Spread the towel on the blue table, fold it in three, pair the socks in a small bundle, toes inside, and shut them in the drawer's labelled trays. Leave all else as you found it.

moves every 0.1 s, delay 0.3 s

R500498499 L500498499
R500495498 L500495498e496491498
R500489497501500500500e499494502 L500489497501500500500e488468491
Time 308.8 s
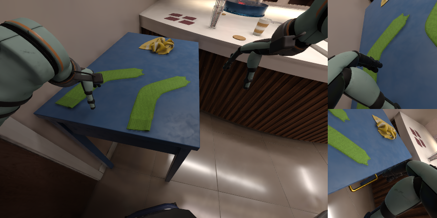C551 R556547322500600500479500598081t513490603i518589604m503590605e622524262 L448568315500600500521500402080t513510603i518411604m503410605e397564264 E487533

R500481496e499487501 L500480497e487453486
R501498497e499502503 L501498497500500500500
Re500498498
hold
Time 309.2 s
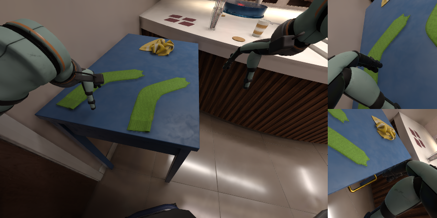C550 R556549323500600499479501598081t513490603i518589604m503590605e622525263 L449568316500600500521500402080t513510603i518411604m503410605e395560263 E487533

R500498498
hold
L500498498500500500500
Le504507502
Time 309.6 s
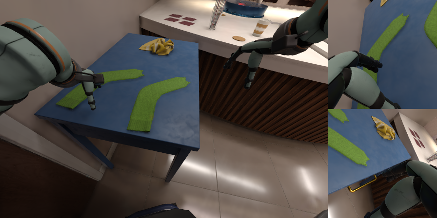C550 R556546322500600500479499598081t513490603i518589604m503590605e623524261 L449568315500600499521499402080t513510603i518411604m503410605e395559263 E487533

hold
Le506512502
hold
hold
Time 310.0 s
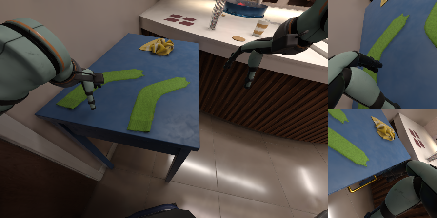C550 R556546322500600501479499598081t513490603i518589604m503590605e623524261 L449568315500600499521499402080t513510603i518411604m503410605e395559263 E487533

hold
hold
hold
E512499
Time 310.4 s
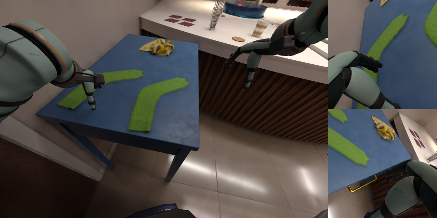C550 R556547322500600500479500598081t513490603i518589604m503590605e622524262 L449569316500600499522499402080t513510603i518411604m503410605e396562264 E487533

E536496
E568492
E600488
E626485
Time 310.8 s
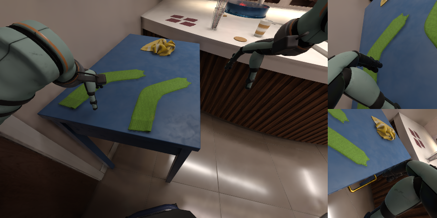C550 R558547321500600500481500598081t513490603i518589604m503590605e623524259 L451569317500600499519499402080t513510603i518411604m503410605e397562266 E489533

E642483
E646483
E638484
E619486
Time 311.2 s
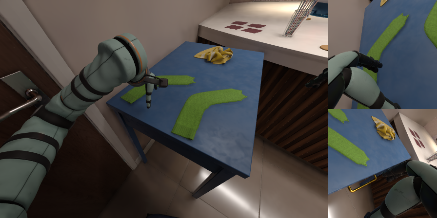C546 R597548280500600501530500595081t513490603i518589604m503590605e625526195 L501570328499600499470499405080t513510603i518411604m503410605e429563309 E518529

E591490
E555494
hold
hold
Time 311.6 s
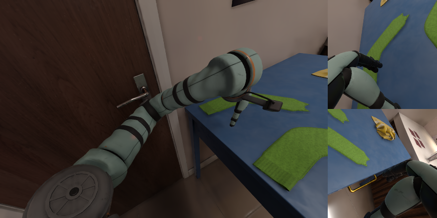C537 R611551227500600500572499570081t513490603i518589604m503590605e595529138 L549573314499600500428499430080t513510603i518411604m503410605e477567331 E547526

hold
hold
hold
hold
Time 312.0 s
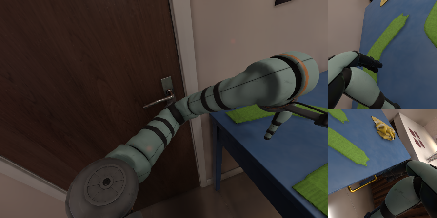C534 R610553211500600500581499559081t513490603i518589604m503590605e582530126 L560574307499600500420499441080t513510603i518411604m503410605e492568333 E555525

E499500
E486507
E459520
E424537
E393552
E372563
E365567
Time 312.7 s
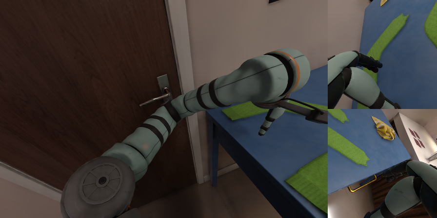C538 R611551223500600500574499567081t513490603i518589604m503590605e592528135 L553573312499600500426499433080t513510603i518411604m503410605e482566333 E549528

L499499499 E373563
E395552
E428535
L499498499
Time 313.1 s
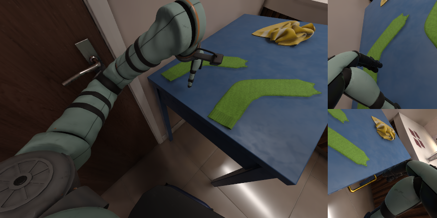C557 R601544276500600501537499593081t513490603i518589604m503590605e623521189 L509566330499600499463499407080t513510603i518411604m503410605e436559316 E523541

hold
hold
hold
hold
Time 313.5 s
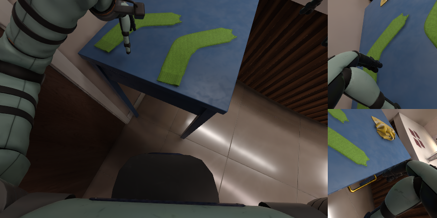C569 R577540312500600501502499600081t513490603i518589604m503590605e628518238 L471562330500600499498499400080t513510603i518411604m503410605e408556292 E501551

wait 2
B500498501
B501492504
B503483509
B504474514
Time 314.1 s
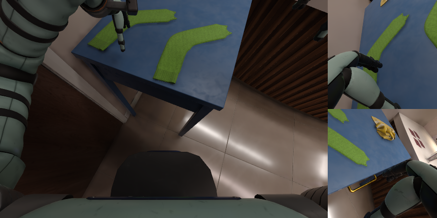C570 R575540313500600501500499600081t513490603i518589604m503590605e628518240 L469562330500600499500499400080t513510603i518411604m503410605e407555290 E500552

B505465518
B507458522
B508451526
B509445529
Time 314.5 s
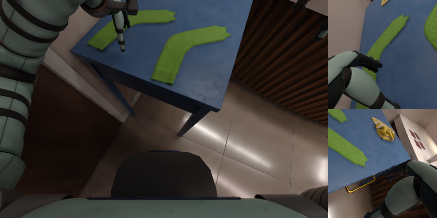C570 R575540313500600501500499600081t513490603i518589604m503590605e629518240 L470562330500600499500499400080t513510603i518411604m503410605e408556290 E500552

B510440531
B511436533
B511433535
B511432536
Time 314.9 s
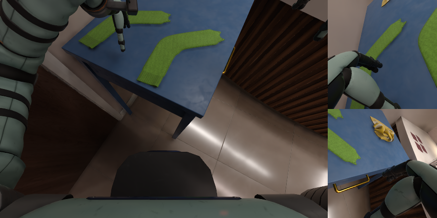C570 R575540313500600501500499600081t513490603i518589604m503590605e628518241 L469562330500600499500499400080t513510603i518411604m503410605e408556291 E500552

B511433535
B511434534
B511436533
B511439532
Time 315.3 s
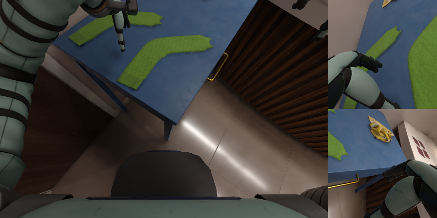C570 R575540313500600501500499600081t513490603i518589604m503590605e627518241 L469562330500600499500499400080t513510603i518411604m503410605e407556290 E500552

B509444530
B508451526
B507457522
B506464518
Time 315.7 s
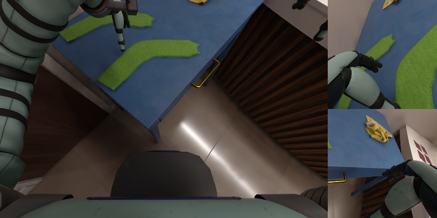C570 R575540313500600501500499600081t513490603i518589604m503590605e627518241 L469562330499600499500499400080t513510603i518411604m503410605e407556290 E500552

B504473514
B503482510
B501491505
hold
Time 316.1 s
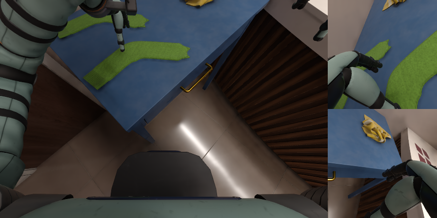C570 R575540313500600501500499600081t513490603i518589604m503590605e627518241 L469562330499600499500499400080t513510603i518411604m503410605e406556290 E500552

hold
hold
hold
hold
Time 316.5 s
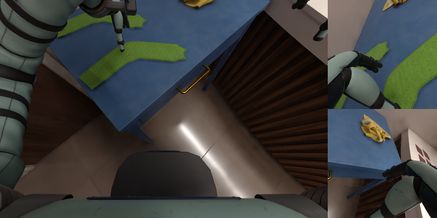C570 R575540313500600501500499600081t513490603i518589604m503590605e627518240 L469562329500600499500499400080t513510603i518411604m503410605e406555290 E500552

R500499499
hold
hold
hold
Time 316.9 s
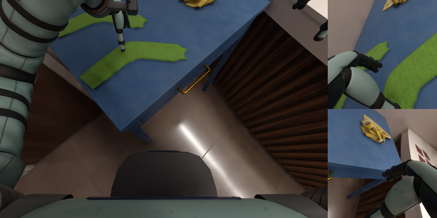C570 R575540313500600500500500600081t513490603i518589604m503590605e628518240 L469562330499600499500499400080t513510603i518411604m503410605e407555290 E500552

hold
R499495498 L500495498e496490498
R499488497501500500500e500494502 L500488497e488468494
R499480496e500487501 L499480497501500500500e486453489
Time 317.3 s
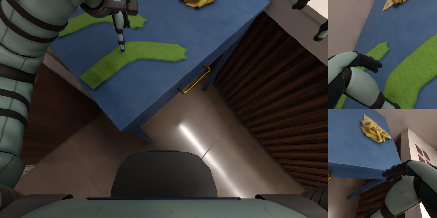C570 R575540313500600501500499600081t513490603i518589604m503590605e628518240 L469562330500600499500499400080t513510603i518411604m503410605e407555290 E500552

R500475496e499482502 L499474497e489449487
R500471497e498481504 L499470497e493450487
R499474499e498482505 L499473499e496459488
R499479500e498482503 L499478500e499468489
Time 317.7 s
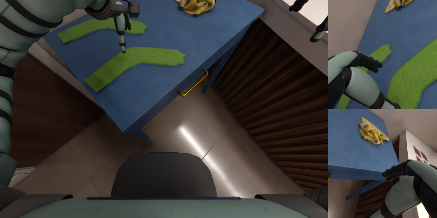C568 R575540316500600501500499600081t513490603i518589604m503590605e628520243 L469562332499600500500500400080t513510603i518411604m503410605e403548291 E500552

R499479500e498481501 L499479500e500470490
R499478500e498481501 L499479499e500472491
R499480499e498482501 L499480499e501475492
R499480499e498482501 L499480499e501475492
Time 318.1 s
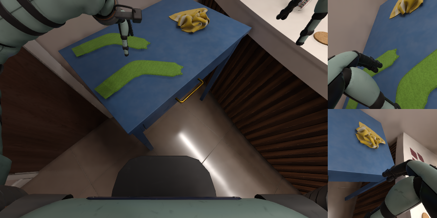C565 R575542323500600501500499600081t513490603i518589604m503590605e627524250 L469564339499600500500500400080t513510603i518411604m503410605e401541293 E500552

R499480500e498482501 L500480499e502473492
R500479500e498480501 L500480500e502472492
R499482500e498480500 L499482500e502474493
R499489500e498483500 L499488500e501479494
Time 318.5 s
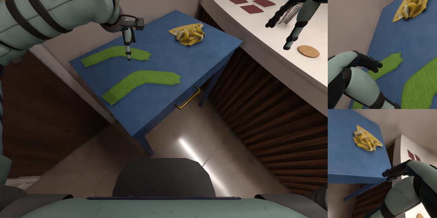C562 R575545329500600501500499600081t513490603i518589604m503590605e626527256 L469567345499600499500499400080t513510603i518411604m503410605e401540295 E500552

R499495501499500500500e499492502 L499496500e501488497
hold
R499499500 L499499500
hold
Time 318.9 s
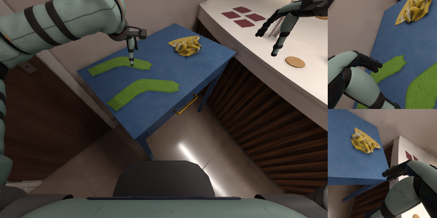C559 R575549335500600501500499600081t513490603i518589604m503590605e626528260 L469571351499600500500500400080t513510603i518411604m503410605e402539297 E500552

L499497499500500500500
hold
B502497502
B505492505
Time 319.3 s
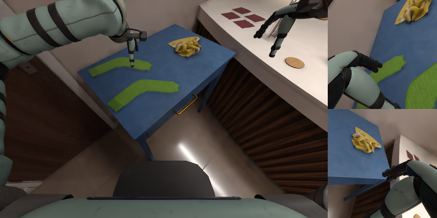C560 R575550335500600500500500600081t513490603i518589604m503590605e626528260 L469572351499600499500499400080t513510603i518411604m503410605e402538296 E500552

L501498500 B508486509
B512480513
B516474517
B519468521
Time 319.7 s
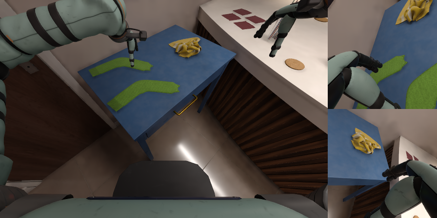C559 R575549335500600500500500600081t513490603i518589604m503590605e626528260 L470572352500600499500499400080t513510603i518411604m503410605e402538297 E500552

B522463524
B526458527
B529454531
B531451533
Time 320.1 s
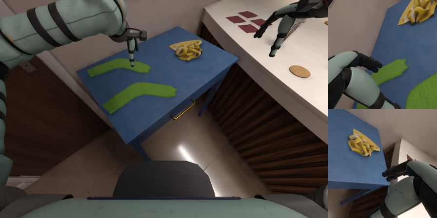C559 R575550335500600500500500600081t513490603i518589604m503590605e626528261 L469572351499600499500499400080t513510603i518411604m503410605e402538297 E500552

R501499500 B533447535
B534445537
B536443538
B538440539
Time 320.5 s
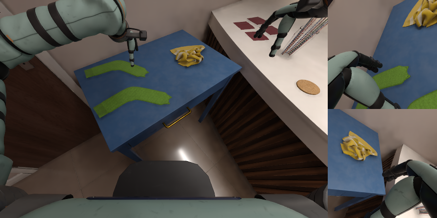C559 R575550335500600500500500600081t513490603i518589604m503590605e626528261 L469572351499600499500499400080t513510603i518411604m503410605e402538297 E500552

B538440540
B538439541
B538440540
B537441539
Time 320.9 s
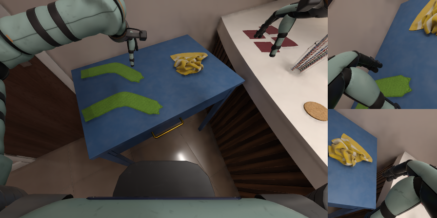C559 R575550335500600500500500600081t513490603i518589604m503590605e623528257 L469571351499600499500499400080t513510603i518411604m503410605e400538297 E500552

B536442538
B535444537
B533447535
B531451533
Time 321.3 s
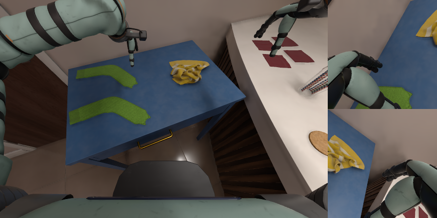C559 R575550335500600500500500600081t513490603i518589604m503590605e623528257 L469571351499600499500499400080t513510603i518411604m503410605e399538296 E500552

B529455530
B526459527
B522463524
B519469521
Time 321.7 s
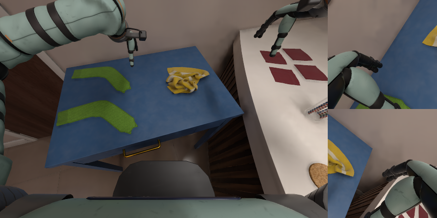C560 R575550335499600500500500600081t513490603i518589604m503590605e625528260 L469571351499600499500499400080t513510603i518411604m503410605e401537296 E500552

B516474517
B512479513
B508486510
B505492506
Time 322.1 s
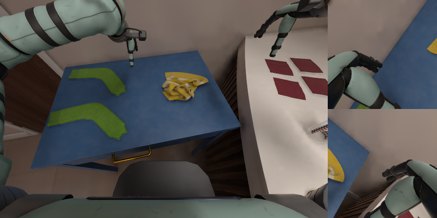C560 R575550334499600500500500600081t513490603i518589604m503590605e625528260 L469571351499600499500499400080t513510603i518411604m503410605e401537296 E500552

hold
hold
hold
hold
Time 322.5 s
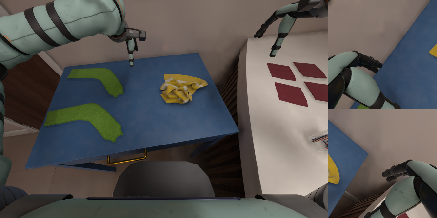C560 R575550334500600500500500600081t513490603i518589604m503590605e625528260 L469571351499600499500499400080t513510603i518411604m503410605e401537296 E500552

hold
hold
hold
hold
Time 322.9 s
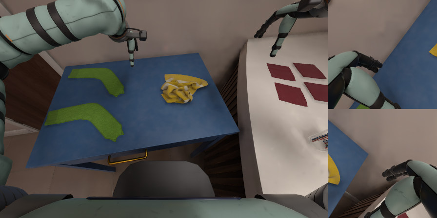C559 R575550335500600500500500600081t513490603i518589604m503590605e626528260 L469571351499600499500499400080t513510603i518411604m503410605e402537297 E500552

R496500503500502500500t500501501i500499501m500498500 L503500502t500499500i500501500m500502500
R493504509500504500500t500507501i500493501m500493500 L509502507t500493501i500507501m500507500
R490512514500507500500t500511501i500488501m500488500 L515507511500501500500t500489501i500512501m500512500
R490519516500508500500t500514501i500489500m500488500 L518512513t500485501i500514501m500512500
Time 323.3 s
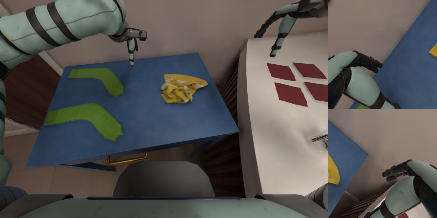C559 R575550335500600500500500600081t513490603i518589604m503590605e626528260 L470572351499600499500499400080t513510603i518411604m503410605e402537297 E500552

R490524514500508500500t500513500m500488500 L518515513501501500500t500487500i500512500m500512500
R491526512501508499500t500512500i500493499m500488500 L517516512501501499500t500488500i500511500m500512500
R491527511501508499500t500512500i500489500m500488500 L516517511501501499500t500489500i500511500m500512500
R491528511501508500500t500506500i500489500m500495500 L516517511t500494500i500505500m500505500
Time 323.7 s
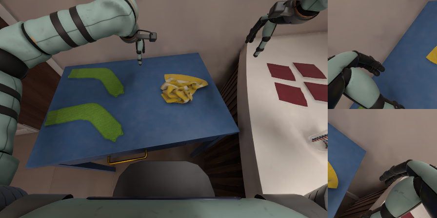C559 R571557341499600499511501599063t513502605i518576606m503578605e623531268 L476576357499600499499499400062t513498605i518424606m503422605e408540300 E500552

R491529511500508500500t500504500i500495500m500495500 L516518512501501500500t500495500i500505500m500505500
R491529512500508500500t500499500m500499500 L516518512t500497500m500502500
R491528512501508500500t500509499i500495499m500495499 L516518512501501499500t501486498i500510498m500506499
R491528511501508500500t500501500i500498500m500498500 L517518512501501499500t500499500i500502500m500501500
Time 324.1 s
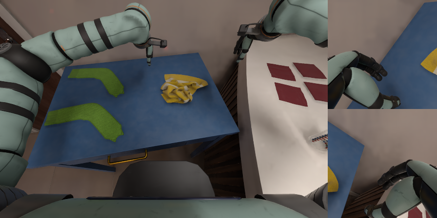C559 R568570347500600500523500597040t513513605i518565605m503567605e619536275 L484584362499600499498499400040t513487605i518435606m504434605e416545304 E500552

R491528511500508500500t500507499i500494499m500497499 L517517511i500499500m500501500
R491528512500507500500t500498500i500501500m500500501 L516517511501501500500
R491528512501507500500 L516518511
R491529512501507500500m500501500 L516519511501501499500
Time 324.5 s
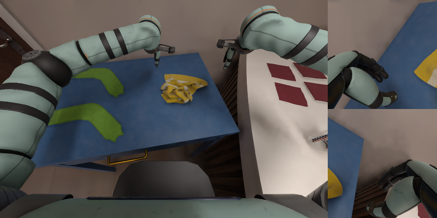C560 R564585353500600499536501593033t513517604i518562605m503563605e613545283 L493594369500600499497499400031t513482604i518439605m504437605e428552306 E500552

R490531512501506500500 L515521511501501499500
R490534512501504499500 L514524511501501500500
R490535513501503500500 L514526510
R490535513500502500500 L513527509
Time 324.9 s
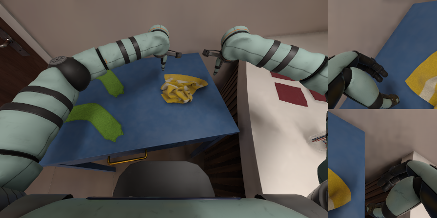C560 R561597359499600500545501589035t513516604i518563605m503563605e608550288 L499601374500600499495499400035t513484605i518437605m504437605e435555306 E500552

R492532511 L510526507
R494527507501500500500 L506523504
R496521502 L503519501
R498515500501500500500 L500515499
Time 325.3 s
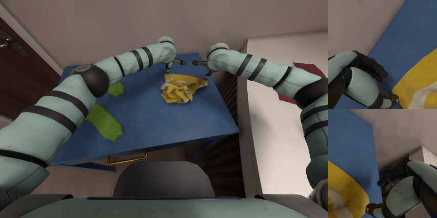C560 R556614365500600499549501587035t513516604i518563605m503563605e599562293 L506615379500600499495499400035t513485605i518437605m504437605e450562304 E500552

R499510499 L499510499
R499506499 L499505499
L499502498
hold
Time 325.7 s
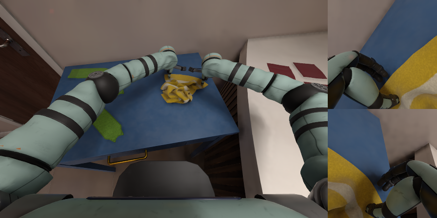C560 R556622366500600500549500587035t513516604i518563605m503563605e597566293 L507622380500600500495500400035t513485605i518437605m504437605e454565303 E500552

hold
hold
R499501499t500504500i500496500m500496500 Lt500496500i500505500m500505500
R499502499 L498502499
Rm500496500 Li500505500m500505500
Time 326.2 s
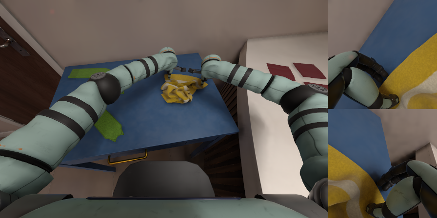C559 R556623367500600500549500587035t513516604i518563605m503563605e597567293 L507623380500600500495500400034t513484604i518437605m504437605e455566303 E500552

R500502500t501504500i500496500m500496500 Lt500495500i500505500m500505500
Ri500496500m500496500 Li500505500m500505500
Rm500496500 Li500505500m500505500
Rt500504500i500496500m500496500 L499503500t500495500i500505500m500505500
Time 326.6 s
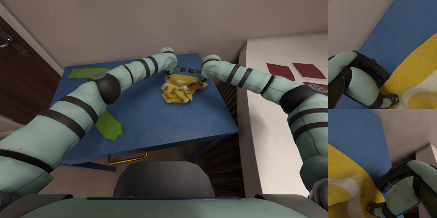C559 R555623367500600500549500587029t512518604i518559605m504559605e597567294 L507623381500600500495500400028t513483604i518442605m504442605e455566304 E500552

Ri500496500m500496500 Lt500499500i500505500m500505500
Rt501505500i500496500m500496500 Li500505500m500505500
Rt501502500i500496500m500496500 Li500506500m500505500
Rt501500500i500496500m500496500 Li500506500m500505500
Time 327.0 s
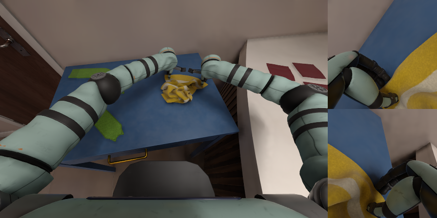C559 R555623367499600500549500587024t512518604i518555605m504555605e597567294 L507623381500600500495500400021t513482605i518448605m504448605e455566304 E500552

Ri500496500m500496500 Li500506500m500505500
Ri500496500m500496500 Li500506499m500505500
Ri500496500m500496500 Li500506499m500505500
Ri500495500m500495500 Li500506498m500505500
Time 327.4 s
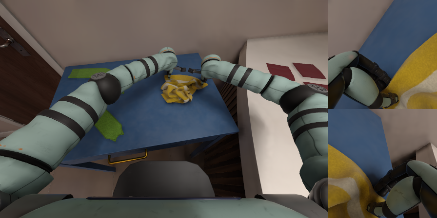C559 R555623367499600500549500587020t512518604i518550605m504550605e596567294 L507623381500600500495500400016t513482605i518454606m504454605e455566304 E500552

Ri500495500m500495500 Lt500496500i500501500m500502500
Ri500495500m500495500 Lt501481496i499509496m500505497
Ri500495499m500495500 Lt503466488i498517491m501509494
Ri500495499m500495500 Lt505458479i496524484m501513491
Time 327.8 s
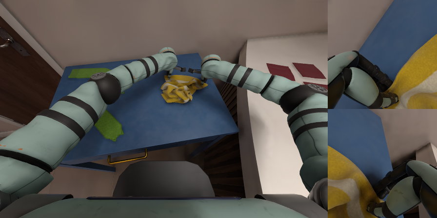C559 R555623367500600500549500587015t512518604i518546605m504545605e596567294 L507623381500600500495500400010t513482605i518460605m504459606e455566304 E500552

R500501500t501510499i499495498m500498499 L499501500t505461480m502513493
R500496500t503526493i498486494m501494496 L499496500i496523485m502511494
R500489500t505539484i497478487m501490493 L499489500t505462480
R500482500t505538480i497477485m501488492 L499483499t505462479i496524484m502512493
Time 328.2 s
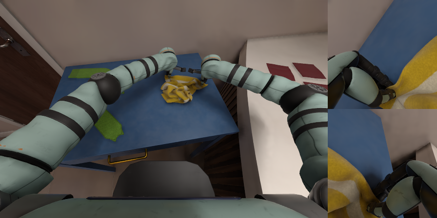C559 R555623367500600500549500587010t512518604i518540605m504540605e597567294 L507623381500600500495500400000t513475604i517463604m503463603e455566304 E500552

R499478498t505538480i496477484m500486492 L499478497t505461478
R499479497t505538480m501486492 L498479497
R499484497t505538479 L499484497
R500491499t505539479 L499491498t506460478
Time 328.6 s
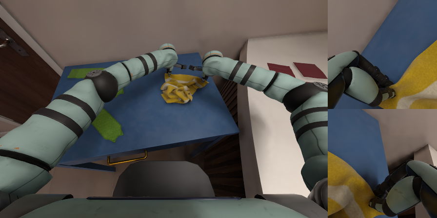C560 R555617366500600500549500587000t513525604i517537604m504539604e598564293 L507617380500600500495500400000t513474604i518463604m503464604e452563303 E500552

R499496500m502486491
hold
Rt505539478
hold
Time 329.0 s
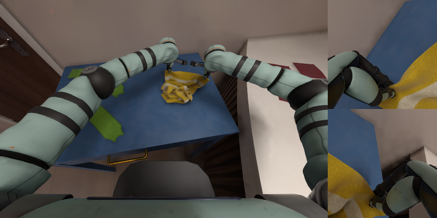C559 R556613366500600500549500587000t513525604i518537604m504538605e598562293 L507613380500600500495500400000t513474604i518462604m503464604e451562305 E500552

hold
R499498498 L498498498
R499497498 L497497497
R499497498
Le501497501
hold
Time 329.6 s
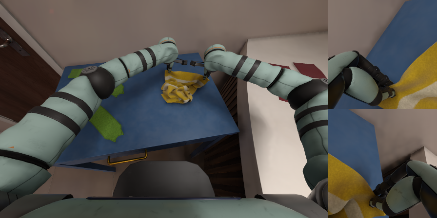C560 R555613366500600500549500587000t513526604i518537604m503538605e598562293 L507613380500600500495500400000t513473604i518462604m503464604e451562305 E500552

hold
hold
L499498498
R498497499 L499496498
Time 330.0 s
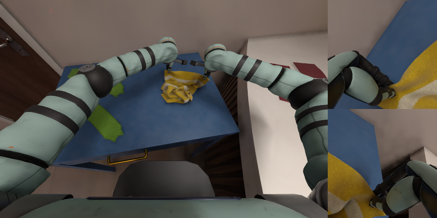C560 R555612366500600500549500587000t513526604i518537604m503538605e598562293 L506613379500600500495500400000t513473604i518462604m503464604e450560305 E500552

R497489500502499499500 L497489498503500499500
R495479501505498498500 L494479498506500499500
R492464502510496496500e501485502 L490464498510500500500
R489451503513494495500e502480502 L488451499513499500500
R487445504514493494500e500480503 L487445498514499499500
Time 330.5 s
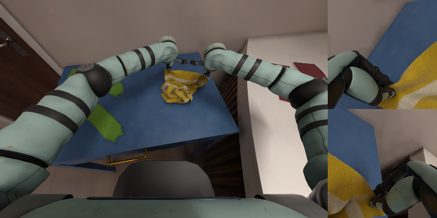C560 R555611366500600501548499588000t513526604i518537604m503538605e598561293 L506611379500600502495502400000t513473604i518462604m503464604e448560305 E500552

R488443505514492494500m502486491 L486444498515499499500
R488443505515492494500 L486443499516499499500
R488443505515493494500 L486443500516499499500
R487443506515493494500 L486442500516499500500e484479498
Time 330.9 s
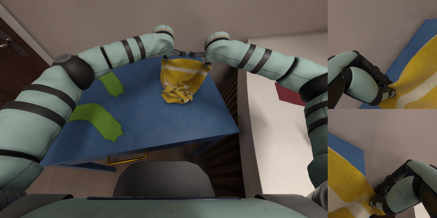C560 R551589369507597522538477589000t513526604i518537604m503538605e600551294 L501589380501597523496523403000t513473604i518462604m503464605e435551307 E500552

R486444508515492494500 L485444501515498500500e485478497
R485445512514492496500 L483446504514498499500e487481497
R484448516513492497500 L480448508513499500500e488484497
R481450521513491498500 L477450512513499500500e488484496
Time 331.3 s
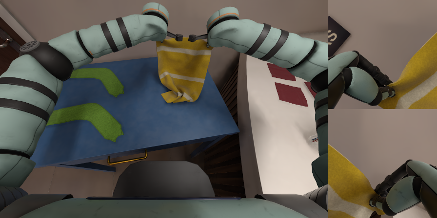C560 R546567373512590541527457586000t513526604i518537604m503539605e599545295 L496567381501590543497543410000t513473604i518462604m503464605e428545306 E500552

R480452524513491499500 L476452514513499500500e490485496
R480452525513491499500 L476452515512498500500e493484496
R480453524512491499500 L476453515512498500500
R481457522511491499500 L477458513511499500500
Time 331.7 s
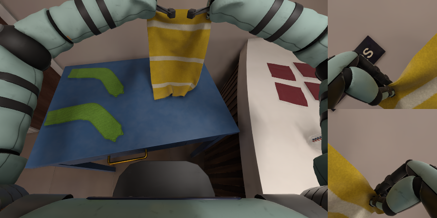C560 R539544381510580559514440579000t513526604i518537604m503539606e595538297 L488544385501580561499561420000t513473604i518462604m503464605e422536305 E500552

R483467519510492499500e483489505 L479467510509499500500
R488491509505494499500 L485490502
R494515499500496500500 L491514494499499500500
R498536490495498500500 L497536488495500500500
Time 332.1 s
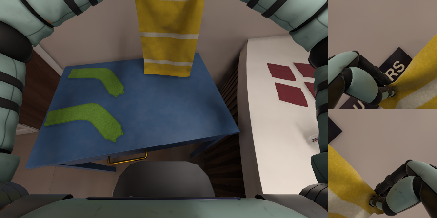C560 R530522393502567574502426567000t513526604i518537604m503539606e585530301 L476522393499567574501574433000t513472604i518462604m503464605e418529302 E500552

R500548483491499500500 L500547483492500500500e488517498
R501550477489499500500 L501550477489500500500
R501547471489500500500e514515495 L501547471488500499500
R501543464488500500500e515511493 L501543464488500499500
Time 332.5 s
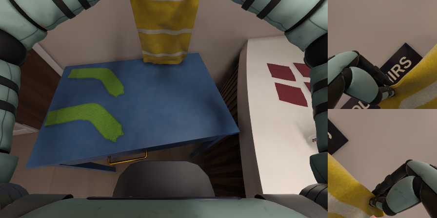C560 R527529393499568573498427568000t513526604i518537604m503539606e586534301 L473529392499568573501573432000t513472604i518462604m503463605e414533302 E500552

R501541459486500500500e514510493 L501540459487500500500
R501539458486500499500e513509493 L501538458486499500500
R501540458486500499500e511509494 L501539457485499500500
R501539458486500500500 L501539458486500500500
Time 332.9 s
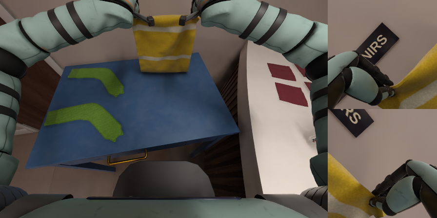C560 R527551381498579561498439579000t513526604i518537604m503539606e593541298 L473551379499579561502561421000t513472604i518462604m503464605e408540299 E500552

R501539458485500500500 L501539458486500500500
R501539458486500499500 L501538458486500500500e496509497
R501539457486500499500 L501539457486500500500e496509497
R501539457485501499500 L502539457485500500500
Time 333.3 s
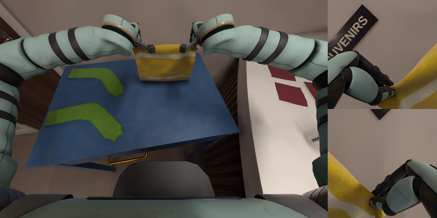C560 R528568363498589545498455589000t513526604i518537604m503538605e599545295 L474568361500589545502545411000t513472604i518462604m503464605e403545297 E500552

R502540457485501499500 L502539457485500500500
R501539458486500499500 L501539458486500500500
R501539458486500500500 L501539458486500500500
R501537459486500500500 L501537459487500500500
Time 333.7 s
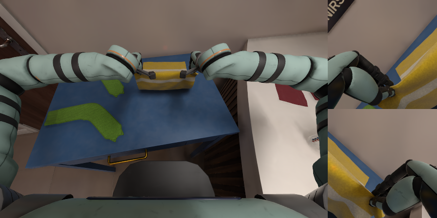C559 R528586344499596526498474596000t513526604i518537604m503538605e602550293 L474586342500596526502526404000t513472604i518462604m503464605e401550296 E500552

R501534461486500499500 L501533461487500500500
R501527465487500499500t505539478 L501526465489500500500
R500520468488500500500 L501521468490500500500
R501517470489500500500e500505498 L501517469491500500500
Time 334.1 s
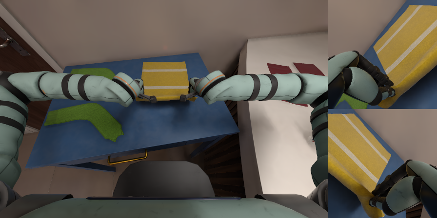C559 R529606323500600504498496600000t513526604i518537604m503538605e604558290 L475605322500600505502505400000t513472604i518462604m503464605e400560294 E500552

R501515471489500500500e500503499 L501514471492500500500
R501513473490500500500 L500513473492500500500
R500512476491500500500 L500512475493500500500
R500508482492500499500 L501509481495500500500
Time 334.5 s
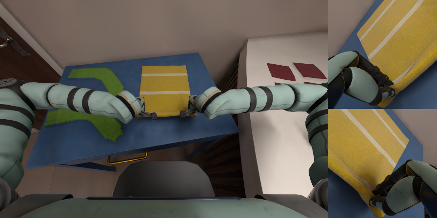C559 R529614311500599489498511599000t513526604i518537604m503538605e604561290 L475614309501600492502492400000t513472604i518462604m503464605e401563294 E500552

R500504488495500499500 L501505488496500500500
R500501494 L500501494
hold
R500499499
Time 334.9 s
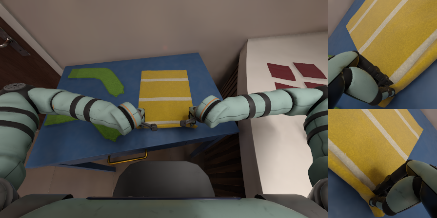C559 R529620301500597476498524597000t513526604i518537604m503538605e604563289 L475620299501599483502483401000t513472604i518462604m503464605e402567293 E500552

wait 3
L500499500
L501499500
hold
R500499499 L500499499
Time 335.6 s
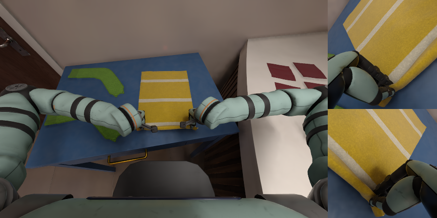C559 R530621299501597475498525597000t513526604i518537604m503538605e604563289 L475620298501598481502481402000t513472604i518462604m503464605e402567293 E500552

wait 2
Rt505539479
Rt504535483i497481488m501491493 Lt504466483i497520488m501508494
Rt501517494i499499498m500505499 Lt501484494i499500499m500492500
Rt500495500i500519502m500519500 Lt500506500i500482501m500480501
Rt499488501i500522502m500522501 Lt499513501i500477501m500478501
Rt500485501i500523500m500520500 Lt500516500i500476499m500481499
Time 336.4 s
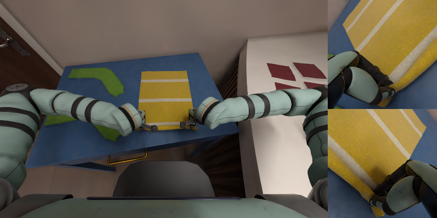C559 R530621299501597475498525597000t513526604i518538604m503538605e604563289 L476620298501598481502481402000t513472604i518462604m503464605e402567293 E500552

Lt500512501i500486500m500487500
Rt500496500i500506499m500505500 Lt500504500i500495500m500494500
Ri500501500m500501500
Li500502500
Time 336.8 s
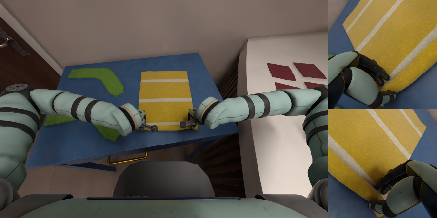C559 R530621299501597475498525597027t513519605i518558606m503559606e604563289 L476620298501598481502481402026t513481605i518441605m503442605e402567293 E500552

Li500501500
R500497499499500500500 L500497499
R500494499 L500494499499500500500
R500488501498500500500 L500488500498500500500
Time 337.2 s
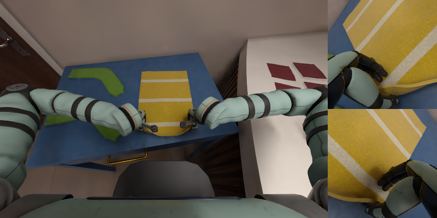C559 R530621299501597475498525597036t513515605i517564605m503563605e604563289 L476620298501598481502481402036t513485605i518437605m503436605e402567294 E500552

R500482502497500501500 L500482502497500500500
R499480507500500501500 L500480507500500500500
R499482513506500500500 L500481513506500500500
R499484517510500500500 L499484517510500500500
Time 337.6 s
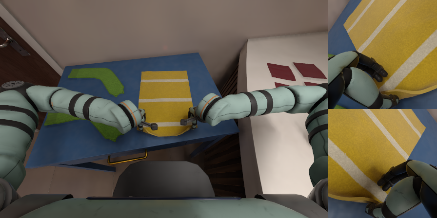C559 R530616300500596472498528596036t513515605i517564605m503564605e605559290 L476616298501598478502478402036t513485605i518437605m503436605e402563295 E500552

R499486519513500500500 L499487519513500500500
R499490517512500500500 L500490517512500500500
R500493512509500500500 L500493512509500500500
R500496506505500500500 L500496506505500500500
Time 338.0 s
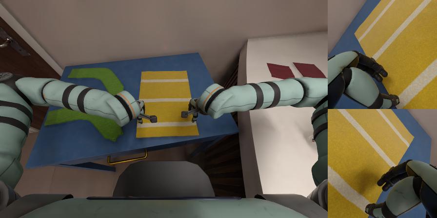C559 R529610308500599484498516599036t513515605i517564605m503564605e605556291 L475609306501600491502491400036t513485605i518437605m503436605e401559295 E500552

hold
R500498499501500500500 L500498499501500500500
hold
R500499499
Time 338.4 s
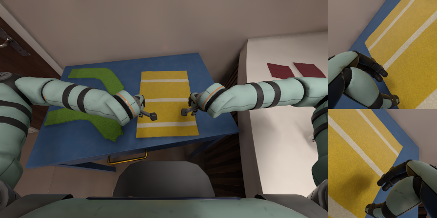C559 R529608312500600493498507600036t513515605i517564605m503564605e605556291 L475608310501600499502499400036t513485605i518437605m503436605e401559295 E500552

R499499504 L500499504
R499499512 L499499512
R499499526501500500500 L498499526
R499499540502500500500 L498500540
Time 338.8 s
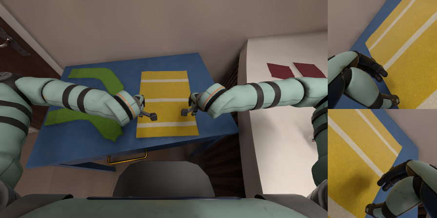C559 R529608313500600493498507600036t513515605i517564605m503564605e604556291 L475608311501600500502500400036t513485605i518437605m503436605e401559295 E500552

R499499549502500500500 L497500549
R499499553502500500500 L497499553
R499499554503500500500 L497499555
R499499554 L497499556
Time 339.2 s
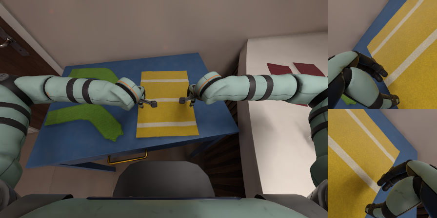C559 R529608329500600494498506600036t513515605i517564605m503564605e603557292 L475608327500600499502499400036t513485605i518437605m503436605e401560295 E500552

R499499555503500501500 L497498555
R499499555 L497498554
R499500553503500500500 L497500554
R499502552 L497502553
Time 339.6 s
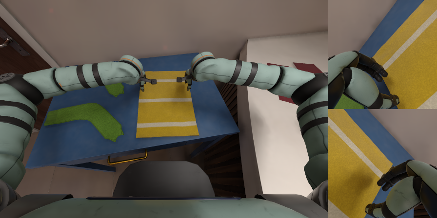C560 R528609350500600496498504600036t513515605i517564605m503564605e598558295 L474609348500600499502499400036t513485605i518437605m503436605e404560296 E500552

R499507546503500500500 L497507547
R499513539 L498513539502500500500
R499516529 L499516529
R500518519 L499517519
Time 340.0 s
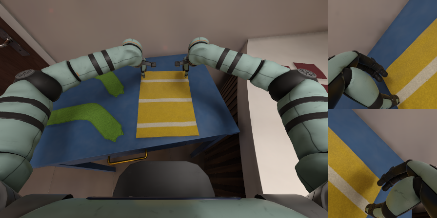C560 R528610373500600497498503600036t513515605i517564605m503564605e586560300 L472610372501600498502498400036t513485605i518437605m503436605e413561300 E500552

R500517509 L499517509
R500515502502501500500 L500515502
R500511499 L501511499
R499507498 L501507499
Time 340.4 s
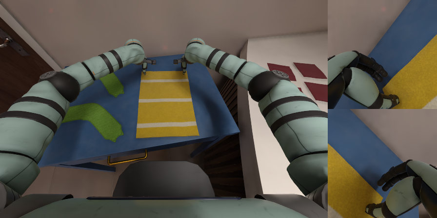C560 R528618385500600499498501600036t513515605i517564605m503564605e574564303 L472618384501600499502499400036t513485605i518437605m503436605e424564302 E500552

R500504498 L500503499
hold
hold
hold
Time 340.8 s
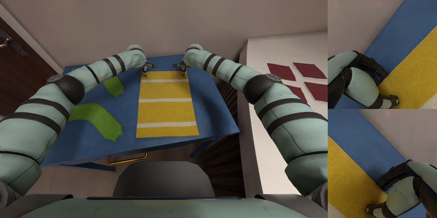C559 R527623386500600500498500600036t512516604i517564605m503564605e572567303 L472623385501600500502500400036t512485604i518437605m503436605e426567303 E500552

R500502500t501503500i500497500m500497500 L500502499t500497500i500503500m500504500
R500503500t500505500i500495500m500495500 Lt500495500i500505500m500505500
Lm500505500
Ri500495500m500495500 Li500505500m500505500
R501503500t501502500i500495500m500495500 Lt501495500i500505500m500505500
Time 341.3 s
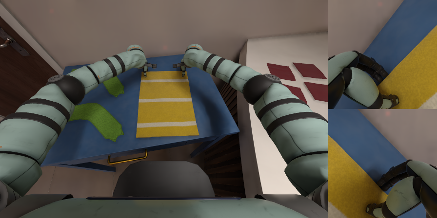C559 R527623386500600500498500600035t512516604i517563605m503563605e572567303 L472623385501600500502500400035t512485604i518437605m503437605e426568303 E500552

Rt501500500i500495500m500495500 Li500505500m500505500
Ri500495500m500495500 Li500505500m500505500
Ri500495500m500495500 Lt500499500i500505500m500505500
Ri500495500m500495500 Li500505500m500505500
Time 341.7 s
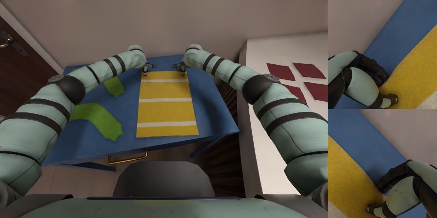C559 R527623386500600500498500600028t512517605i517557605m503557605e571567304 L472623385501600500502500400027t512483605i518443605m503443605e426568304 E500552

Ri500495500m500495500 Li500505500m500505500
Ri500495500m500495500 Li500506500m500505500
Ri500495500m500495500 Li500506500m500505500
Ri500494500m500495500 Li500506500m500506500
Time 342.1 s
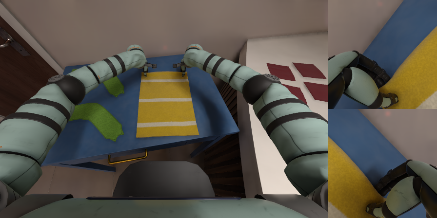C559 R527623386500600500498500600023t512516604i517552605m503551605e571567304 L472623385501600500502500400021t512482605i518449605m504449605e426568303 E500552

Ri500494500m500495500 Li500506499m500506500
Ri500494499m500495500 Li500507499m500506500
Ri500494498m500494500 Lt501496499i500503499m500502499
Rt501510499i500494498m500497499 Lt502480496i499511496m500505497
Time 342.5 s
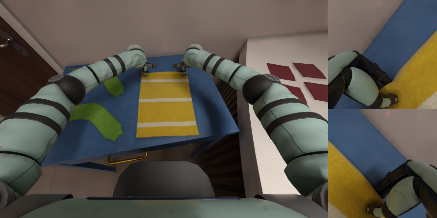C559 R527623386500600500498500600017t512516604i518546606m503545605e571567304 L472623385501600500502500400015t512483605i518455606m503455606e426568303 E500552

Rt502526493i498486493m501494495 Lt504465487i497520489m501510493
Rt504539484i497479487m501490492 L499502500t506456479i496525484m501513492
R500501499t505540480i496477485m501488492 L499501500t505460479
R501493498500499500500t505538481i496479486m501490495 L500493499m501511494e499494501
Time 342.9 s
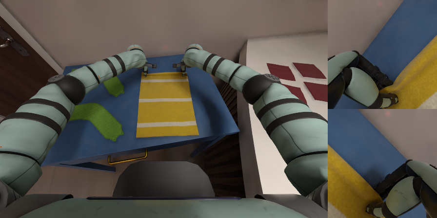C559 R527623386500600500498500600011t512516604i518540604m503540606e572567304 L472623385501600500502500400010t512482604i518460605m503460605e426568303 E500552

R502484497i496478485 L501484497t505461479i496524484
R502478495t505539480i496477484m501489495 L500478495500499500500t506460479m501512493
R501479493t505540479 L501479493
R501486495 L500486495t506459478
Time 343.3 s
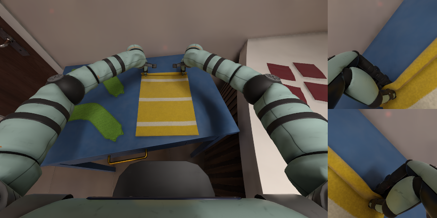C560 R528621385500600500497500600000t513524604i518537604m504536602e574566303 L472621384501600500502500400000t513476604i518462604m504464603e425565303 E500552

R500494498500499500500t505541478m501490493
R500498499 L500498499
hold
hold
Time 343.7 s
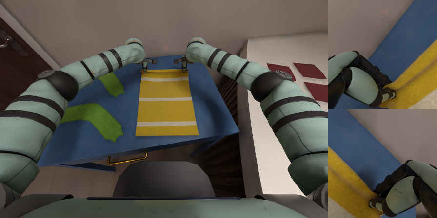C559 R528615384500600500497500600000t513524604i518537604m504535604e576564303 L472615383501600500503500400000t513475604i518462604m504464604e423563303 E500552

hold
R501492494e503494501 L500492493
R501484488 L500485488
R500475479 L500475479
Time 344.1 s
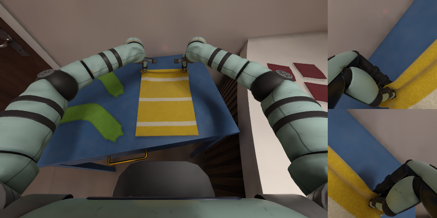C560 R528615384500600500497500600000t513524604i518538604m504535604e576564302 L472615383501600500503500400000t513475604i518461604m504464604e423563303 E500552

R501469470 L501469469
R501472461499500500500 L501472460499500500500
R501480456498500500500 L501480454498500500500e478487494
R501494454497500500500 L501494452497500500500
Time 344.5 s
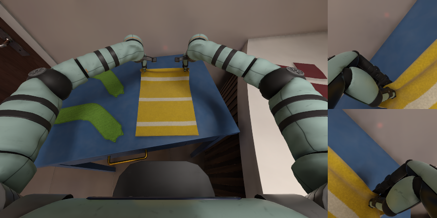C560 R528609379500600500497500600000t513524604i518538604m504535604e582560302 L472609378501600500503500400000t513475604i518461604m504464604e418561302 E500552

R502507453497500500500 L501507451496500500500
R502517456497500500500 L502518455496500500500
R501524460496500500500 L502525458496500501500
R501526464496500500500 L501526463
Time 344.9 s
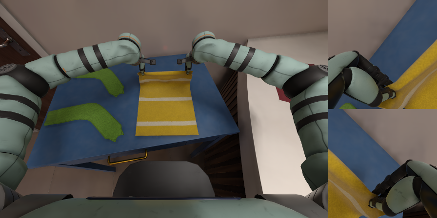C560 R529601361500600499497501600000t513524604i518538604m504535604e593556298 L473601359501600500503499400000t513475604i518461604m504464604e408556299 E500552

R501525469497500499500 L501525468497500500500
R501521473 L501520472
R501516476498500500500 L500516475
R500510482 L500510481499500500500
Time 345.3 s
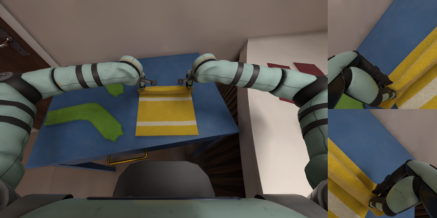C560 R529611344500600496497504600000t513524604i518538604m504535604e599560293 L473610341500600496503496400000t513475604i518461604m504464604e403560296 E500552

R500505488 L500506487
R500502494
hold
hold
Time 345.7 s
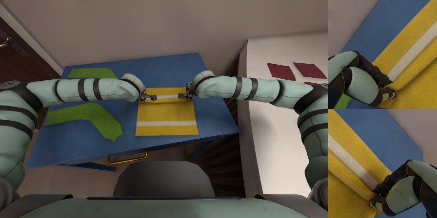C560 R530618334500600493497507600000t513524604i518538604m504535603e601564291 L474618331500600494503494400000t513475604i518461604m504464604e401565294 E500552

hold
R500498498t505540479 L500498498t505460479m501511493
Rt503531487i498486492m500499497 L500498497t503469487i498515491m500502497
R501498497t501510497i500508500m499516502 L500498496t501491497i500494500m500487501
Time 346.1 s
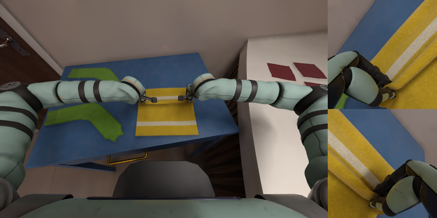C560 R530619333500600493497507600000t513524604i518538604m504535603e602565290 L474619330500600493503493400000t513475604i518461604m504464604e401565293 E500552

R501498495t500492500i500523501m500525502 L500498495t500509500i500479501m500477502
R500498494t500488500i500525500e500496500 L500498495t500512500i500479500m500475501
R500498495t500485501i499523499m501518500 L500498495t500515501i499477499m501480500
R500497495t500492501i500510500m500508500 L500498495t500508500i500489499m500491499
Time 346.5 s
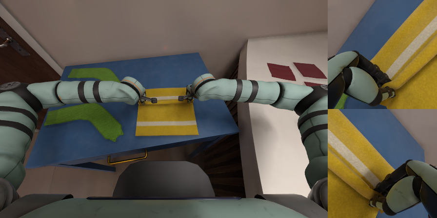C560 R530619332500600493497507600004t513527604i518542605m503543604e602565290 L474619329501600493503493400003t513473604i518457605m503457604e401565293 E500552

R500497494t500498501i500501501m500503500 L500498494t500502500i500497500m500498500
R500496494t500501500 L500496494
R499493493 L500493493
R500485491i500499500 L500485491m500501500
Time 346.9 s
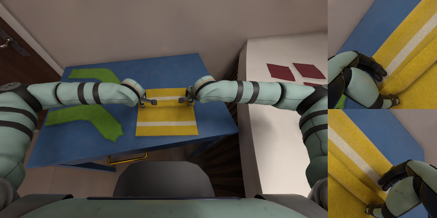C559 R530619330500600493497507600039t513514604i517566605m504564605e602564290 L474619327500600493503493400038t513486604i517434605m504435605e401566293 E500552

R500477491501500500500 L500477491501500500500
R500471500503500500500 L500471500502500500500
R499468510504500500500 L500469509504500500500
R499475513504500500500 L500475513504500500500
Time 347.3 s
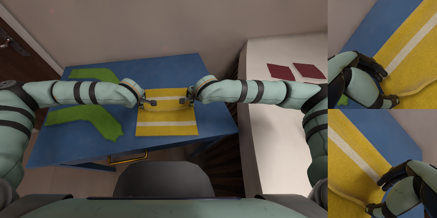C559 R530615327500600493497507600035t513515604i518563606m504563605e603562290 L474615324500600494503494400036t513485604i518436605m503436605e400564293 E500552

R500484513503500500500 L500484513503500500500
R500492508502500500500 L500491508
L500496502501500500500
R500498498
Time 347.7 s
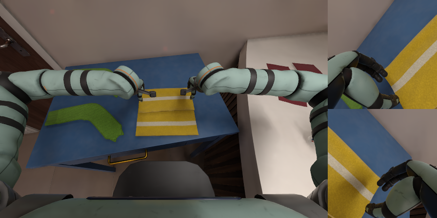C559 R530603333500600499497501600035t513515604i518563606m504563605e604555291 L474603329501600499503499400036t513485604i518436605m503437605e400556295 E500552

R500498498
R500499500 L500499500
R500501506 L499501506
R501504514 L498504514
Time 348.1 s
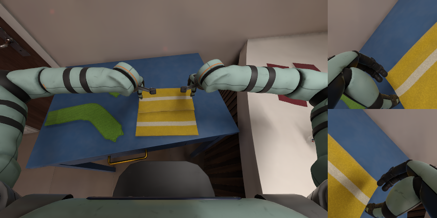C559 R530603333500600500497500600035t513515604i518563606m504563605e603555292 L474602330501600500503500400036t513485604i518436605m503437605e400556295 E500552

R502511524 L497511525
R503517531 L496517532
R503523530 L495523531
R503526524 L496526526
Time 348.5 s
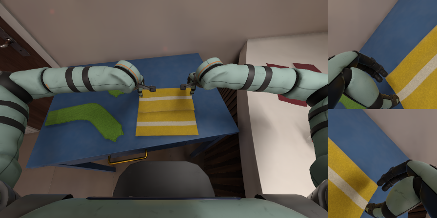C559 R530606340500600500497500600035t513515604i518563606m504563605e602557292 L473605337501600499503499400036t513485604i518436605m503437605e401558295 E500552

R502523516 L497524517
R501520508 L498520509
R500517503 L500517502
R500514500 L500514499
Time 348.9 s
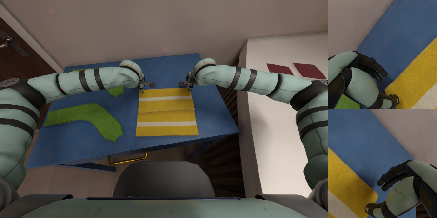C559 R531615350500600499497501600035t513515604i518563606m504563605e599562293 L472615347500600499503499400036t513485604i518436605m503437605e403563295 E500552

R500509499 L500509499
R500505498 L500505499
R500504499
hold
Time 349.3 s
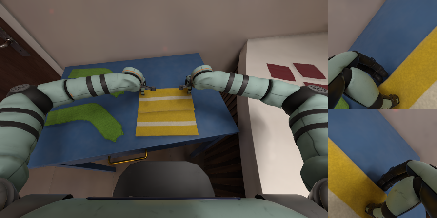C559 R531622352500600500497500600036t513515604i518563606m504563605e598567293 L472622349501600500503500400036t513485604i518436605m503437605e404568294 E500552

Lt499500501
L500503500
Rt500501501i500496500m500497500 Lt500498501i500502500m500503500
Rt500504501i500494500m500495500 Lt500496500i500504500m500505500
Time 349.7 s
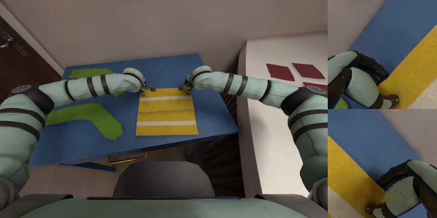C559 R531623353500600500497500600035t513516604i518563606m504563605e597568293 L472623350501600500503500400035t513484604i518436605m503437605e405569295 E500552

Rm500495500 Lt500495500i500504500m500505500
Rt500504500i500494500m500495500 Lt500495500i500504500m500505500
Rt500506500i500494500m500495500 Li500504500m500505500
R501504500i500494500m500495500 Lt500500499i500504500m500505500
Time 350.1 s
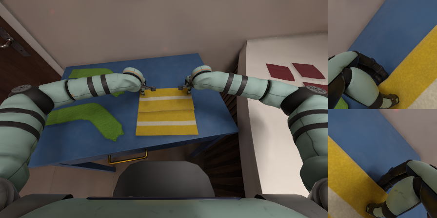C559 R531623353500600500497500600031t512517605i518559606m504560605e597568294 L472623350501600499503499400032t513484605i518439605m503440605e405569295 E500552

Rt500501500i500494500m500495500 Li500504500m500505500
Ri500494500m500495500 Li500504500m500505500
Ri500494500m500495500 Li500504500m500505500
Ri500493500m500494500 Lt500501501i500504500m500506500
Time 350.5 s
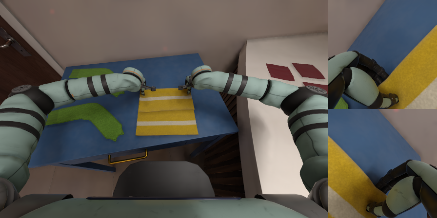C559 R531623353500600500497500600023t512518605i518553606m504554605e597568294 L472623350501600499503499400026t513483604i518443605m503445605e405569296 E500552

Ri500493500m500494500 Li500504500m500506500
Ri500493499m500494500 Lt500500501i500505500m500506499
Ri500492498m500494500 Li500505500m500507499
Rm500494499 Li500505500m500507499
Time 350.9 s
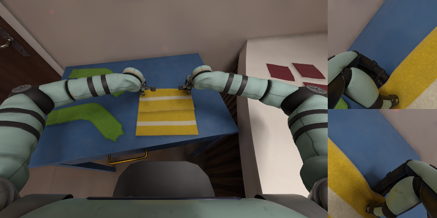C559 R531623353500600500497500600017t512517605i518546606m504547606e597568293 L472623350501600500503499400022t513485604i518448605m503451606e405569295 E500552

Rm500494500 Li500505500
Rt501518496i499491496m500495497 Li500506500m500505500
Rt503533488i497482490m501491494 Li500506499
Rt506545479i495476484m501487491 Li500507498
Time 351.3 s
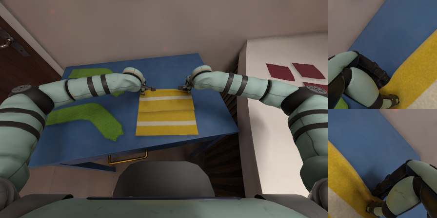C559 R531623352500600500497500600011t512517605i518539605m504542606e597568293 L472623350501600500503499400017t513485604i518452606m503458605e405569295 E500552

Ri495479486 Lt501490499i499507498m501503499
Ri495478485 Lt502474493i498514493m501507495
Rt506540479m502488493 Lt504461485i497521488m502512493
Ri496477484 Lt505459481i497523485m501513491
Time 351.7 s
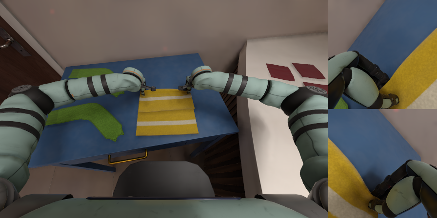C559 R531623352500600500497500600001t512523604i518536603m503537603e597568293 L472623350501600500503500400011t513484604i518459605m503461605e405569295 E500552

Rt506540478
Lt505462480
R501502500 L500502500t505461480i496522485
R501495499 L500494499i496523484
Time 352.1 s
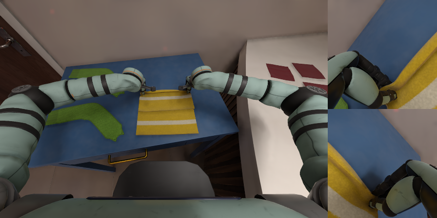C559 R531623352500600500497500600000t513524604i518537604m503537604e597568294 L472623350501600500503500400001t513478604i517464603m504464604e405569295 E500552

R501487497t506540478 L500486497t505461480
R500481495500501500500m502488492 L500480496501501501500t505460480
R500479494 L500479495t505460479e496486503
R500485495501501500500 L499486495500501500500
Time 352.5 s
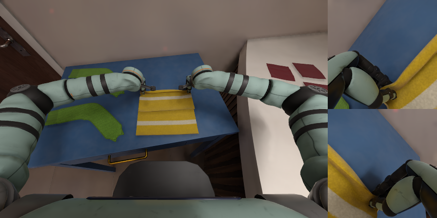C559 R532621352500600500497500600000t513525604i518537604m503537604e598567293 L472621349501600499503499400001t513477604i518463604m504464604e404569294 E500552

R500494498 Lt505460479
hold
hold
hold
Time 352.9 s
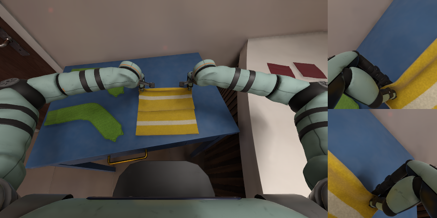C559 R531614350500600501498499600000t513525604i518537604m503537604e599564293 L471614348500600500502500400001t513477604i518463604m504463604e403563295 E500552

hold
R500493494 L500493494
R500485489e503489500 L500485490
R500475483 L500475483
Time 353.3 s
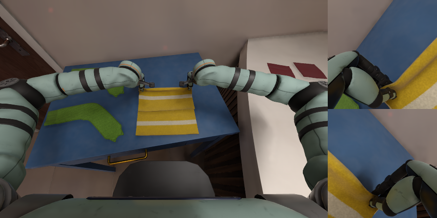C560 R531615350500600500498500600000t513525604i518537604m503537604e599564292 L472614347500600500502500400001t514476604i518463604m504463604e403563295 E500552

R500468476 L501468476
R501466469499500500500 L501466470
R501468465498500500500 L500468466499500500500
R501477461497500499500 L501477462498500500500
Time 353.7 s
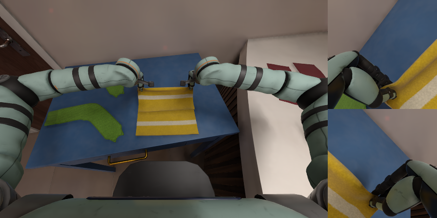C559 R532607345500600501498499600000t513525604i518537604m503537604e601560292 L472607342500600500502500400001t514476604i518463604m504463604e401560294 E500552

R501487458496500499500 L501487459497500500500
R500501458494500500500 L500501459496500501500
R500512459492500500500 L501512460495500501500
R501520463491500500500 L501520464494500500500
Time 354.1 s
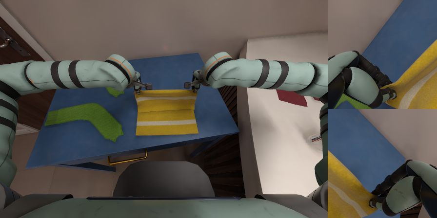C559 R532596329500600499498501600000t513525604i518537604m503537604e606551290 L472596328501600500501500400001t514476604i518463604m504463604e398552294 E500552

R501525468490500499500 L500525468492500500500
R500527473489500499500 L500527473490500500500
R500526477489500500500 L500526477490500500500
R500524480491500500500 L501523481492500500500
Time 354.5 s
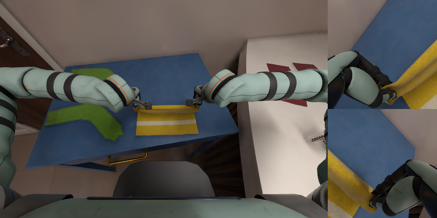C559 R532603312500599488498512599000t513525604i518537604m503536604e608550289 L472602311501600492501492400001t514476604i518463604m504463604e397551294 E500552

R500520483493500500500 L501520484493500500500
R500514488496500500500 L500514489495500500500
R500508492497500500500t506540478 L500508492497500500500
R500503496 L500503496
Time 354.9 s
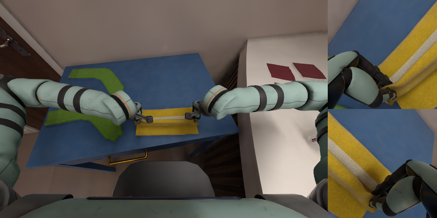C559 R533615302500596473498527596000t513525604i518537604m503536604e607558288 L473615301501598478502478402001t513477604i518463604m504464604e398560293 E500552

hold
hold
hold
Rt505536481i497480487m501492494 L500498498t504463482i497519487m501508494
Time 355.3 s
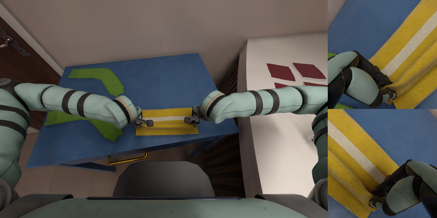C559 R533618300500596471498529596000t513525604i518537604m503536604e607560288 L473617299501597476502476403001t513477604i518463604m504464604e398562293 E500552

R500498498499500500500t502519493i500500498m500506499 L500498498499500500500t501480493i499502498m500494500
R500498497498500500500t500497500i500520502m500519502 L500499497498500500500t500502500i501480502m500479502
R500498496498500500500t500488500i501526501m500527501 L500499496498500500500t499511501i500475502m500476502
R500499495497500500500t500483501i499526500m500524500 L500498495497500500500t499515501i500476500m500479500
R499499495497500500500t500486501i499516499m500515499 L500498495497500500500t499512500i500483499m500485499
R499498495497500500500t500494501i499506500m500505500 L500498495497500500500t500505500i500493500m500493500
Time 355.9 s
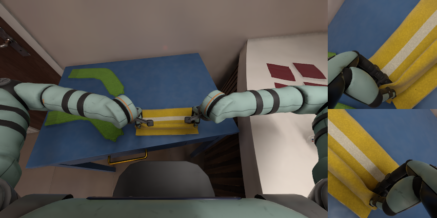C559 R533617300500595469498531595003t513528603i518543605m503543605e607559288 L473617299501597474502474403004t513474604i517458605m503457605e398561293 E500552

R500498495497500500500t500499500 L500499495497500500500t500501500m500497500
R500498496497500500500t500501500i500498500 L500499496497500500500
R500498495497500500500 L500498495497500500500t500499500i500501500
R500498494497500500500i500499500 L500498493496500500500
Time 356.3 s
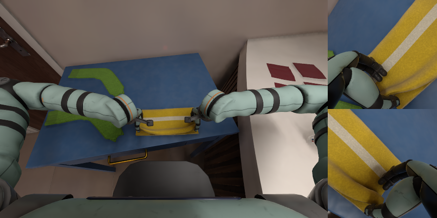C559 R532617298500594465498535594042t513512604i517567605m503566605e607559288 L473617297501595470502470405040t512487604i518434605m503435605e398561293 E500552

R500498492495500500500 L500498492495500500500
R500495488492500500500 L500495488493500500500
R500491485490500500500 L500491485491500500500
R500484489492500500500 L500484489492500500500
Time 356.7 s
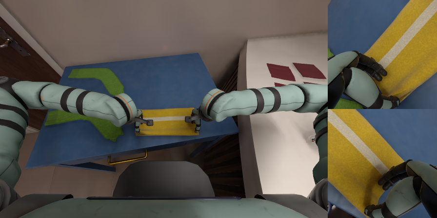C559 R533617296500592461498539592040t513513604i517565605m503566605e607558288 L473617295501594465502465406040t512487605i518434605m503434605e398560293 E500552

R500477497 L500477498495500500500
R500476509503500500500 L499476510502500500500e499485501
R499479519510500500500 L499479519509500500500
R499484525515500500500 L500484524513500500500
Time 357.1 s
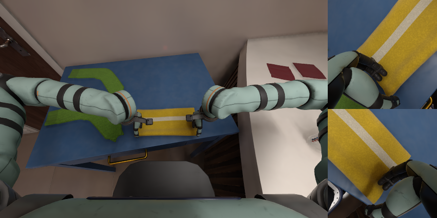C559 R533613291500587450498550587040t513513604i517566605m503565605e608554288 L473613289501589455502455411040t513487604i518434605m503434605e398556294 E500552

R499487527517500500500 L500487527516500500500
R500489526518500500500 L499489527517500500500
R500489526518500500500 L499489526517500500500
R499489525518500500500 L500489525516500500500
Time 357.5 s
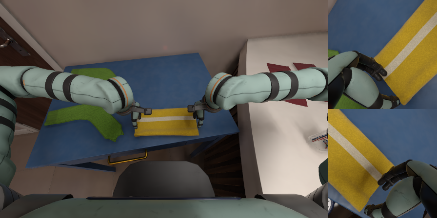C559 R532605298500592461498539592040t513513604i517566605m503565605e608548289 L473605297501593464501464407040t513487604i518434605m503434605e398550294 E500552

R499490523516500500500 L500490523514500500500
R499493517512500500500 L499493518511500500500
R500495511508500500500e501508499 L499495511508500500500
R500497505505500500500 L500497504
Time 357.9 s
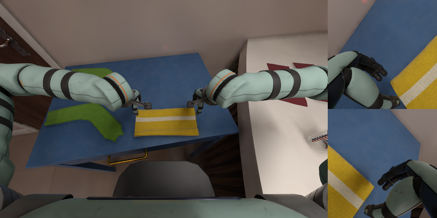C559 R532600313500599490498510599040t513513604i517565605m503565605e607548289 L472600312501600490501490400040t513487604i518434605m503434605e398549294 E500552

L500498500
hold
hold
hold
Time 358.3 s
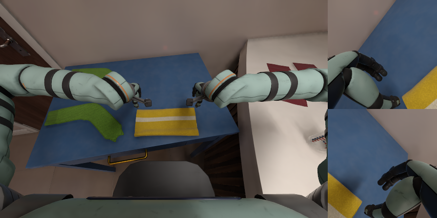C559 R532599318500600500498500600040t513513604i517565605m503565605e607550289 L472599316501600500501500400040t513487604i518434605m503434605e397550294 E500552

B499507498
B496520494
B493533490
B491544486
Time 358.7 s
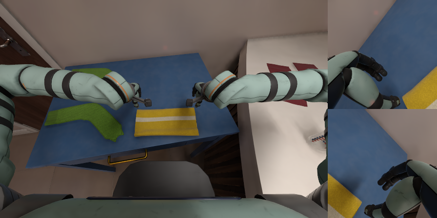C559 R532599318500600500498500600040t513513604i517565605m503565605e607550289 L472598316501600500501500400040t513487604i518434605m503434605e397550294 E500552

B490552484
B489558482
L501499500 B488559481
B489557482
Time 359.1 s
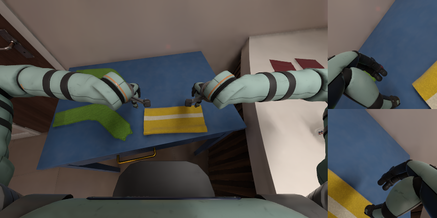C559 R531599317500600500498500600040t513513604i517565605m503565605e608550291 L471598316501600500501500400040t513487604i518434605m503434605e398550293 E500552

B490552484
B491544487
B493532490
B496519494
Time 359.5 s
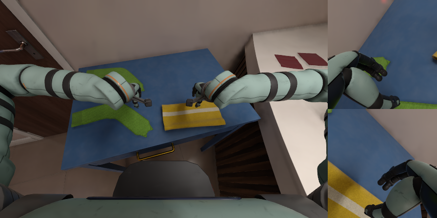C559 R532599318500600500498500600040t513513604i517565605m503565605e611550290 L472598317501600500501500400040t513487604i518434605m503434605e401550294 E500552

hold
hold
hold
hold
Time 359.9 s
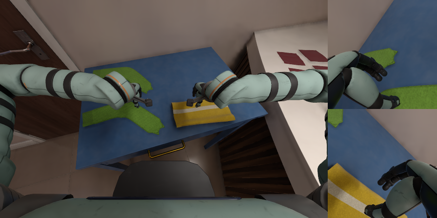C559 R533599318501600500498500600040t513513604i517565605m503565605e610550289 L473599317501600500501500400040t513487604i518434605m503434605e400550295 E500552

hold
hold
hold
hold
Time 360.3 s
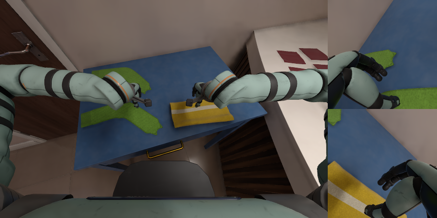C559 R532599317500600500498500600040t513513604i517565605m503565605e607550289 L472598316501600500501500400040t513487604i518434605m503434605e397550294 E500552

R495499503500497500500t500502500i500499500m500498500 L495499505t500498500i500502500m500502500
R487500508500495500500t500504500i500498500 L486500512500501500500t500496500m500501500
R477501514500492500500t500512498i500493499m500496499 L473501521t501488498i500508499m500504499
R469502518500490500500t500503500i500498500m500498500 L463502529500501500500t500497500i500502500m500501500
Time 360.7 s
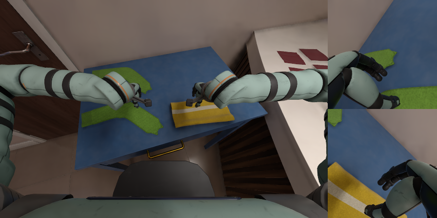C559 R532599318500600500497500600040t513513604i517565605m503565605e607550289 L472598317501600500501500400040t513487604i518434605m503434605e397550294 E500552

R466503520501490500500t500499500m500499500 L458504534t500502500i500499500
R467504520501490500500m500501501 L457505536501501500500i500497501
R468504521501490501500m500501500 L457505537501502500500i500498500
R467504521501490501500t500498500 L457504537
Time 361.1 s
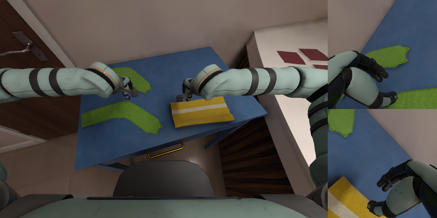C559 R521600325501600500485500599029t513520604i517561605m503562605e601553294 L459600327500600499500499400029t513480604i518439605m503437605e388550286 E500552

R467504521501490501500 L457504537501501500500
R467504520500490501500 L457505537501501500500
R467505520500490501500 L457504537501501501500
R468505521501490501500 L457504536501501501500
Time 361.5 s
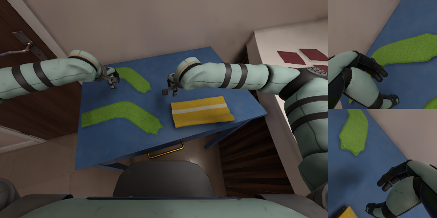C559 R507603334501600500470500595035t513516604i517563605m503563605e589558300 L440602344501600499498499400035t513485604i518437605m503437605e380550277 E500552

R468504521501490501500 L458505536501501500500
R468504521501490501500 L458505537501501500500
R469506520501491501500 L460506535
R470509520501492501500 L463508533501501501500
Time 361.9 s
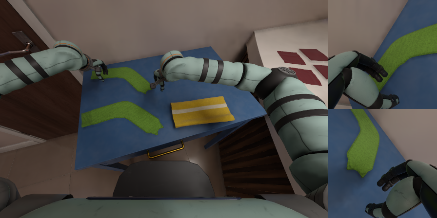C559 R491606345500600499455501589035t513515604i517563605m503563605e573562304 L419606363500600499495499400035t513485604i518437605m503437605e380552276 E500552

R472515518501493501500 L469515528
R476520515501495501500 L475521523
R482522511502497500500 L484523515
R489521507502498500500 L491522509
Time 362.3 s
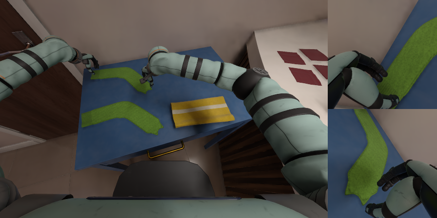C559 R479610353500600499445501583035t513515604i517563605m503563605e563563305 L403609376500600499494500400035t513485604i518437605m503437605e384555280 E500552

R495518503501499501500 L497518504
R499515500 L502514500
R501510498 L503509498
R501506498 L502505498
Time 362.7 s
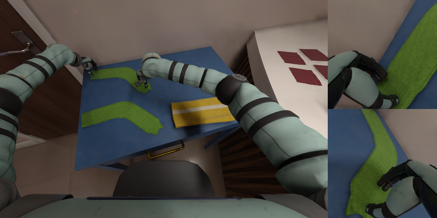C560 R471620358500600500441500581035t513515604i517563605m503563605e550569303 L396621382500600500494500400035t513485604i518437605m503437605e392563287 E500552

L502504498
Ri501500500 L502503499499501500500
hold
hold
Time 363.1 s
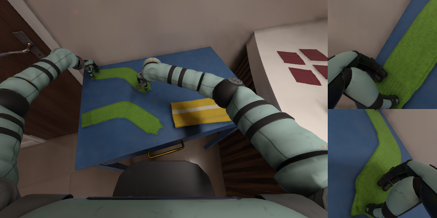C559 R471623358499600501441499581035t513516604i517563605m503563605e549570303 L396623383500600501494501400035t512485604i518436605m503437605e393565288 E500552

Lm500500501
Rm500500501
Rt500502501i500498501m500498501 Lt501497501i500502501m500502501
Rt500505500i500496500m500496500 Lt500495500i500504500m500505500
Rm500495500 Li500505500
Rt500506500i500494500m500495500 Lt500495500i500506500m500505500
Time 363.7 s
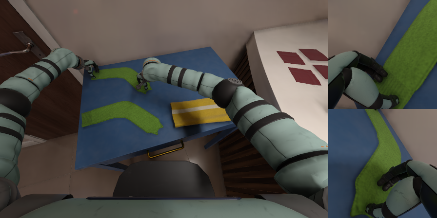C559 R471623358499600501441499581035t513515604i518563605m503563605e549571303 L396623384500600501493500400035t512485604i517437605m503437605e394565289 E500552

Rm500495500 Lt500495500m500505500
Rt500504500i500496500m500496500 Li500505500m500505500
Rt500505500i500494500m500495500 L501504498t500495500i500506500m500505500
Rt500505500i500494500m500495500 Lt500495500i500506500m500505500
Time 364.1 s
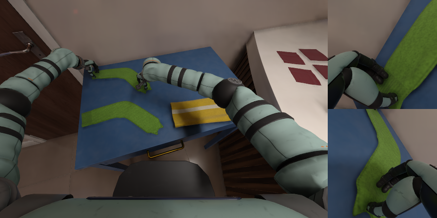C559 R470623358499600501441499581026t512520605i517558605m503558605e549570303 L396623384500600501493501400025t512480605i517441606m503443605e394565289 E500552

Rt500505500 Lt500495500i500506500m500505500
Rt500505500i500494500m500495500 Lt500494500i500506500m500505500
Rt500506500i500494500m500495500 Lt500494500i500506500m500505500
Rt500506500i500494500 Lt500494500i500506500m500505500
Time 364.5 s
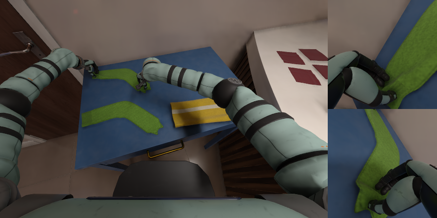C559 R470623358499600501441499581018t512523605i517553606m503554605e549571303 L396623384500600501493501400017t512477605i517446606m503448605e393565289 E500552

Rt500506500i500494500m500495500 Lt500494500i500507500m500505500
Rt500506499i500493499m500495500 Lt500493499i500507499m500505500
Rt500507499i500493499m500495500 Lt500493499i501507498m500505500
Rt500507499i500493498m500495500 Lt500492499i501507498m500505500
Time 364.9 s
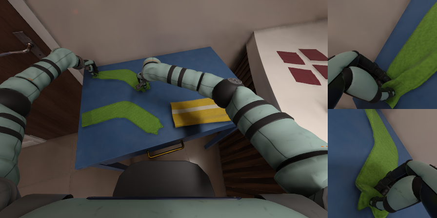C559 R470623358499600501441499581008t512528605i517548606m504549605e549570303 L396623384500600501493501400006t512472605i517453606m503453605e393565289 E500552

Rm500495500 Lt500496499i500502500m500501500
Rt500503499i500498499m500499500 Lt502480492i498512495m501506496
Rt502518493i499488495m500495497 Lt504466482i496522488m501512493
Rt504532483i497479489m501490494 Lt507457473i496528483m501516491
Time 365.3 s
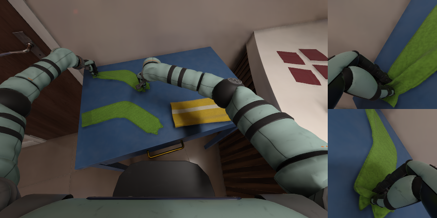C559 R470623358499600501441499581000t512531605i518543606m503545606e549570303 L396623384500600501493501400001t512470606i519457606m503457606e393565289 E500552

Rt506540474i496473483m501486492
Ri494475485
R501502500i495475484 L501503498
R502496499i496474484 L502497497
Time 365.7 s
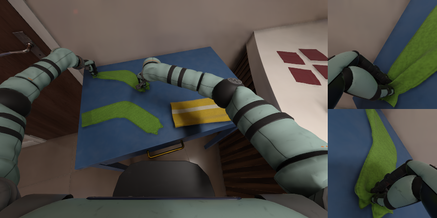C559 R470623358500600500441499581000t513533605i520540605m504543604e549570303 L396623384500600500493500400000t513469605i518458605m504457605e393565289 E500552

R504488498 L502489495
R504479496 L503480493
R504474493 L504473491
R504475493t507538476 L504474491e492485496
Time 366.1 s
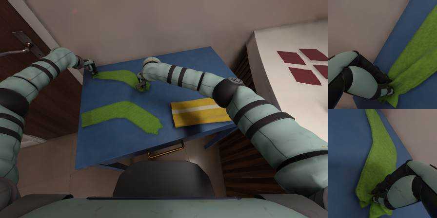C559 R471622358500600500441500581000t511534604i518540605m504542604e549570303 L396622382500600500493500400000t513468605i518458605m504458605e393565287 E500552

R503480495 L504480493
R502489498 L503489496
hold
hold
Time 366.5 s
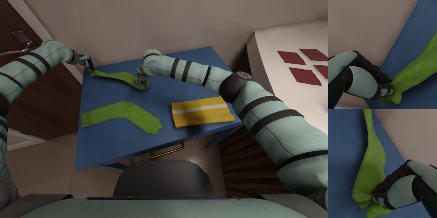C559 R472612356500600500441499581000t511534604i518540605m503543604e553566304 L397613380500600500493500400000t513468605i518458605m504458605e388559284 E500552

Rt507538475
hold
hold
R502499498 L502497498
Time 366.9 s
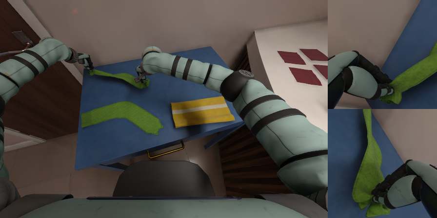C560 R472611355500600500441500581000t511535604i518540605m503543605e554565304 L397611379500600500493500400000t513468605i518458605m504458605e387557283 E500552

R502499498 L502497498
hold
hold
hold
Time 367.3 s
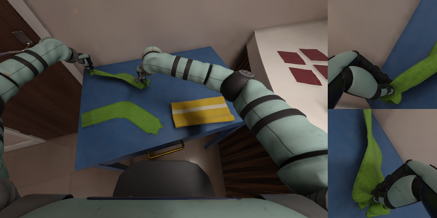C559 R473611355500600500441500581000t511535604i518540605m503543605e554565305 L398611379500600500493500400000t513468605i518458605m504458605e387557283 E500552

R504494495500499500500e503495501 L503494492500498500500
R507489490500498500500 L506489485500497500500
R511482484500496500500 L509481476500496500500
R514476479500494500500 L512476468500494500500
R516474476500493500500 L515475462500493500500
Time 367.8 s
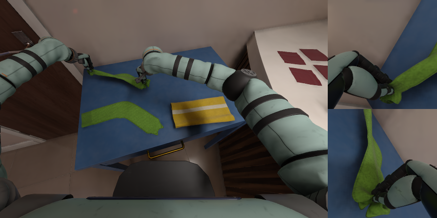C559 R474610353500600500440500580000t511535604i518540605m503543605e557564305 L399609376500600500495500400000t513468605i518458605m504458605e384555280 E500552

R517477474499493500500 L515477459500493500500
R517484472499494500500 L515484457499494499500
R517491471500494500500 L516491455499495499500
R517497469499495499500 L515497454499495499500
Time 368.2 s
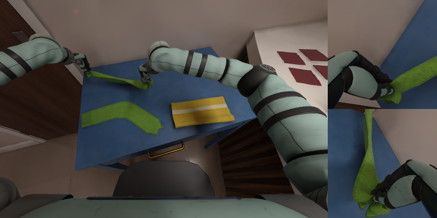C559 R479601345500600501433499574000t511535604i518540605m503543605e565561306 L403601363499600501504501400000t513468605i518458605m504458605e377549273 E500552

R516501468499496499500 L514501453499496499500
R511506467499497500500 L511506455498497500500t507459474
R507511466499497500500 L506510459498498500500
R502516466 L501516462
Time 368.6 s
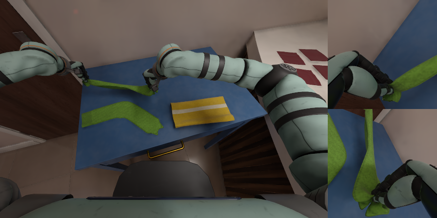C559 R486598333500600501428499569000t511535604i518540605m503543605e576559304 L410598344500600501512501401000t512468605i518459605m504459605e371541261 E500552

R498520467 L498520465
R497521469 L498521468
R497522471 L498521471
R498521474 L498521474
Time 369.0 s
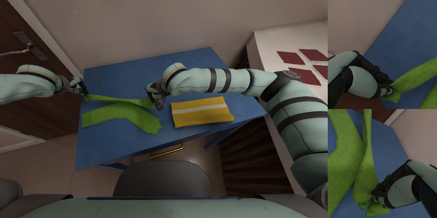C559 R488606317500600500425500567000t511535604i518540605m503543605e580565302 L411605325500600500514500401000t511467605i518459605m504459605e367536249 E500552

R498519477 L498519477
R499517480 L498516480
R499513483 L499513484
R499509488 L500509488
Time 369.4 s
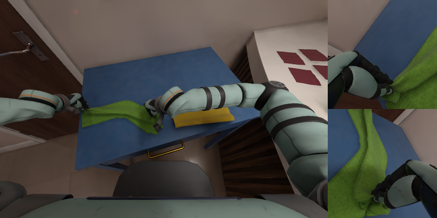C559 R487614307500600500425500567000t511535604i518540605m503543605e579571300 L410614315500600500514500401000t511467605i518459605m504459605e367536245 E500552

R500505493 L500505493
R501502496
hold
L501499499
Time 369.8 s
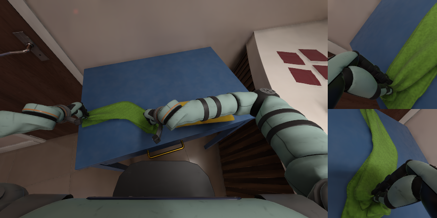C559 R486620301500600500425500567000t511535604i518540605m503543605e577577299 L409620309500600500514500401000t511467605i518459605m504459605e366536243 E500552

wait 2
L500498499
R501498500
hold
R500499500
hold
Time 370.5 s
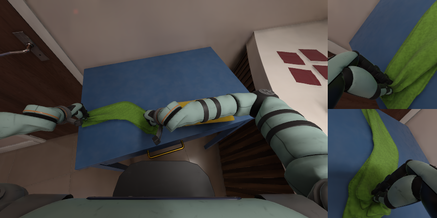C559 R486621300500600500425500566000t511535604i518540605m503543605e577578298 L409620309500600499514499401000t511467605i518459605m504458605e366536243 E500552

hold
hold
hold
hold
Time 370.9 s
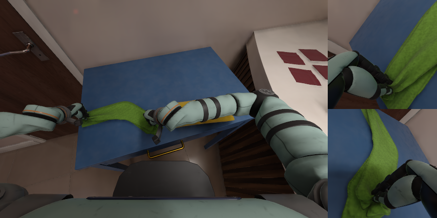C559 R486621301500600500425500566000t511535604i518540605m503543605e577578298 L409620309500600499514499401000t511467605i518460605m504458605e366536243 E500552

hold
Rt507537476
Rt505527485i498484491m501494496 Lt506470484i497516491m500507495
Rt502501498i500506500m500510500 Lt503497497i499494500m500490499
Rt501479501i500523501m500519501 Lt502519500i500477501m500478501
Rt502475501i500524501m500518501 Lt502524500i500476500m501481500
Rt503474500i499525499m500518500 Lt502525500i499476499m501482500
Rt501488500i500512499m500509500 Lt501512500i499489499m500491499
Rt500497500i500504500 Lt500503500m500495500
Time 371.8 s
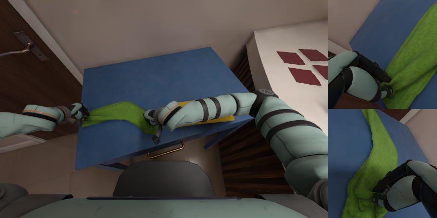C559 R486621301500600500425500566022t512523605i518556606m504558605e577578298 L409620309500600499514499401023t512478605i518443606m503441606e366536243 E500552

Ri500499500 Li500501500m500499500
hold
R501498499i500499500 L501498499t500499500
R501496499 L501496499
R501493499 L501492499
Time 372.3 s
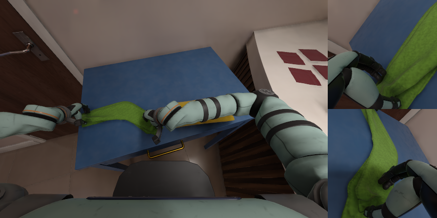C559 R486621301500600500425500566043t512512605i518567605m504567605e577578298 L409620309500600499514499401043t513489605i517433605m503433605e366536243 E500552

R501487499 L501487499501502500500
R501483499 L501482499501505500500
R501484499500499500500 L502483499500511500500
R501486499500498500500 L502487499500517500500
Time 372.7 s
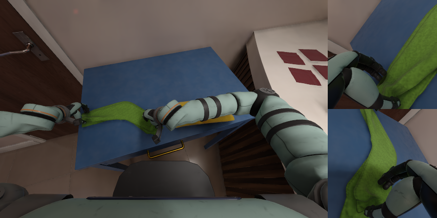C559 R486619301500600500425500566043t512512605i518567605m504567605e577577299 L409618309500600500514500401043t513488605i517433605m503433605e366535242 E500552

R500489499500498500500 L502490499500521500500
R500491500500498500500 L502491499499522500500
R500492500500498500500 L501492499500523500500
R500492499500498500500 L502492499500524500500
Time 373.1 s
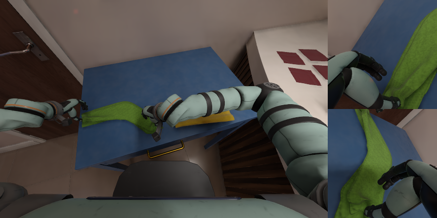C559 R485612301500600500424500565043t512512605i518567605m504567605e577572301 L409612309500600500490500401043t513488605i517433605m503433605e367528238 E500552

R500492499500498500500 L502492500500523500500
R500493499 L502492500500521500500
R501494499500499500500 L501494499500516500500
R501496499 L502495499500511500500
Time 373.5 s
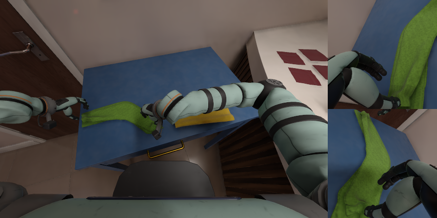C559 R485609301500600500422500562043t512512605i518567605m504567605e577569302 L410609309500600500456499410043t513488605i517433605m503433605e368525236 E500552

R501497499 L502497499500506500500
hold
hold
hold
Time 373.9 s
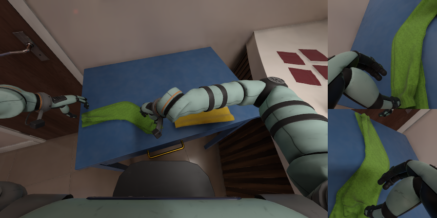C559 R485608301500600500421500562043t512512605i518567605m504567605e577568302 L410607309500600500442500419043t513488605i517433605m503433605e368524236 E500552

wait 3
L500499500
hold
L501498499
hold
R501500499 L501499499501502500500
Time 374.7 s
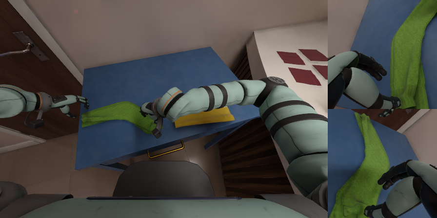C559 R485608301500600500421500562043t512512605i518567605m504567605e577568302 L410608309500600500441500419043t513488605i517433605m503433605e368525236 E500552

R500502499501499500500 L501501499500505500500
R500504499 L502504499500509500500
R500508499500498500500 L502508499500515500500
R500510500 L502510500500520500500
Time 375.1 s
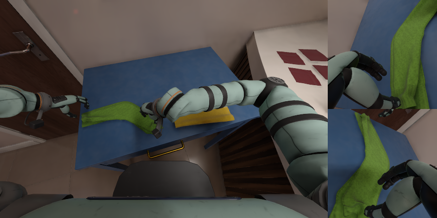C559 R485608301500600500421500562043t512512605i518567605m504567605e577568302 L410608309500600500439500421043t513488605i517433605m503433605e368525236 E500552

R500511500500498501500 L503511500500522500500
R500512499500498501500 L503512500500521500500
R501512499 L502512499500518500500
R501512499500499500500 L502511499501513500500
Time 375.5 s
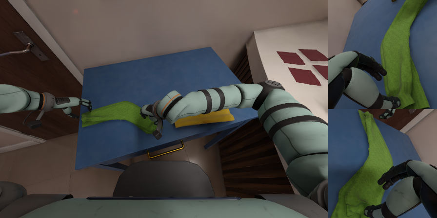C559 R485612301500600500420500560043t512512605i518567605m504567605e577571301 L411612310500600500422500438043t513488605i517433605m503433605e367529239 E500552

R501512499 L501511499501507500500
R501511499 L501511499500503501500
R501511499 L501511499e501505508
R501509499 L501509499e501503507
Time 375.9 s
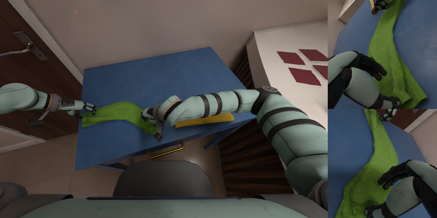C559 R484618301500600500418500558043t512512605i518567605m504567605e578575299 L411618310501600500409501458043t513488605i517433605m503433605e367536244 E500552

R501506499 L501505499e500506503
R501503499 L500503499e500506502
R501503499 L500503499
Li500500501
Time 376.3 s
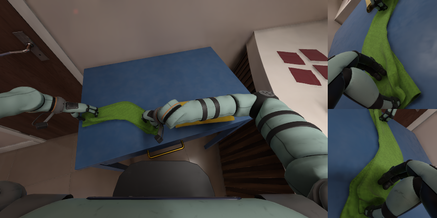C559 R484623301500600500418500558042t512512605i518567605m504567605e578579297 L411623310500600500409500459043t513489604i518434605m503433605e367538246 E500552

Rm500499500 Lt501499500m500500501
hold
Rt500505500i500495500m500495501 Lt500495500i500504500m500504501
L500502499i500505500m500505500
Rm500495500 Li500506500
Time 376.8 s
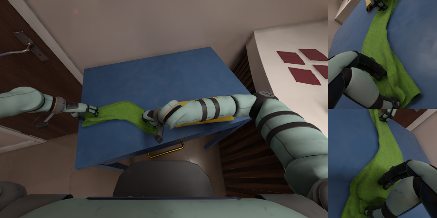C559 R484623302499600500418499558043t512512605i518567605m503567605e578579298 L411623310500600500409500459042t512489604i517434606m503434605e366539247 E500552

Rt500505500i500495500m500495500 Lt500495500i500505500m500505500
Rt500505500i500495500m500495500 Li500506500m500505500
R501502499t500505500i500495500m500495500 Lt501496500i500506500m500505500
Rt500505500i500495500m500495500 Lt501496500i500506500m500505500
Rt500506500i500494500m500495500 Lt501495500i500507500m500505500
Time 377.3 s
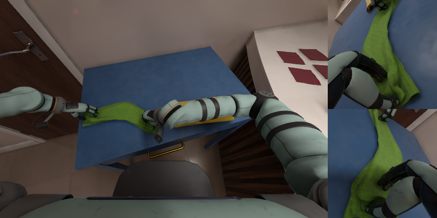C559 R484623302499600500418499558034t512517605i518563605m503563605e578579298 L411622310500600500409500459035t512485604i517438606m503438605e366539247 E500552

Rt500506500m500495500 Li500508499m500505500
Rt500506500i500494500m500495500 Lt500495500i500508499m500505500
Rt500506500i500493500m500495500 Lt500495500i500502499m500505500
Rt500506500m500495500 Lt500495500m500505500
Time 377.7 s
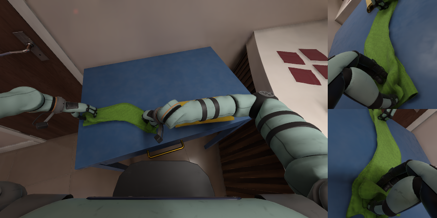C559 R484623301499600500418499558026t512521605i518560606m503560605e577579298 L411622310500600500409500459029t512483605i517441606m503442605e366539247 E500552

Rt500506499i500497499m500495500 Lt500494500m500506500
Rt500507499m500494500 Lt501494500m500504500
Rt500506499m500494499 Lt501494499m500501499
Rm500499500 Lt501493499
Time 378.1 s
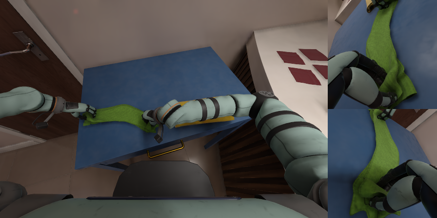C559 R484623302499600500418499558015t513528605i518555606m504555606e577579298 L411622310500600500409500459021t512480605i518444605m503446606e366539247 E500552

Rt500505500
Lt500499500
Rt500505500i500501500 Lt502486496i500509498m500505499
Rt500506499 Lt503472488i499519493m500511496
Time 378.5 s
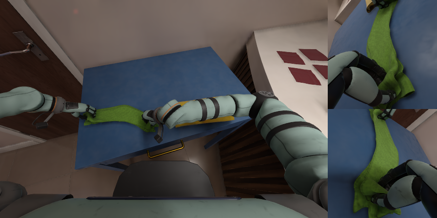C559 R484623302499600500418499558009t513533605i518554605m504553605e577579298 L411622310500600500409500459018t512476605i518444605m503447605e366539247 E500552

Rt500509498i500497499m500497499 Lt506462479i499526489m501515494
Rt502521490i500486496m500492497 Li499522489m501513494
Rt505533479i499477491m500487494
Rt506536474i499475488m501485493 Li499522489m500512494
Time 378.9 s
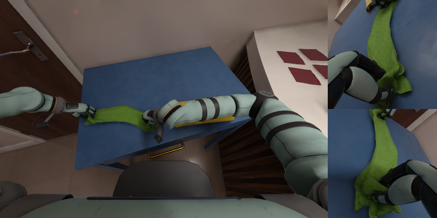C559 R484623301499600500418499558006t513536605i518555605m504554606e577579298 L411623310500600500409500459004t513466602i517449604m503450604e366539247 E500552

R501500500i499476489 L501499499t504470481m499513494
R498494502m501486494 L504494500i498523489
R495488504 L507488501t504469481m500514494
R493482505 L509481502
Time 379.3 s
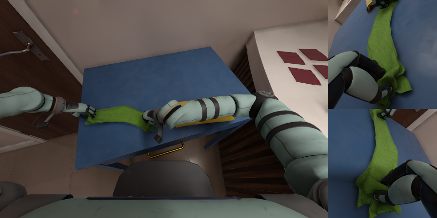C559 R484623301499600500418499558002t513538604i517552604m504553605e577579298 L411623310500600500409500459003t514466602i518449604m504450604e366539247 E500552

R493479504 L510479502i499523489m502514494
R495481503 L509481502t505468480i499523488
R497487502 L507487501i499524488
R498493501 Lt506467480m503514493
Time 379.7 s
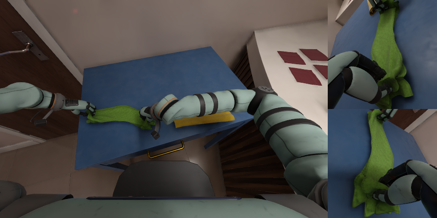C559 R482617303500600500418500558002t514538604i518552605m504553605e575576299 L414617311500600500409500459003t513466602i518450604m503451605e367537246 E500552

hold
hold
L501498499i499524487
Lt505467479m501515492
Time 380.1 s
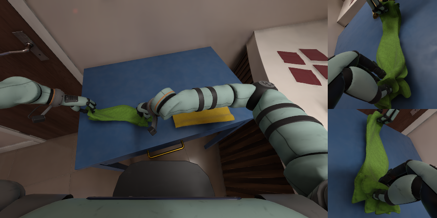C559 R480613304500600500418500558002t514538604i518552605m504553605e573572301 L416613311500600500409500459002t512466603i517451605m502452605e367535246 E500552

R499498500500499500500
R494496501500498500500
R485494504500495500500 Lt505466479m503514493
R475491506500492500500
R467489508500489500500
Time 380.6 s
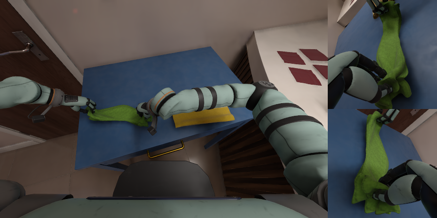C559 R480613304500600500418500557002t514538604i518552605m504553605e573572301 L416613311500600500409500459002t513466603i518451605m501452605e367535246 E500552

R463490509501487501500 Li498525487
R462492508501486501500
R462497507500485501500 Lm503515492
R464502506500485501500
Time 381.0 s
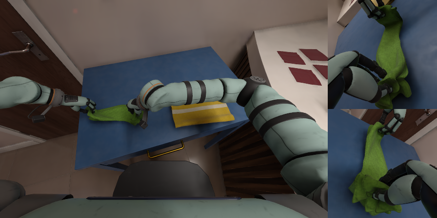C559 R469610307501600499412501548002t514538604i518552605m504553605e563569304 L416613311500600500409500459002t513466603i518451605m501453605e367535246 E500552

R468508505501487501500 Lm502515492
R473513503501490501500 Lt505465478
R479516501501493501500
R486515500501496501500
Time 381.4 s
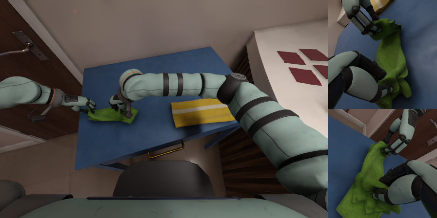C559 R452609311500600499404501527001t515538604i518552605m504552605e548567304 L416613311500600500409500459002t514466603i518451605m506452605e367535246 E500552

R491510499500498500500
R496505499500499500500
R499502499
hold
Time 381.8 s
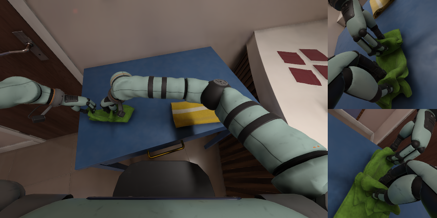C559 R442617312500600500401500516001t515539604i518552605m504552604e537571300 L417613311500600500409500459002t514466603i518451605m506452606e367535246 E500552

hold
R501498499
Rt503532478i498478490m500489495
Rt500515491i499489496m500496498
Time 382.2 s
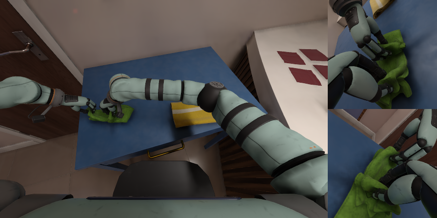C559 R441618312500600500401500515001t515539604i518553605m504552604e537571300 L417613311500600500409500459002t514466603i518451605m506452606e367535246 E500552

Rt498490499i499503500m500506500
Rt498479501i498509501m500510501
Rt498477501i499511501m500511501
Rm500507501
Rt500493500i500503500m500502500
Rt500499500
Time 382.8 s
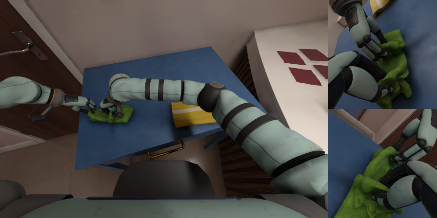C559 R441618312500600500401500515011t514532603i518554605m504556604e537571300 L417613311500600500409500459002t514466603i518451605m506452606e367535246 E500552

Ri500499500
Rt500501500
R501497499t500501500
R501493499
R503487499
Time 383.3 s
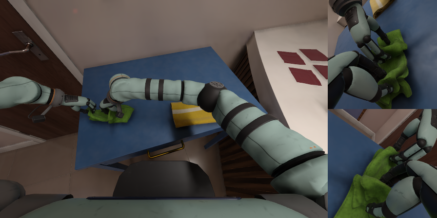C559 R441618312500600500401500515033t513516605i518562605m504562605e537571300 L417613311500600500409500459002t514466603i518451605m506452606e367535246 E500552

R507479499
R514473499 L503496499
R524471498 L507492499500501500500
R533473498 L514486500500503500500
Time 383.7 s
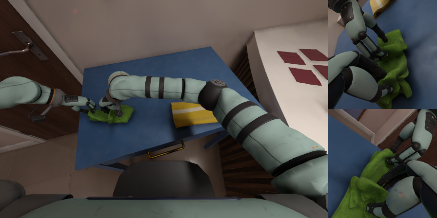C559 R441614312500600500401500515032t513517605i518561605m504562605e537570300 L417613311500600500409500459002t514466603i518451605m506452606e367535246 E500552

R539476497500502500500 L524480501500504500500
R543480496500507500500 L532479502500506500500
R546486495499513500500 L538483501500508500500
R547491493499517499500 L541491500500509500500
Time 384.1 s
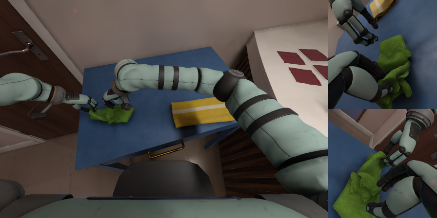C559 R452603312500600500401500516032t513517605i518561605m504562605e547564304 L421609312500600500408500462002t514466603i518451605m506452606e368535246 E500552

R547494492499519499500 L542501500500508500500
R546496492499520499500 L539508499500507499500e510517530
R545496492499519499500 L534513498500506499500
R539496493500517500500 L528516498501504500500
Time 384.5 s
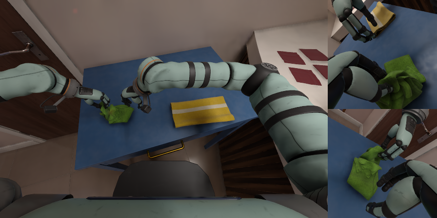C559 R472597310499600501407499536032t513517605i518561605m504562605e565560306 L437604313499600500404499473002t514466603i518451605m506452606e369538254 E500552

R528497494500512500500 L523517498501503500500
R517499496499507499500 L518515498
R508499498 L512510498
L506506499500501500500
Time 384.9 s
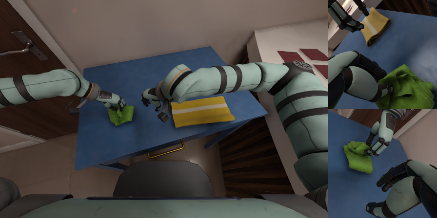C559 R490596307499600501420498560032t513517605i518561605m504562605e583556302 L451612312500600500402500481002t514466603i518451605m506452606e373547267 E500552

L503502499
hold
hold
Lt504466479
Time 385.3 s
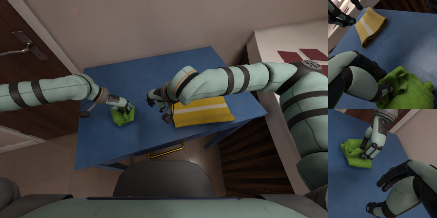C559 R492596307500600500422500562032t513517605i518561605m504562605e585555302 L455615312500600500402500483002t514466603i518451605m506452606e375550270 E500552

Lt502475486i499518491m498511494
Lt500497497i500501498m498498498
Lt498515501i500488500m498486500
Lt499519501i500486500m499484499
Lt499521501i500486500m499485500
Lt499517500i500493500m500494500
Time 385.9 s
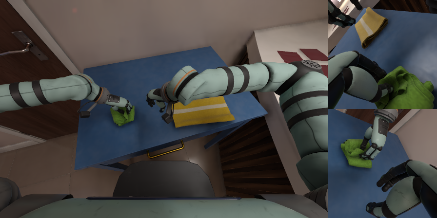C559 R492596307500600500422500562032t513517605i518561605m504562605e584555302 L455615312500600500402500483005t514467603i518449605m504450605e375550270 E500552

Li500499500m500499500
Lt500507500
L501495499t500503500
L502491499t501500500
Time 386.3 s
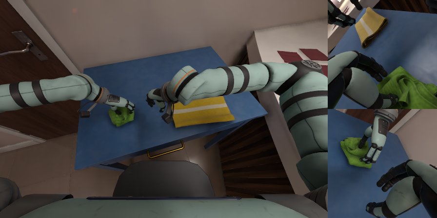C559 R492596307500600500422500562032t513517605i518561605m504562605e584555302 L455615312500600500402500483040t512488604i518435605m503435605e375550270 E500552

L503484500500498500500t500496500
L502478502500496500500t500494500
L496478509500491500500t500494500
L490480517500485500500
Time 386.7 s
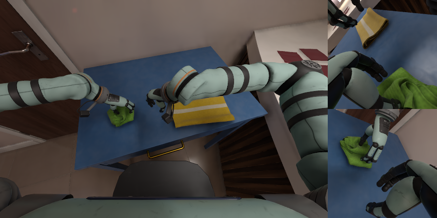C559 R492596307500600500422500562032t513517605i518561605m504562605e584555302 L455614312500600500402500483043t512492604i518437605m504436605e375550270 E500552

L485483522500481500500
L482485525501478500500
L480487526501478500500
L482488524500480500500
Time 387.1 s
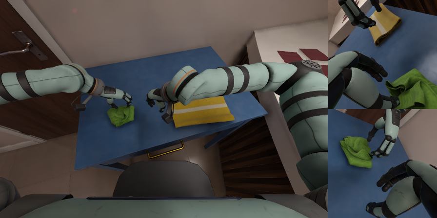C559 R492596307500600500422500562032t513517605i518561605m504562605e584555302 L453605316500600500405500469037t513486604i518437605m504436605e374544268 E500552

L487490518500484500500
L492493511501489501500
L496495505501495501500
hold
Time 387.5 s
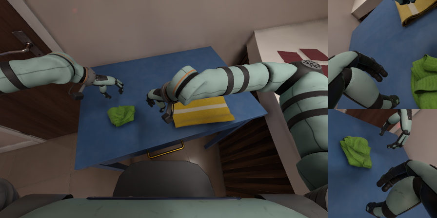C559 R492596307500600500422500562032t513517605i518561605m504562605e585555302 L445600328500600499420500441036t513486604i518437605m504436605e373541266 E500552

hold
hold
B498499500
B491497500
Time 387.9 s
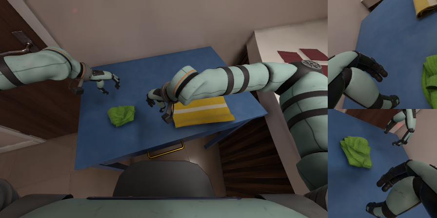C559 R492596307500600500422500562032t513517605i518561605m504562605e584555302 L442598331500600500426500433036t513486604i518437605m504436605e373539266 E500552

B481493500
B472488500
B462485501
B454482501
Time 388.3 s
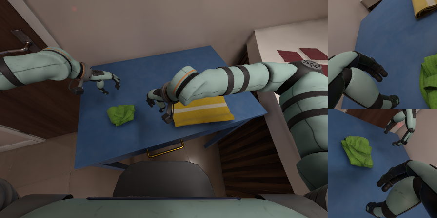C560 R492596306500600499422500562032t513517605i518561605m504562605e585555301 L442599330500600500426500433036t513486604i518437605m504436605e374539265 E500552

B448479500
L500499500500499500500 B443477500
L501499500 B439476500
B438475501
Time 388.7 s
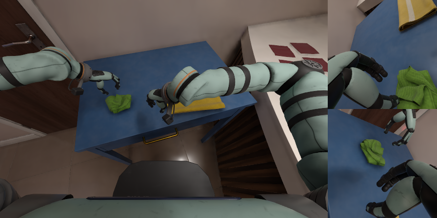C560 R492596306500600500422500562032t513517605i518561605m504562605e585555302 L442598330500600500426500433036t513486604i518437605m504436605e373539265 E500552

B440475501
B443477500
B447479500
B453481500
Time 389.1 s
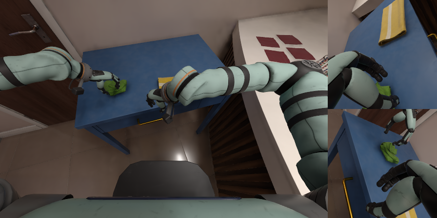C559 R492596306500600500422500562032t513517605i518561605m504562605e583555306 L442598331500600500426500432036t513486604i518437605m504436605e372539269 E500552

B461484501
B470488501
B479492500
B490496500
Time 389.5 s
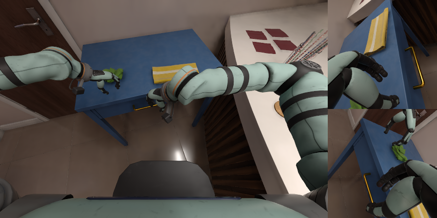C559 R492596307500600500422500562032t513517605i518561605m504562605e583555305 L442598332500600500426500432036t513486604i518437605m504436605e372540269 E500552

hold
hold
hold
hold
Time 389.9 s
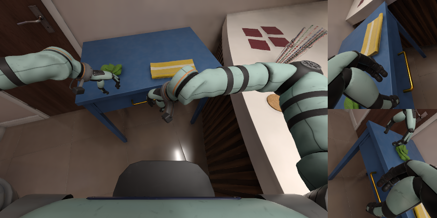C559 R492596307500600500422500562032t513517605i518561605m504562605e584555303 L442598332500600500426500432036t513486604i518437605m504436605e373540268 E500552

hold
hold
hold
hold
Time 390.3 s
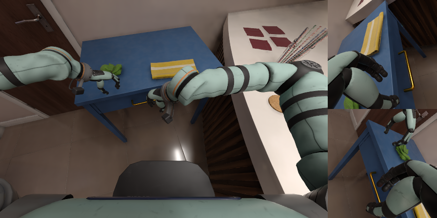C560 R492596306500600500422500562032t513517605i518561605m504562605e585555302 L442598331500600500426500432036t513486604i518437605m504436605e373539266 E500552

hold
Re500485502
Re500472503
Re499472502
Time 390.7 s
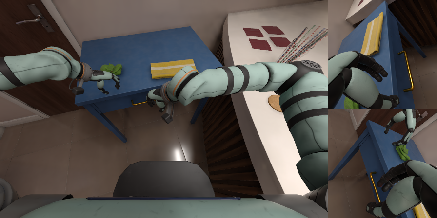C560 R492596307500600500422500562032t513517605i518561605m504562605e585555302 L442599331500600500426500432036t513486604i518437605m504436605e373539266 E500552

hold
hold
hold
Lt500500501i500498501
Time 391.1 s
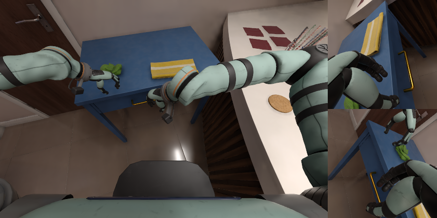C560 R492596306500600500422500562032t513517605i518561605m504562605e584545303 L442598331500600500426500432036t513486604i518437605m504436605e373539266 E500552

Lt500510502i500487500m500494501
Lt499525499i500470495m500478498
Lt500537491i500460487m500467494
Lt498536485m500462487
Lt500525485i500479488m500474489
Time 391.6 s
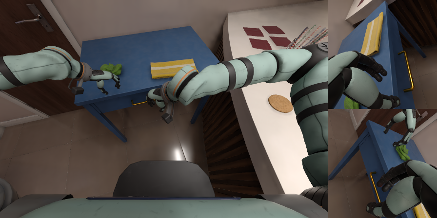C560 R492596306500600500422500562032t513517605i518561605m504562605e584545303 L442598331500600500426500432054t512494606i518425605m504430606e373539266 E500552

Lt501513490m500484491
Lm500492495
Lt501502497m500496497
R500501501501501501500 L500498501500498500500
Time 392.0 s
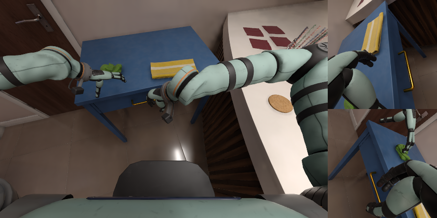C560 R492596306500600500422500562032t513517605i518561605m504562605e584545303 L442598331500600500426500432080t512529592i518392591m503393594e373539266 E500552

R498505505503503502500 L498499506500495500500
R495512512505507503500 L494500513500491500500
R491521520508512505500 L490501521500485500500
R488527526510515507500 L487501527501481500500
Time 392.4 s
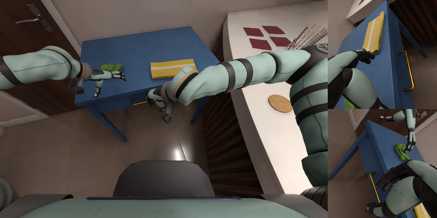C560 R492596307499600501423499563032t513517605i518561605m504562605e584545303 L442598332500600500428500431080t513531589i518390590m503389591e373539266 E500552

R486530529512517508500 L485501531501479500500
R486532530513517508500 L485501532500477501500
R486532530513517508500e478541493 L485501532501477501500
R486532530513517508500e475538491 L484501532501477500500
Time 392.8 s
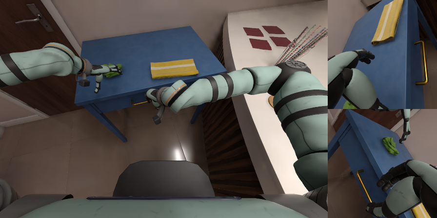C560 R486608319492598516439482577032t513517605i518561605m504562605e578561303 L436599344501600500450500414080t513531589i518390590m503389591e376541270 E500552

R485531529513517508500e472538488 L484501531501477500500
R487532528511515507500e471534487 L485502532501478501500
R490533524509511505500e474525489 L486503533501481501500
R492532519506507504500e477518491 L487504534501485501500
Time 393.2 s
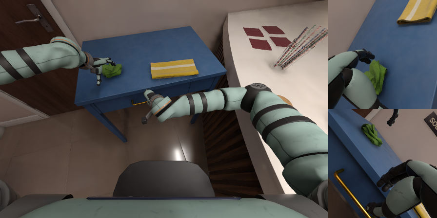C560 R480621332488593533460465585032t513517605i518561605m504562605e571574301 L430601356501600499478499403080t513531589i518390590m503389591e379543275 E500552

R495530515e481512493 L488506534501491501500
R497528512501501501500e484508495 L490508534501495501500
R498525509e486506496 L491509534
R499522507501500500500e487506496 L492507529
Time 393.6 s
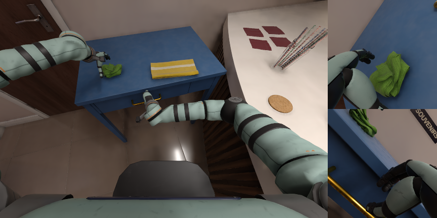C560 R475636343487589544475454585032t513517605i518561605m504562605e559586296 L423604371501600499503499400080t513531589i518390590m503389591e386546283 E500552

R499519506e488505495 L495504520
R499517505e488505495 L497502511
R499516504e488504495 L500499504
R500513503 L501498500
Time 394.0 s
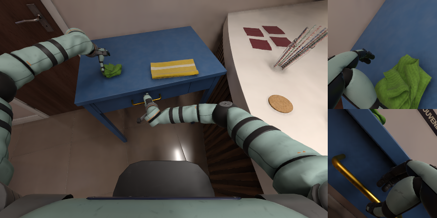C560 R474647347487588545476453585032t513517605i518561605m504562605e553589293 L419608385500600499506499400080t513531589i518390590m503389591e395551292 E500552

R500509502
R500504501
R501501500
hold
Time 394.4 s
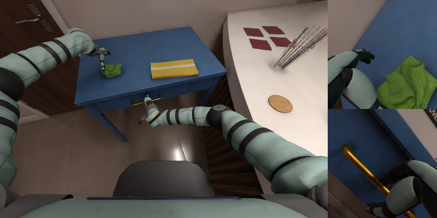C560 R474654349487588546476453585032t513517605i518561605m504562605e549591292 L418608387500600500506500400080t513531589i518390590m503389591e398553294 E500552

hold
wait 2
R502498496 L501504499t500498502i500503502m500502502
R503498491499499500500 L501512499t500492507i500508507m500508507
R506498484497497499500 L501521498t500488509i500512509m500512509
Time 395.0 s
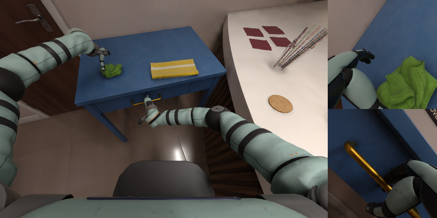C560 R473655349487588545476453585032t513517605i518561605m504562605e548592291 L418608387500600500506500400080t513531589i518390590m503389591e398553294 E500552

R508499477496495499500 L502527498t500490508i500512509m500512509
R510499466495493498500e522498503 L501523498t500493505i500514509m500513508
R512498456494491496500i500491499m500497500e525496504 L502515497i500513507m500512506
R514498450492490496500i500488499e526496503 L502507496t500497502i500514505m500513504
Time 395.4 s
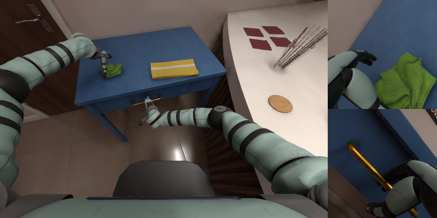C560 R474655346487589543474455585035t513517605i518567606m504563605e551592291 L418614387500600500506500400080t513525594i518396595m503395596e399556294 E500552

R514498446491489495500i500486499m500496500e525496502 L501501497t500496503i500513503m500512502
R514498445491489494500i501485499m500496499e522495501 L500499498t500494503i500511501m500510501
R513499446491488494500i501485498e518495501 Lt500492503i500511500m500512500
R513500446490488494500i501485498m500499499e516495501 Lt500489503i500511500m500512500
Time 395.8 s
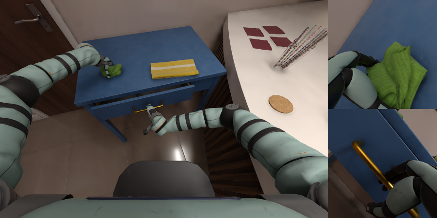C560 R479655330487593533462464585037t513517605i517569605m503563606e562591292 L418623387500600500506500400080t513518599i518411604m504410604e401560294 E500552

R514500445490488494500i501485498m500501500e514495500 Lt500488502i500512500m500512500
R514500446490489494500m500502500e511496500 Lt500490501i500512500m500512500
R514500447490489495500i501487498e508497500 Lt500488500i500512500m500512500
R512499452492491495500e505499500 Lt500487500i500512500m500512500
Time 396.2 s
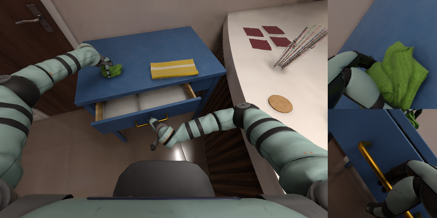C560 R485655308491598519446479581032t513517605i517564605m503560605e571589292 L418623388500600500506500400074t513510603i517425605m504423605e401560294 E500552

R510496461493493495500 Lt500486500i500510500m500511500
R506489473495496496500i500493499 Lt500486500i500505500m500505500
R503480485497498498500i501494500 Lt500488500i500504500m500504500
R500469494i501494500m500502501 L501500497t500489500
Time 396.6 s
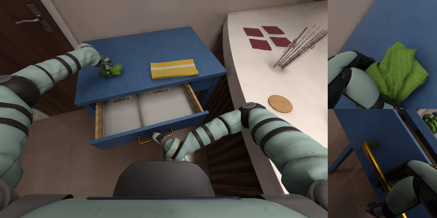C560 R492654285497600504433495574030t513517605i518557604m503561605e575588292 L418623388500600500506500400044t513495604i517438605m504438605e401560294 E500552

R498459500i501491498e499479513 Lt501487498i500511498m500506499
R499456504m499504501e498473516 Lt502473491i500522492m500512496
R498458507i499504500 Lt504466485i499528488m500516494
R498466505i499508501 Lt502475490i499519492m500512496
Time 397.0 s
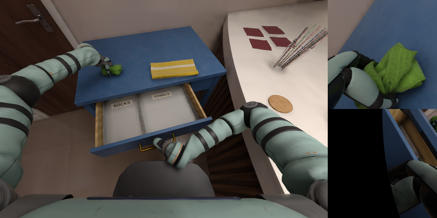C560 R493645280500600500431500572029t513517605i519557606m504560605e575584295 L418623388500600500506500400027t513482604i517442606m504442605e401560294 E500552

R500477503m500500499 Lt501484495i499513496m500507499
R501488500 L501497498t500489497i499510498m500505500
L500495498t500492498i500508499
R500498499i500501500 L501489499t500494499i500507499
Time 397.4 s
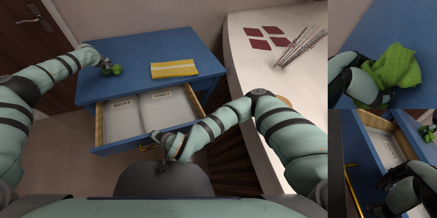C560 R492631282499600500431499572030t513517605i518557605m503563606e575577299 L418623388500600500506500400010t514474603i518451603m503450603e401561295 E500552

L501482498t500495499m501504499
L501473496t500496500i500505499
L502466494t499496500m500503500
L503461491t499496500i499503499
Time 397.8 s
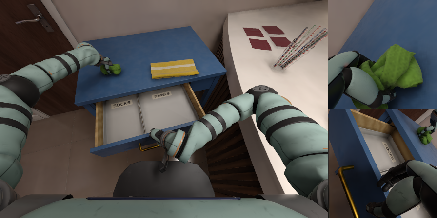C560 R492628283500600500431499572032t513517605i518561605m503562605e575575299 L418621388500600500506500400013t514477604i517451605m503451605e401560294 E500552

L504459489t499496499e490477495
L504467490i500504499
L503478492
L502489495
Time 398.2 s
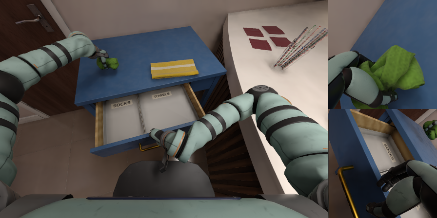C560 R492628283500600500431499572032t513517605i518561605m503562605e575575299 L419608386500600500506500400015t513479605i518452606m503451606e396553292 E500552

L501495498i500503499
Lt500496499
L501498499
hold
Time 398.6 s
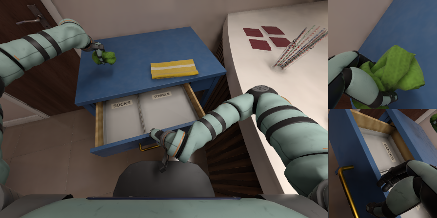C559 R492628283500600500431499572032t513517605i518561605m503562605e575575300 L420599383500600500506500400015t513480605i518452606m503451606e393547291 E500552

R501498499t500497500i500503500m500502500 L501498497
R503493503500501500500t500494500i500506500m500506500 L503499491500501500500
R506486508500503500500 L506499483500503500500
R510475515501505500500 L510499470500505500500
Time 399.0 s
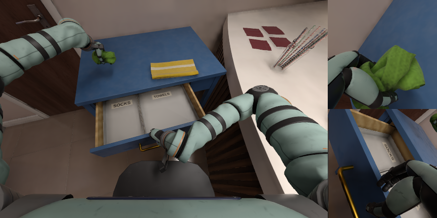C559 R492628283500600500431499572032t513517605i518562605m503562605e575575299 L420599383500600500506500400016t513480605i518452606m503452606e393547291 E500552

R514467522502507500500e515469506 L513500459500506500500
R517467528502508501500e521466504 L514501452500507500500t499496500
R519473533501508501500 L515501449499507499500
R522482538501508500500 L516501448499507499500
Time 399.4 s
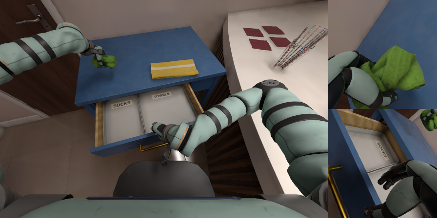C560 R495620288500600501435499576043t513512605i518567605m503568605e578570300 L423599373500600500501500400016t513480605i518452606m503452606e388546286 E500552

R524490542502508500500 L516502449499507500500
R525495544502508501500 L516505449499506500500
R526497544502508501500 L516508450499505499500
R526497544502508501500 L515514452e493499486
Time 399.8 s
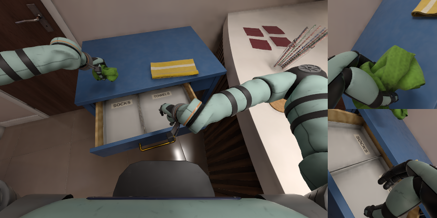C560 R505610306499600503446497584044t513511605i518567605m503568605e591556299 L430600349499600501489501401016t513481605i518452606m503452606e377542272 E500552

R525497545502508500500 L514520454498502500500e494502490
R525497545502508500500 L512526460
R525497545502508501500e508494495 L509533468
R525496545502508501500e505494496 L507540477
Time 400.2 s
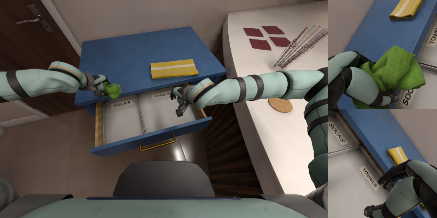C559 R515609324498600505455495589044t513511605i518567605m503568605e599554295 L435606331500600501485501401016t513481605i518452606m503452606e373541266 E500552

R525497544502508501500e502497498 L505545484
R525498544502508500500 L503547489
R525497544503508500500 L502546494
R524497544503508501500 L501544498
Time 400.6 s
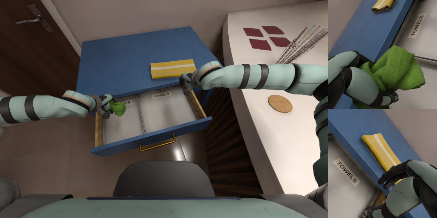C559 R525609345498600507466493594044t513511605i518567605m503568605e603551293 L438622319500600500484499401016t513481605i518452606m503452606e372549265 E500552

R524497543502508501500 L500541500
R523497542502508500500 L500537501
R521498538502507500500 L500532501
R516498528502506500500 L500525501e507517502
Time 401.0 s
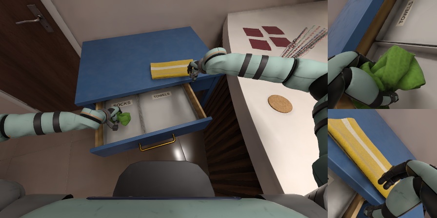C559 R536608365498600510478490597044t513511605i518567605m503568605e602551293 L439643317500600499484499401016t513481605i518452606m503452606e374563265 E500552

R510498518502504500500 L500519501e506512502
R505498508 L500513500e504509501
R501498501 L500507499e503506501
L500503499e502503501
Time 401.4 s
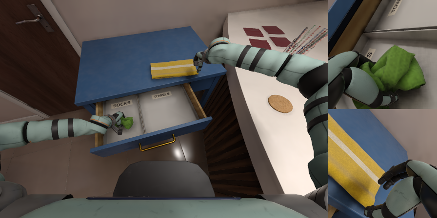C560 R545607380499599512487488598044t513511605i518567605m503568605e597551296 L439656318500600499484499401016t513481605i518452606m503452606e378573265 E500552

Le501501501
hold
hold
hold
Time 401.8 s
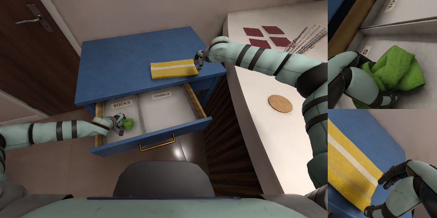C559 R545607381499599513488487598044t513511605i518567605m503568605e596552297 L439660318500600499484499401016t513481605i518452606m503452606e379576265 E500552

hold
Lt499498500i500499501m500499501
Lt499509501i500485502m500484502
Lt499521500i500470501m500474501
Lt500524499i500467498m501471499
Lt500520498i500475497
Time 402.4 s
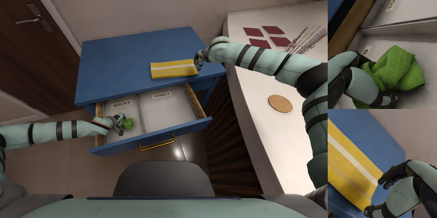C560 R545607381499599513488487598044t513511605i518567605m503568605e596552297 L439660318500600499484499401018t513481605i518450606m503451606e379576265 E500552

Lt500510499i500488498m500486498
Lt500503499
hold
L500496499
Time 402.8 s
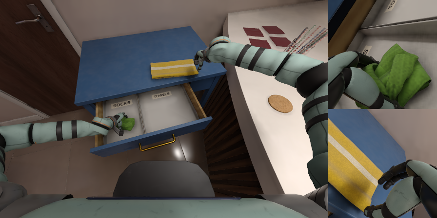C560 R545607381499599513488487598044t513511605i518567605m503568605e596552297 L439660318500600499484499401073t513505605i518417606m504421606e379576265 E500552

L500492499i500501500
L500484499
L500476499
L501469500501500500500
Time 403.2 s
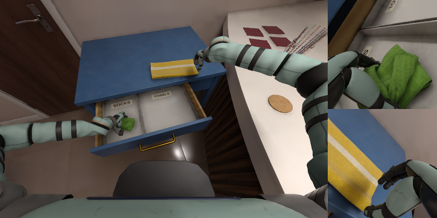C560 R545607381499599513488487598044t513511605i518567605m503568605e596552297 L439659318500600499484499401078t513506604i518415606m503416605e379576265 E500552

L503463501e495477504
L505456502500498500500e496474506
L508450505501497500500e497474507
L512448509501497500500e501476511
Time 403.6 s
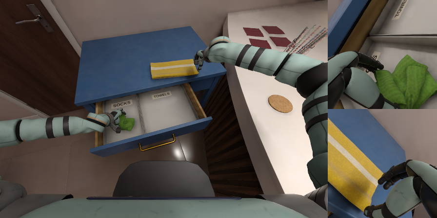C560 R545607381499599513488487598044t513511605i518567605m503568605e596552297 L439648318500600500484500401078t513506604i518416605m503416605e376570265 E500552

L515450513501497500500e506479516
L521458521502496500500
L528471530502495500500
L533480537502495500500
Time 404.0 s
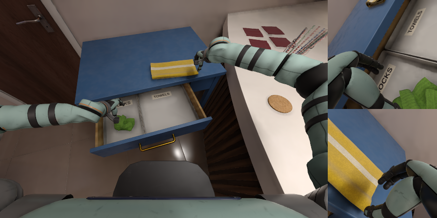C559 R545607381499599513488487598044t513511605i518567605m503568605e596552297 L444625322500600502489502401078t513506604i518415605m503416605e376557270 E500552

L537486541503495500500
L538488543503495500500
L538488543503494500500e544504535
L538488543504494500500e547502532
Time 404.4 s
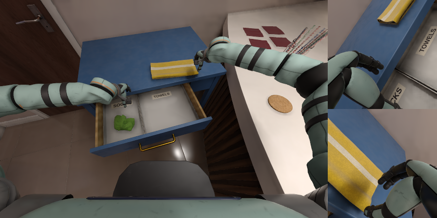C559 R545607381499599513488487598044t513511605i518567605m503568605e596552297 L455616336500600504495504400078t513506604i518415605m503416605e384557281 E500552

L538489543504495500500e548503527
L537489542503495500500e550502522
L535489541504495500500e551500519
L529491534504496500500
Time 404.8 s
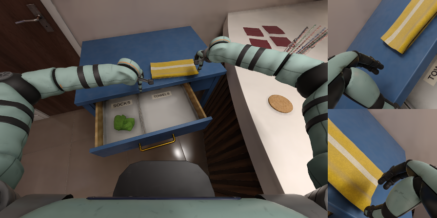C560 R545607381499599513488487598044t513511605i518567605m503568605e596552296 L472611355499600508504508400078t513506604i518415605m503416605e402559296 E500552

L520494523503497499500
L510495513502498499500
L503498505
hold
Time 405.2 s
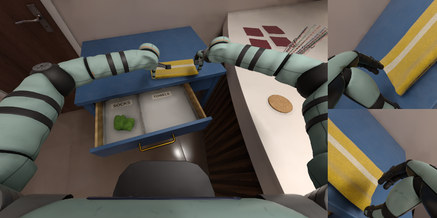C560 R545607381499599513488487598044t513511605i518567605m503568605e596552296 L486607372498599511511511401078t513506604i518415605m503416605e426559304 E500552

L499499498501500500500
hold
L499499499
hold
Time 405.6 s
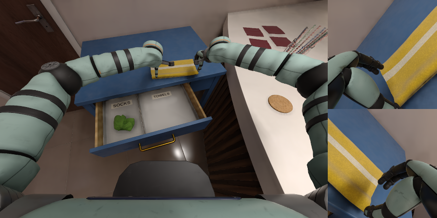C560 R545607381499599513488487598044t513511605i518567605m503568605e596552296 L488607374499599511512512401078t513506604i518415605m503416605e428559305 E500552

hold
L498498499
L497498499
hold
hold
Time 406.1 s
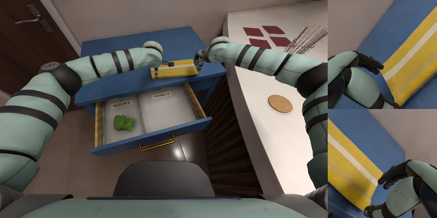C560 R545607381499599513488487598044t513511605i518567605m503568605e596552296 L487607374499599512512512401078t513506604i518415605m503416605e427559305 E500552

L500499499
Rt500499500i500501500m500501500 Lt500496500i500503500m500503500
R499500500 L500500500t500490500i500508500m500508500
R499502501 L499502501t500487500i500511500m500512500
R499505503t500499500 L499505502t500488500i500511500m500512500
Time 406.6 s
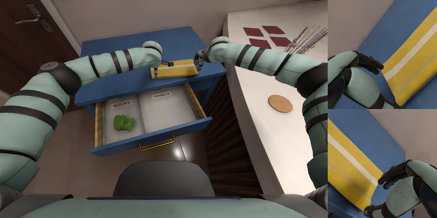C560 R545607381499599513488487598044t513511605i518567605m503568605e596552296 L487607374499599512512512401078t513506604i518415605m503416605e427559305 E500552

R499507505500499500500 L499507503500499500500t500494500i500504500m500505500
R499509506 L499509504t500496500i500504500m500505500
R498510506500499500500 L499510505500499500500t500496500i500501500m500501500
R498510506 L500510504501499500500t500487499i499507499m500504499
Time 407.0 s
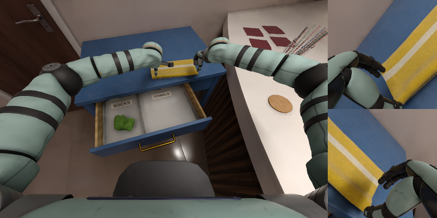C560 R545609382499599512488487598045t513511605i518568605m503569605e595553297 L487609375498599512512512401055t513494604i518426606m503426605e428560305 E500552

R498510505500499500500e489505505 L500510504501499500500t500499500i500502500m500502500
R499511504 L499511502t500492499i500506499m500505499
R499512502 L499512501t500506500i500499500m500500501
R499512500 L499512500m500499500
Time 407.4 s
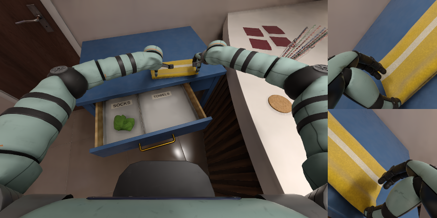C560 R544614386498599512486488598046t513510605i518568605m503569605e591556299 L487614378498599512514512402042t513486604i518432605m503431605e432563304 E500552

R499511499 L500512499
R500509498 L500509498
R500506498 L499505498
L499503499
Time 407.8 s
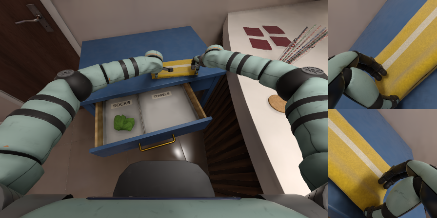C560 R544620387498599512486488598046t513510605i518568605m503569605e588559299 L487620379498599512514512402044t513488604i518432605m503432605e433566304 E500552

Rm501499501
hold
Rt500498500 Lt500500501
Rt500502500i500497500m500497500 Lt500496501i500503501m500503501
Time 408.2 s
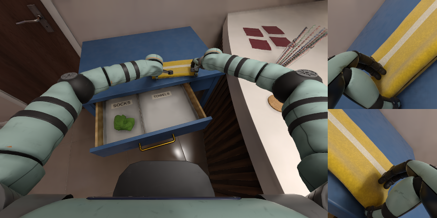C559 R544622387498599512486488598046t512511604i518569605m503569605e588560300 L487622379498599513514513402046t513490604i518431605m503431605e434567304 E500552

Rt500505500i500495500m500495500 Lt500494500i500505500m500505500
Lt500495500
Ri500495500m500495500 Li500505500m500505500
Rt500504500i500495500m500495500 Lt500496500i500505500m500505500
Rt500504500i500495500m500495500 Li500505500
Ri500495500m500495500 Lt500496500i500506500m500505500
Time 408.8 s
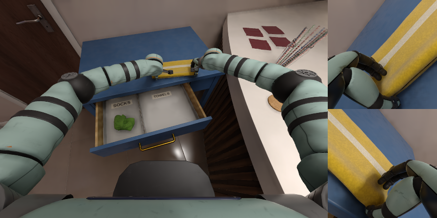C559 R544622388498599512486487598041t512514604i518567605m503567605e588560300 L487622379498599513514513402041t513487605i518433605m503433605e434567305 E500552

Rt500504500i500495500m500495500 Lt500496500m500505500
Rt500504500i500495500m500495500 Lt500496500i500506500
Ri500494500m500495500 Lt500496500i500506500m500505500
Rt500504500i500494500m500495500 Lt500495500i500507500m500505500
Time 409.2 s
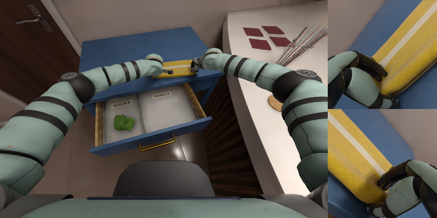C559 R544622388498599513486487598034t512517604i518564605m503564605e588560300 L487622379498599513514513402036t513484605i518436606m503435605e434567304 E500552

Rt500504500i500494500m500495500 Li500508499m500505500
R500503498t500504500i500493499m500495500 Lt500495500i500508499m500505500
Rt500504500i500492499m500495500 Lt500495500i500503499m500505500
Rt500504500i500494499m500495500 Lm500505500
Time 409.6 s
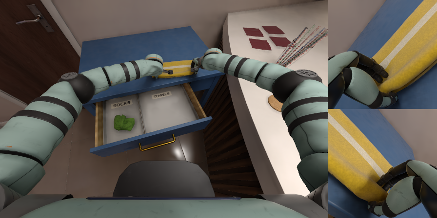C559 R544622388498599513486487598028t513520605i518561606m503561605e588560300 L487622379498599513514513402029t513480605i518439606m503438605e434567304 E500552

Rt500505500i499498500m500499500 Lt499496500m500505500
Rt500506500 Lt499495500m501500500
Rt500506500 Lt499495500
Rt500507499i500498499 Lt500494500
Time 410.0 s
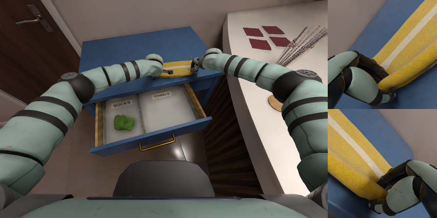C559 R544622388498599513486487598022t513523605i518557606m503558605e588560300 L487622380498599513514513402021t513475605i518442606m503442605e434567304 E500552

Rt500508499 Lt500494499i500501500
Rt501510497i500492498m500497499 Lt500494499i500501500
Rt502524490i499482494m500492497 Lt500494499
Rt505535480i499473489m501487495
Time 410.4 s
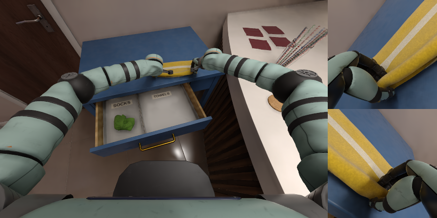C559 R544622388498599513486487598021t513526605i518558606m503559605e588560300 L487622380498599513514513402017t513471605i518441605m504441605e434567305 E500552

Rt505536478i499472488m501486495 Lt500494500
hold
Lt501484493i499511497m500505498
Rt504531480 Lt503469483i499522493m500512496
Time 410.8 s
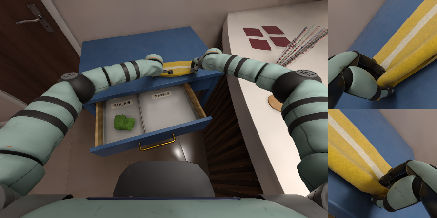C559 R544622388498599513486487598011t514534603i517556605m503557604e588560300 L487622380498599513514513402015t513468605i518441606m504441605e434567305 E500552

Lt506461473i499529488m500516494
Ri500473488 Lt505465476
hold
hold
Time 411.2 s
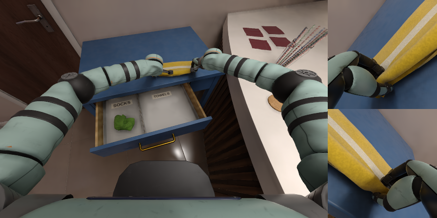C559 R544622388498599513486487598008t514535603i516556605m504556604e588560300 L487622380498599513514513402007t514462604i518443605m504442604e434567305 E500552

hold
hold
hold
hold
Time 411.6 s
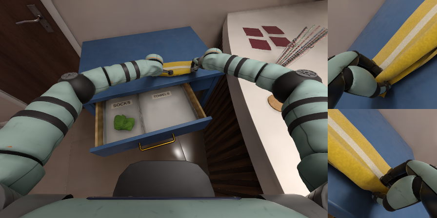C559 R544622388498599513486487598008t515535603i518555605m504556604e588560300 L487622379498599513514513402004t512461603i516444605m503443604e434567305 E500552

hold
R500503499 L498502499
R501498498 L499497498
R501491497 L499490498
R501484497 L499483498e498489502
R500478496i498473488m500488496 L499478496
R500479495t503532480 L500479495
R500483495 L500484496
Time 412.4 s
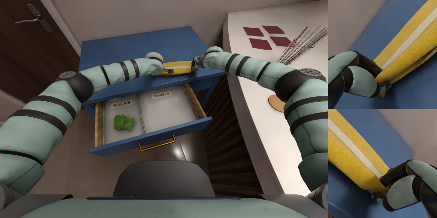C560 R544619387498599512486488598008t515535603i518555605m504556604e589559299 L487619378498599512514512402004t512461603i515444605m503444604e433566304 E500552

R500490497t503533479i498473487m500488495 L499491498
R500497499
L499499499
hold
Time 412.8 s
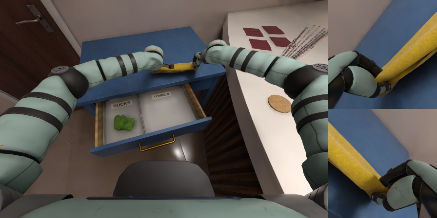C559 R544612386498599512486488598008t515534603i518554605m504555605e592555299 L488612378498599512514513402004t512461603i515444605m503445604e431562305 E500552

hold
hold
L500498498
R499498498
hold
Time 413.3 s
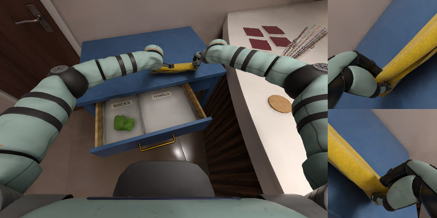C560 R544612386498599512486488598008t515534603i518554605m504555605e592555298 L487612377498599512514512402004t512461603i515444605m503445604e431561305 E500552

L499499498
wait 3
R498492495500499500500 L498492494499499500500
R495484490499498500500 L496484488499498500500
R491472484498498499500 L492472480498497499500
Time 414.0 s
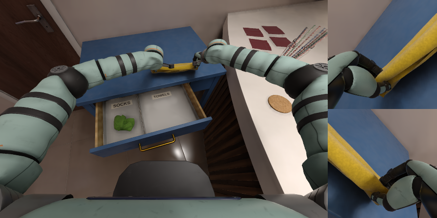C560 R544612386498599512486488598008t515534603i518554605m504555605e592555298 L488612377498599512514512402004t512461603i515444605m503445604e431562305 E500552

R488463479497497499500 L489464472497497499500
R485464474496496499500e506476497 L487464466496496499500e478479498
R484471469495496499500e505477497 L486471462495495499500
R482485465495495499500 L484485457495495500500
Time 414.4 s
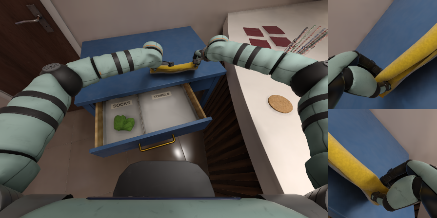C560 R542606382499599511484489598008t515534603i518554605m504555604e594551297 L486606372499599510517511402004t512461603i515444605m503445604e426559304 E500552

R481499462495495500500i498473487 L483499453495496500500
R483513464496496500500 L484513457495496500500
R486524470496497499500 L487524464496497500500m501512496
R492537479 L493537476497498500500
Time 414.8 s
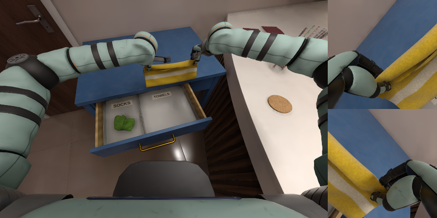C559 R536595369500600505477495597008t516534603i518554605m504555604e598542296 L480595357500600506523506403004t512461603i515444605m503445604e416551303 E500552

R497547488i498473487 L497547487
R499553493 L500553493498499500500
R501554495 L501554494
R502551493499499500500 L501552492499500500500
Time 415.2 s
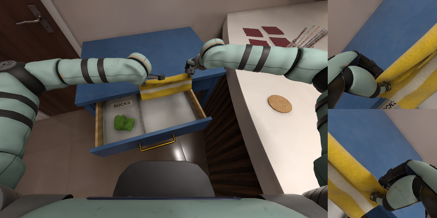C559 R530606357500600501473499596008t516534603i518554605m504554604e599547295 L475606342500600501527501404004t512461603i515444605m503445604e409556300 E500552

R502548489497499499500e493526499 L502548490497500499500
R503542485494500499500e493519500 L503542485494500498500
R505536481492500498500 L504536481492500497500
R506530479492500497500 L505530479492500497500e504514495
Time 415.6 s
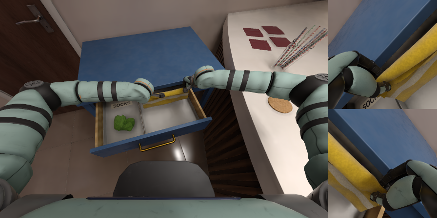C559 R531632353501600499472502596008t516534603i518554605m504554604e596563294 L475632338500600498527498404004t512461603i515444605m503445604e411573296 E500552

R506526477492500498500m500489496 L506526477493500497500
R506520478495500499500 L506521477495500498500
R506517478497500499500 L506517478497500499500
R506514478t503536477 L506514479
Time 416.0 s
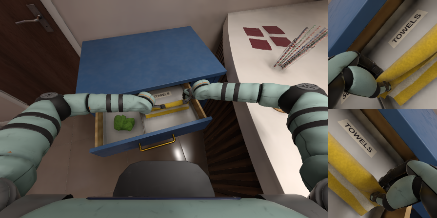C560 R533646346503599489473512595008t516533604i518553605m504553604e596568293 L477646331503599488527488405004t512461603i515445605m503445604e413578294 E500552

R506512480i499474487 L505512480
R504509485 L504509485
R502505490 L502505490
R501502494 L500502495
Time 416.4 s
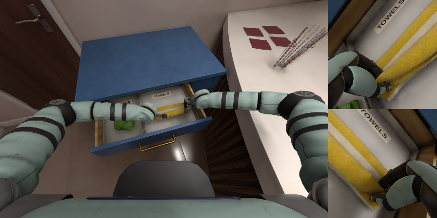C560 R535654337505599484473517595008t516532604i518553605m503553604e598572290 L480655321505598483527483405004t512461603i515445604m503445604e414584291 E500552

R500500498 L500500498
hold
hold
Rt503536478i499474488
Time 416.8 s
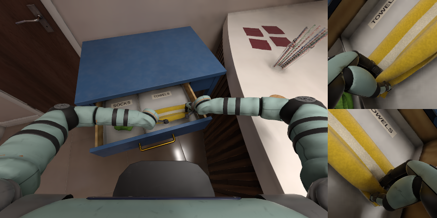C559 R536657333505599484473517595008t516533604i517553605m503552604e600574288 L481658317505599484527483405004t512461603i515445604m503445604e415587290 E500552

Rt501524487i500483493m501496498 Lt504479487i502517494m501505497
Rt498499498i500501499m501507501 Lt502506499i502500500m500494500
Rt497480500i500514500m500515501 Lt501526501i502488501m500487501
Rt496477500i499517500m500516501 Lt500529501i501485501m500486501
Rt496477500i500517500m500512501 Lt500528500i500485500m500487501
Rt498487500i500512500 Lt500513499i500489499m500491500
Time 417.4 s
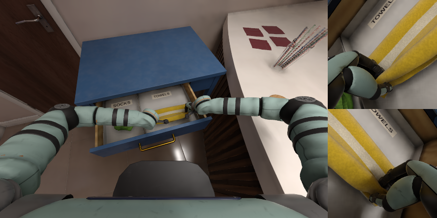C559 R537658333505599484473517595013t516530604i518554605m504556604e600574288 L481658317505598483527483405009t513466603i517445605m504443604e415587290 E500552

Rt500497500m500503500 Lt500503499i500493499m500494500
Rt500502500m500502500 Lt500498500
R500496498 L500497498i500498500
R500493497t500502500i500501499 L500493497499500500500t500498501i500500501m500499501
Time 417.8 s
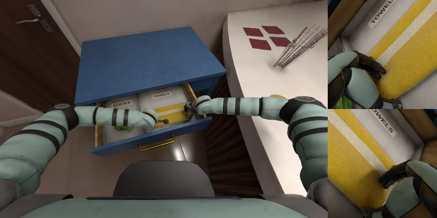C559 R537658333505599483473517595051t512507604i518571605m504570605e600574288 L481658317505598483527483405051t513493604i518429605m503429605e415587290 E500552

R501487495499500499500i500500499m500499500 L501486495i500501501m500501501
R502479494498500499500i500497500m500498500 L501479494499500500500i500504501m500503501e497489505
R501470495500500500500i500496501 L501470494i500505500m500504500e496484508
R501463497502500501500i500496501m500498500 L501464496501501500500e497482509
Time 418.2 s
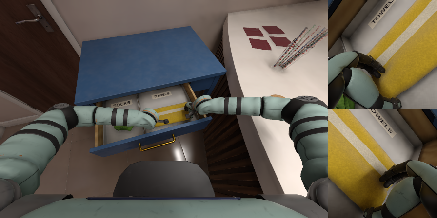C560 R537656332505598483473517595051t512509604i518573605m504571605e600574288 L481656316505598482527482405051t513491604i518426605m504427605e415587290 E500552

R503457500504499502500 L503460498503503501500
R507454503507497502500e516471495 L506459498504505501500m500501500
R511455505508496502500 L509463497502508501500
R513459506508495503500 L511470497501510501500
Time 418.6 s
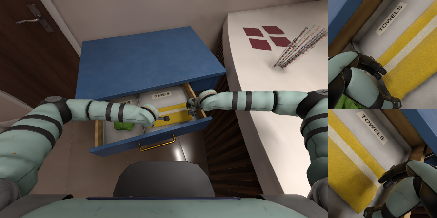C559 R538642330504599485473516595047t512510604i518570605m504569605e604566288 L482643315505599484526483405046t513490605i518431605m504430606e413581293 E500552

R512469505507495502500 L510478497500509500500
R508480504505497501500 L507486497500506500500
R503490502502499501500 L503492498
R500496500 L500497499
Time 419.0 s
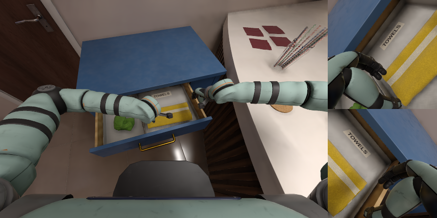C560 R542624333501600497466503594047t512510604i518569605m504569605e612554283 L486628314502599487514486402046t513490605i518431605m504431606e414573297 E500552

hold
hold
hold
hold
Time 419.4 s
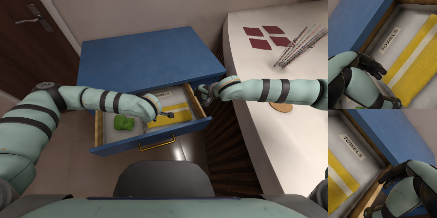C560 R544621334500600500465500593047t512510604i518569605m504569605e615551281 L487626313501599486510486401046t513490605i518431605m504431606e415571298 E500552

R502494500500499500500 L504498496500503500500
R505489502500498500500 L510498494500507500500
R510483505500497500500 L518497490501511500500
R514478507500497500500 L525497486501515499500
R515474508500496500500 L529496483501518499500
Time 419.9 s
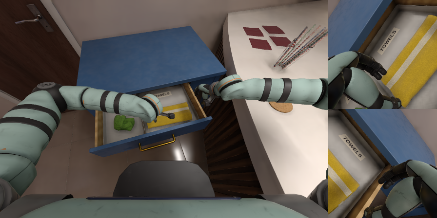C560 R545618335500600500463500593047t512510604i518569605m504569605e616549280 L490625312500599486505486401046t513490605i518431605m504431606e416571299 E500552

R515474507500496500500 L530496482502519499500
R511480505500497500500 L530496483502519499500
R506487504 L530496483501519499500
R502493502500499500500 L530497482501518499500
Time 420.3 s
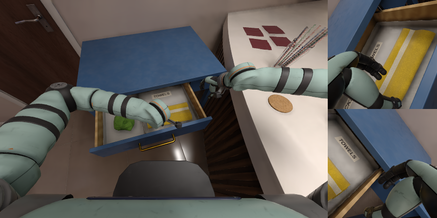C560 R551609339500600500458500591047t512510604i518569605m504569605e619542276 L502625306498599489480488403046t513490605i518431605m504431606e424573300 E500552

L529498481502518499500
L525505478503515498500
L520514475504511497500
R499498498 L513526475506506496500
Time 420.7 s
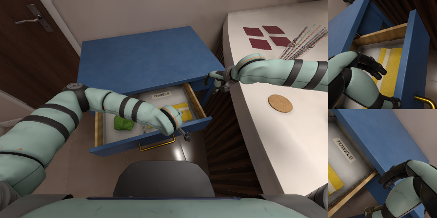C560 R553606340500600500456500590047t512510604i518569605m504569605e619540275 L514624300496600491457490410046t513490605i518431605m504431606e431574301 E500552

L507536478508502494500
L502539488509501493500e498525484
L497535499510500493500e493516488
L493525511510499493500e489509493
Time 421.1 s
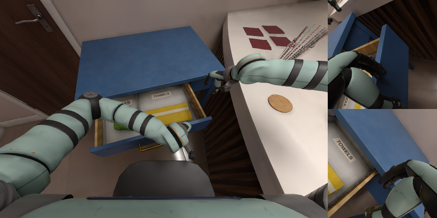C560 R553605340500600500456500590047t512510604i518569605m504569605e619539275 L522633290499600500444499417046t513490605i518431605m504431606e438582298 E500552

L491516521510499493500e486503498
L489509531511496494500e486500499
L486507540511492494500e487500499
L484507546511489494500e489501498
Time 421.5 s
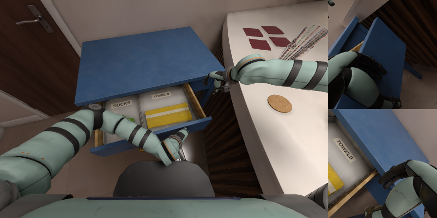C559 R553606340500600500456500590047t512510604i518569605m504569605e619540275 L521647292509599514444517419045t513490605i518431605m505432606e437591293 E500552

L482506549511487494500m497498500e492503497
L482505550512486494500m496497500e496505496
L483505550513486494500m496496500e500507495
L483504550513486494500m495495500e504507495
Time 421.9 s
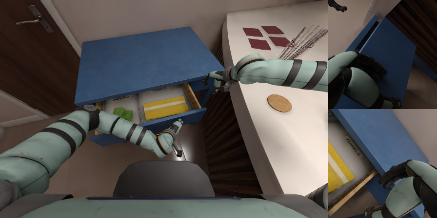C559 R553606340500600500456500590047t512510604i518569605m504569605e619540276 L517650309514593533455536418044t513490605i518432605m506434605e432591293 E500552

L483504549512486495500m496494500e507507495
L484504547511487495500m496493500e510506496
L484503544511489495500m496492501e512504498
L486501538509493496500m496492501
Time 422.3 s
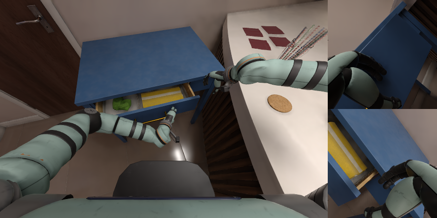C559 R553606340500600500456500590047t512510604i518569605m504569605e619540276 L511652330514584552474554420044t513490605i518432605m504435605e431594291 E500552

L487500533507496497500
L488498528506497498500m497493501
L489497524504498499500m497492501
L492497519502499499500
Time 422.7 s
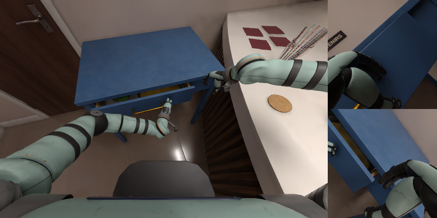C559 R553606340500600500456500590047t512510604i518569605m504569605e619540275 L506654348512574566487567427045t513490605i518432605m503433605e437596289 E500552

L493497515m498492500
L494497512m499492500
L494497511m499491500
L495497508e505496503
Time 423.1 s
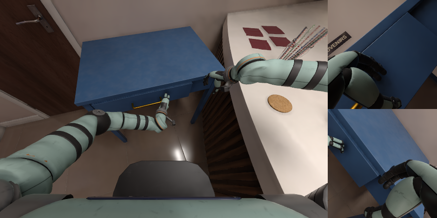C559 R553606340500600500456500590047t512510604i518569605m504569605e619540275 L503654355512571569487570430045t513490605i518432605m502433605e438595290 E500552

L496497506e505496503
L496497506m499491501e503498502
Lm499490501e502499502
L496497505
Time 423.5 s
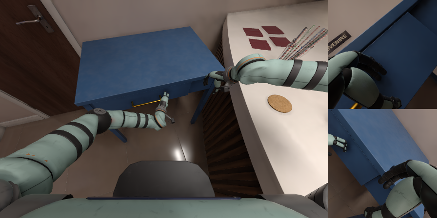C559 R553606340500600500456500590047t512510604i518569605m504569605e619540275 L503654358512571570488570430045t513490605i518432605m503433605e439594290 E500552

L497497506
L497497506m500490501
L497497506
L497497505
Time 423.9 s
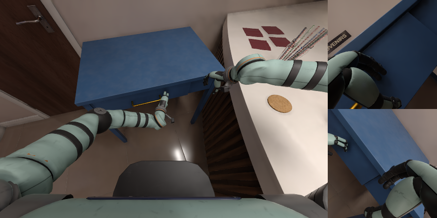C559 R553606340500600500456500590047t512510604i518569605m504569605e619540276 L502654359512571570488570430045t513490605i518432605m503432605e440594291 E500552

L497497505m500489500
L498496503
L499496499
L501494489
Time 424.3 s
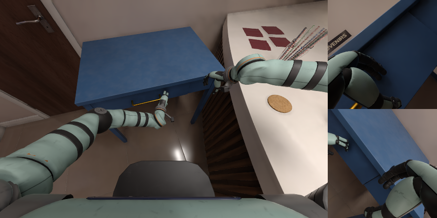C559 R553606340500600500456500590047t512510604i518569605m504569605e619540275 L502654360511571570488571430045t513490605i518432605m503432605e440594291 E500552

L503491478m499493501
L502485469497501500500m500504500e482497502
L498480465493503501500m500508500e474490506
L491473465489505503500m500509500e465482508
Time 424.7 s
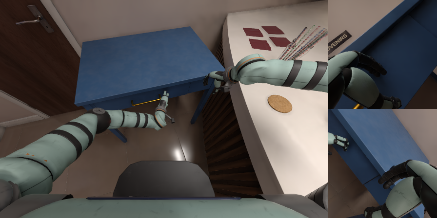C559 R553606340500600500456500590047t512510604i518569605m504569605e619540275 L503653357511571569488570430050t513490605i518432605m503423605e439594290 E500552

L486467466486507504500m500505500e461474510
L484465468485508504500e463468510
L484467470485507504500e468468508
L488475477488505503500e478474505
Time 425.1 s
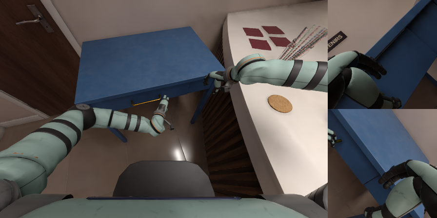C559 R553606340500600500456500590047t512510604i518569605m504569605e619540275 L500642340513581557480558421046t513490605i518432605m503430606e423587293 E500552

L492483485492504502500e487482504
L496490493e494490502
hold
hold
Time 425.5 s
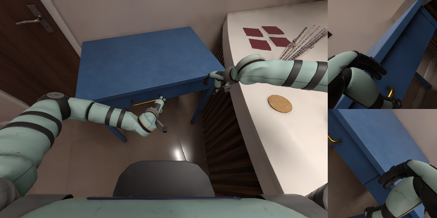C559 R553606340500600500456500590047t512510604i518569605m504569605e620540275 L496632330514590542471544415046t513490605i518432605m503431606e414578295 E500552

hold
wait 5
L502504505502499499500
L505510511505497498500
L509518519510495497500
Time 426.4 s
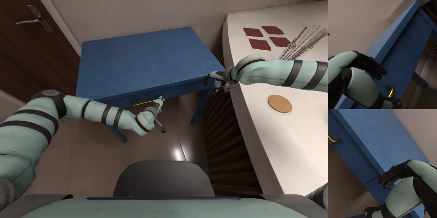C559 R553606340500600500456500590047t512510604i518569605m504569605e620540275 L495631329514591540470542414046t513490605i518432605m503431606e412576295 E500552

L512526527514493497500e528527496
L514531531515493496500e537529494
L514531533515493496500e541529491
L510525531513494497500e539522491
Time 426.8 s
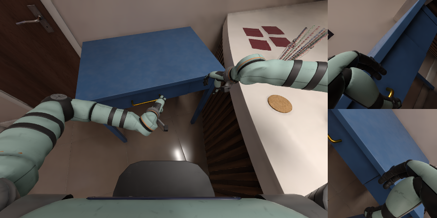C559 R553606340500600500456500590047t512510604i518569605m504569605e620540275 L498638336514586550476552418046t513490605i518432605m503431606e420584294 E500552

L505519527510495497500e533515493
L499512524e523506497
L495507521502499500500e514500500
L494502517501500500500
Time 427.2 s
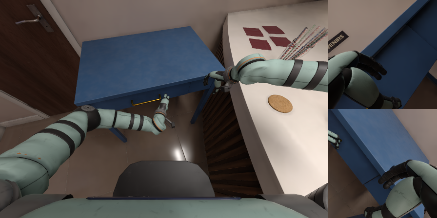C559 R553606340500600500456500590047t512510604i518569605m504569605e619540275 L503650351512573567487568428046t513490605i518432605m503431606e436594290 E500552

R499499499 L495501512
L497500508
L497499505
L497499505
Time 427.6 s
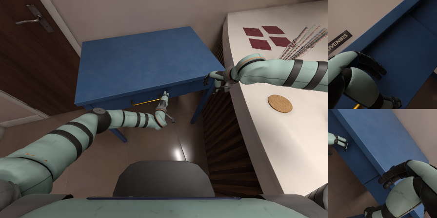C559 R553606340500600500456500590047t512510604i518569605m504569605e619540275 L502653359511571570489571430046t513490605i518432605m503431606e439594290 E500552

L497500506m499496500
L497500506m499495501
Lm499494501
L498499500m499492501
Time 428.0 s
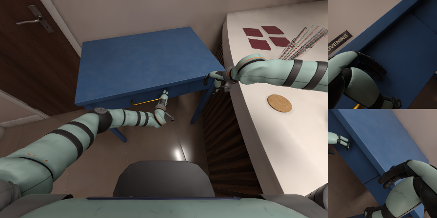C559 R553606340500600500456500590047t512510604i518569605m504569605e619540276 L502653362511570570488571431044t513490605i518432605m504435605e440594291 E500552

L500498493m499491501
L504494481m499491501
L507490469498500500500m499497501e489501499
L509483463495502501500m500502500e485496502
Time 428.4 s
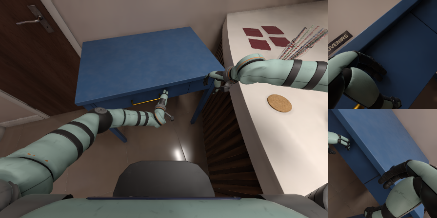C559 R553606340500600500456500590047t512510604i518569605m504569605e619540276 L502653362511570571488571431044t513490605i518432605m504435605e440594291 E500552

L510476462492503502500m500504500e482493504
L510470464489504502500e482489506
L509469468488505502500e484486508
L506474476490504502500
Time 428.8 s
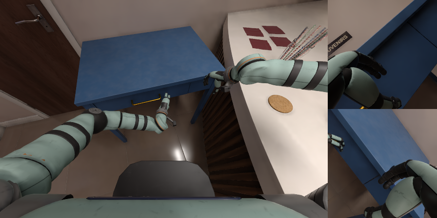C560 R553606340500600500456500590047t512510604i518569605m504569605e620540275 L505649350511573567487568428047t513490605i518432605m503428606e435594290 E500552

L504482484493503502500
L502490491
hold
hold
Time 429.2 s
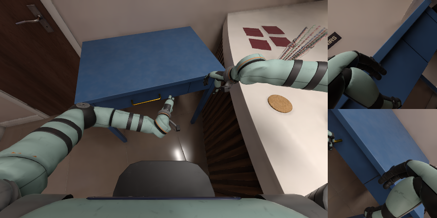C559 R553606340500600500456500590047t512510604i518569605m504569605e620540275 L509637336513584553480555419046t513490605i518432605m503431606e427588293 E500552

hold
hold
hold
hold
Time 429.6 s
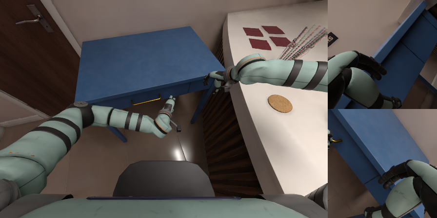C559 R553606340500600500456500590047t512510604i518569605m504569605e619540275 L509636334513585552479553418046t513490605i518432605m503431606e427588293 E500552

hold
hold
hold
hold
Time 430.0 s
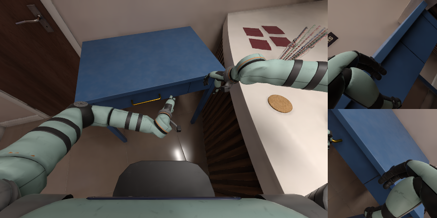C559 R553606340500600500456500590047t512510604i518569605m504569605e619540275 L509636334513585552479553418046t513490605i518432605m503431606e427588293 E500552

hold
hold
hold
hold
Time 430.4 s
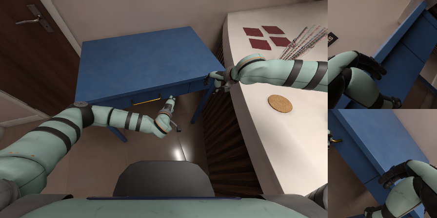C559 R553606340500600500456500590047t512510604i518569605m504569605e619540275 L509636334513585552479553418046t513490605i518432605m503431606e427588293 E500552

done
